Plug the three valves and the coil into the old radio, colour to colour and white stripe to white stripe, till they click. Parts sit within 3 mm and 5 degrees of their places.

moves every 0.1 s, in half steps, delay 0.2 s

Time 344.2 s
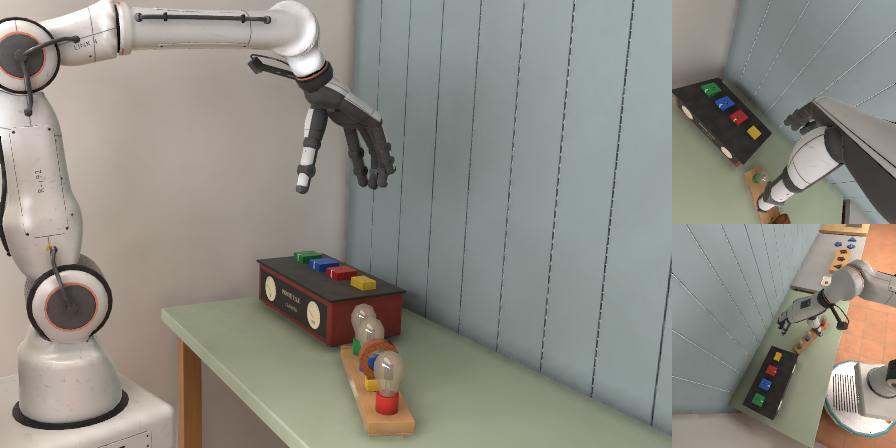C511 R504544581501600500571500570136t521485675i530648677m506649678r482650673l460647646e392495510

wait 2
Ri501500500m501500500r500485502l500497502
Ri503500500m502500500r501441491l502469509
Rm503500500r502416458l509424494
Ri503501500r503429424l511413455
Rr501467433l506445432
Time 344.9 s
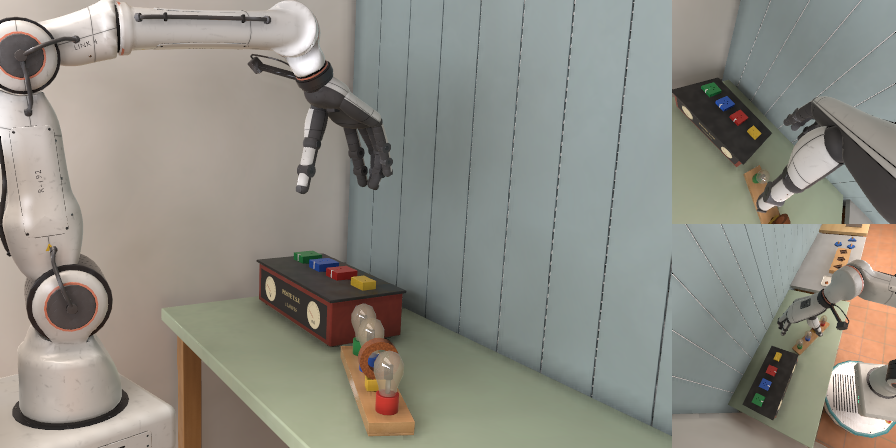C511 R504544581501600500571500570136t521485675i532648677m508649678r483590662l464610655e392495510

Rr501494464l502484451
Rl501501481
Ri500499500r501500498l501501494
R505504487500510500500t500506502i500494501m500494500r501500499l501501495
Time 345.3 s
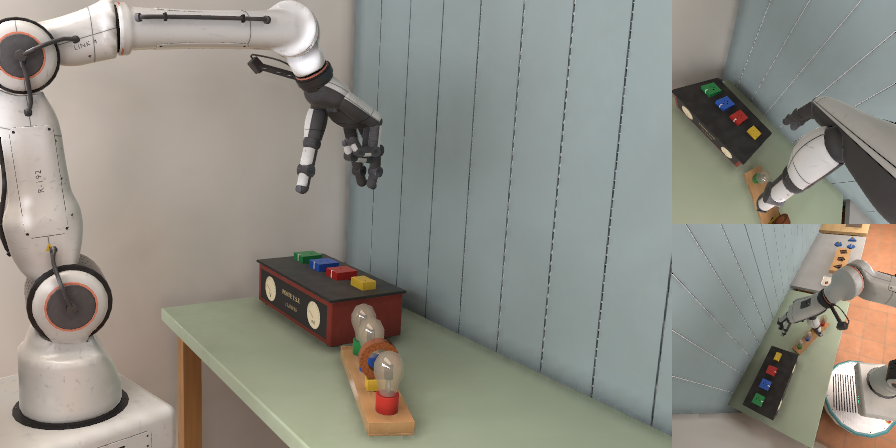C511 R504544581501600500571499570136t521484675i534648677m509649678r485557595l469554590e391495510

R513510466500526500500t500511502i500489501m500488500l500501496
R517512451500534500500t500511501i500493499m500488500
R517514449500536500500t500511500i500496498m500488500
R519514450498538499500t500509499i500494498m500488500
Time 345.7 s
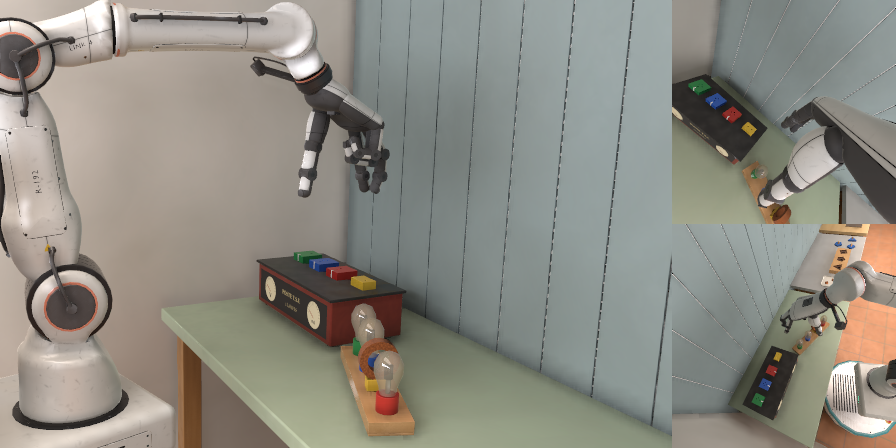C511 R506546575500600500581500558121t522494677i534635679m509639678r486557594l470555585e389495509

R519514450498538499500t500511500i500489500m500488500
R519514450498538499500t500512500i500488500m500488500
R518514447498538499500t500512500i500487500m500488500
R520514448498538499500t500511500i500488500m500488500
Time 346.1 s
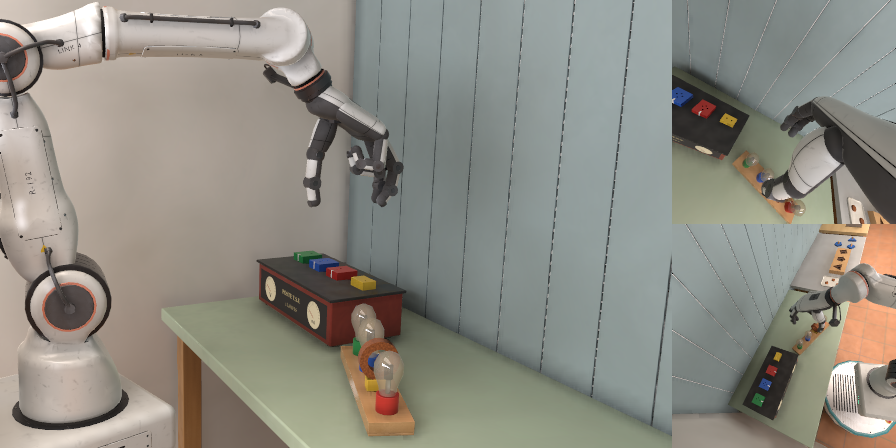C511 R510550564500600501594500533096t522507677i533625678m509624678r486557594l470555585e386496508

R519516450498536499500t500510500i500488500m500488500
R519516450498536499500t500510500i500489500m500495500
R517516449496538500500t500509500i500495500m500495500
R517516449496538500500t500498500i500499500m500499500
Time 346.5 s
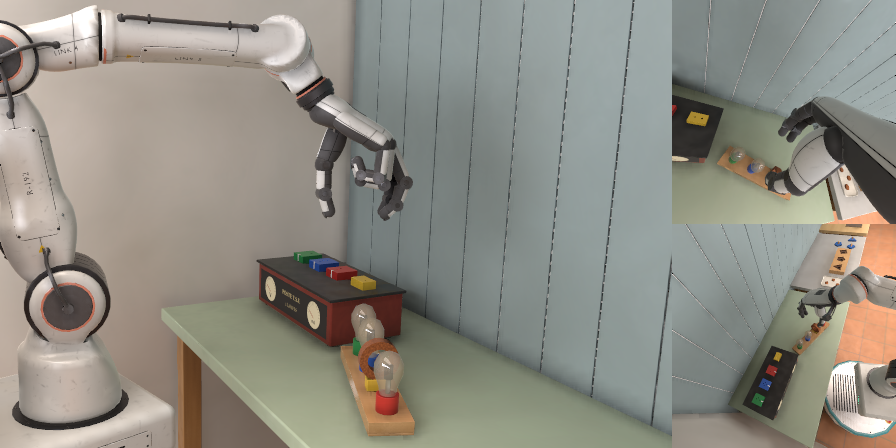C511 R514552555500600501599500510071t522519677i533612678m509611678r486557594l470555585e385496508

R519518450498538499500t500511498i500493499m500491498r500500498l501500498
R519518450498538499500t500501500i500498500m500497500r500500499l501500500
R519518451498538499500t500511499i500495500m500495499r500500499l500500499
R519520451497538501500t500498501i500502501m500502501r500500501l500500501
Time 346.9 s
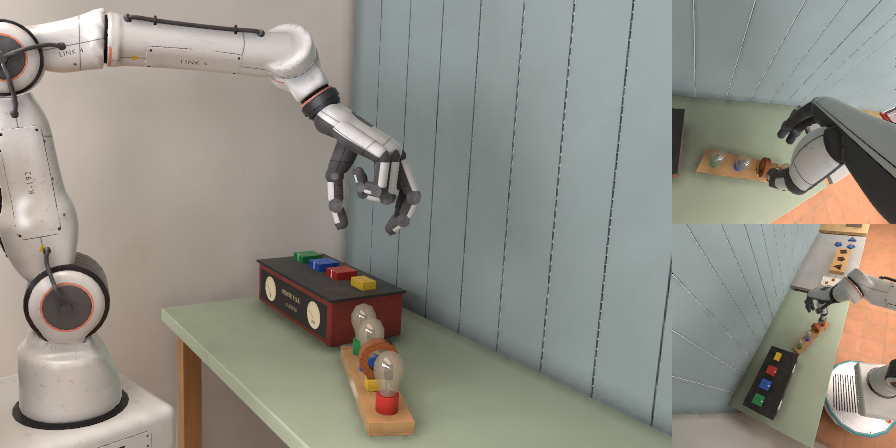C511 R518556542500600501598500478054t522529676i533604678m509604677r486557593l470555584e387496510

R519520451497538501500
R519522451497536501500i500502500
R519522451498536499500
R518524453498538499500
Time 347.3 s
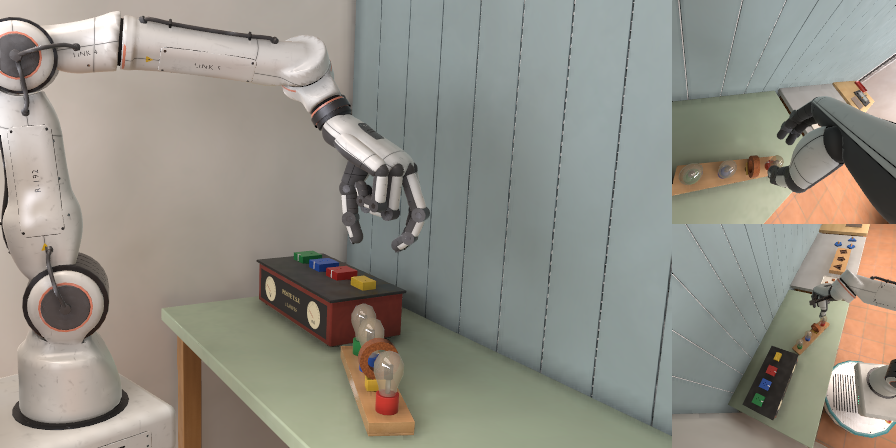C511 R522561532500600501588501452057t522527677i533605678m509605678r486557594l470555585e393495512

R515526454497538501500
R516530457497538501500
R516534459498538499500
R514536463498536499500
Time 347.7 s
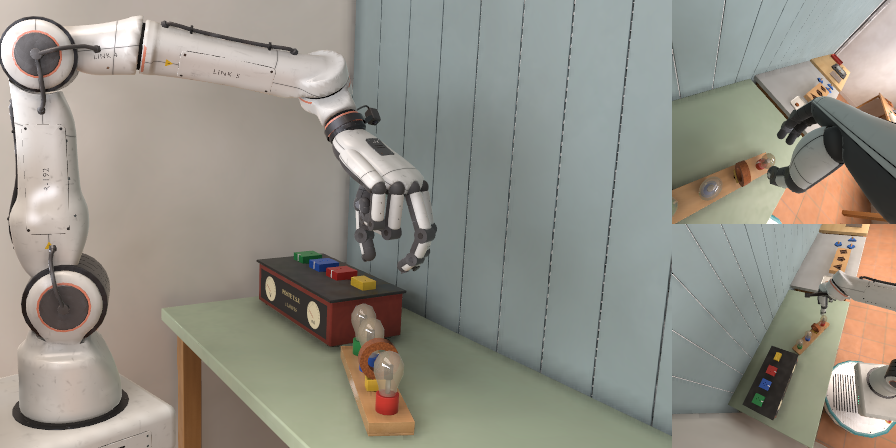C511 R526567522500600501571501429057t521527677i533606678m509605678r486557594l470555585e400494514

R512540464497538501500
R511544470497538501500
R509548476498536499500
R506550483498536499500
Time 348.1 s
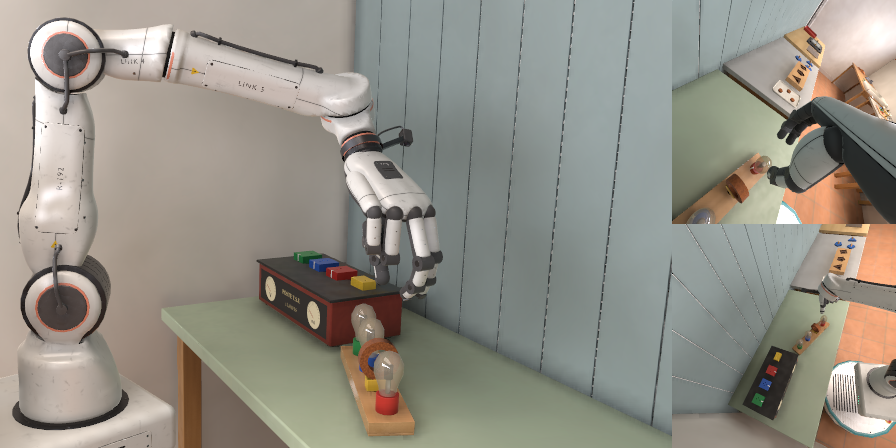C511 R529575514500600501548501412057t522527677i533606678m509605678r486557594l470555585e410494517

R502548488497534501500
R502536494499524502500
R501516498500510500500
hold
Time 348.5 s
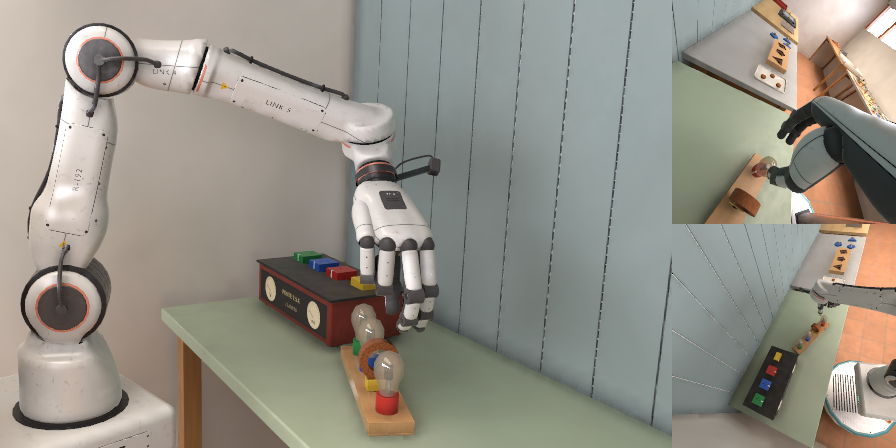C511 R530585511500600500526500403057t522527677i533606678m509605678r486557594l470555585e419496519

hold
hold
hold
R482522497t500504500i500497500m500497500
R470548495500502500500t500507499r500500499l500500499
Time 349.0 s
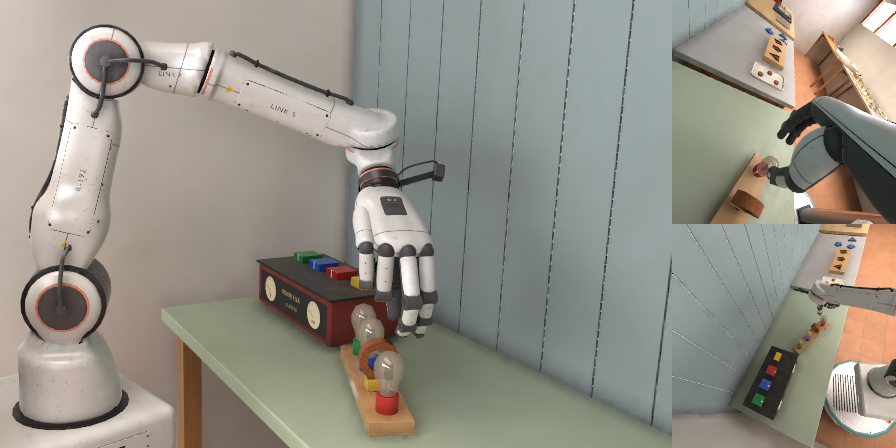C511 R530586511500600500525500403057t522527677i533606678m509605678r486557594l470555585e420496519

R476564495t501523495i499490498m500490497r500501497l500501497
R490568498t500505499i500498499m500498499r499500500l500500499
R498558499t500495501i500501500m500501500r500500501l501500501
R500542500t499487503m500504502
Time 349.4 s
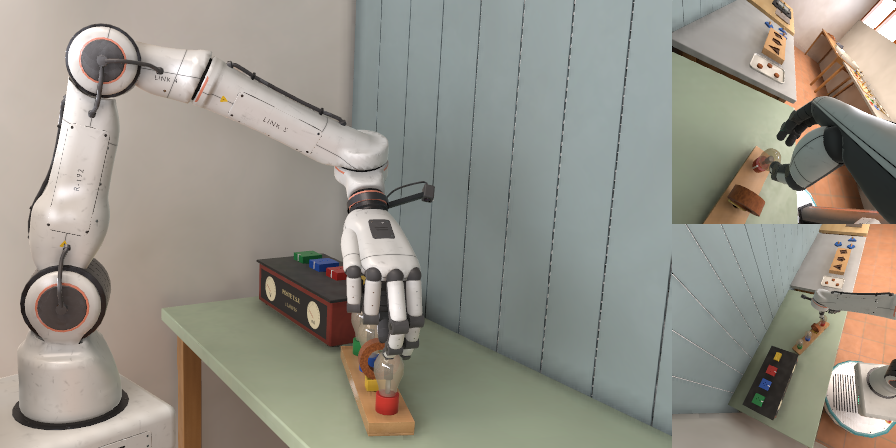C511 R526598511500600500524500403033t522543674i533598677m509598676r486557592l469556583e420496519

R499536497t500490502r500500501
Rt500497501
hold
Rt500501500
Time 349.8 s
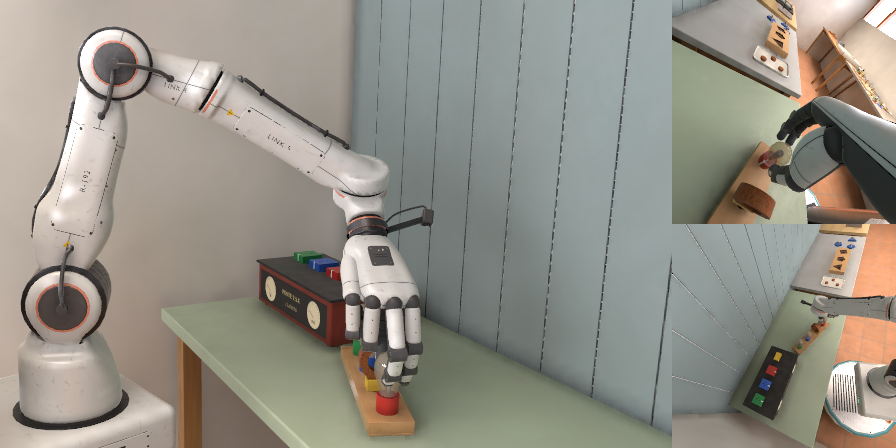C511 R526604511500600500524500403051t521530677i533602678m509602678r486557594l470556585e422496520

hold
hold
hold
R498498499
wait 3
Rt500506500i500496500m500495500
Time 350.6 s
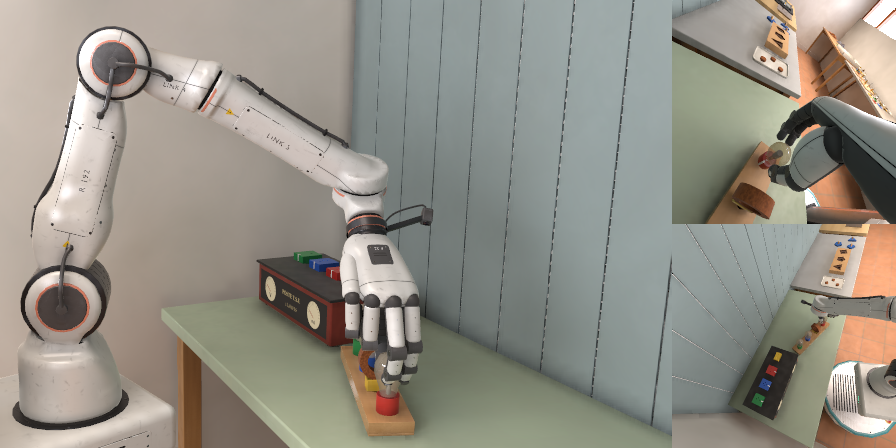C511 R526604511500600500524500403050t521531677i533602678m509602678r486557594l470556585e422496520

hold
Rm500495500
Rt500505500i500496500m500495500
Rt500499500i500501500m500495500
Rt501508498i500498500m500497499r500500499
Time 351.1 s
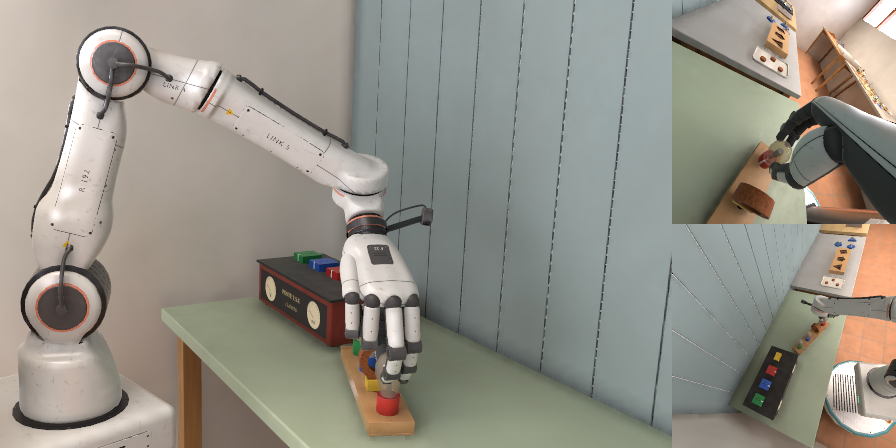C511 R526604511500600500524500403041t521535677i533599678m509597678r486557594l470556585e422496520

Rt502527492i499489497m500489495r500501496l500500497
Rt503537488i498484496m500485494r500500496l501500496
Rt503534489i498484496m500484494r500500496
Rt503534489i498483496m499483494r500500496l501501496
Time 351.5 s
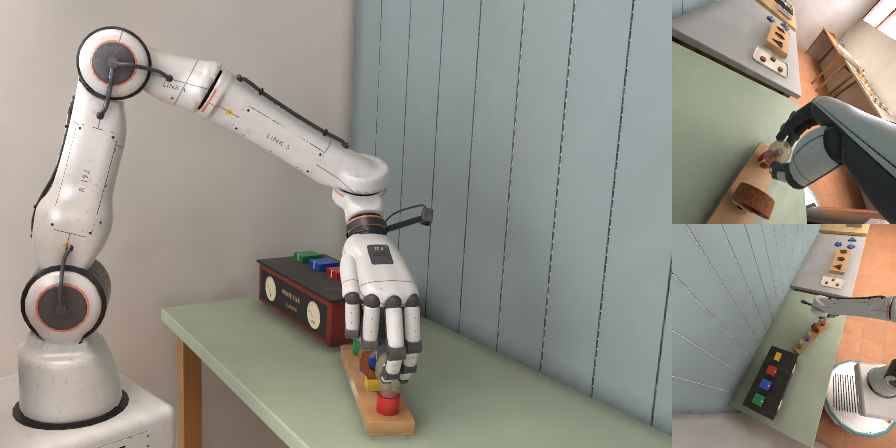C511 R526604511500600500524500403037t522538676i534598678m509595678r486557592l470556583e422496520

Rt503534489r500500496
Rt503535488i498482495m499482493r500501496l501501497
Rt503536488r500501496l500501497
R497486501500498500500t503538487i498482495m500482493r500501496l500501497
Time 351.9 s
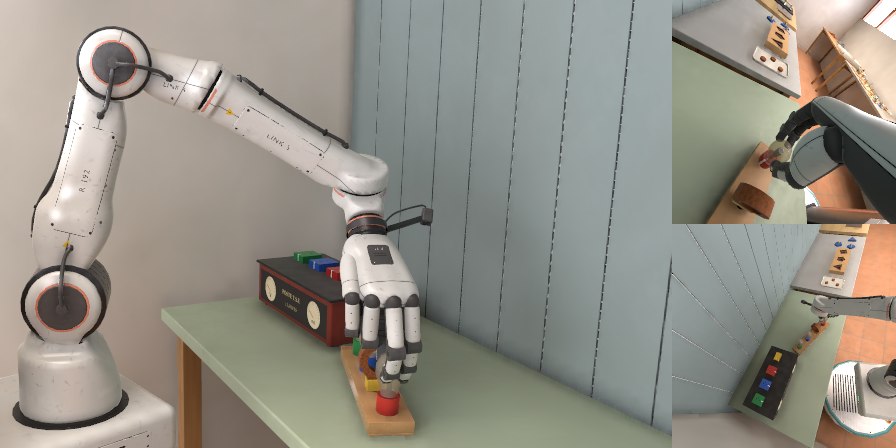C511 R526604511500600500524500403036t522538676i534597678m508595678r486557587l470557578e422496520

R497462501500496500500i497481495r499501496l500501497
R499442504500488500500t504540486m500481493r499501497l500501497
R497432507500474500500t504540485i497480494m499480492r499501497
R496432516500464500500t504543484i497479494m499479492r500502498l500501498
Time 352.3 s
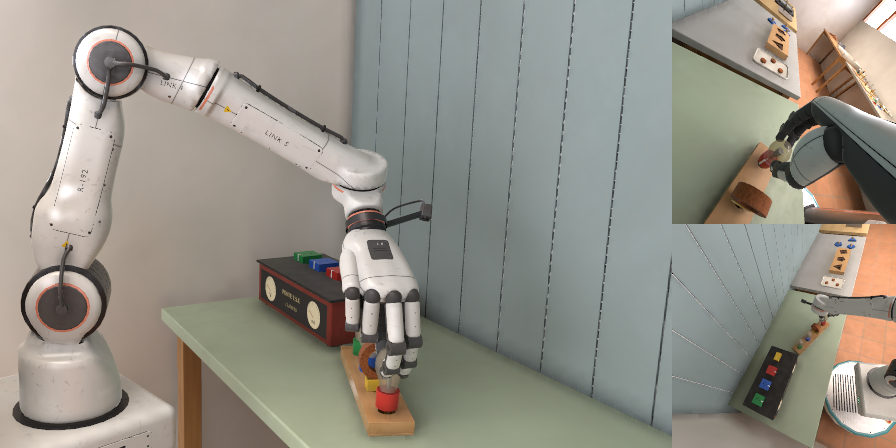C511 R526599511500600500526500404036t521539676i534597678m509595678r486558582l470558575e418495519

R494436526498462499500t505546482i497477493m499477491
R493442536498462499500r500502499
R491448546501462498500
R491454552503462499500
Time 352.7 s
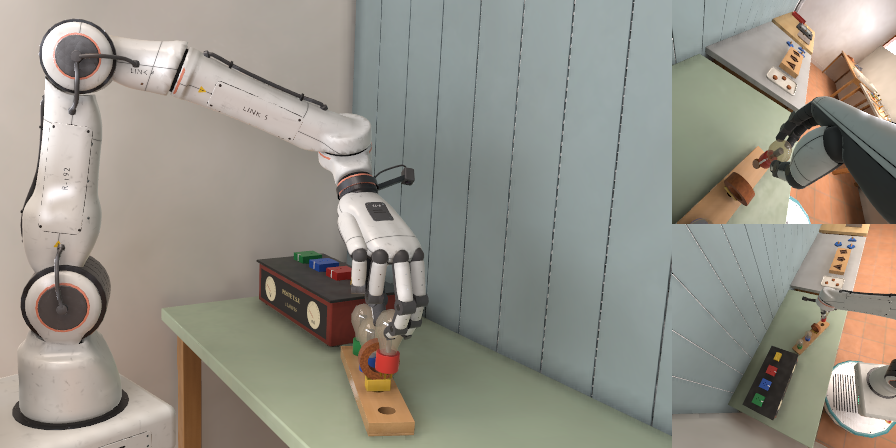C511 R525587514500600499547499412036t521539676i533597678m508595678r486560580l469559573e409494517

R491460557502462501500
R492466559500462500500
R490472565501462498500
R488476566503462499500
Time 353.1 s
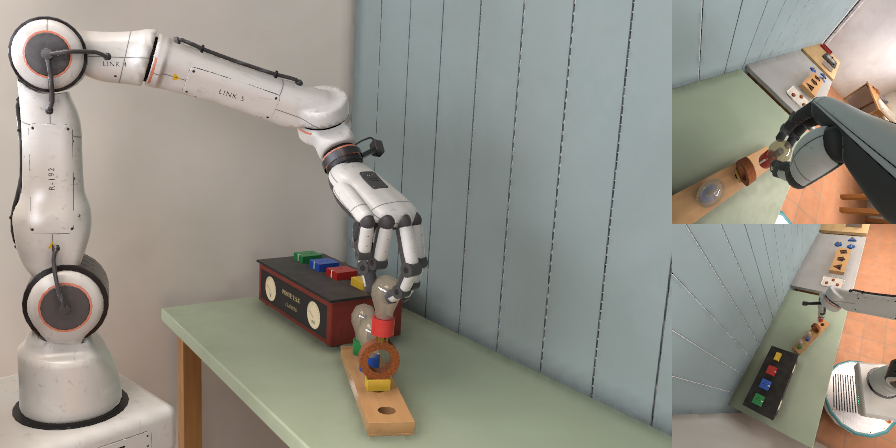C511 R523576525501600499570499429036t521539676i533597678m508595678r486561580l469559572e400494514

R488480566503462499500
R490482565503462499500
R489484567503464499500
R489486567502464501500
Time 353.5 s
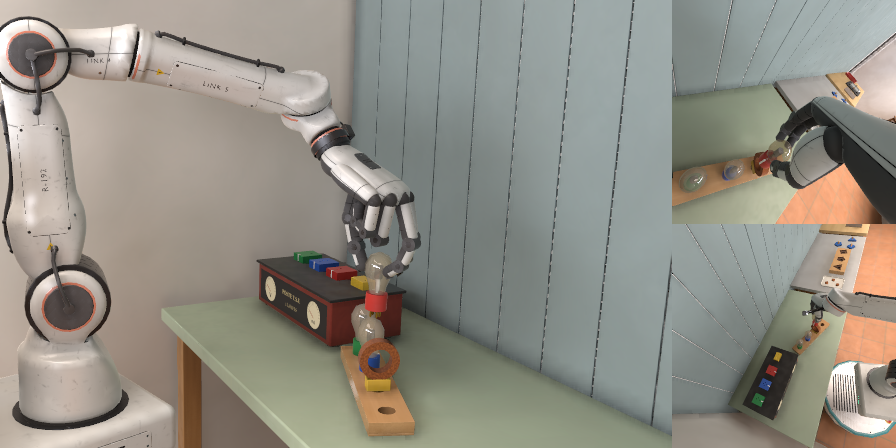C511 R521571541502600499589498455036t521539676i533597678m508595678r486561580l469559572e394495511

R489490567502462501500
R491492569503460499500
R491492569504462500500
R491494569504464500500
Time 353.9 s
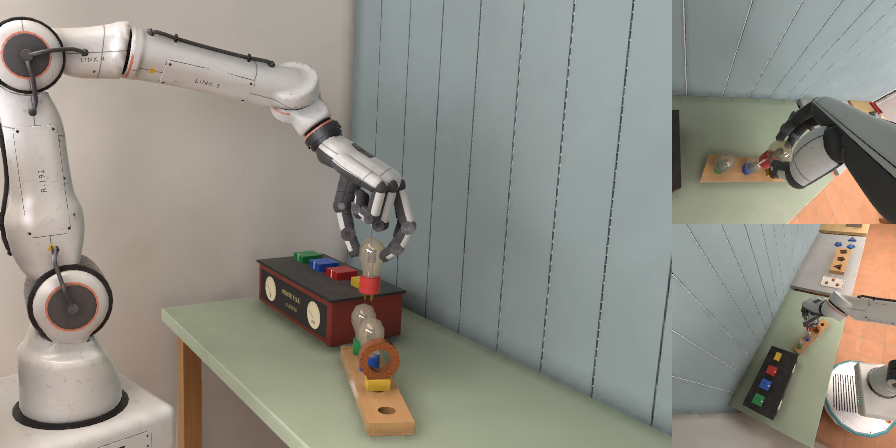C511 R519568556502600499598498482036t521539676i533597678m508595678r486561580l469559572e393495510

R489494569504462500500
R489496569503462499500
R489498569502462501500
R491500569504462501500
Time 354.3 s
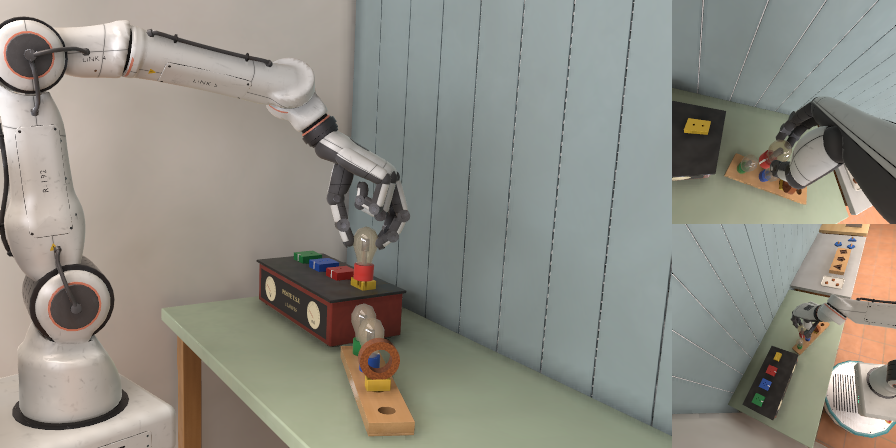C511 R516567571503600500599497511036t521539676i533597678m508595678r486561580l469559572e394495510

R491498569504462500500
R489500567504462500500
R489500567504462501500
R491502569504462501500
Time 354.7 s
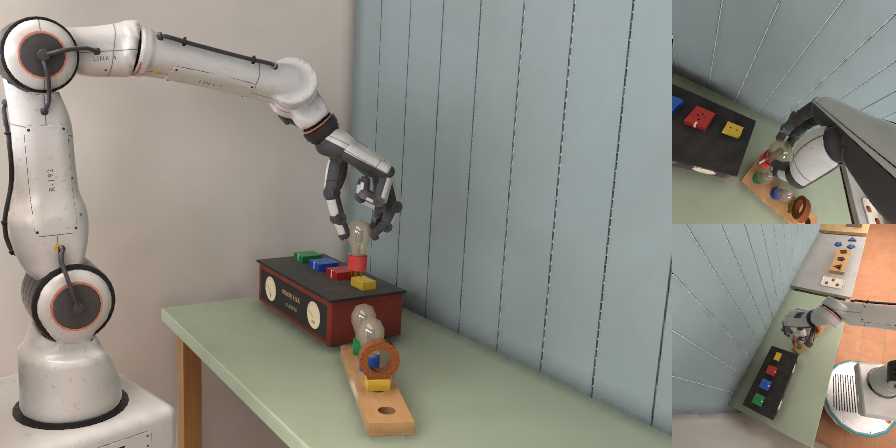C511 R514567586503600500592497538036t521539676i533597678m508595678r486561580l469559572e398494512

R491504569504464501500
R489504569504462500500
R489504567506462500500
R489506569506462502500
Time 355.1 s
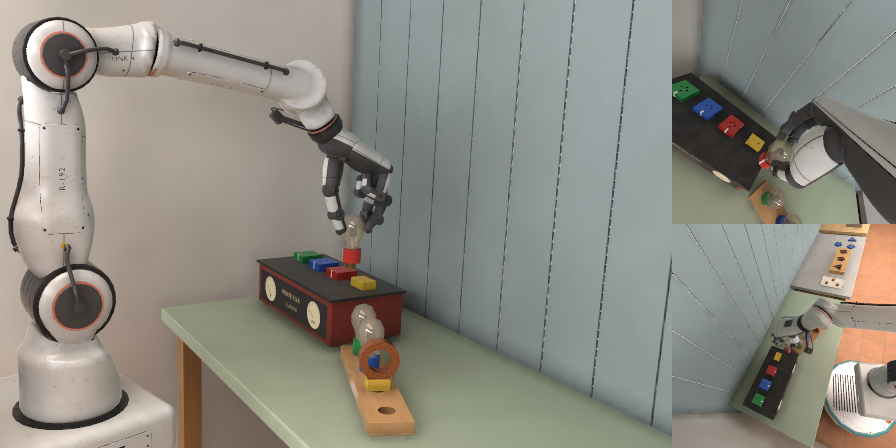C511 R512567601503600501578497563036t521539676i533597678m508595678r486561580l469559572e405494516

R491506569504462501500
R491508567504462501500
R489510567504464501500t504545482i497476492m500478490
R491516563504464501500
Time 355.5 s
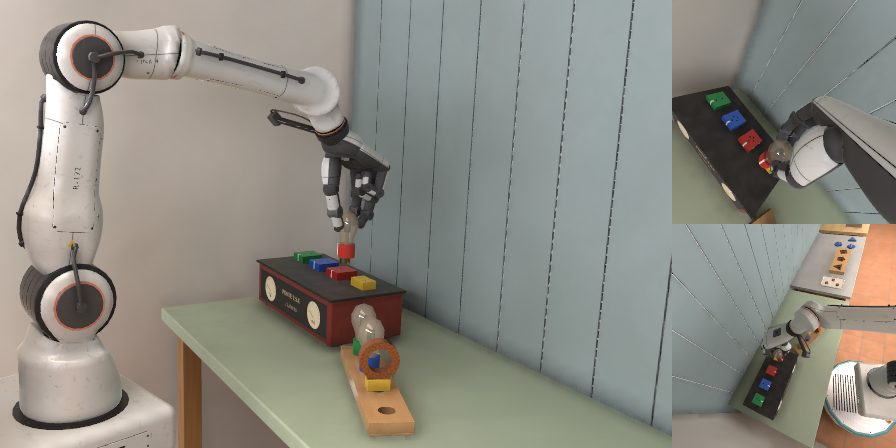C511 R509568616502600503556497583036t521539676i533597678m508595678r486561580l469559572e413495523

R492520555504468501500
R495518536504476501500
R497510514
R499502502504498501500
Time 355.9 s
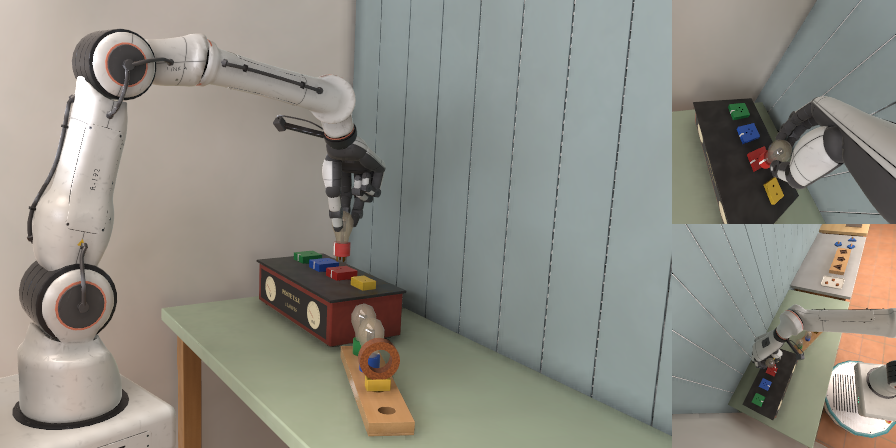C511 R508571628501600503536496593036t521539676i533597677m508595677r486561580l469559572e420497528

hold
hold
R501500498
R503504499
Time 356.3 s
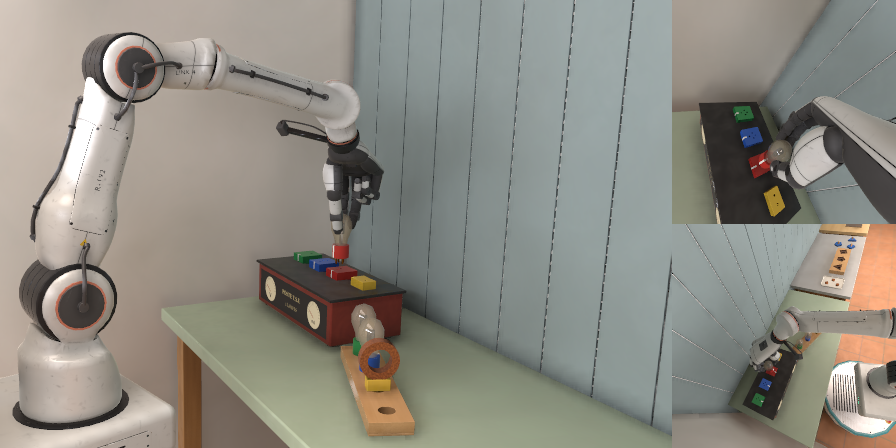C511 R507573630500600505531495595036t521539676i533597677m508595677r486561580l469559572e422497530

R504508500
R506508502
R506508502502498501500
R504508501
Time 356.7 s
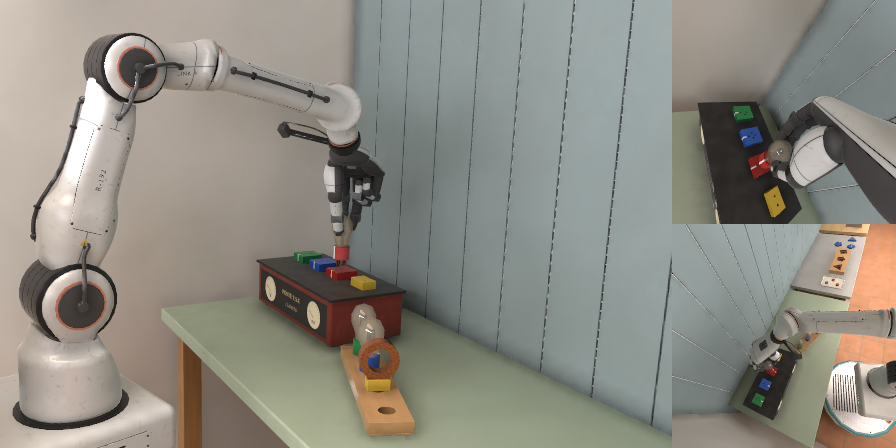C511 R508574630500600505531495595036t521539676i533597677m508595677r486561580l469559572e423498530

R501506498
R499506497
R499506497
R499510497
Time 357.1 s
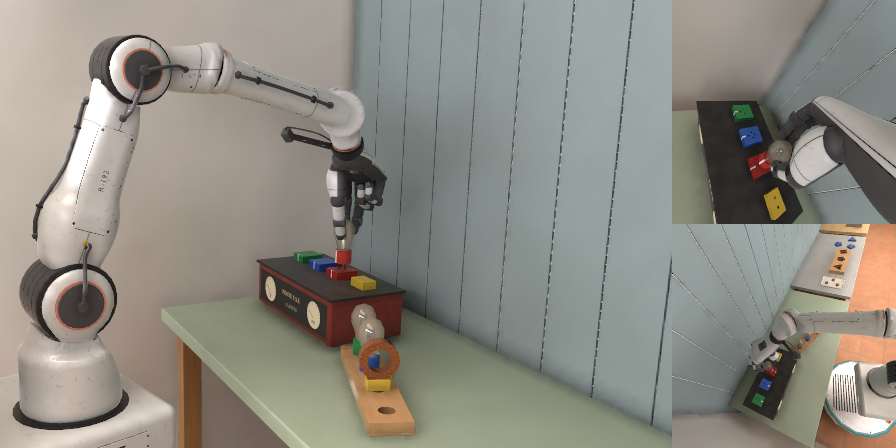C511 R509576631500600506531495595036t521539676i533597677m508595677r486561580l469559572e424498531

R499514497
R499518497
R498524499
R498528499
R499532497497500501500t505546481i497477493
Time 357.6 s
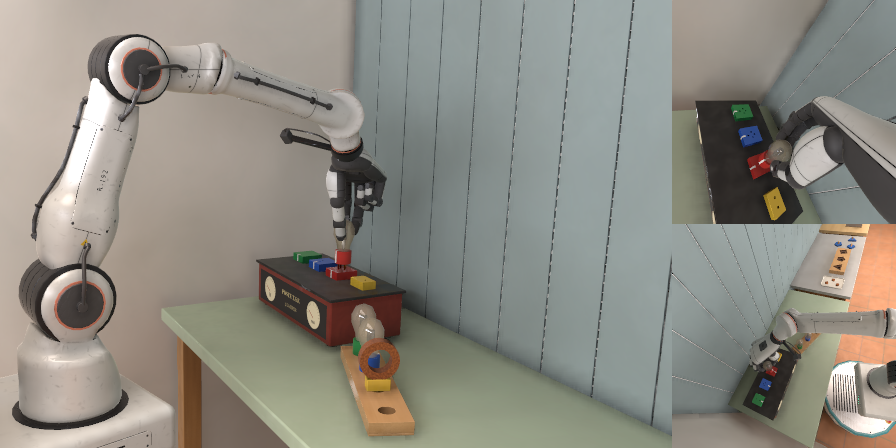C511 R509576631500600506531494595035t521539676i534597677m508595677r486561580l469559572e424498531

R499538497
R500500500500500500500
hold
R501502498500500500500
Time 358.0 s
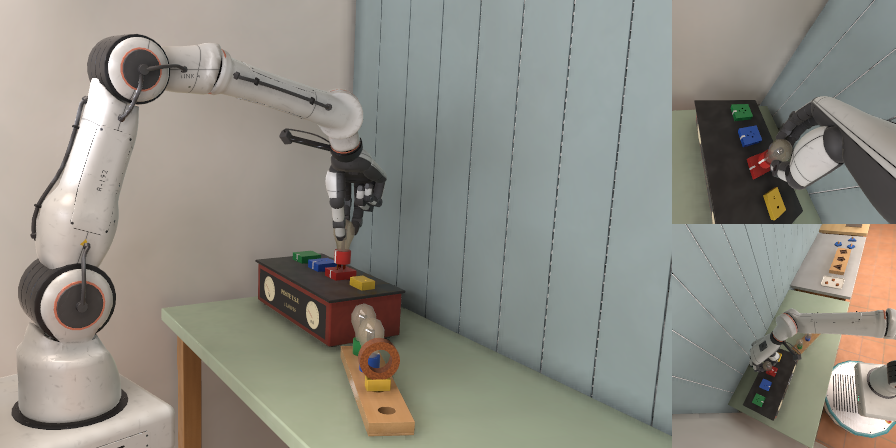C511 R509576631500600506531495595036t521539676i534597677m508595677r486561580l469559572e424498531

hold
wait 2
R497498497
R497494497
hold
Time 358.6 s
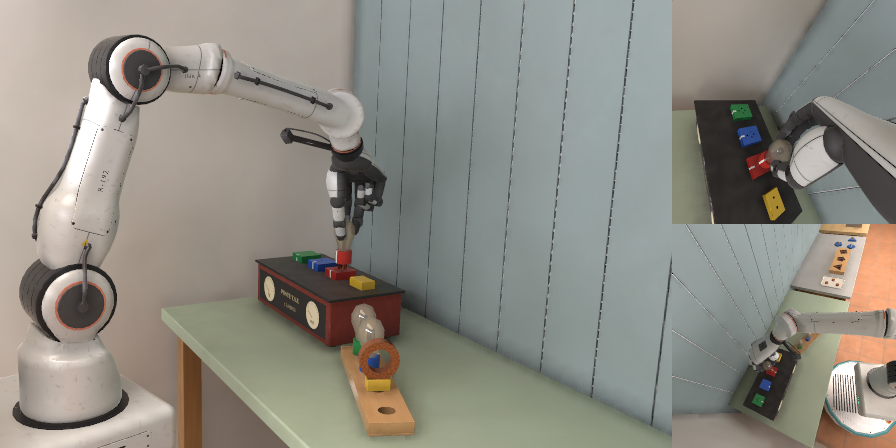C511 R509576631500600506531494595036t521539676i534597677m508595677r486561580l469559572e424498531

R499496497499500502500
hold
hold
R500496500
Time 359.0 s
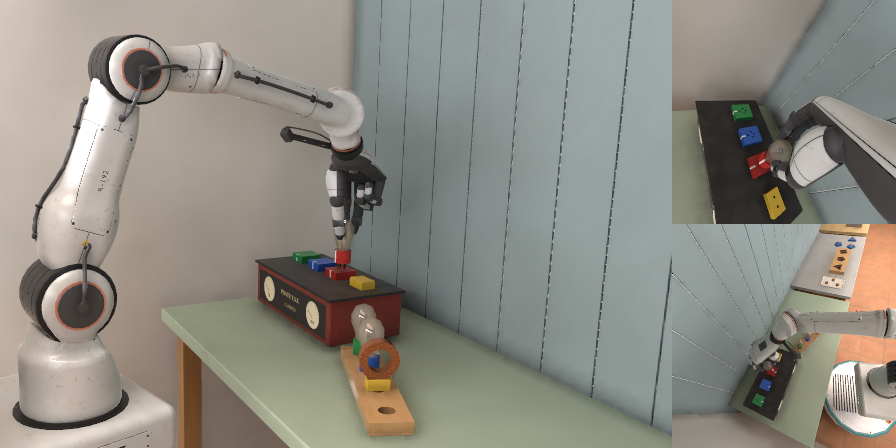C511 R509576630499600505531495595036t521539676i534597677m508595677r486561580l469559572e424498531

hold
R496496499
R494494498499500497500
R494496498
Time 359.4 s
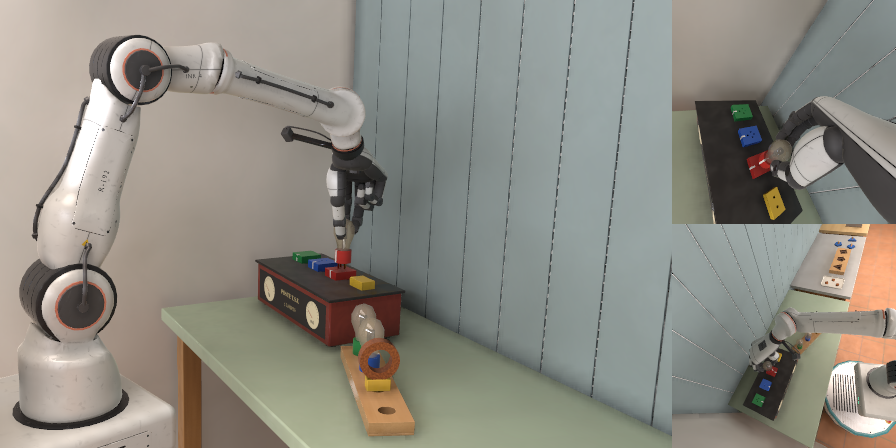C511 R509576631499600505531495595036t521539676i534597677m508595677r486561580l469559572e424498531

R496502499
R499508497
R499508497
R499508497
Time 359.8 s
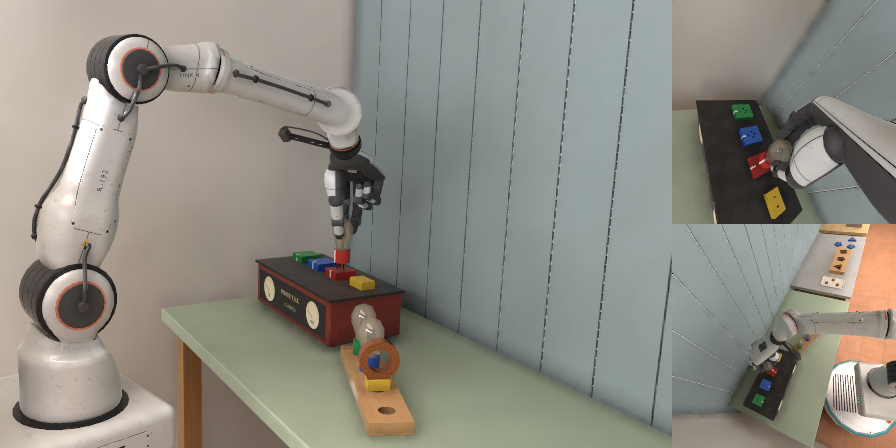C511 R508576631501600505531495595036t521539676i534597677m508595677r486561580l469559572e423498531

R499508497
R499508497
hold
hold
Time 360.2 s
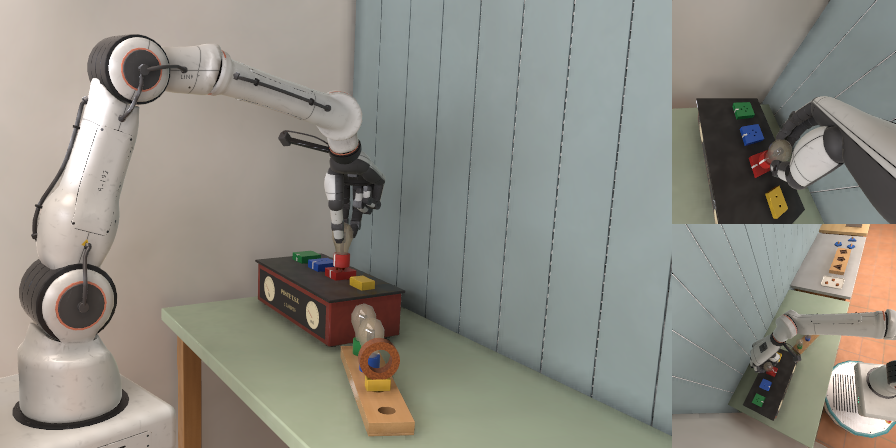C511 R508578630500600504531496595036t521539676i534597677m508595677r486561580l469559572e423498531

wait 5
R499500497
R499504497
R501508498
R501510498
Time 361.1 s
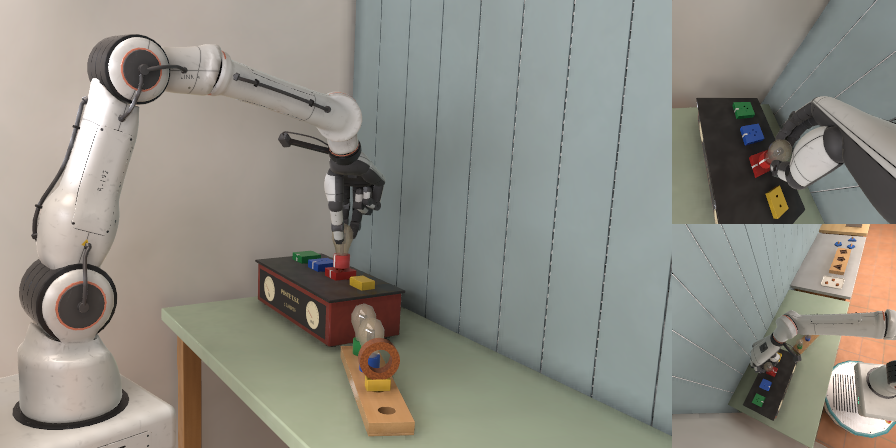C511 R508578630500600505531496595036t521539676i534597677m508595677r486561580l469559572e423498531

R499512497
R499516497
R498520499
R498526499
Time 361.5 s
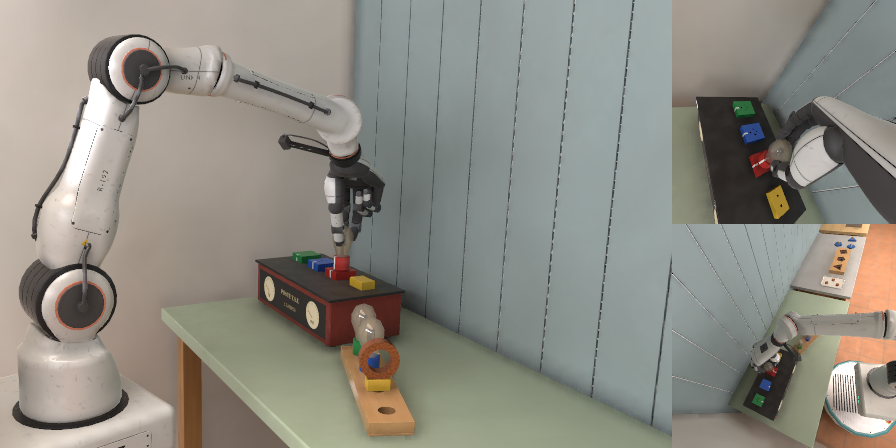C511 R508579630501600505531495595035t521539676i534597677m508595677r486561580l469559572e423498531

R498530499
R498534499
R500538500
R500500500
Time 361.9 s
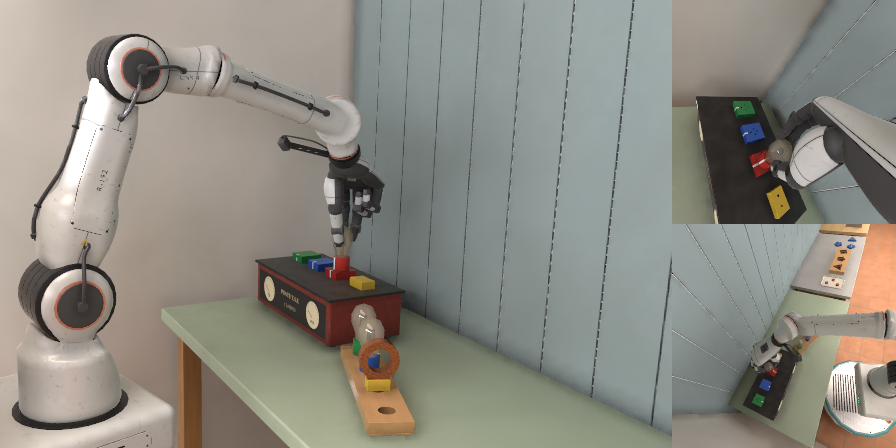C511 R508580630501600505531495595035t521539676i534597677m508595677r486561580l469559572e423498531

hold
hold
hold
hold
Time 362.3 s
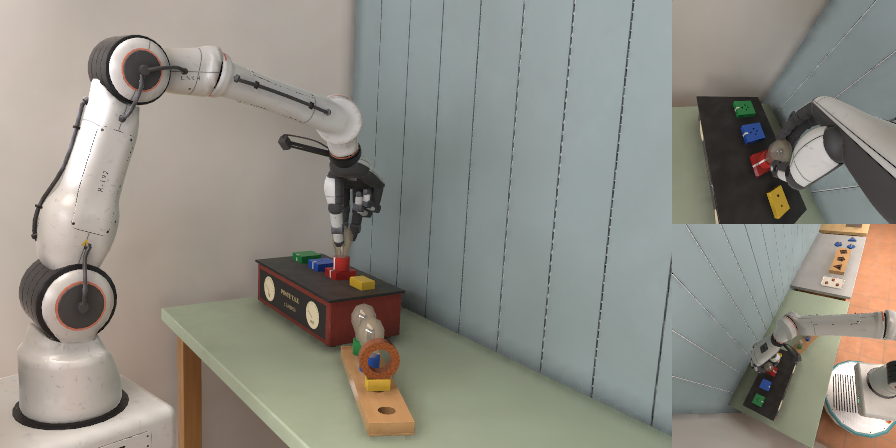C511 R508580630500600504531496595036t521539676i534597677m508595677r486561580l469559572e424498531

hold
R500498500
R500496500
R500494500
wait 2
Rt502525493i499489497m500489496
Rt500501500i500499500m500499500
R499492497t500499500i500501500m500501500
R499492497t500499500i500502500m500502500
Rt500499500i500502500m500502500
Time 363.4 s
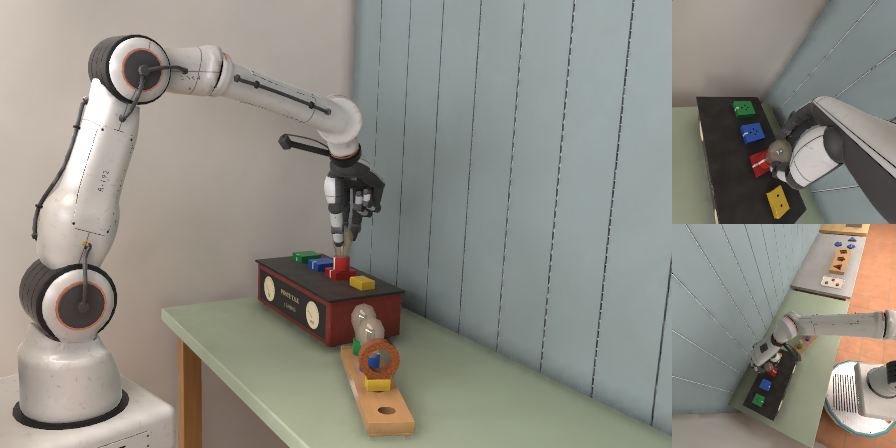C511 R508579630500600504531496595039t521536676i534598678m508596678r486561580l469559572e423498531

R499490497t500498500i500502500m500502500
R499470497500504500500t500490500i499508500m500508500r500500504l501498504
R499450497500508500500i500509500m500509500r500498505l500498504
R500450489500520500500t500493500i500506500m500506500r500497510l501497508
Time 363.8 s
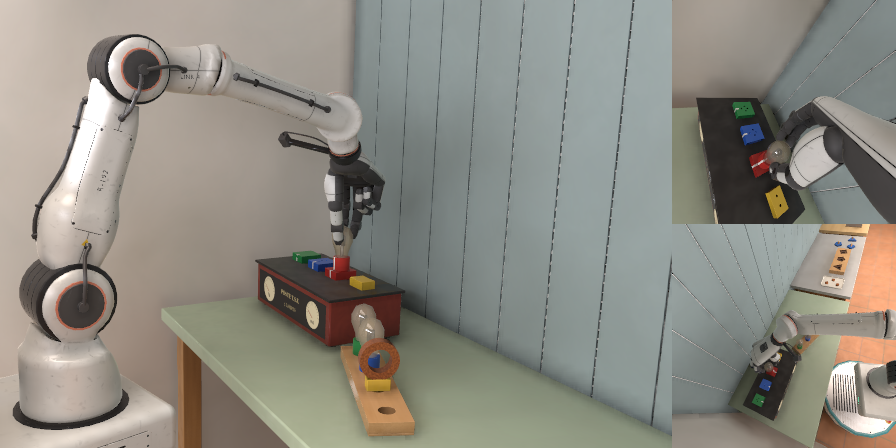C511 R508576630500600505532496595046t521533676i534602678m509600678r486561580l469559573e423498531

R502464479498532499500t500498500i500500501l500499505
R501476468498538499500i500498500r500500505l501500504
R504486463498538499500r500500503l501500502
R505492459498538499500t500501500i500499500r500500503l501500502
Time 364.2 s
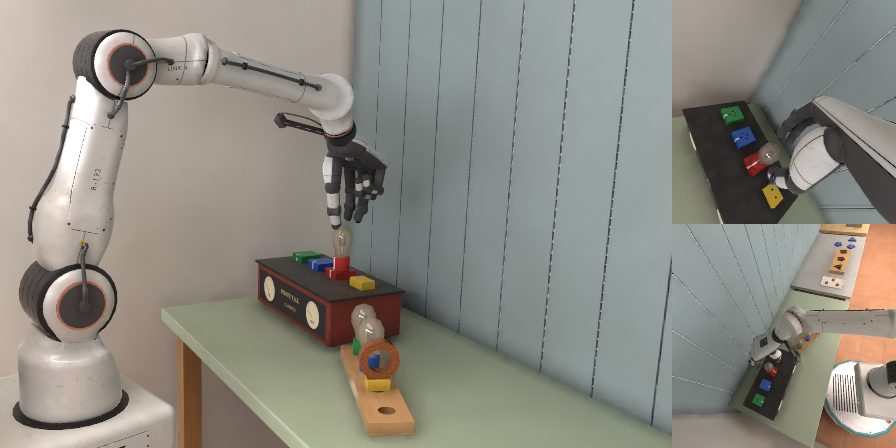C511 R509568626501600504551496586059t521526676i534607678m509606678r486558590l469556580e417496527

R505496459498540499500l500500502
R505498459498538499500r500499502l500500502
R505500459498538499500
R505502459498538499500l501499501
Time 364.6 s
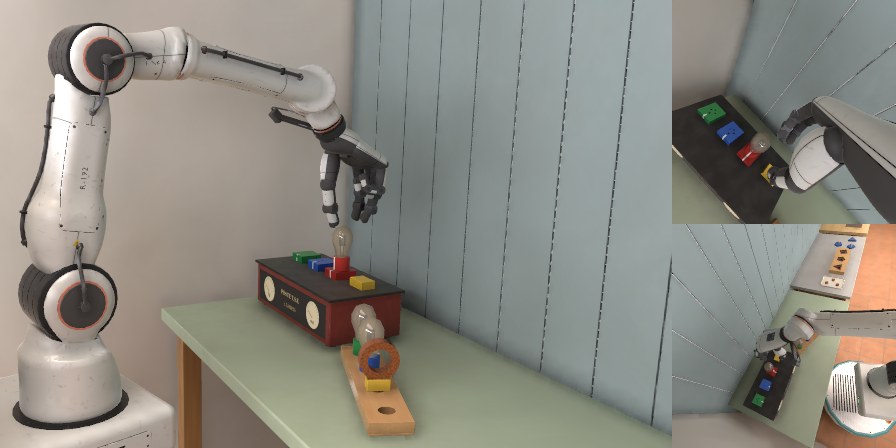C511 R510567618502600504574496568058t521527676i534606678m509606678r486557593l469556583e411495522

R503502458496538499500l501499501
R505504459496540499500
R505504459497540501500
R505504459497538501500
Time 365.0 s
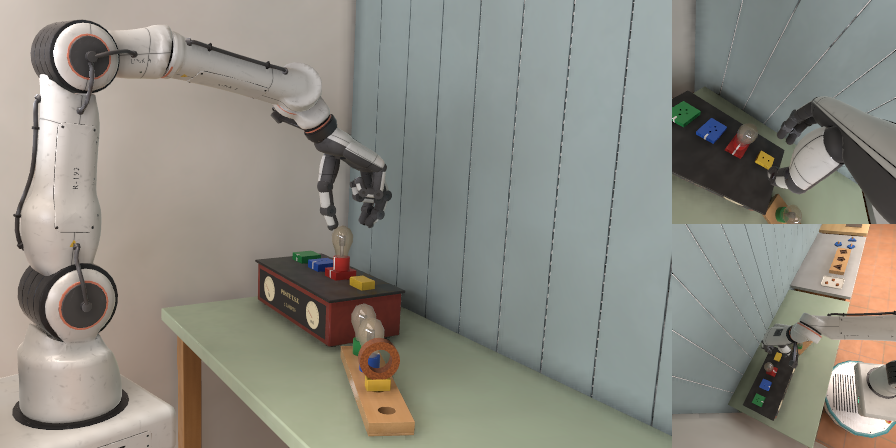C511 R511567609503600503590496543058t521527676i534606678m509606678r486557594l470555584e407494518

R505506459496538500500
R505506459496538500500
R505508459497540501500
R505506459498538499500
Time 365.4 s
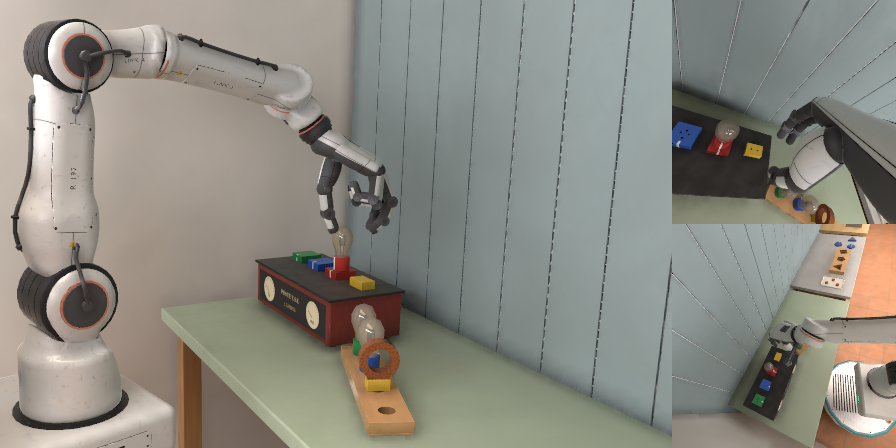C511 R513568601503600502599497516058t521527676i534606678m509606678r486557594l470555584e406494518

R504508461497538501500
R502508460497538501500
R504510461497538501500
R505510459497540501500
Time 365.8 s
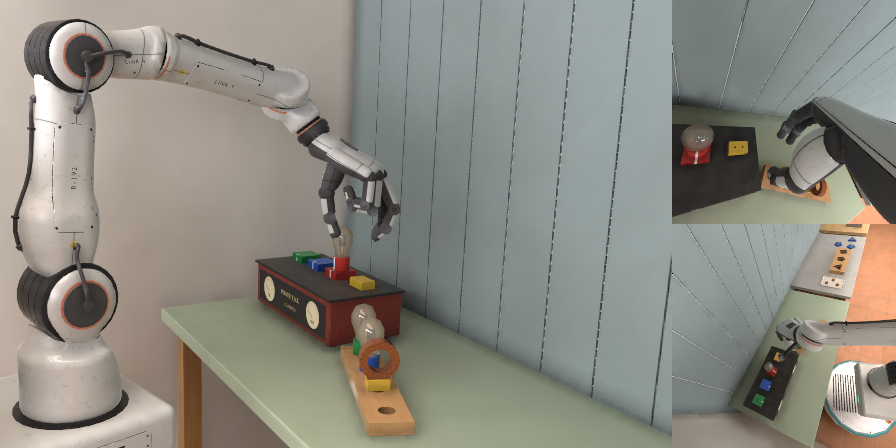C511 R514570593503600502599497487058t521527676i534606678m509606678r486557594l470555584e406494518

R504510461497538501500
R504510461497538501500
R504512461497540503500
R505512459497540503500
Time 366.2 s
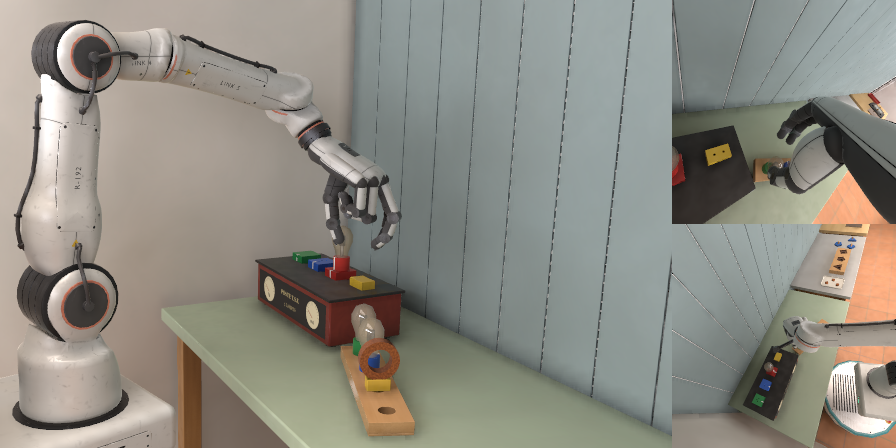C511 R515572584503600501591498460058t521527676i534606678m509606678r486557594l470555584e408494520

R504512461497538501500
R504512461497538501500
R504516461499538504500
R504516461499540504500
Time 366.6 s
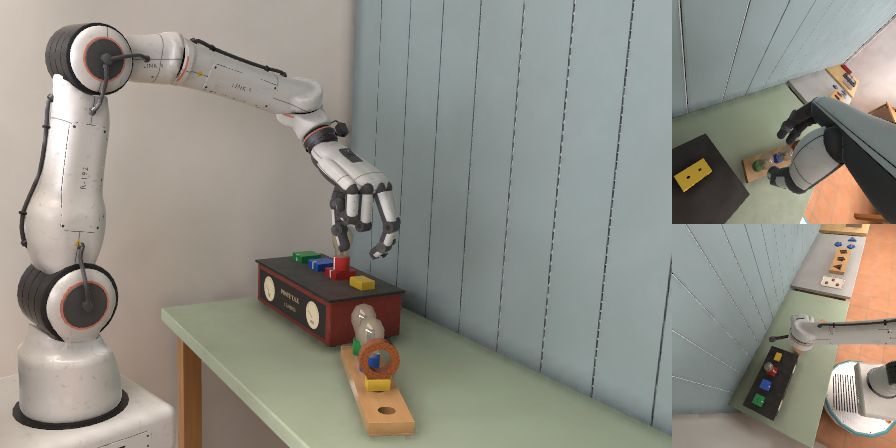C511 R516574577503600500578498438058t521527676i534606678m509606678r486557594l470555584e411495523

R504516461499538502500
R504516463497538501500
R504516463497540501500
R504516463499540502500
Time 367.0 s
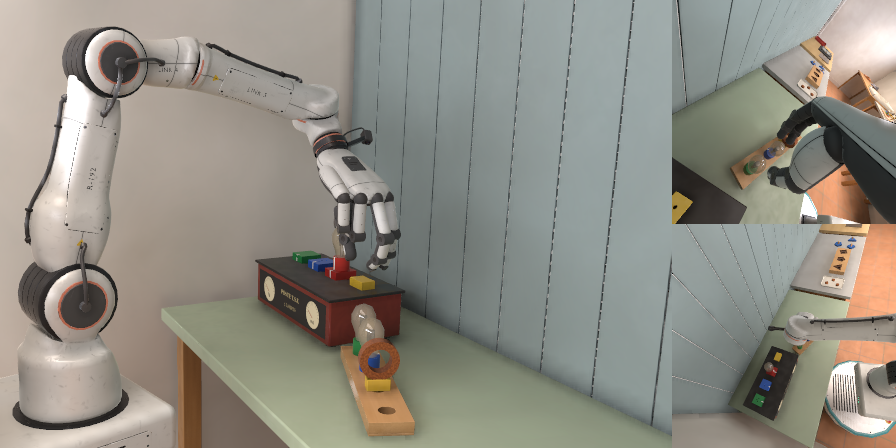C511 R517577568501600499554499416058t521527676i534606678m509606678r486557594l470555584e417496527

R504518463499538502500
R505520465499538502500
R505522465499538502500
R504524467499538502500
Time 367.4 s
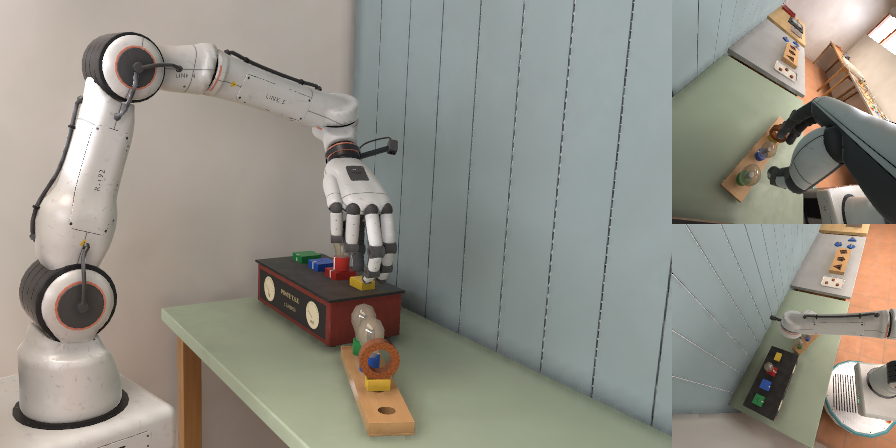C511 R519581560501600499527499404058t521527676i534606678m509606678r486557594l470555584e423498530

R503524469500538500500
R502528473500538500500
R503530475500538500500
R503534482500538500500
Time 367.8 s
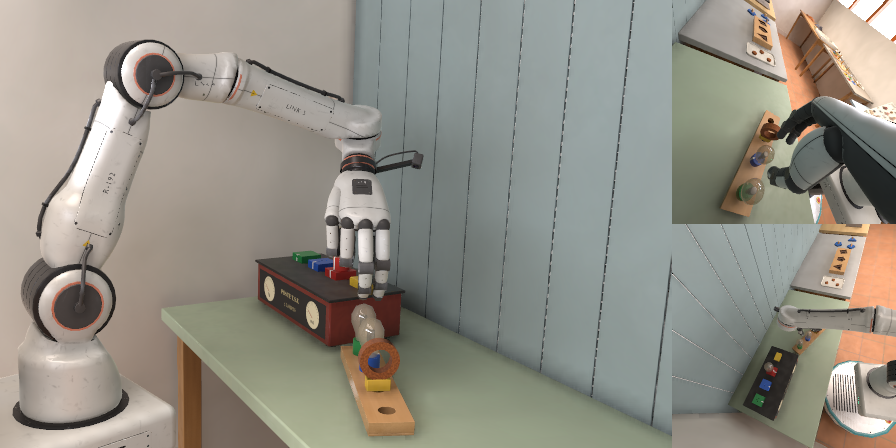C511 R519587554500600500498500400058t521527676i534606678m509606678r486557594l470555584e430500532

R501534487499534502500
R498522493499520502500
hold
hold
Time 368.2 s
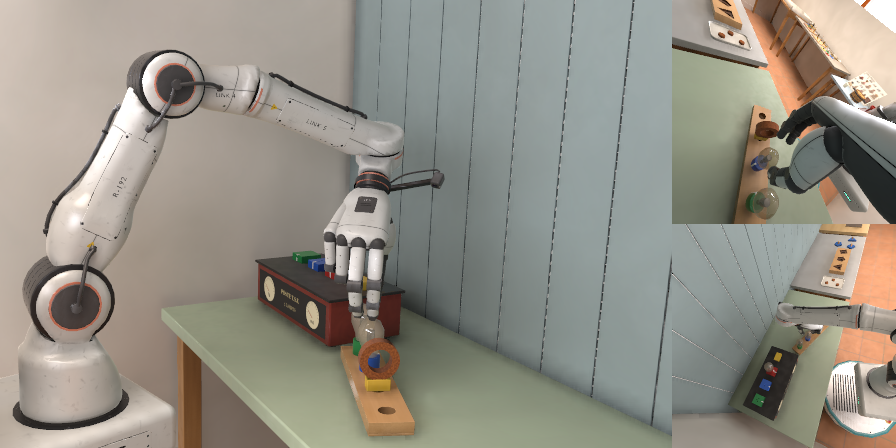C511 R520593551499600499474499403058t521527676i534606678m509606678r486557594l470555584e437503535

hold
R503524499501510498500t500502500i500497500m500498500
R503548499501520498500t500504500
R501552498500516500500t501519497i499490498m500491498r500501497l500501498
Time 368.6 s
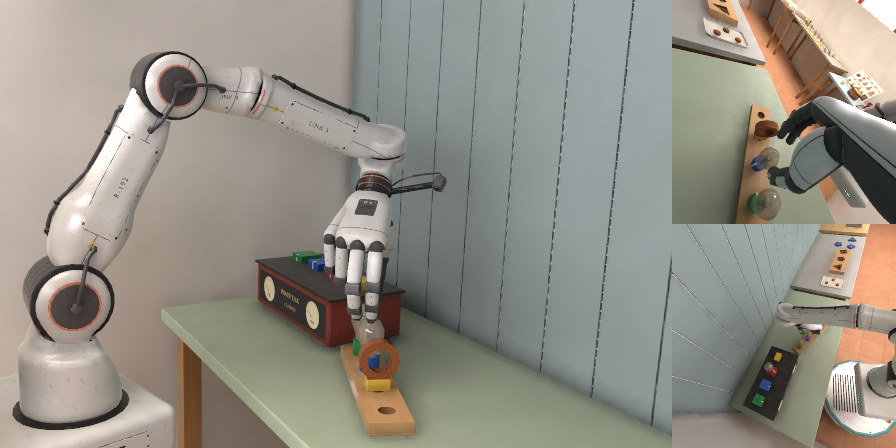C511 R520595551500600500471500404057t521527676i534605678m509606678r486557594l470555584e438504535

R499538497502508501500t500502500i500498500m500498500r500501500l500500501
R499518497t501514498i499492499m500493499r500501498l500500499
R499506497t500492502i500503501m500502502r500500502l500500501
R498498499500500500500m500502501
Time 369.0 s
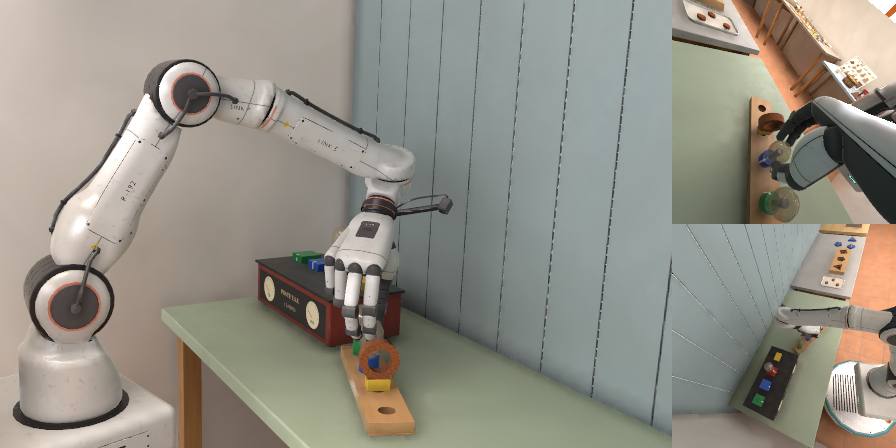C511 R520604551500600500464500407042t522536676i533599678m509600677r486558593l470555584e442506536

R498498499t500491501
Rt500497500
Rt500505500i500497500m500497500
Rt500507500i500494500m500495500
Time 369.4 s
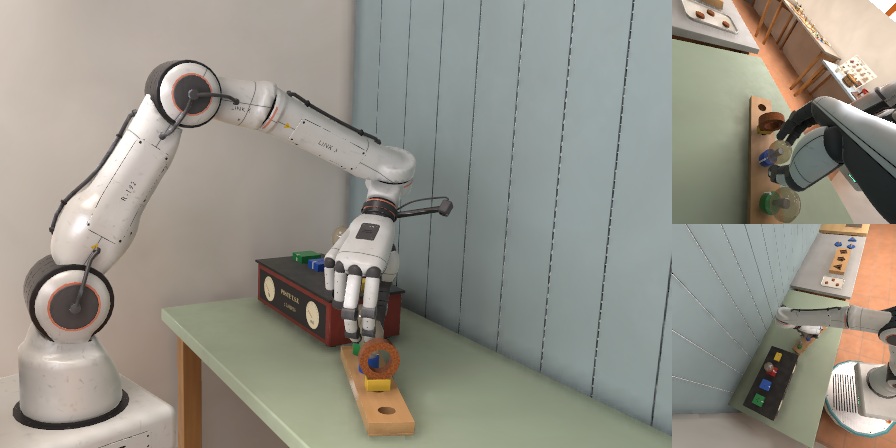C511 R520604551500600500464500407052t521529677i533602678m509602678r486557594l470556584e443506536

Rt500507500m500495500
Rt500506500i500494500m500495500
Rt500500499i500499500m500495500
Rt500508498i500495499m500496499r500500499
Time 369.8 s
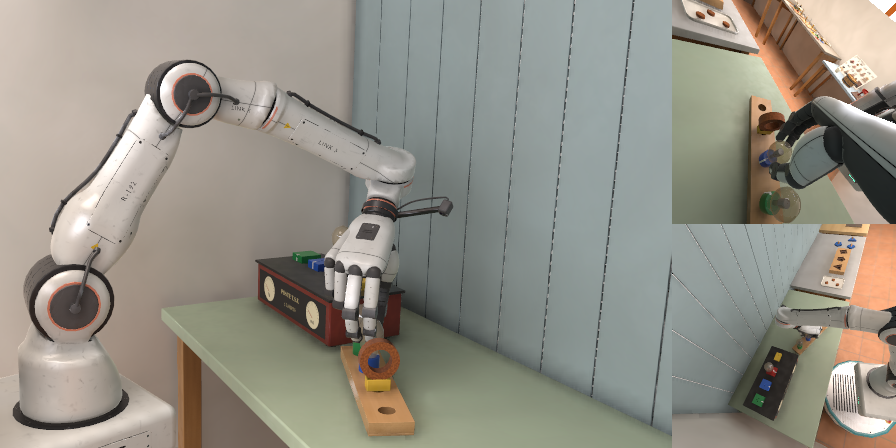C511 R520604551500600500464500407041t522535677i534597679m509597678r486557594l470556584e443506536

Rt502528492i498487496m500489495r500500496l501500497
Rt504544485i497479494m500482492
Rt503536489i498482495m500485494r500500496l501501496
Rr500500496l501501496
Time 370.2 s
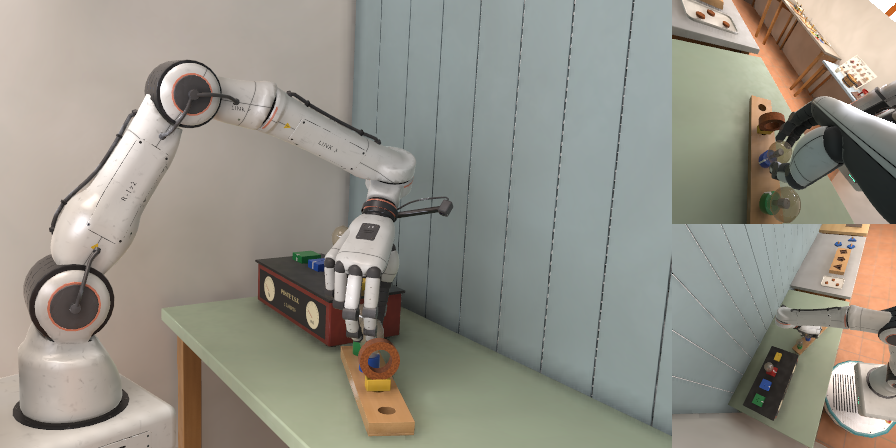C511 R520604551500600500464500407037t521537676i533596678m509595678r486557591l470556582e443506536

Rr500500496
Rm499484494r500501496l500501497
Rt504534489r499501496l500501497
R499494497
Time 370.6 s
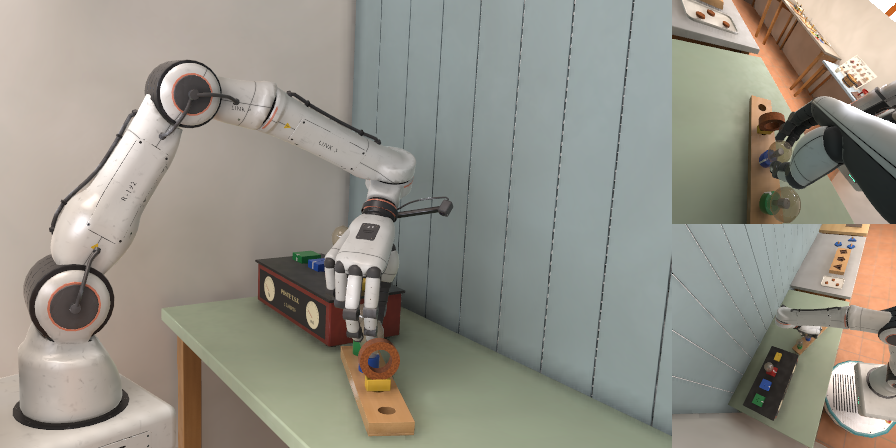C511 R520604551500600500464500407036t521538676i534596678m509595678r486557586l470557578e443506536

R498474499500498500500r499501496l500501497
R498452499500492500500
R497438501501480498500r500501497l500501497
R497434501500468500500t504537487i497481494m500483493r500502498l500501498
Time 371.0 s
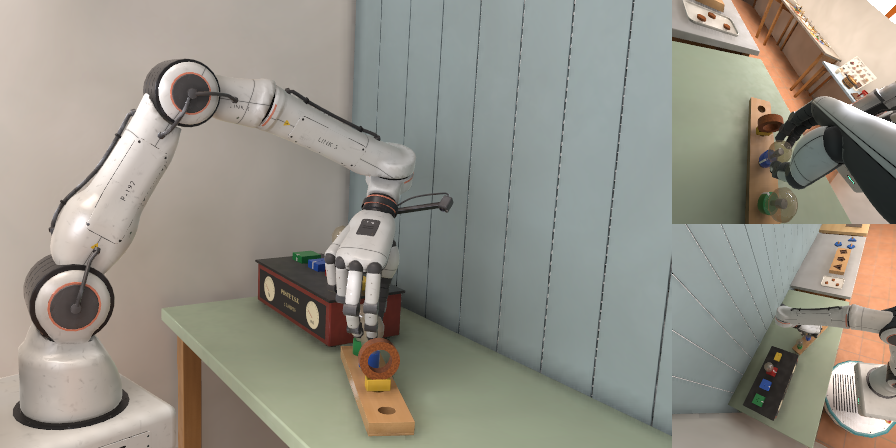C511 R520599551499600500466500406036t521538676i534596678m509595678r486558582l469559574e441505536

R497434503500464500500t505542485i497478493m499481492
R498434506500462500500t506546482i496476492m499479491r500502499
R496434509500462500500t506547481i496475492m499478491
R496436511498464499500
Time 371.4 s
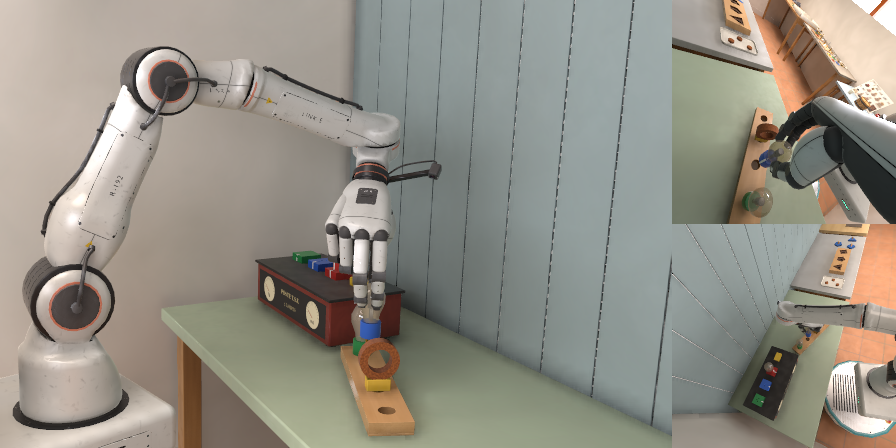C511 R520585552499600500492500400036t521538676i534596678m508595677r486560580l469560572e432501532

R494436515501462498500
R493438519501462498500
R491438522500462500500
R492442527500464500500
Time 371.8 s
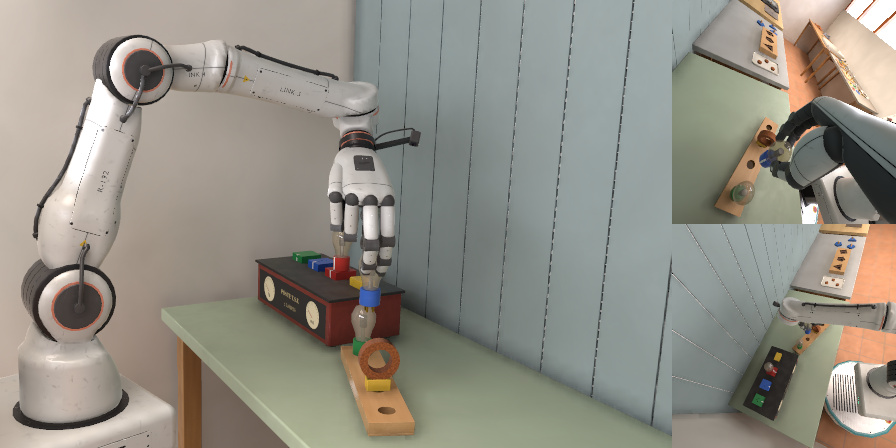C511 R519571555500600500521500402036t522539676i534596678m508595678r486561580l469560572e423497529

R493442529501462498500
R492446533501462498500
R490450537500464500500
R488452543500464500500
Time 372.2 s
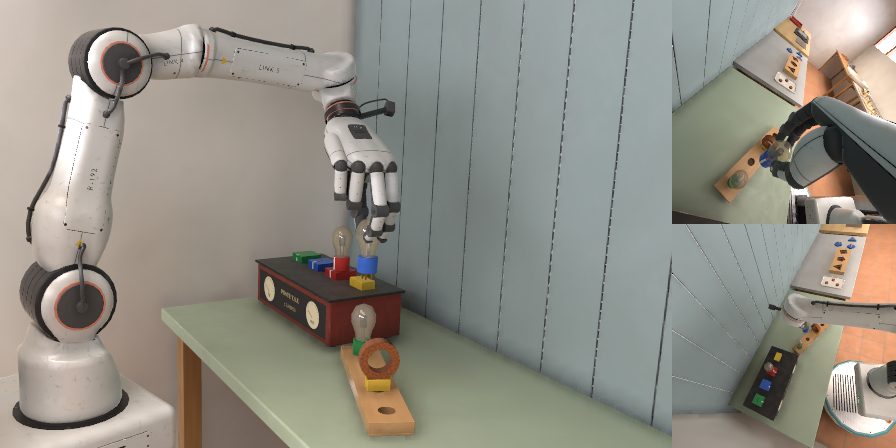C511 R518560561500600500544500410036t522539676i534596678m508595678r486561580l469560572e418496526

R487456544502462501500
R486458548503462499500
R487464551503462499500
R488468553503462499500
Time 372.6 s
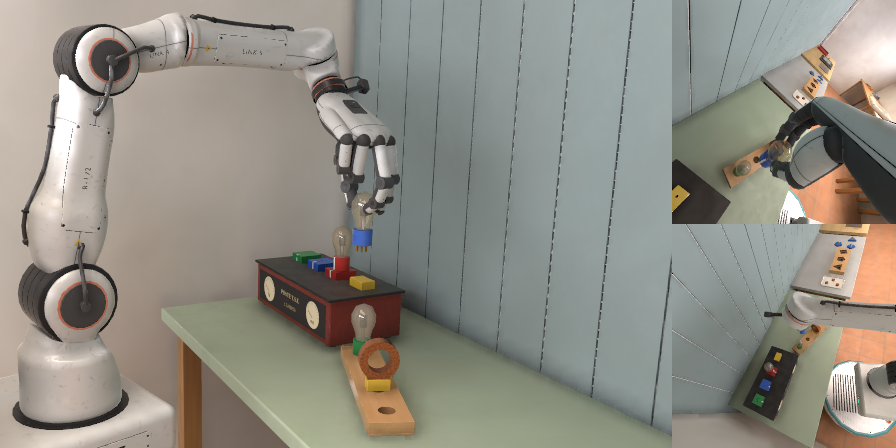C511 R515549572500600499570500429036t522539676i534596678m508595678r486561580l469560572e413495524

R487470555502462501500
R485476556502464501500
R484480558503462499500
R486482559503462499500
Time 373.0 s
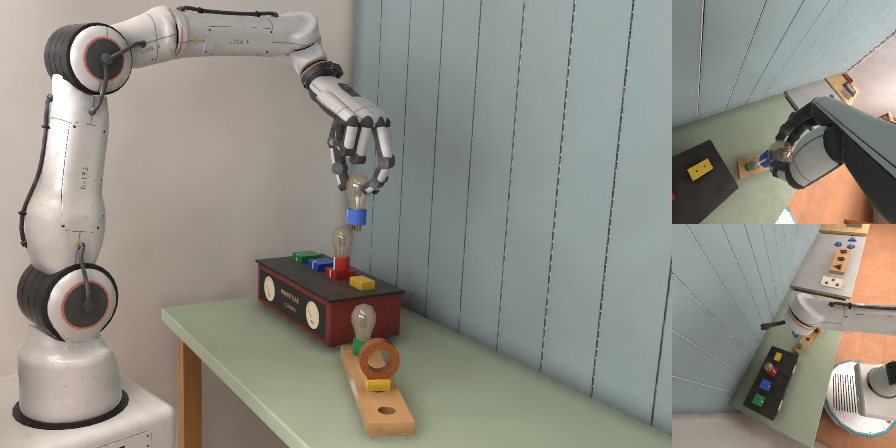C511 R512543584499600499587500452036t522539676i534596678m508595678r486561580l469560572e411495523

R486484559503462499500
R485490561503462499500
R485492561502462501500
R485496561502464501500
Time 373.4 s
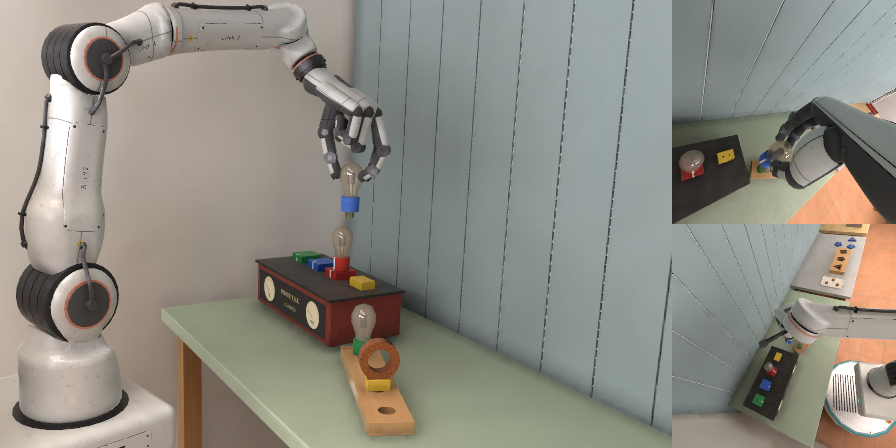C511 R509540598500600498598499479036t522539676i534596678m508595678r486561580l469560572e410495523

R485500561504462500500
R486504559504462500500
R486504559504462501500
R485508563502462501500
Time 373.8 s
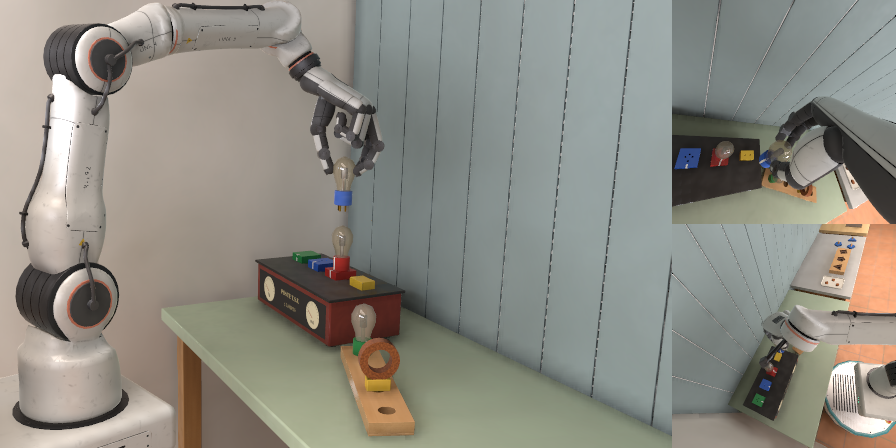C511 R506540611500600498600500507036t522539676i534596678m508595678r486561580l469560572e411495525

R485512561503464499500
R486516559504462500500
R487522557504462501500
R487524555504462501500
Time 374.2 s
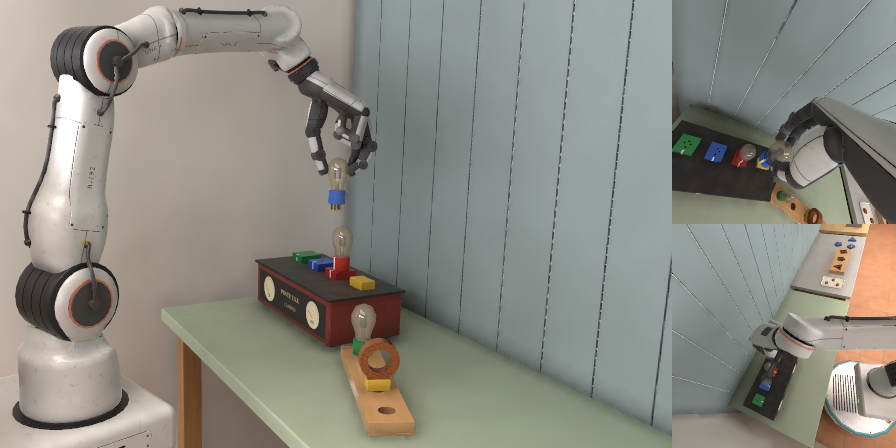C511 R503543625501600498594500535036t522539676i534596678m508595678r486561580l469560572e412495527

R487530555504462501500
R489534551504464501500
R488542547504462501500
R491546541504462500500
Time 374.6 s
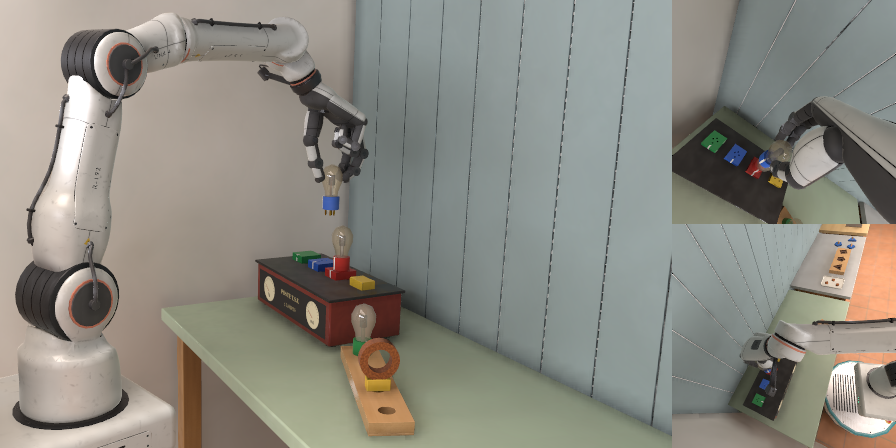C511 R500549637500600498580501560036t522539676i534596678m508595678r486561580l469560572e415496531

R492550533504464500500
R493556529504464501500
R496560522502462501500
R496562516502462501500
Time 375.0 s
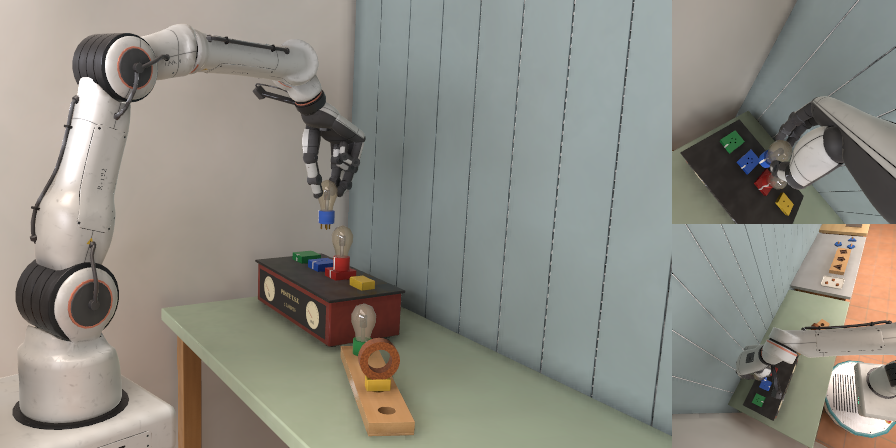C511 R498560646501600499560500580036t522539676i534596678m508595678r486561580l469560572e418498535

R497558507504466501500
R499552502503470503500
R501530498503482503500
Ri496474491
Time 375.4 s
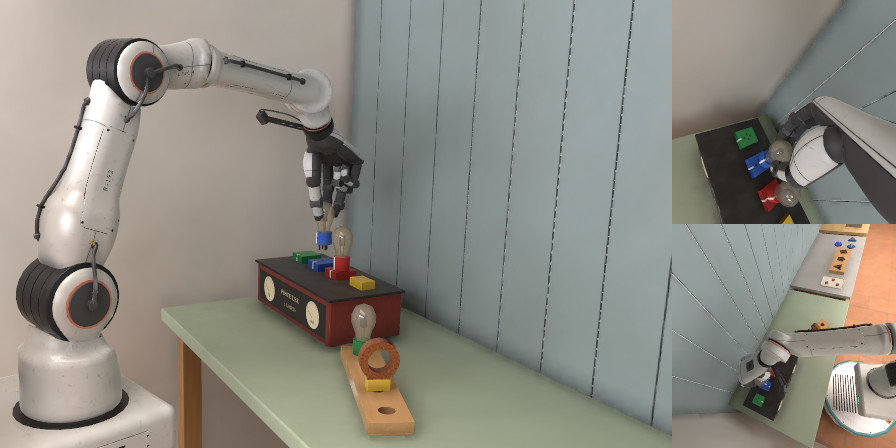C511 R497572648501600500537500593036t522539676i534596678m508595678r486561580l469560572e423499538

R500500496
hold
hold
hold
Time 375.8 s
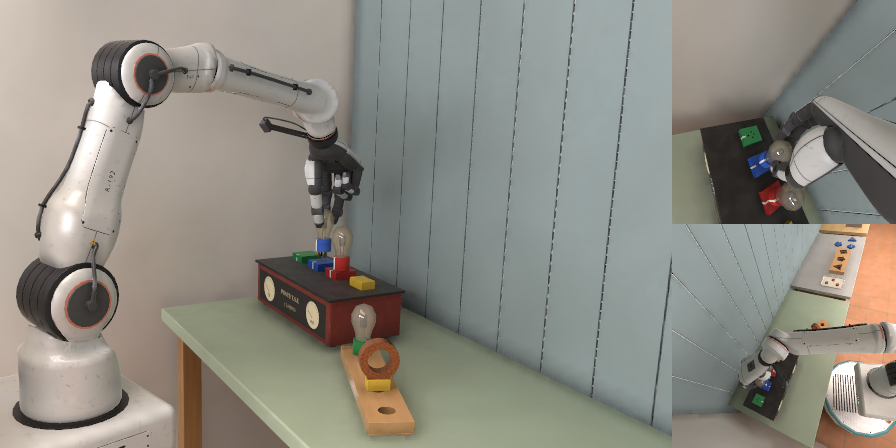C511 R497574648500600500534499594036t522538676i533596678m508595677r486561580l469560572e423499538

R501500496500498500500
R501504496502494501500
R502508494502494501500
R501508496
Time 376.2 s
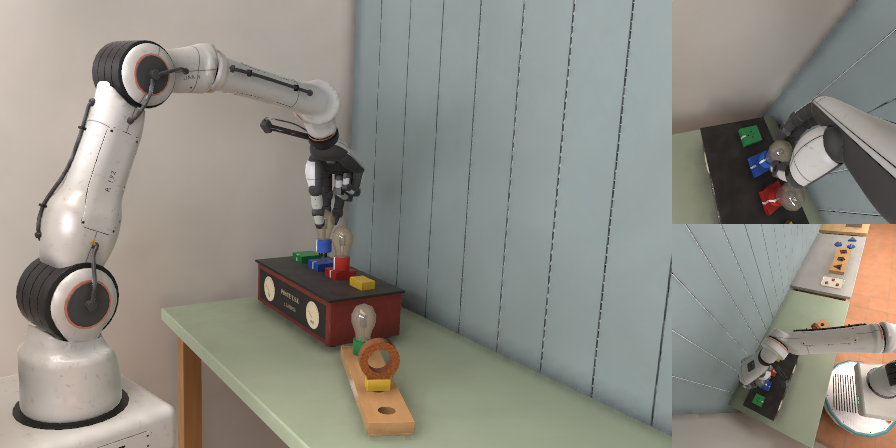C511 R498574648500600501533499595036t522538676i533596678m508595677r486561580l469560572e424499538

R499506497
R499506497
R499506497
R499508497
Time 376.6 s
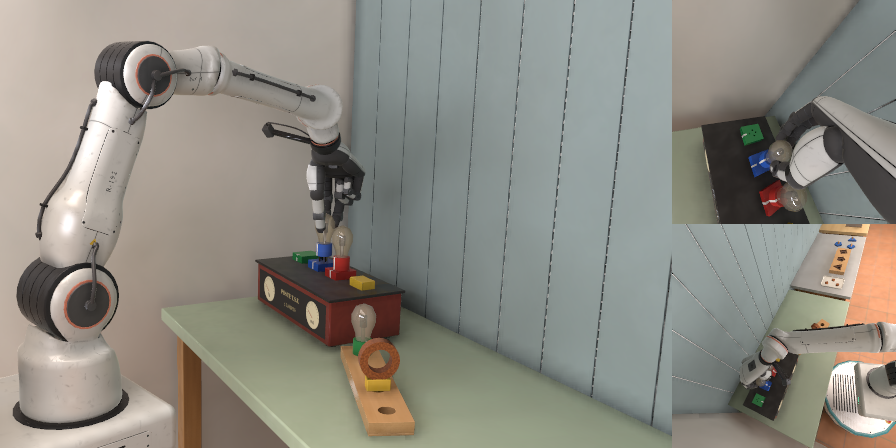C511 R498576648500600501532499595036t522538676i533596678m508595677r486561580l469560572e424500538

R499510497
R499508497
R499508497
R499508497
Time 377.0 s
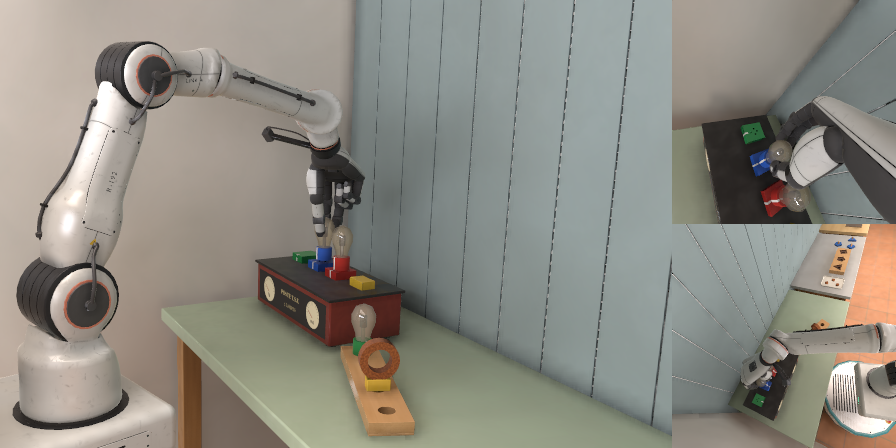C511 R498579648500600501532499595036t522538676i533596678m508595677r486561580l469560572e424500538

R499512497
R499516497
R499520497
R501526498
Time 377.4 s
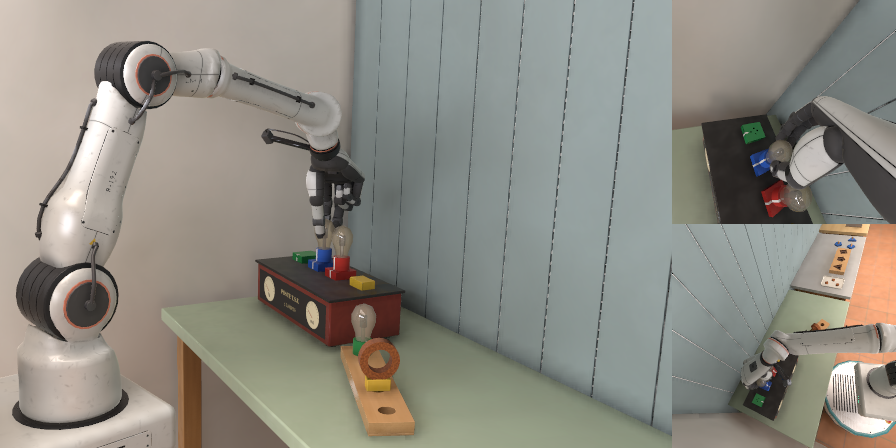C511 R498579648500600501532498595036t522539676i533596678m508595677r486561580l469560572e424500538

R501530498t505547481i497475492
R499534497
R498538499
R502500501
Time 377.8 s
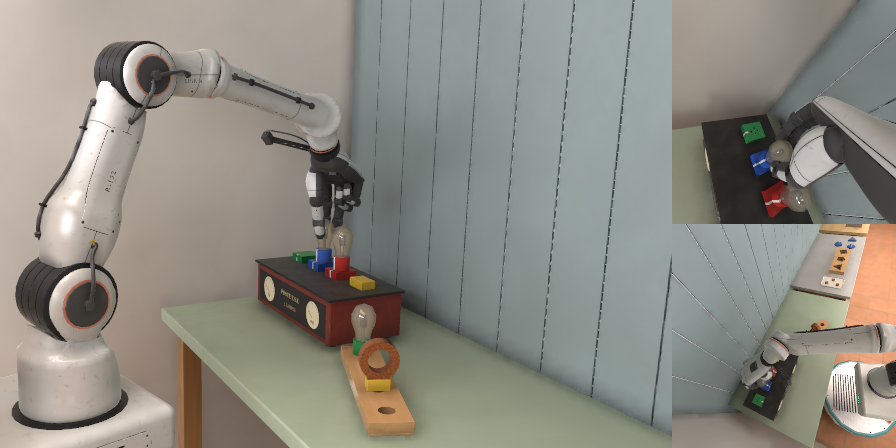C511 R498580648501600502532498595036t522538676i534596678m508595677r486561580l469560572e424500538

hold
R501502498
hold
hold
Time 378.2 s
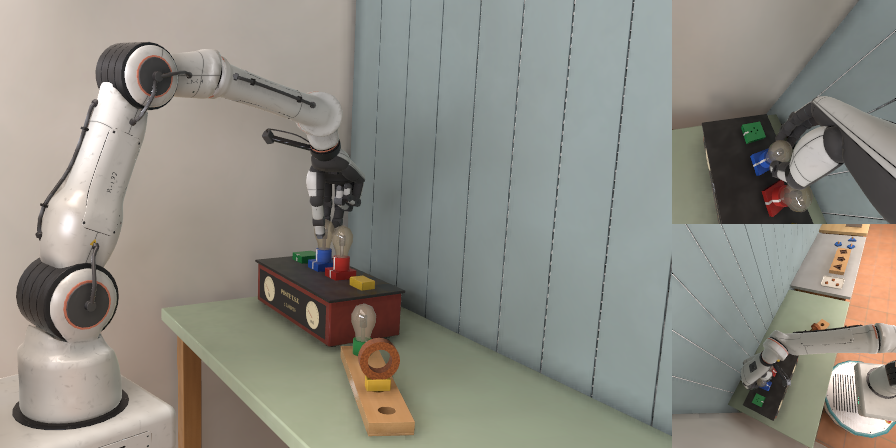C511 R498579648500600501532499595036t522538676i534596678m508595677r486561580l469560572e424500538

hold
R501498498
R499496497
hold
R501494498
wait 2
Rt502525493i498487497m500489496
Rt499500500i500499500m500499500
R499492497t500499500i500501500m500501500
R499492497t500499500i500502500m500502500
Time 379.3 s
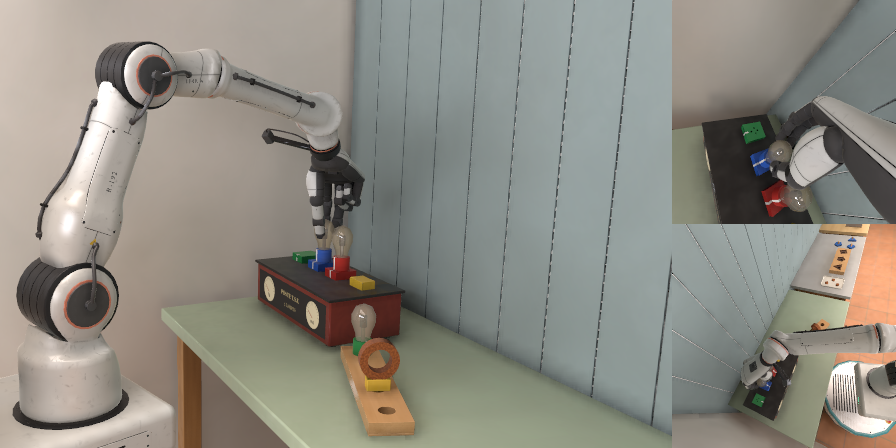C511 R498579648500600501532499595037t522537676i534596678m508595678r486561580l469560572e424500538

Rt500499499m500502499
R499492497t500498500i500502500m500502500
R499470497500498500500t500491500i500508500m500508500r500499502l501497503
R500444494500494500500t500491500i500510499m500509500r500497509l500498504
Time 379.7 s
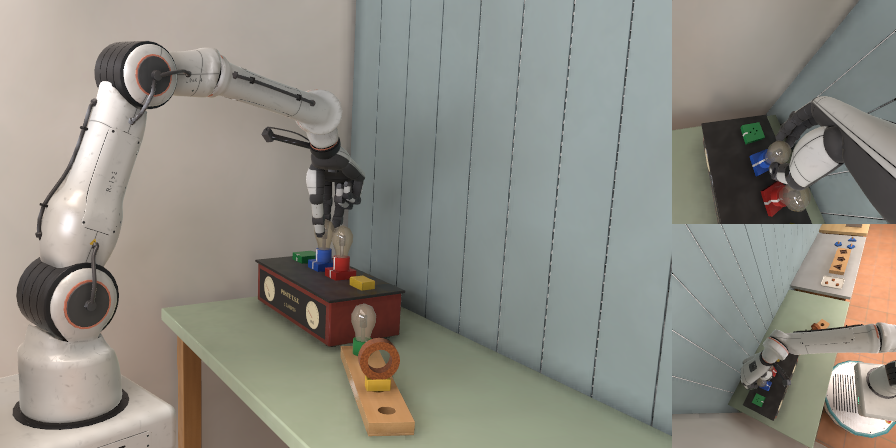C511 R498578648500600501532499595043t522535676i534599678m508598677r486561580l469560572e424500538

R505432470500484500500t500494500i500506500m500506500r500499507l501497508
R513436443499472502500i500501500r500499504l500500505
R520458420501466503500r500500503l501499503
R525482402501464503500l500500502
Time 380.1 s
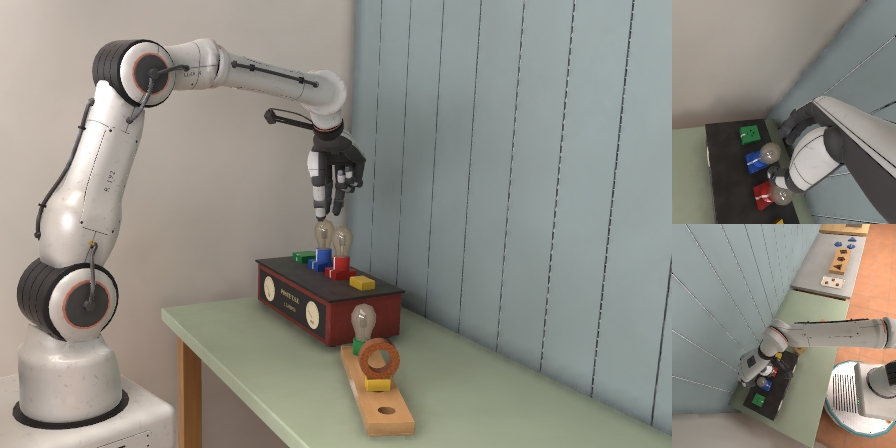C511 R499565642500600501520499598059t521526676i534607678m508606678r486559587l469556579e424499535

R525502394499464502500r500500503l500500502
R526512394497464501500m501500500r500500503l500500502
R524520398497464503500l501500502
R525526396497464503500r500500503l501500502
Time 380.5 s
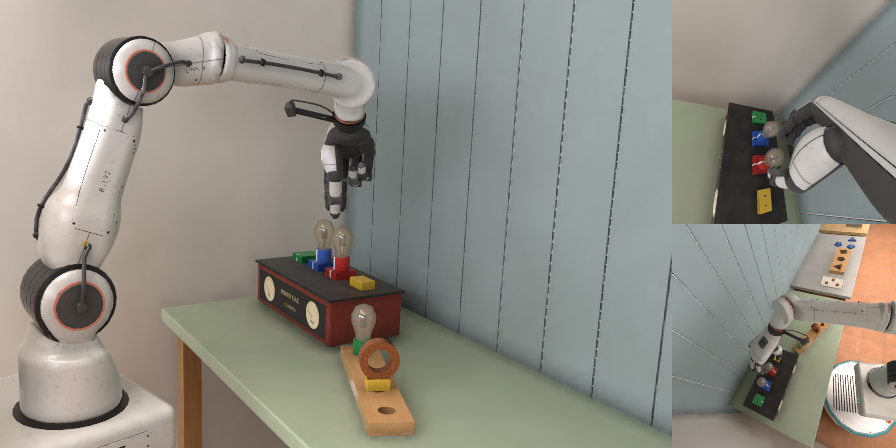C511 R505564621501600502494498600058t521527676i534606678m509606678r486558590l469556582e426498530

R525530400497466503500r500499502l501500502
R525532400497466503500l500499502
R523538400497464503500
R523544402497464501500
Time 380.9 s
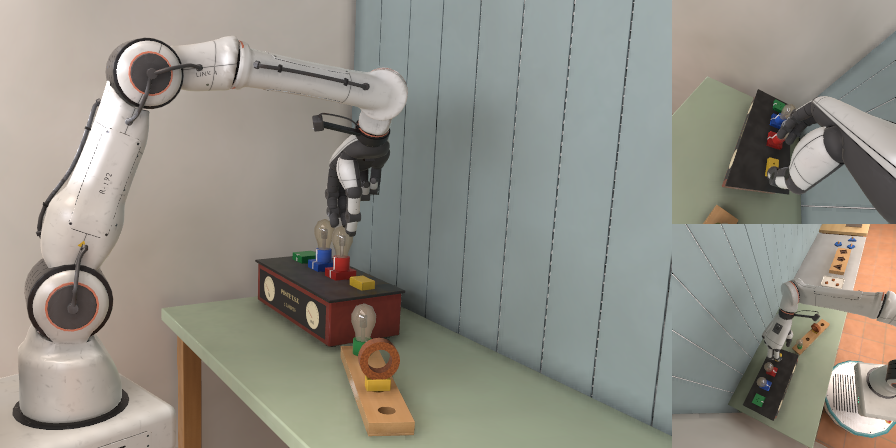C511 R510569603501600502471499596058t521527676i534606678m509606678r486558593l470556584e430499528

R523548406497466501500
R521552412497466503500l501500500
R518558425495468502500
R514562441495472502500
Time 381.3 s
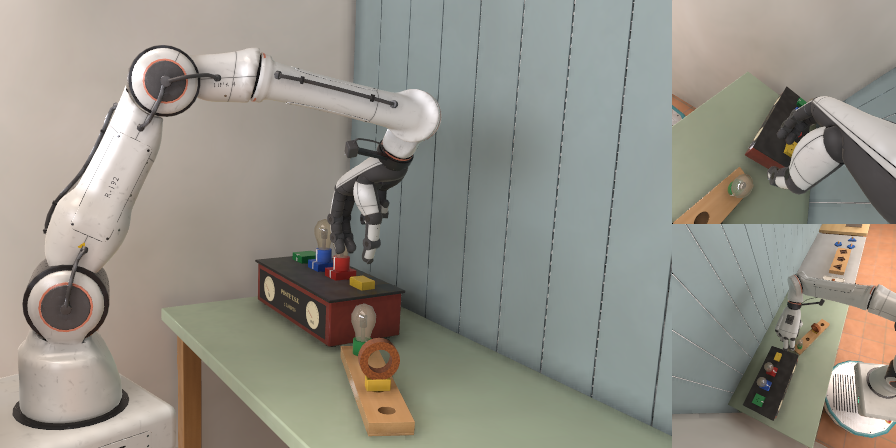C511 R515579580500600502444499583058t521527676i534606678m509606678r486557593l469555585e440503526

R507560460497476501500
R503552475497482501500
R500532489497490501500
R499510497497496501500
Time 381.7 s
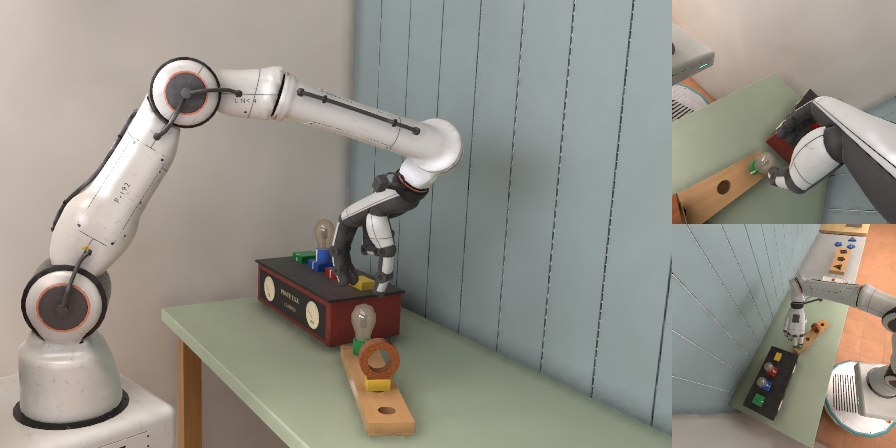C511 R518592571500600501430499572058t521527676i534606678m509606678r486557593l470555585e447506526

hold
hold
hold
hold
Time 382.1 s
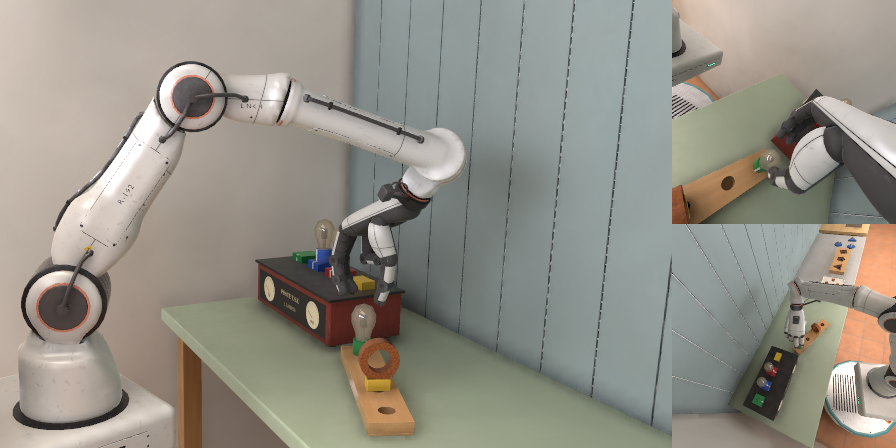C511 R518593571499600500429500571058t521527676i534606678m509606678r486557593l470555585e448507526

R500518500t500504500i500496500m500496500
R502536501501498498500t500511499i499494499m499495499r500500499l500500499
R500544500t500501500i500498500m500499500r499500500l500500499
R498536499t500505500i500497500m500497500
R498530499t501518496i499490498m500490498r500501497l500501497
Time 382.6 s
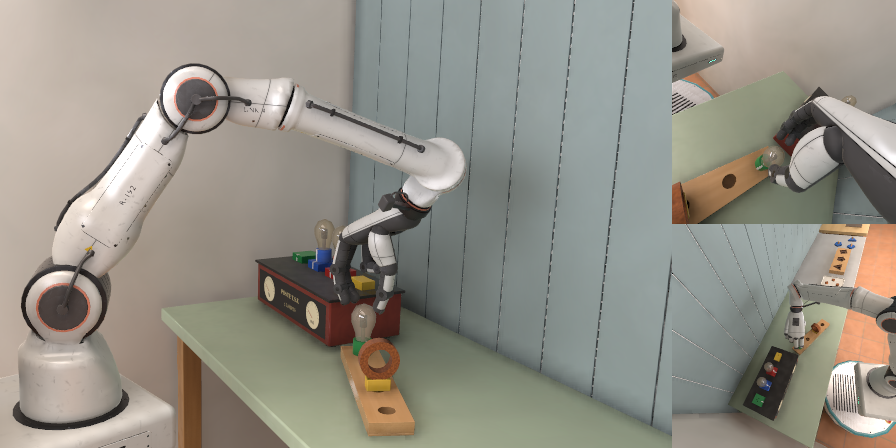C511 R518598571500600500429500570048t522533676i533602678m509602677r486557593l470555584e449508526

R498522499t500505500i500497500m500498500r501500500l501500500
R498510499t500494501i500503501m500503501r500500501l500500501
R498506499t500492501i500505501m500505501
Rt500493501l500500501
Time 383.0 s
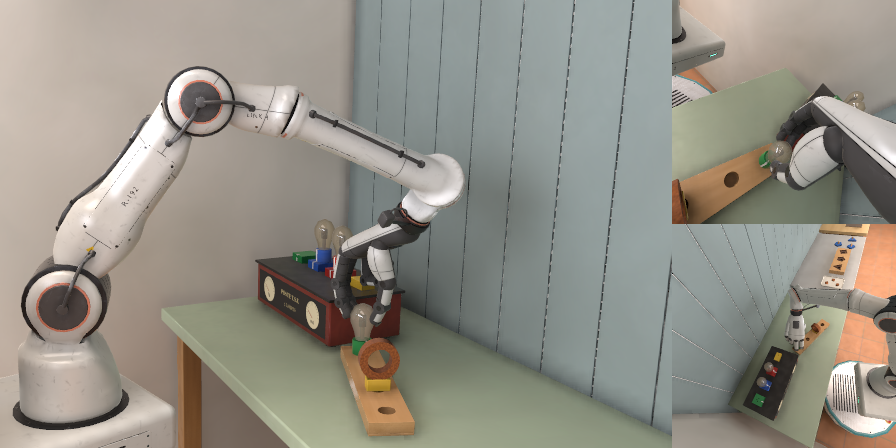C511 R518604571500600500429500570043t521536676i534600678m509600677r486557593l470556584e451509527

Rt500498500i500501500m500501500
hold
Rt500501500i500499500m500499500
Rt500506500i500494500m500495500
Rt500505500
Rt500505500i500494500m500495500
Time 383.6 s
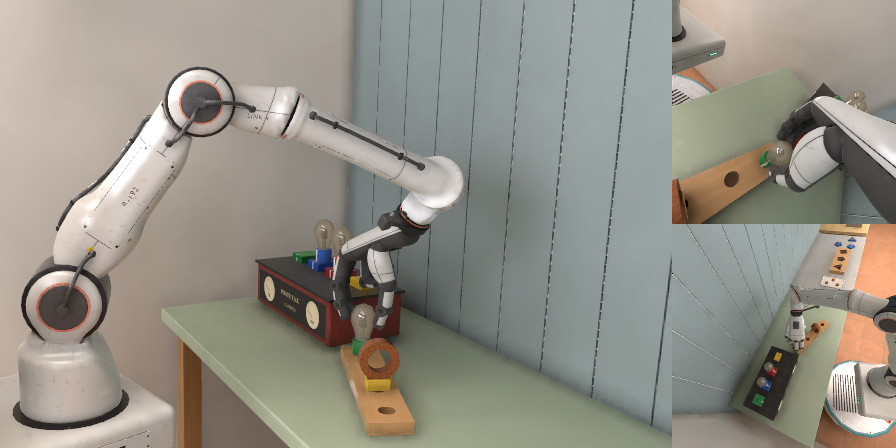C511 R518605571500600500428500570051t521530677i533602678m509603678r486557593l470556585e451509527

Rt500499500i500494500m500495500
Ri500499500m500495500
Rm500495500
Rt501520496i499491498m500494498r500500498l501500498
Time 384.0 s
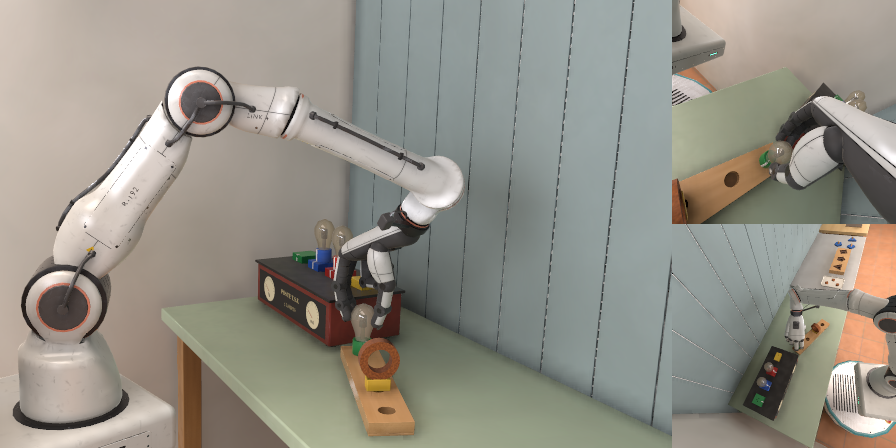C511 R518605571500600500429500570041t521533677i534595679m509596678r486557593l470556585e451509527

Rt503535490i498483495m499488494r500500496l501500496
Rt502527493i499487497m499491496r500500496
Rt502527493i498486496m499489496r500500496l501501496
Rt503531491i498483495m500486495r500500496l501501496
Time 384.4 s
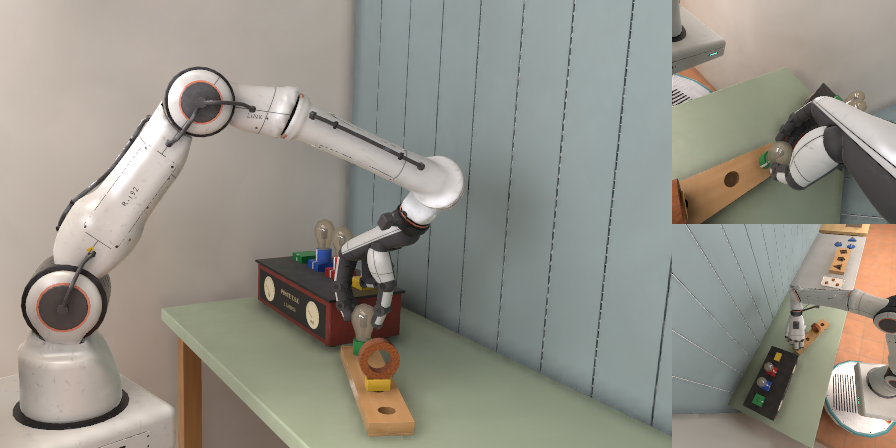C511 R518605571500600500429500570037t521536676i534594678m509594678r486557591l470556582e451509527

Rt503534489i497482494m500485494r500501496
Rr500501496l500501497
R498486499r500501496l500501497
R498462499500502500500r500501496l500501497
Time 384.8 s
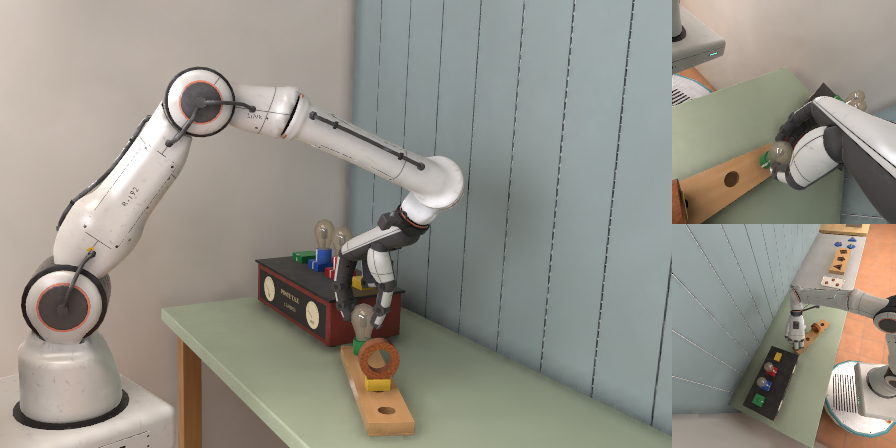C511 R518605571500600500429500570037t521536676i534594678m509594677r486557586l470557577e451509527

R489436500500510500500
R473420503500522500500r499501497l500501498
R451416509500532500500t504535489i498481495m499484494r499502498l500501498
R432424517499534502500t504540486i497478493m499482492l500501498
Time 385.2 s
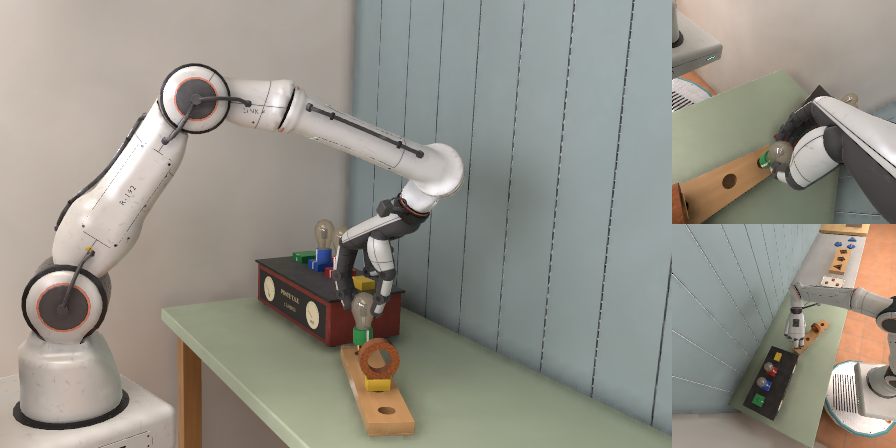C511 R517595571500600500432500574037t521536676i534594678m509594678r486558582l470558574e444505525

R418438529499534502500t505545483i497476492m499480491r500502499
R413450537500534500500t505547482i496475492m499479491r500502499
R411458547502536501500
R414464557502536501500t505546482m500479491
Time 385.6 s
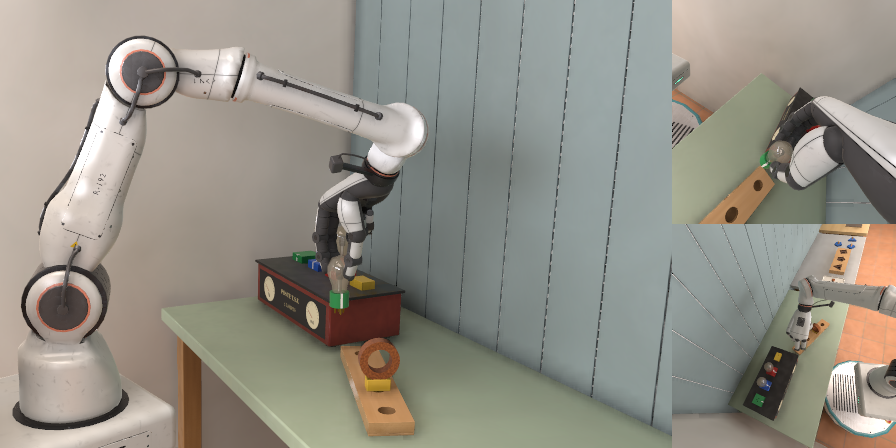C511 R502580576500600499454500589036t521537676i534594678m508594677r486560580l469559572e422496521

R423472567502536501500
R431478579502536501500
R444484586502534501500
R453486595502534501500
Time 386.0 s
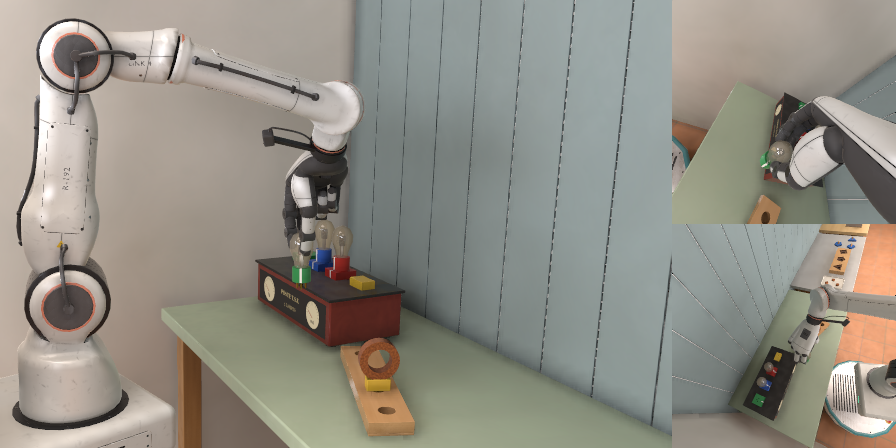C511 R484574589499600500480500598036t521537676i534595678m509594677r486561579l469559572e403494515

R466490600503536499500
R478494603503536499500
R489496607504536500500
R500496607505536498500
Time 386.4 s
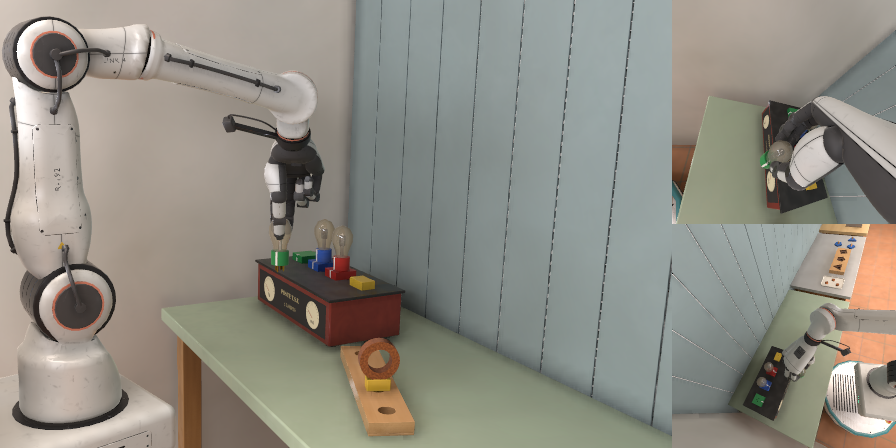C511 R476571607499600499503501600036t521537676i534595678m509594677r486561579l469559572e400494513

R510500609503536497500
R517500607503536497500
R526502606503536497500
R532502602503536497500
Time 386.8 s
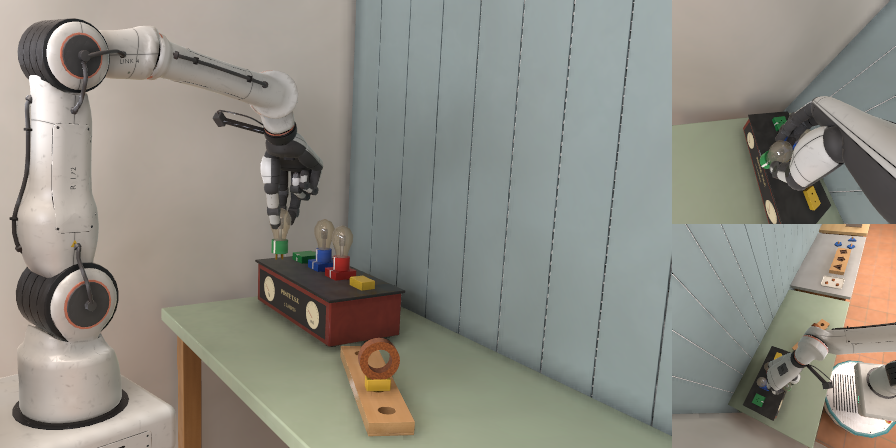C511 R475571633498600500534501594036t521537676i534595678m509594677r486561579l469559572e408494521

R536506595503534497500
R537508587503530497500
R536508574503526497500
R532510557501522496500
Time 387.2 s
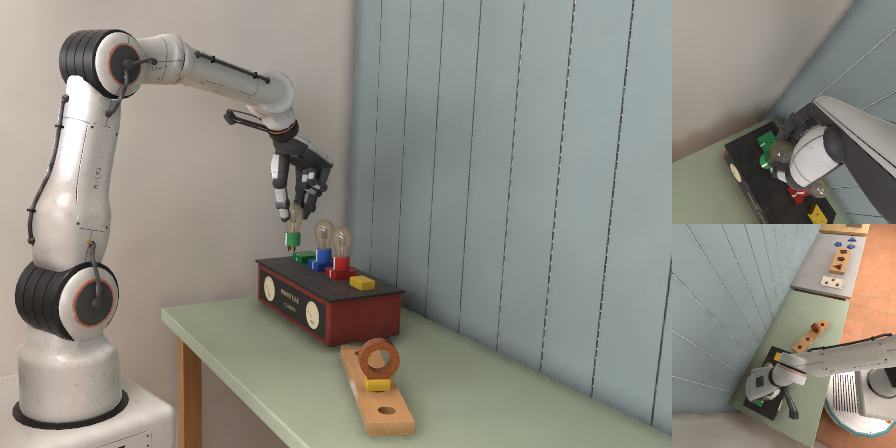C511 R482572655498600501557500582036t521537676i534595678m509594677r486561579l469559572e416498537

R523508535501516496500
R511504515
hold
hold
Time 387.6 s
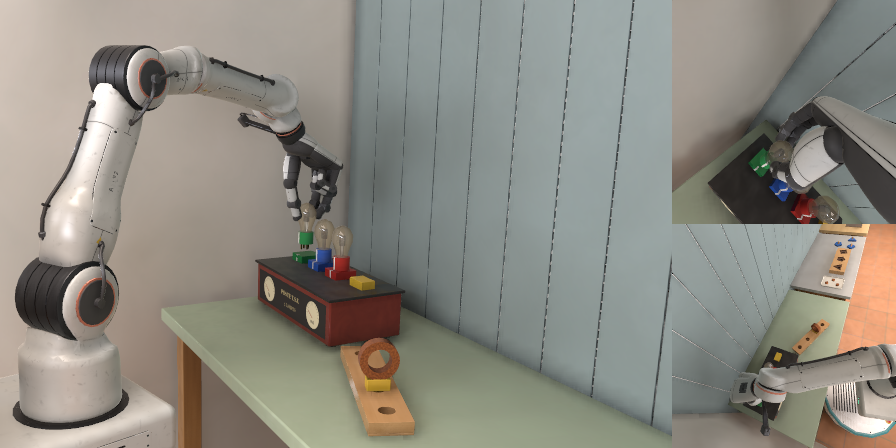C511 R487573666499600502568499574036t521537676i534595678m509594677r486561579l469559572e420501546

hold
hold
hold
R501498496
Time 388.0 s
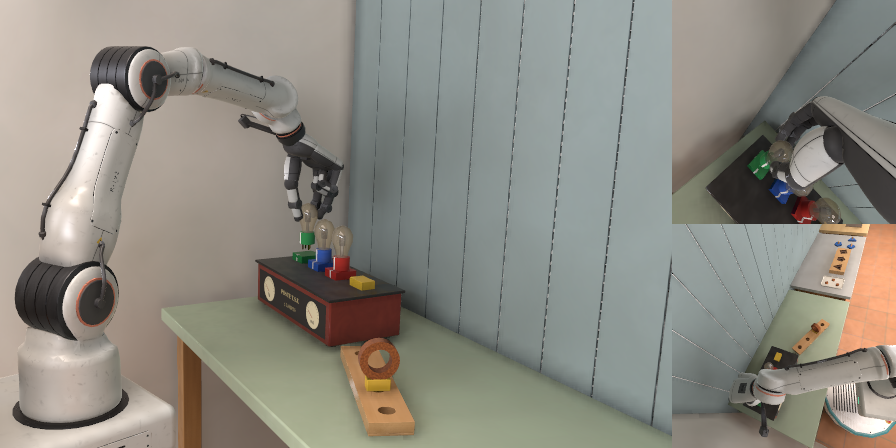C511 R487574666500600502568498574036t521537676i534595678m509594677r486561579l469559572e420501546

hold
Ri497474491
R501498498
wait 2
R501502498
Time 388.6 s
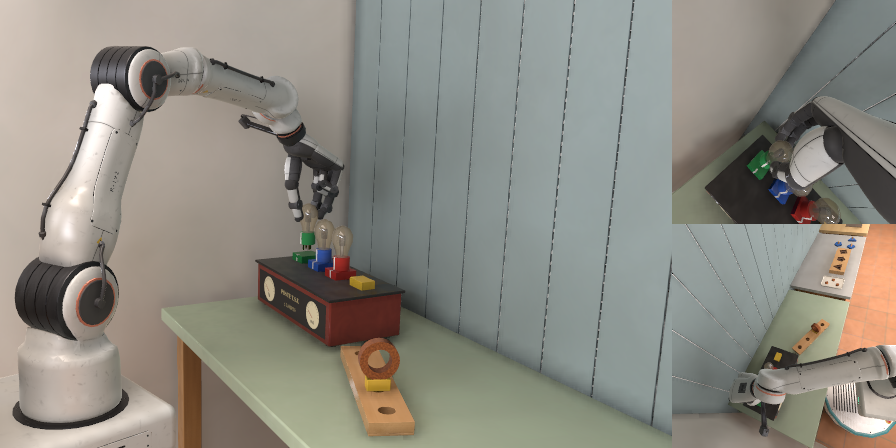C511 R487574666500600502568498574036t521537676i535594678m509594677r486561579l469559572e420501546

R501504496502500501500
R501506496
R501504496501500503500
R501506498t505540486i496477493m499482493r499501499l500501500
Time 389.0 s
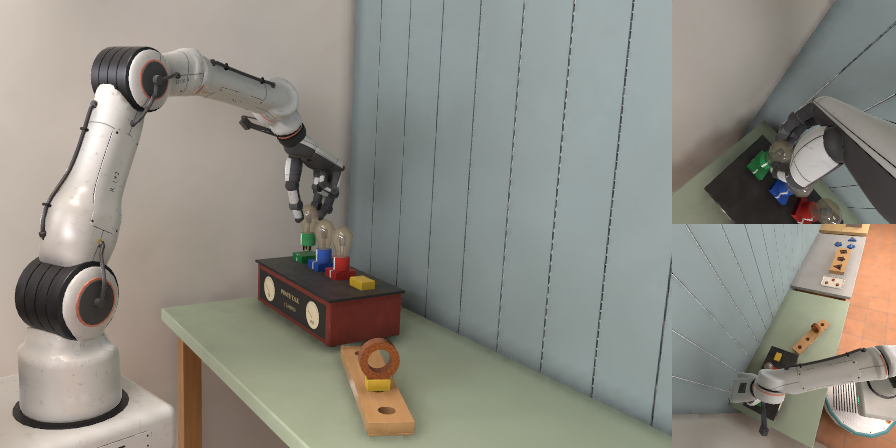C511 R488575666500600503568498574036t521537676i535594678m509594677r486561579l469559572e420501546

R501506498t504533489i496481494m499485494
R499506497t504532490
R499506497
R499508497
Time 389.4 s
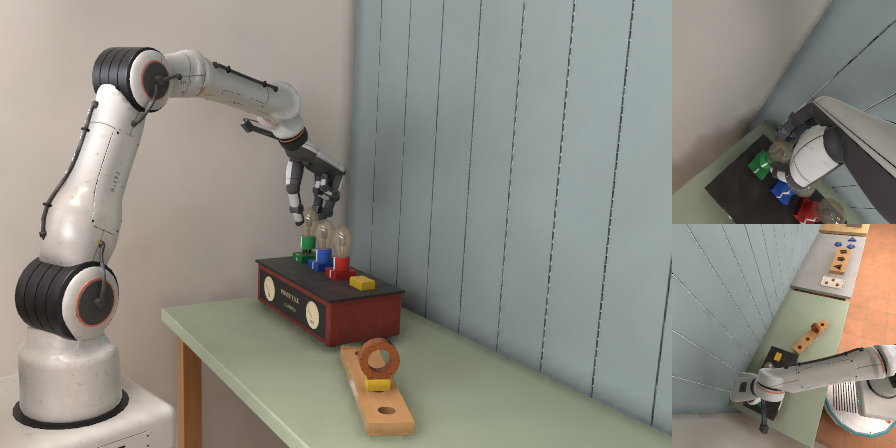C511 R488577666498600503568499574036t522537676i534594678m509594677r485562579l468560572e421501546

R499508497
R499508497
R499510497501500498500
R501510498
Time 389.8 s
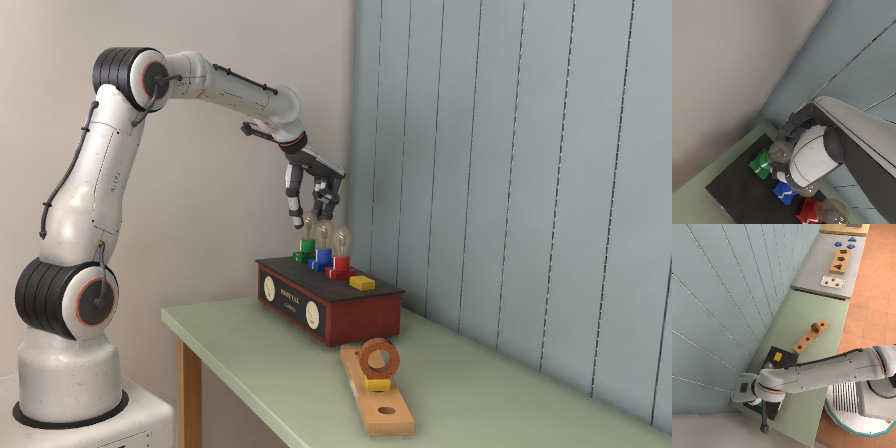C511 R488579666498600503568499574037t522536676i534594678m508594677r485562579l468560572e421502546

R501512498t503536489i497480494l501499500
R501516498t504540486i497478493m500483493
R501520496t505545484i497475492m500481493
R501526496t505547482i497474491m500480492
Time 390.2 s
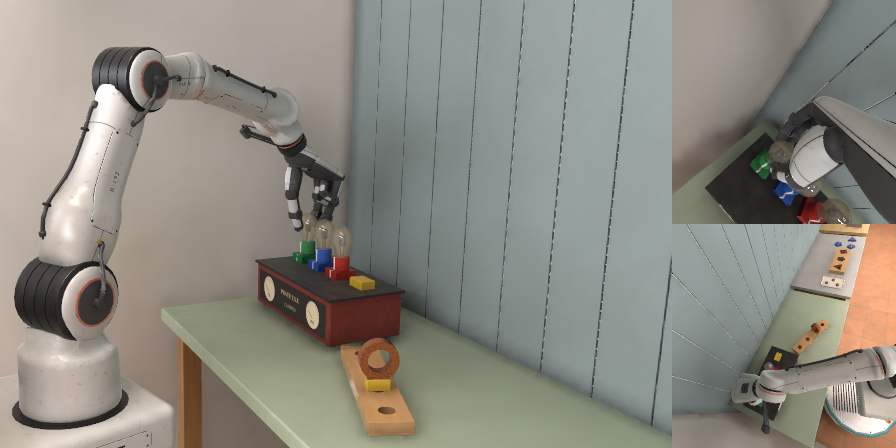C511 R487579666499600503567498574036t522536676i533594678m508594677r485562579l468560572e421501546

R501530498i497476492m499479491
R501534498
R501538498
R502500501500500500500
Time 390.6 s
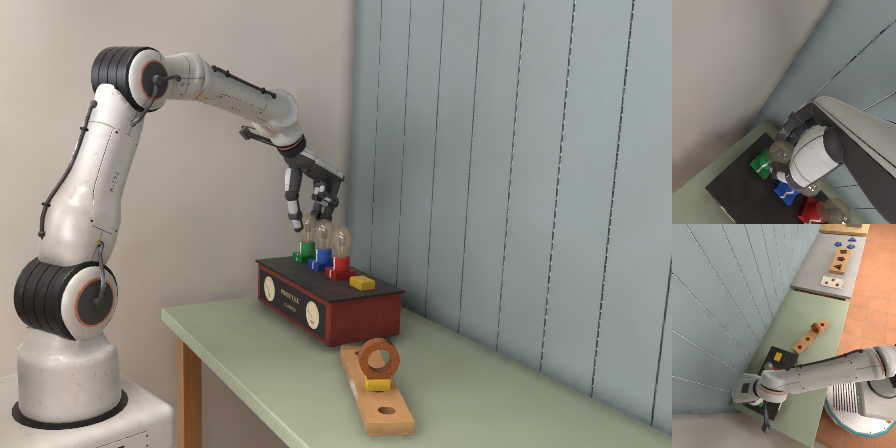C511 R487580666499600504568497574036t522537676i534594678m509594677r485562579l468559572e421501546

R503500499
R503502499500500500500
hold
hold
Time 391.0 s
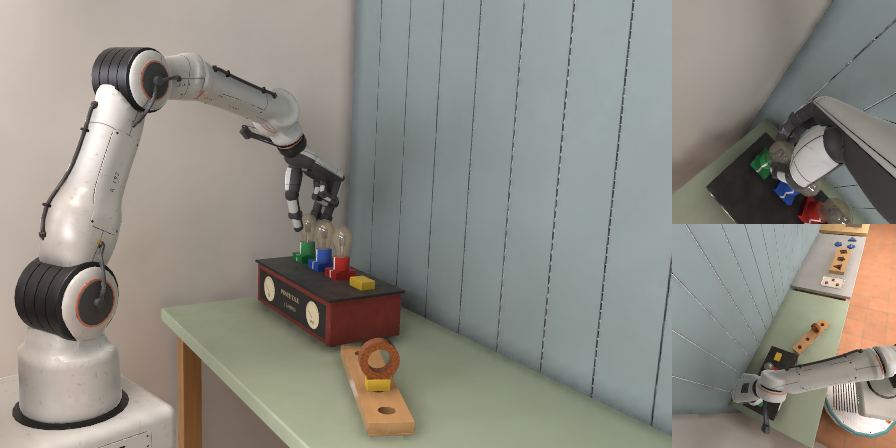C511 R487580666499600503568498574036t522536676i534594678m508593677r485562579l468559572e421502546

hold
R501498498
R501496498
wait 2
R501494498500500500500t502525493i498488497m500490496
Rt500501500i500499500m500499500l500500501
R501492498t500499500i500501500m500501500l500500501
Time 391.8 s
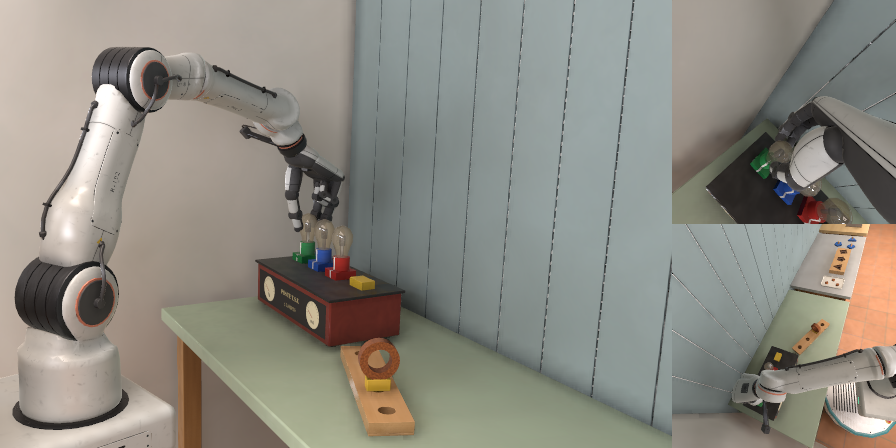C511 R487580666499600503568499574036t522536676i534594678m508594677r485562579l468559572e421501546

Rt500499500i500502500m500501500l501500500
R501492498t500499500i500502500m500502500l501500500
R501488498t500499500i500503500m500503500
R500468496500502500500t500493500i500508500m500509500r500498505l501497503
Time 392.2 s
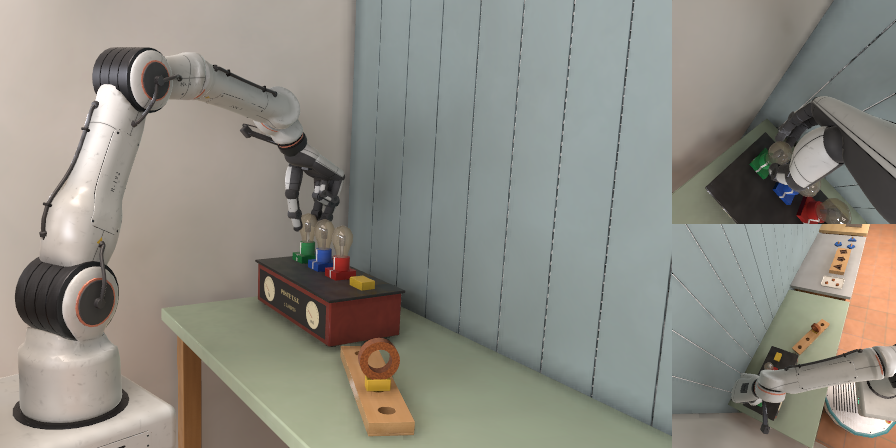C511 R488579666499600503568499574041t521533677i535596678m508595677r485562579l468559572e421501546

R501444492500508500500t500492500i499509500m500509501r500499506l501498504
R507434471500520500500t500494500r501496510l501497508
R512444447500532500500t500499500r500499506l501499504
R517460427500536500500r500501505l502497505
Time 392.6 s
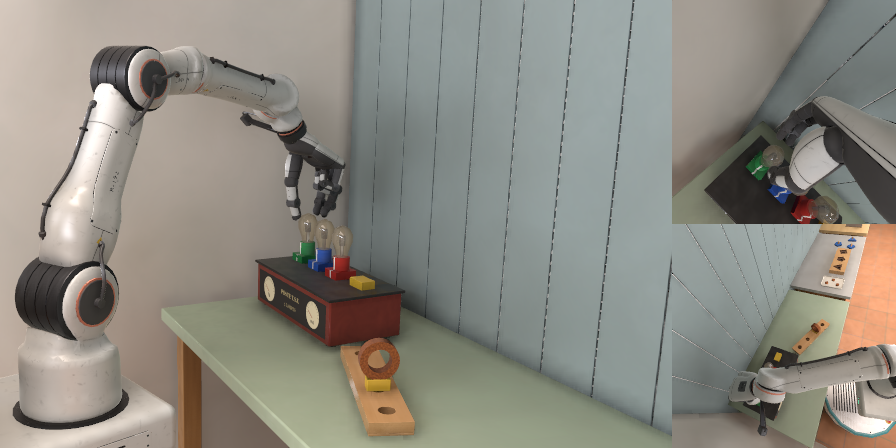C511 R488569664499600503573498568058t521525677i534605678m509605678r485560585l469557577e419500544

R521478418498538499500r500500503l501499504
R523490412496538499500t500501500r500500503
R521496412496538500500
R521498412497538501500r500499502l500501502
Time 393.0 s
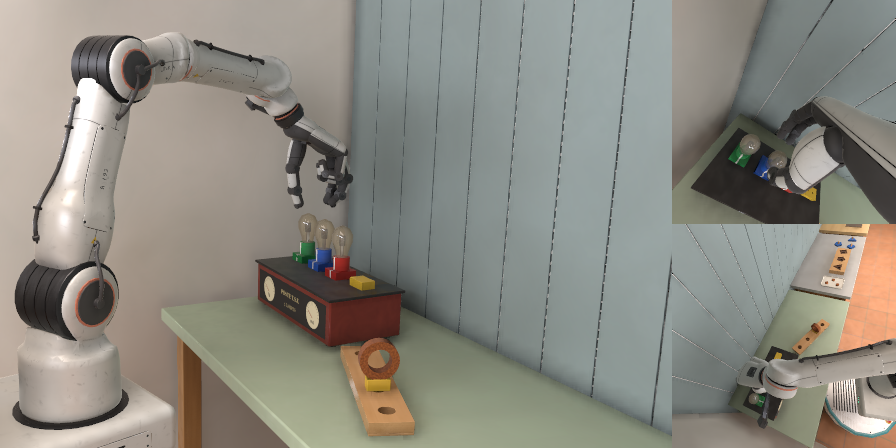C511 R493563647500600504589498546058t521526677i534606678m509605678r486559591l470555583e415497535

R524502411497540501500
R523504412496538500500
R523506412496538500500r500499501
R523508412496538499500
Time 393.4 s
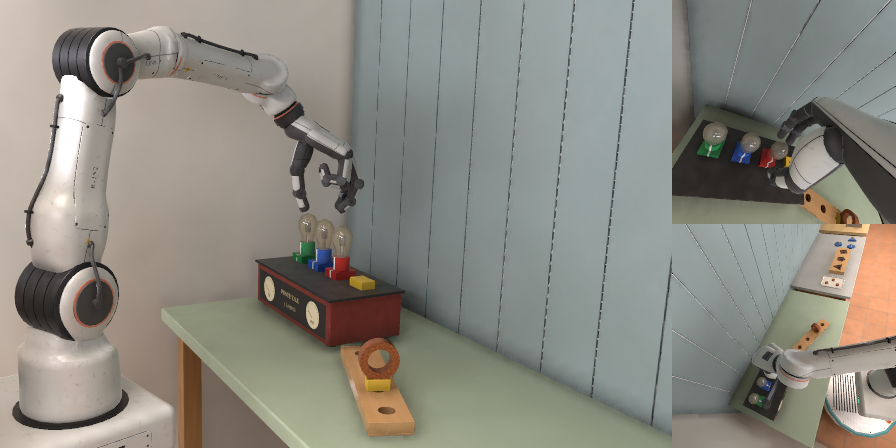C511 R498563629500600504598499519058t521527677i534606678m509605678r486558593l469556584e411495528

R523510412496538499500l501500500
R521512412496538500500
R521512412496538500500
R523512412496540500500
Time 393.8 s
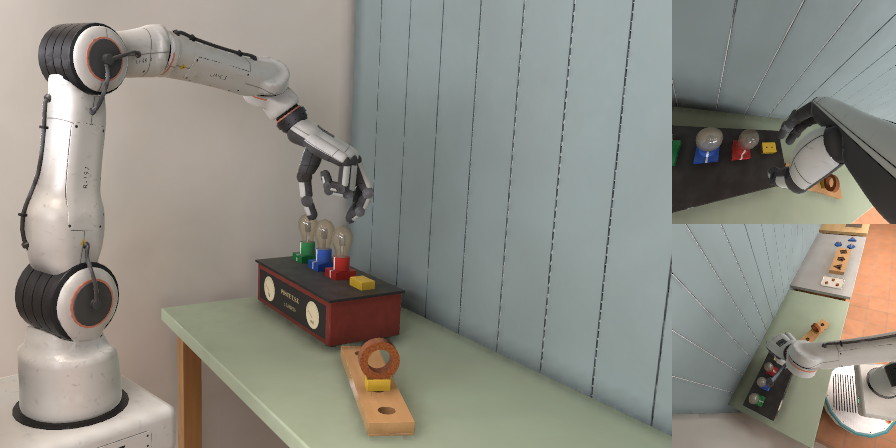C511 R503565611501600503600499490058t521527677i534606678m509605678r486557594l470556584e409495523

R522514414497538501500
R523518412497538501500
R521516412497540501500
R523516412496540500500
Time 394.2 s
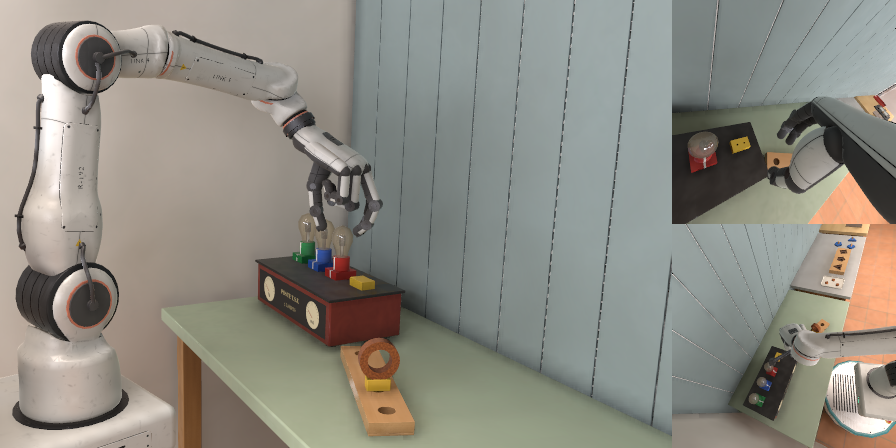C511 R507568595501600503594500466058t521527677i534606678m509605678r486557594l470556584e408494521

R522518414496538500500
R522520414497538501500
R522522414497538501500
R522524414497538501500
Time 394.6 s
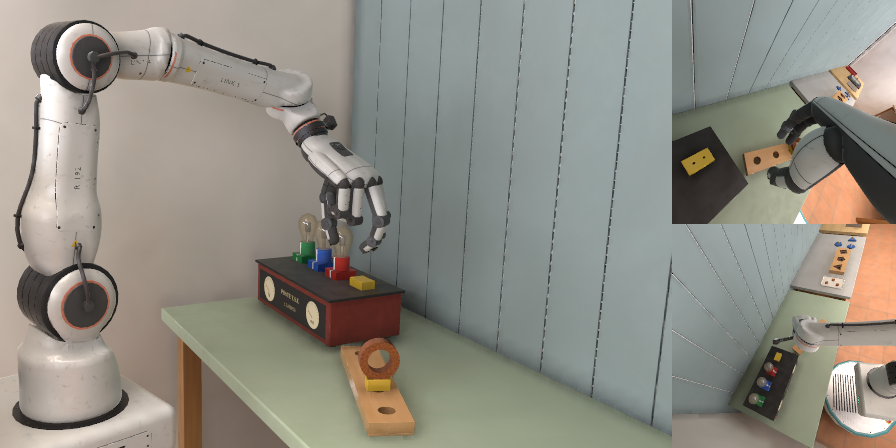C511 R512572574501600502578500438058t521527677i534606678m509605678r486557594l470556584e408494519

R522524414497540501500
R521526416497540501500
R520528415497540501500
R521532418497538501500
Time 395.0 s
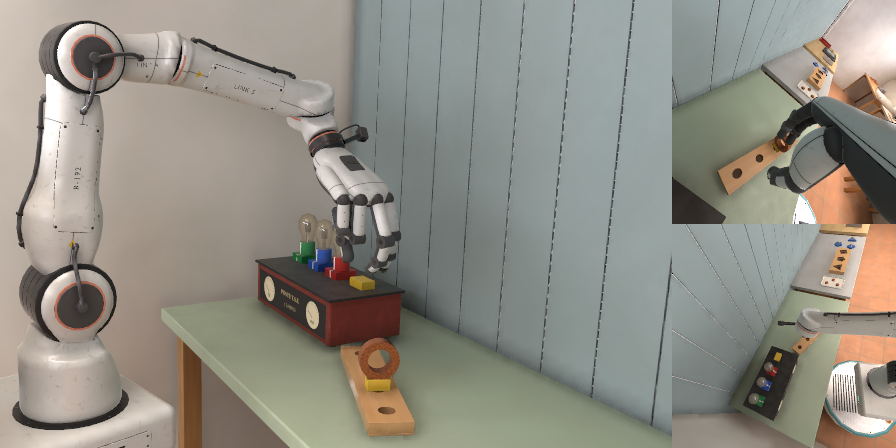C511 R517576556501600502557501418058t521527677i534606678m509605678r486557594l470556584e411495520

R520534420497538501500
R519540424497538503500
R516546429497536501500
R513550449496530500500
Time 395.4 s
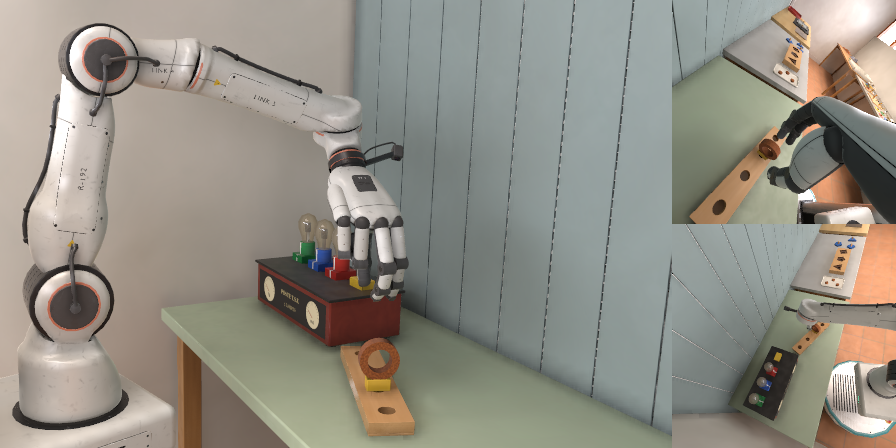C511 R522584539500600501531501405058t521527677i534606678m509605678r486557594l470556584e417495522

R506546468497524501500
R503528486498514499500
R500508494
hold
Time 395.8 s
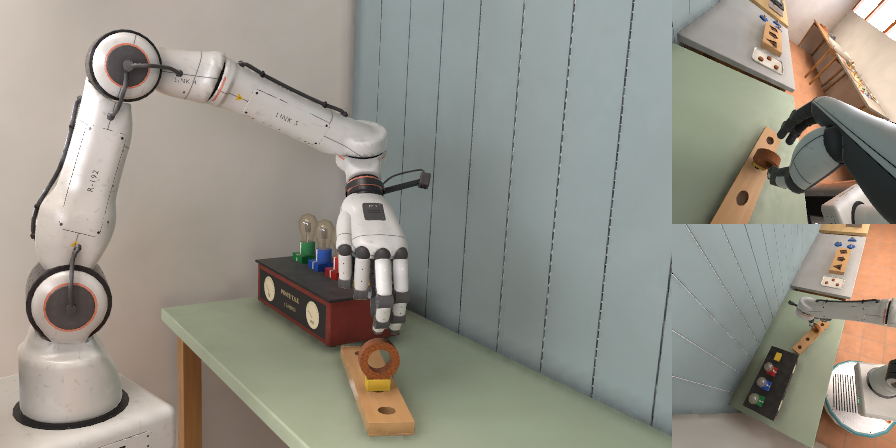C511 R524593531500600501514501401058t521527677i534606678m509605678r486557594l470556584e424497524

hold
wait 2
R497500501
hold
R497500501
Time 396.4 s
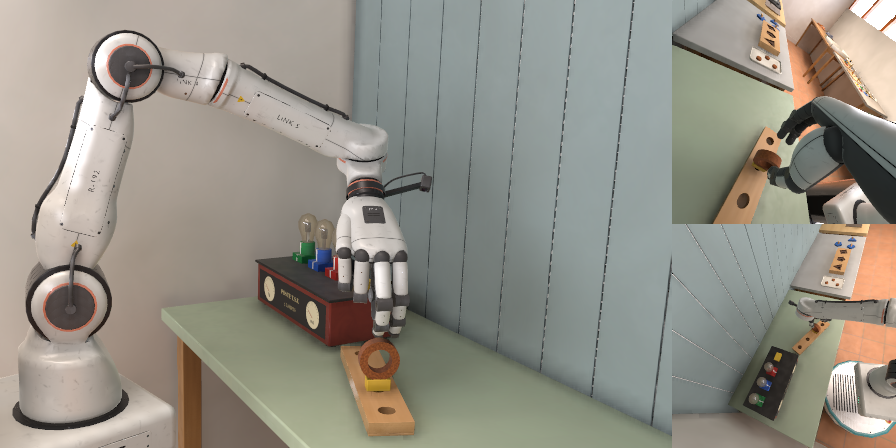C511 R524593531500600500514500401058t521527677i534606678m509605678r486557594l470556584e424497524

hold
hold
hold
R497524497t500505500i500495500m500494500
R495550496
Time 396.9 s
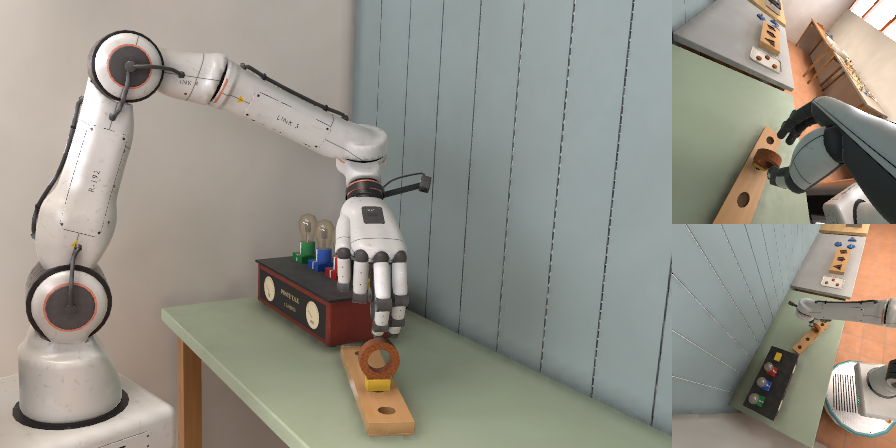C511 R524593532500600500514500401058t521527677i534606678m509605678r486557594l470556584e424497524

R496568499500498500500t500505500i500495500m500494500
R498570499500498500500t500504500i500495500m500496500
R500566500t500504500
R498556499t500505499m500497499r500500499
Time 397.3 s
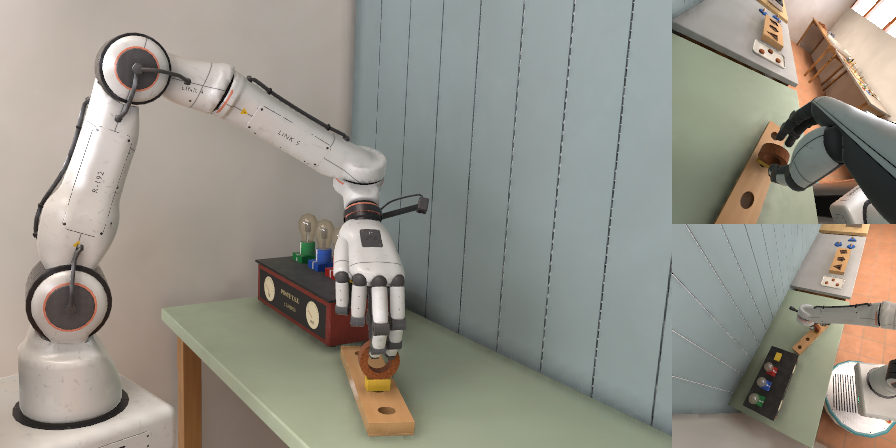C511 R523606531500600500515500401046t522532677i534600678m508598678r486557594l470556584e428498526

R498540499t501518496i499491498m500492497r500501496l500500497
R498530499t500501500i500499500m500501500r500501500l500500501
R501514498i500502500r500500501l500500501
Rt499491502
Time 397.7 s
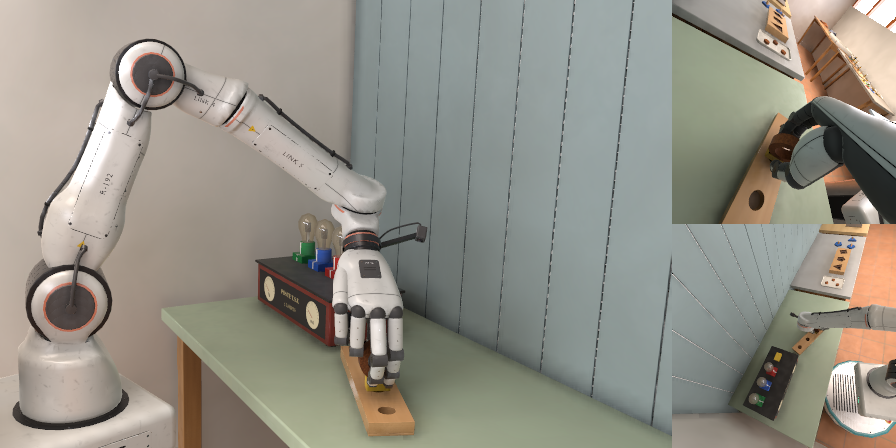C511 R523616531500600500515500401027t522545675i533592677m508593676r486558592l470556583e432500528

R498498499
hold
Rt500503500i500498500m500497500
Rt500506500i500496500m500495500
Rt500505500
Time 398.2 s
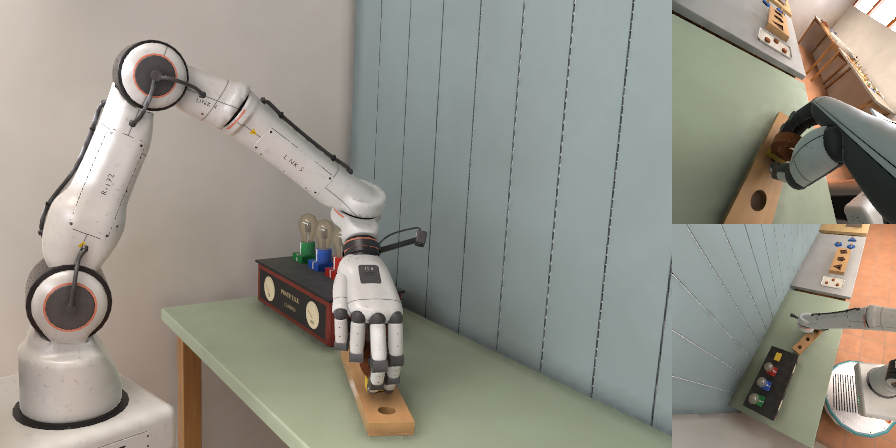C511 R523617531500600500515500401040t521536677i534598678m508598678r486557594l469556585e432500528

Rt500504500i500496500m500495500
Rt500504500i500496500m500495500
Ri500496500m500495500
Rt500504500i500496500m500495500
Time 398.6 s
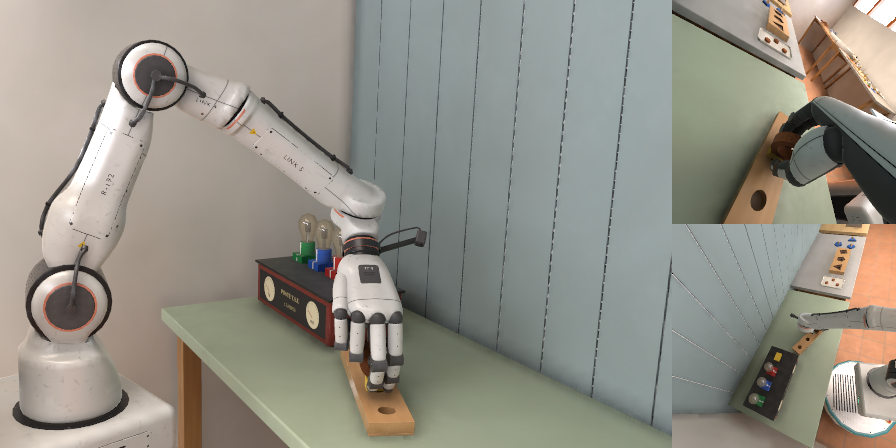C511 R523617531500600500515500401029t522542677i534593678m508591678r486557594l469556585e432500528

Rt500504500i500496500m501495500
Rt500504500i500496500m501495500
Rt500499500i500496500m500500499
Ri500495500
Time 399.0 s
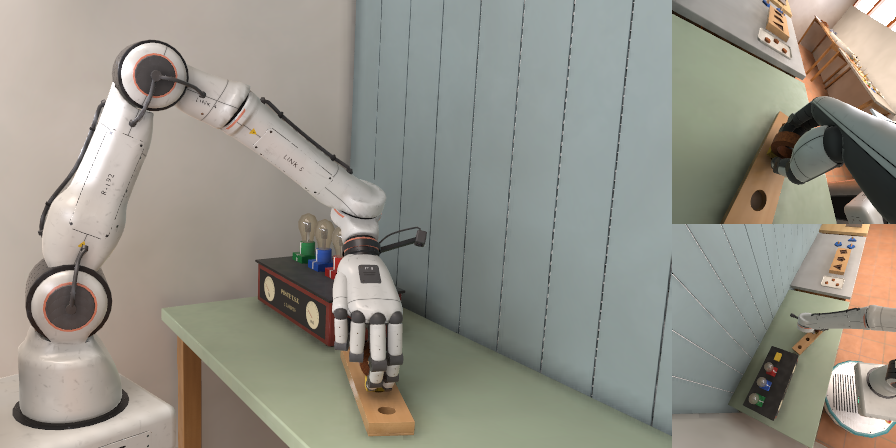C511 R523617531500600500515500401021t522545677i534588678m509586678r486557594l469556585e432500528

Rt500511497i499497499m499494498r500500499l501500499
Rt503530490i498489496m499485495r500500496l501501497
Rt505546480i497482492m499478490l501501496
Rt506548478i497478491m499477488r500500496l501501496
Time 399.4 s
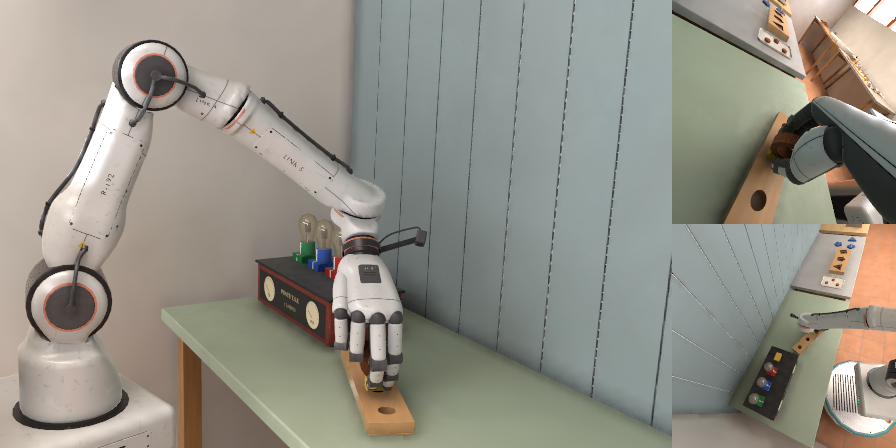C511 R523617531500600500515500401018t521546677i533585678m509585678r486557593l470556584e432500528

Ri496478491m499476488r500500496l501501496
Rm498476488r500500496
Rr500501496l500501497
Rr500501496l500501497
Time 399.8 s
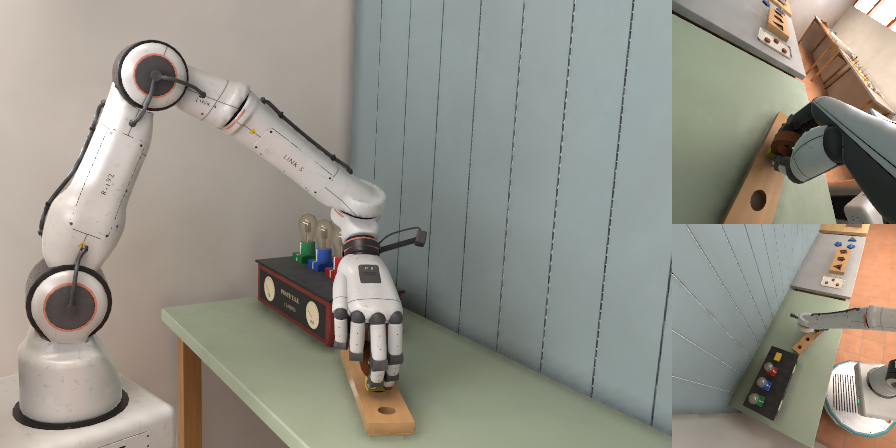C511 R523617531500600500515500401015t523548676i534585678m511584678r486557588l470557579e432500528

R500494500
R498476499500498500500r499501496l500501497
R498452499500492500500
R499438504500480500500t504546479r499501497l500501497
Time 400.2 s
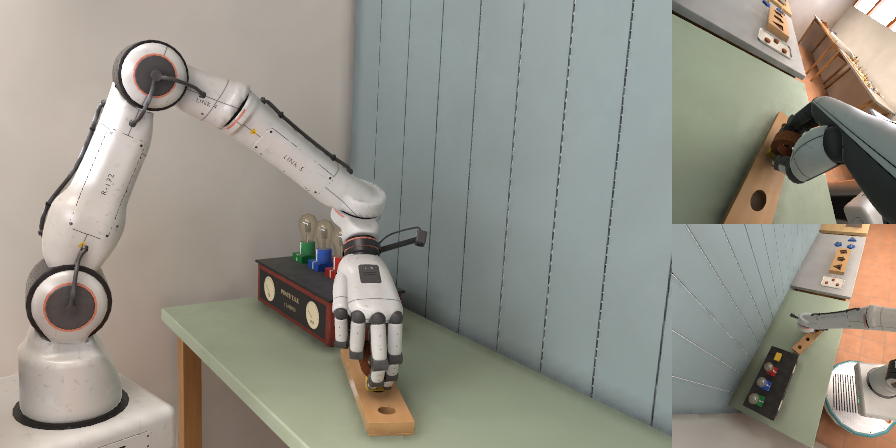C511 R523616531500600500515500401015t523548676i533585678m510584678r486558583l470558575e431499527

R499436508500470500500
R498440516498464499500r500502498
R497442525498462499500
R497448535500462500500
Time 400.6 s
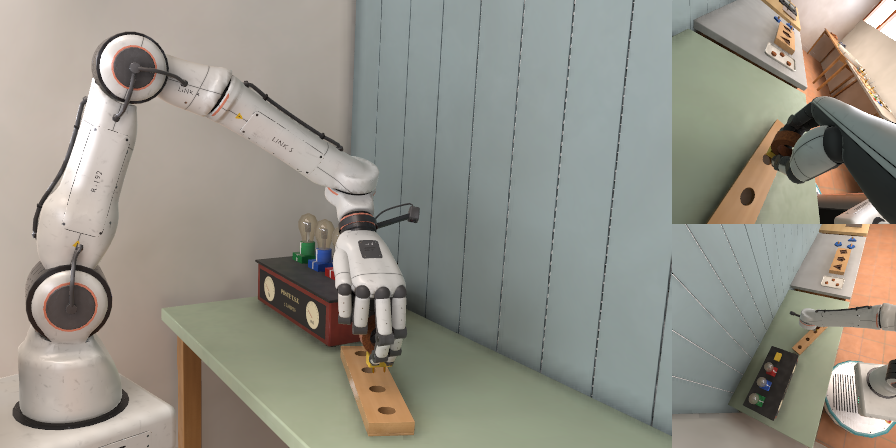C511 R523604533500600500531500405015t522548676i533585678m510584678r486559580l469559572e421496523

R497454542500464500500
R497460548500464500500
R495464552500464500500
R496470554500464500500
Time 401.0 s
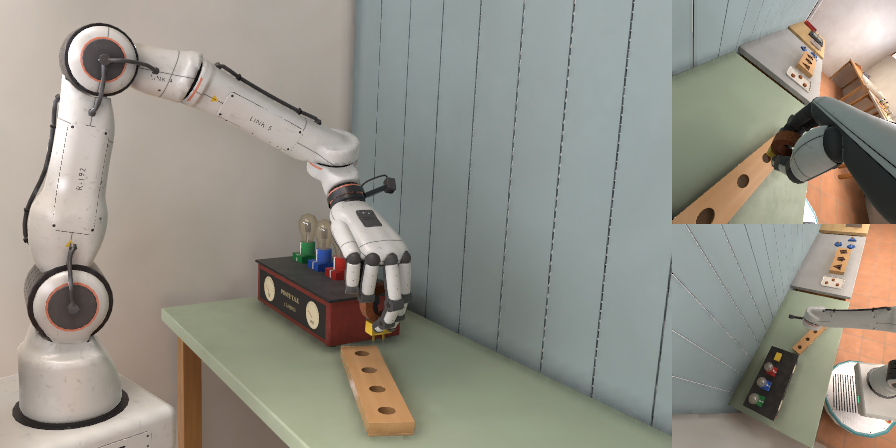C511 R523593541500600499557499418015t522548676i533585678m510584678r486560579l469559572e413495520

R498476557501462498500
R496480561503462499500
R494484560503464499500
R496484561503464499500
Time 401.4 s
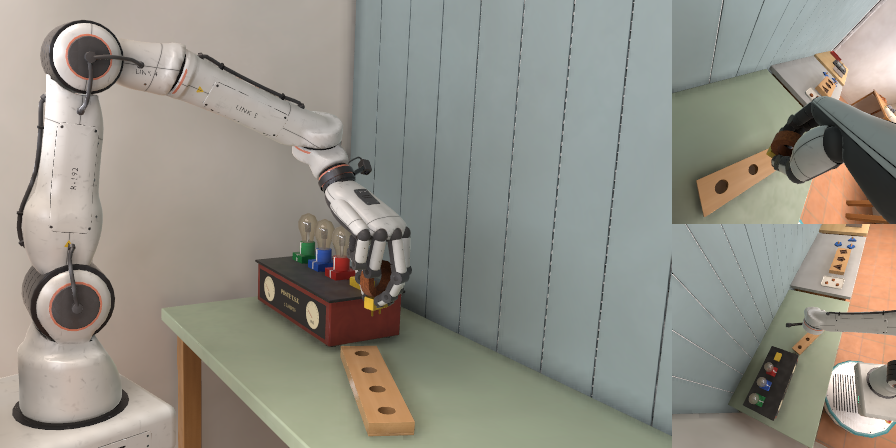C511 R522587553501600498578498437015t522548676i533585678m510584678r486560579l469559572e408494519

R496488561502462501500
R496490561502462501500i497479491m497475487r500501500
R496492561503464499500
R496492561503464499500
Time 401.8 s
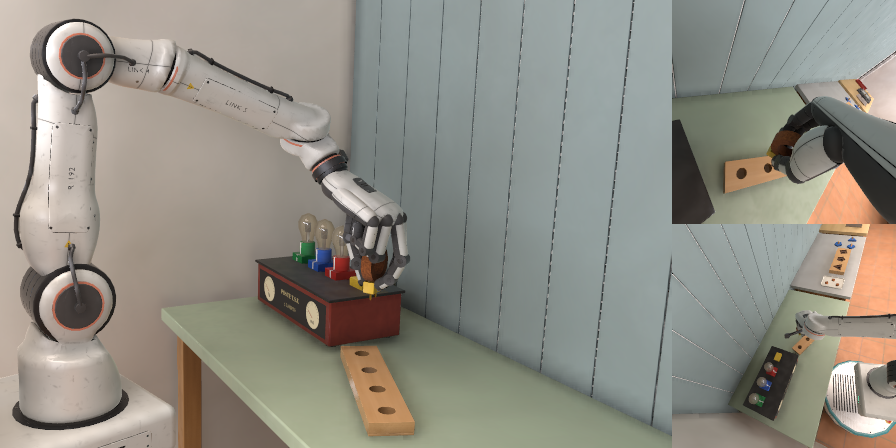C511 R521584567501600498592498462015t522548676i533585678m510584678r486560579l469559572e407494518

R498494561503462499500
R498496561503462499500
R497498563503462499500
R495498562503464499500
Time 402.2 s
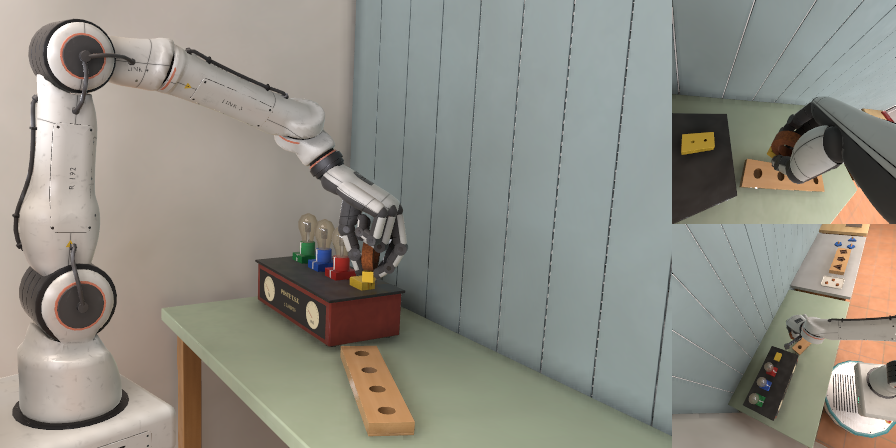C511 R520583580502600498599498488015t522548676i533585677m507583678r486561579l469559572e407494518

R496500561503464499500
R495500562503462499500
R497502563504462501500
R498504561504464501500
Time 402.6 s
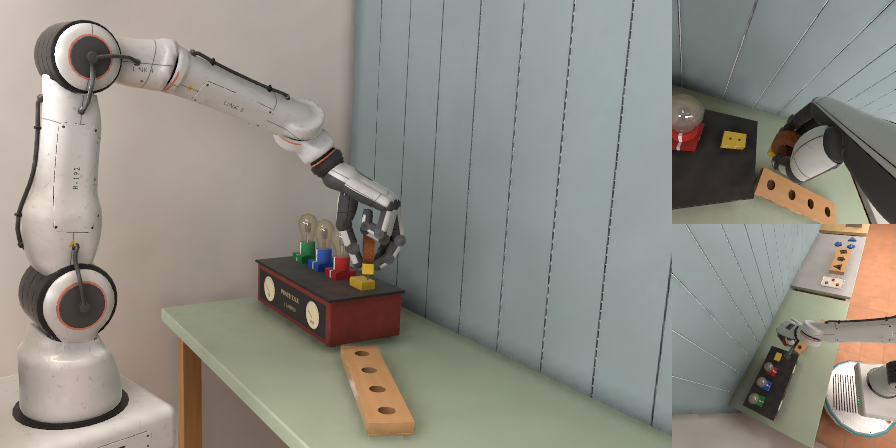C511 R520583592503600498599497513015t522548676i533585677m507583678r486561579l469559572e409494520

R497506559504464500500
R496510556504464500500
R497514546504470500500t503545479
R501508526503482499500
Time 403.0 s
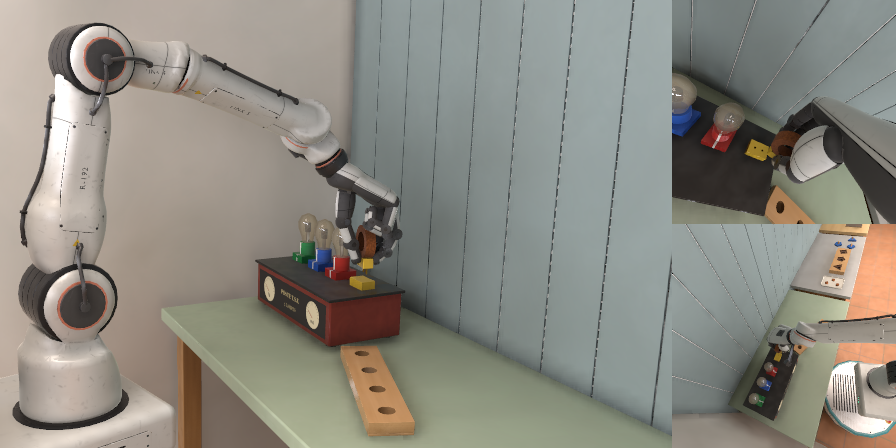C511 R519584608504600500590497543015t522548676i533585677m507583678r486561579l469559572e414495524

R500502506
R499500497504500501500
R499500497
hold
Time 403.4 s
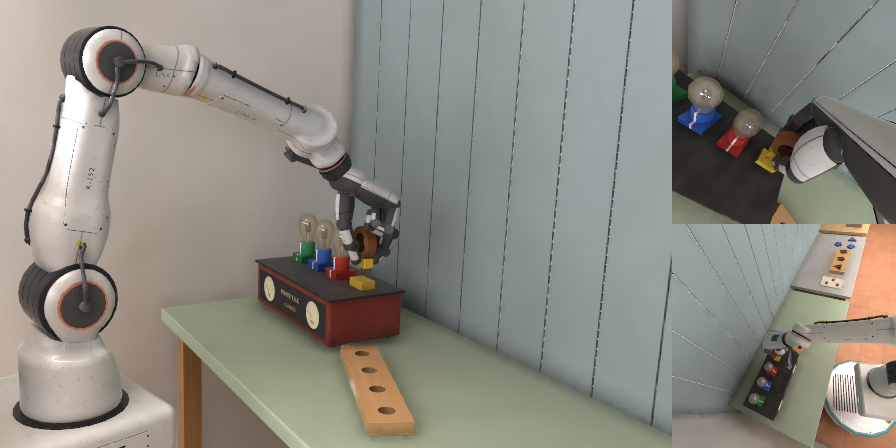C511 R519586613504600500584496553015t522548676i533585677m507584678r486561579l469559572e415495525

hold
R501502498500498500500
R499506497497494501500
R499508497497494501500
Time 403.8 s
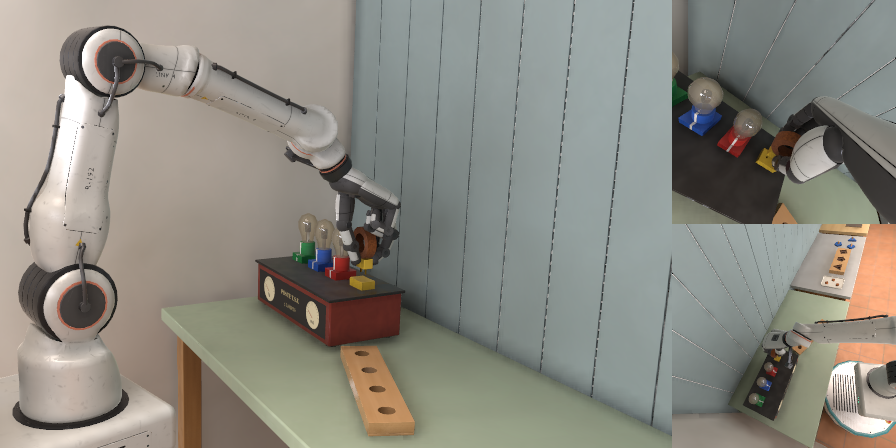C511 R519586613504600501584496554015t522548676i533585677m507584678r486561579l469559572e415495525

R499506497498494499500
R499506497
R498508499
R500508500
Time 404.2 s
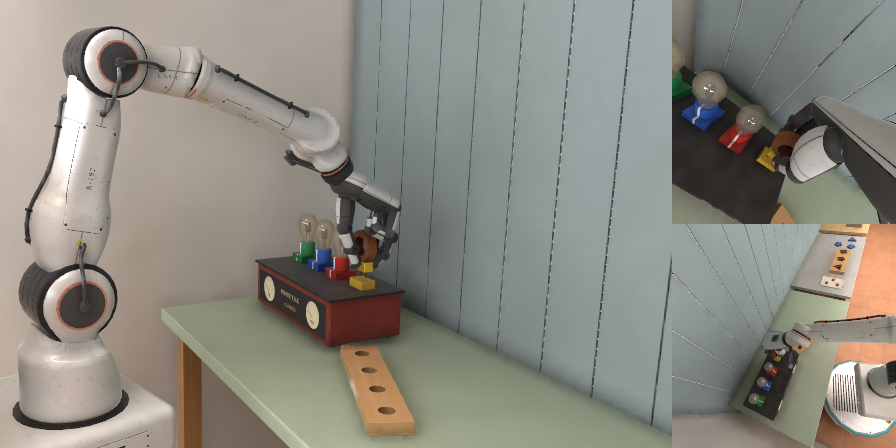C511 R519588613504600500582497557015t522548676i533585677m507584678r486561579l469559572e416496526

R500508500
R501506498
R501510498
R501508498
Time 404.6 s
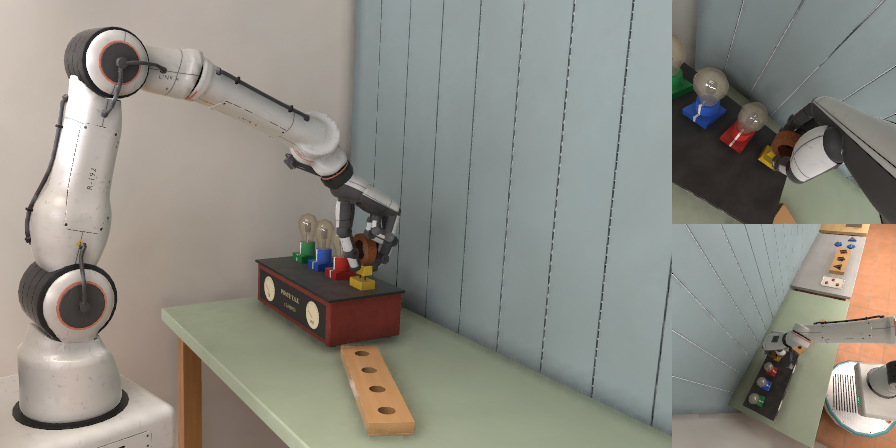C511 R519590613503600500582497557015t522548676i533585677m507583678r486561579l469559572e417496526

R501508498
R500510500t502545480i497479492
R500510500500500500500
R501514498
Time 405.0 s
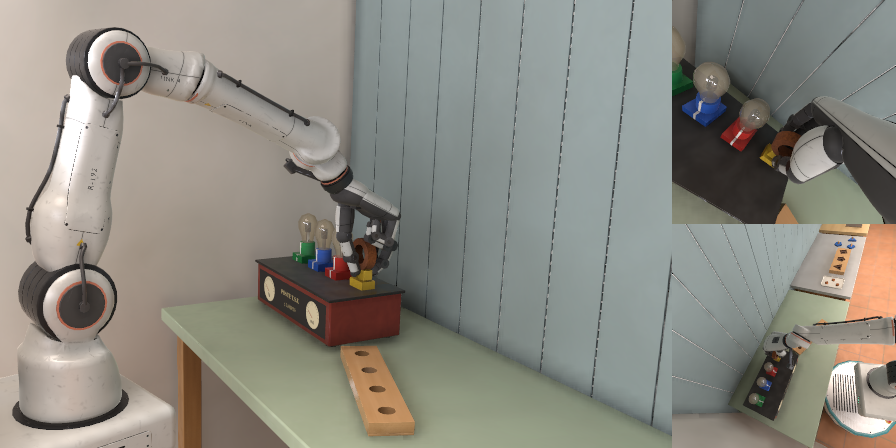C511 R519592613504600500582497557015t521548676i533585677m507583678r486561579l469559572e417496527

R501520498
R501524498
R501528498t506547478i497479491m501478488
R501532498
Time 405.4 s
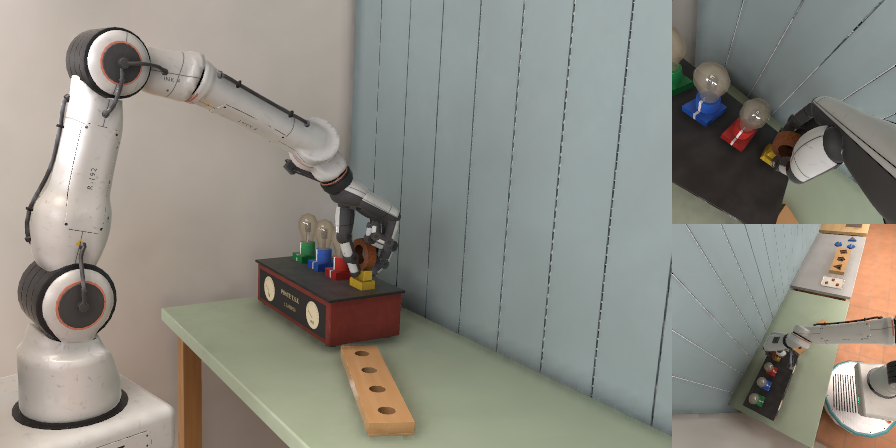C511 R518592613504600500582497557015t521548676i533585677m506583677r486561579l469559572e417496527

R502500501500500500500
hold
hold
hold
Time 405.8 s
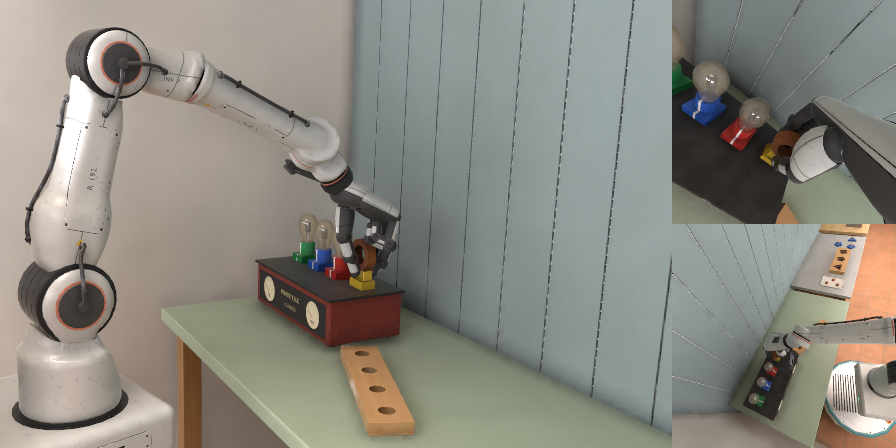C511 R519592612503600500582497557015t523548676i533585677m510583677r486561579l469559572e417496527

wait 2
R500498500500498500500
R500496500
R499494502
hold
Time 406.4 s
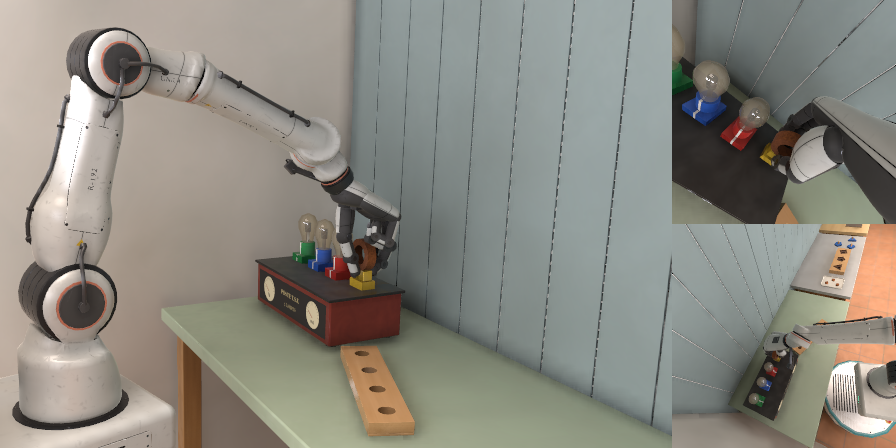C511 R519592612503600499582498557015t523548676i533585677m510583677r486561579l469559572e417496527

hold
R498498499500500500500
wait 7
Rt503534487i497484495m498484493
Rt501510497i499495499m499495498
Rt500499500i500501500m500501500
Rt500499500
R499500497t500499500i500502500m501502500
Rt500499500i500502500m500502500
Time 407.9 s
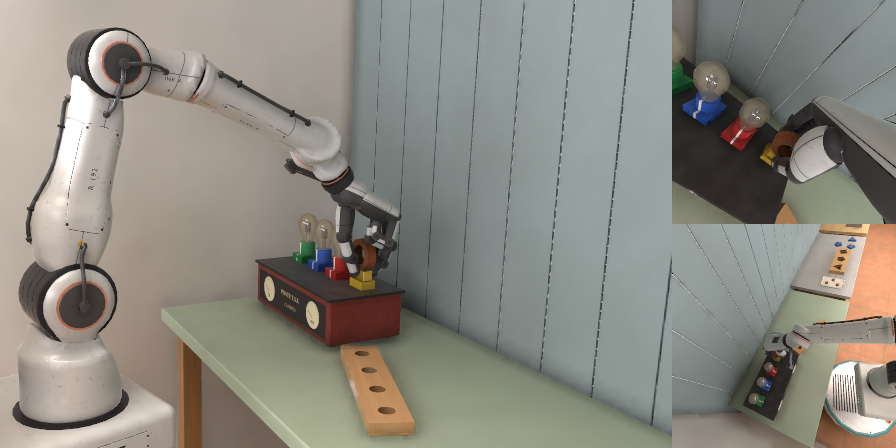C511 R519592612503600499582498557019t523545677i533587678m509585678r486561579l469559572e417496527

Rt500494500i500507500m500507500r500499502l500499502
Rt499488500i500512500m500511500r500498506l500498505
Rt499491500i500509500m500509500r500498505l501496506
Ri500504500r500498509l501498507
Ri500499500r500500505l501500505
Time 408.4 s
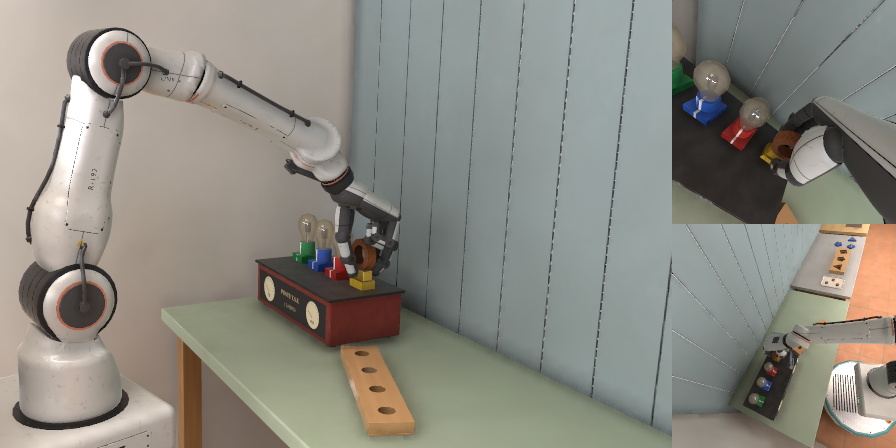C511 R519592612503600499582498557037t522537677i533596678m510594678r486559583l469558576e417496527

Rt500501500r499501505l500501504
R500490500r500500503l500500502
R500460500r500498504l500500502
R498428499r500499502
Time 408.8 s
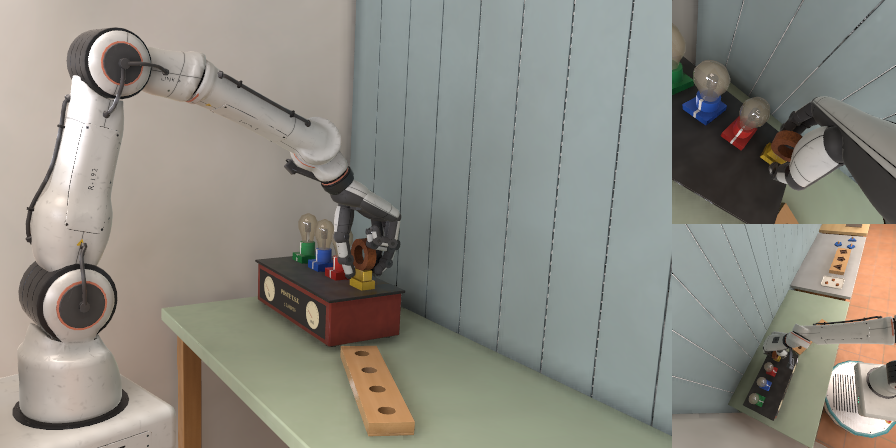C511 R519592612503600499582498557041t522535677i533597678m510597678r486559590l469557582e417496527

R498406499r500499502l501499502
R496402499500500500500l501499501
R485400490l501499501
R469408482
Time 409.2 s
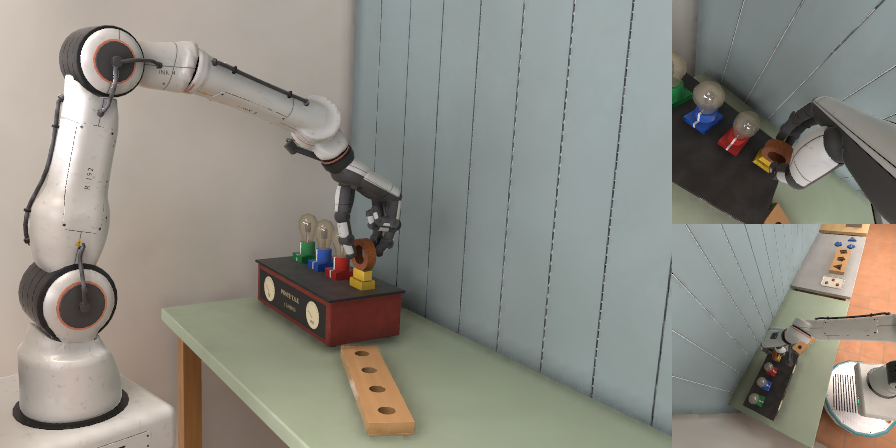C511 R519577612503600500582498557040t522536677i533597678m510597678r486557594l469556584e414495524

R446426469
R428446458
R425466454
R432480459
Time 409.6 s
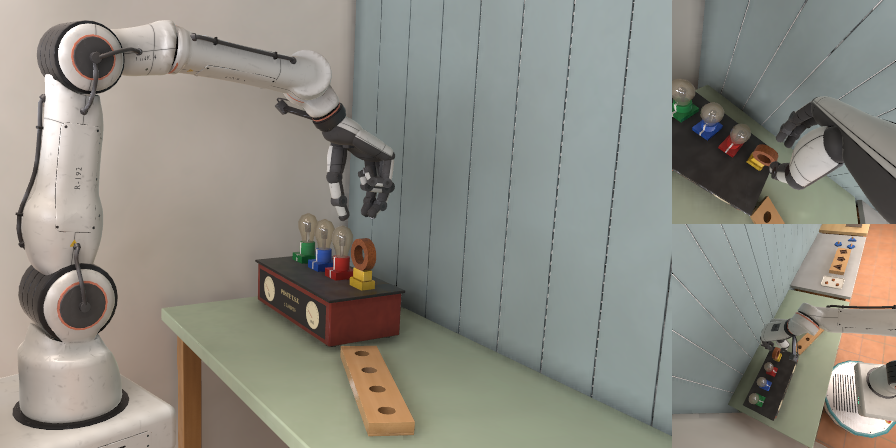C511 R510559608504600500582497557040t522536677i533597678m510597678r486557594l470555585e404494516

R445490466
R457494473
R478498485
hold
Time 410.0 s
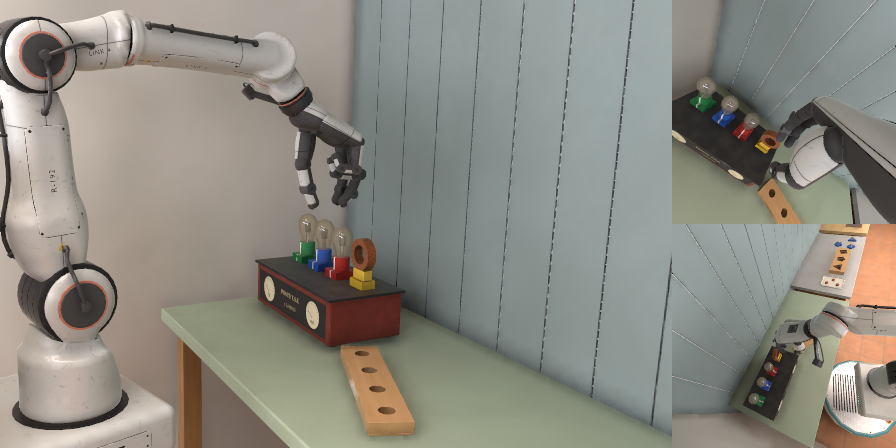C511 R497555600504600500582496557040t522536677i533597678m510597678r486557594l470555585e393495506

R500504500
R500502500
hold
hold
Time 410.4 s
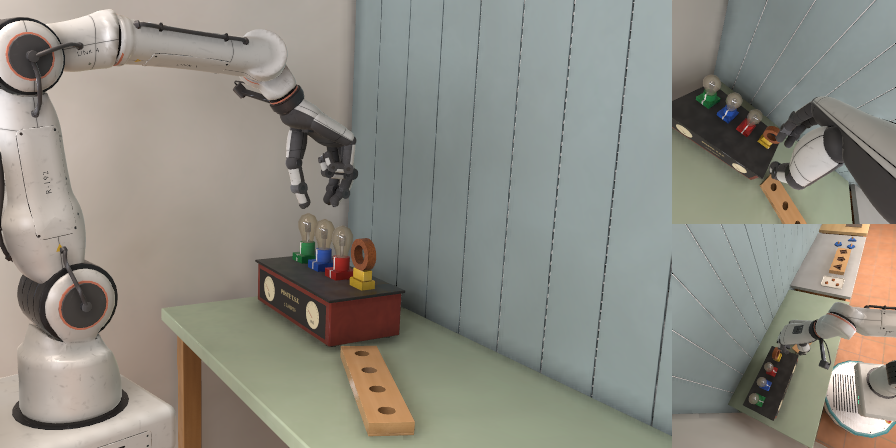C511 R495555598503600500582497557040t522536677i533597678m510597678r486557594l470555585e393495506

hold
hold
hold
hold
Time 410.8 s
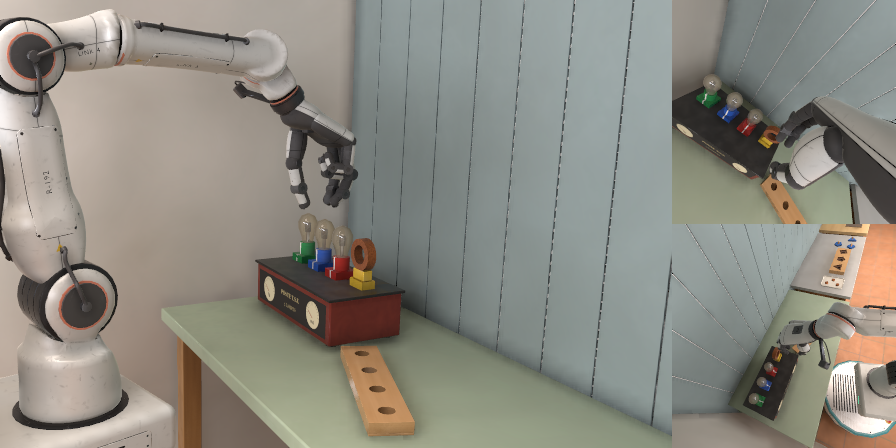C511 R495555598503600499582498557040t522536677i533597678m510597678r486557594l470555585e393495506

hold
hold
hold
hold
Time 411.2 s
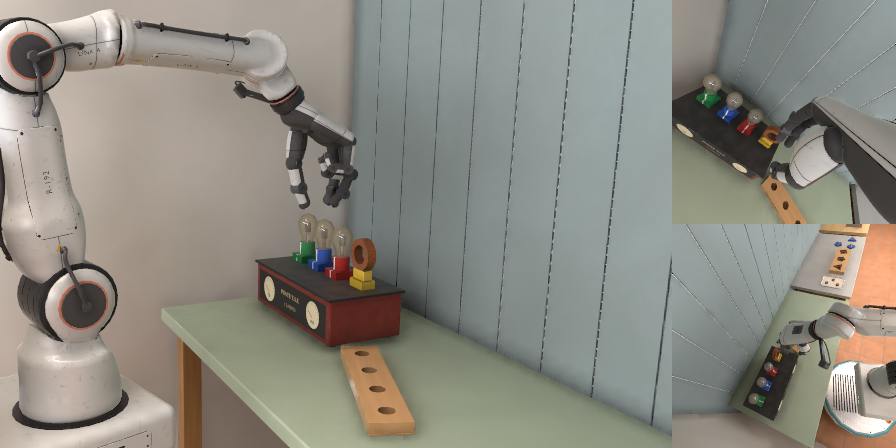C511 R495555599503600499582498557040t522536677i533597678m510597678r486557594l470555585e393495506

done
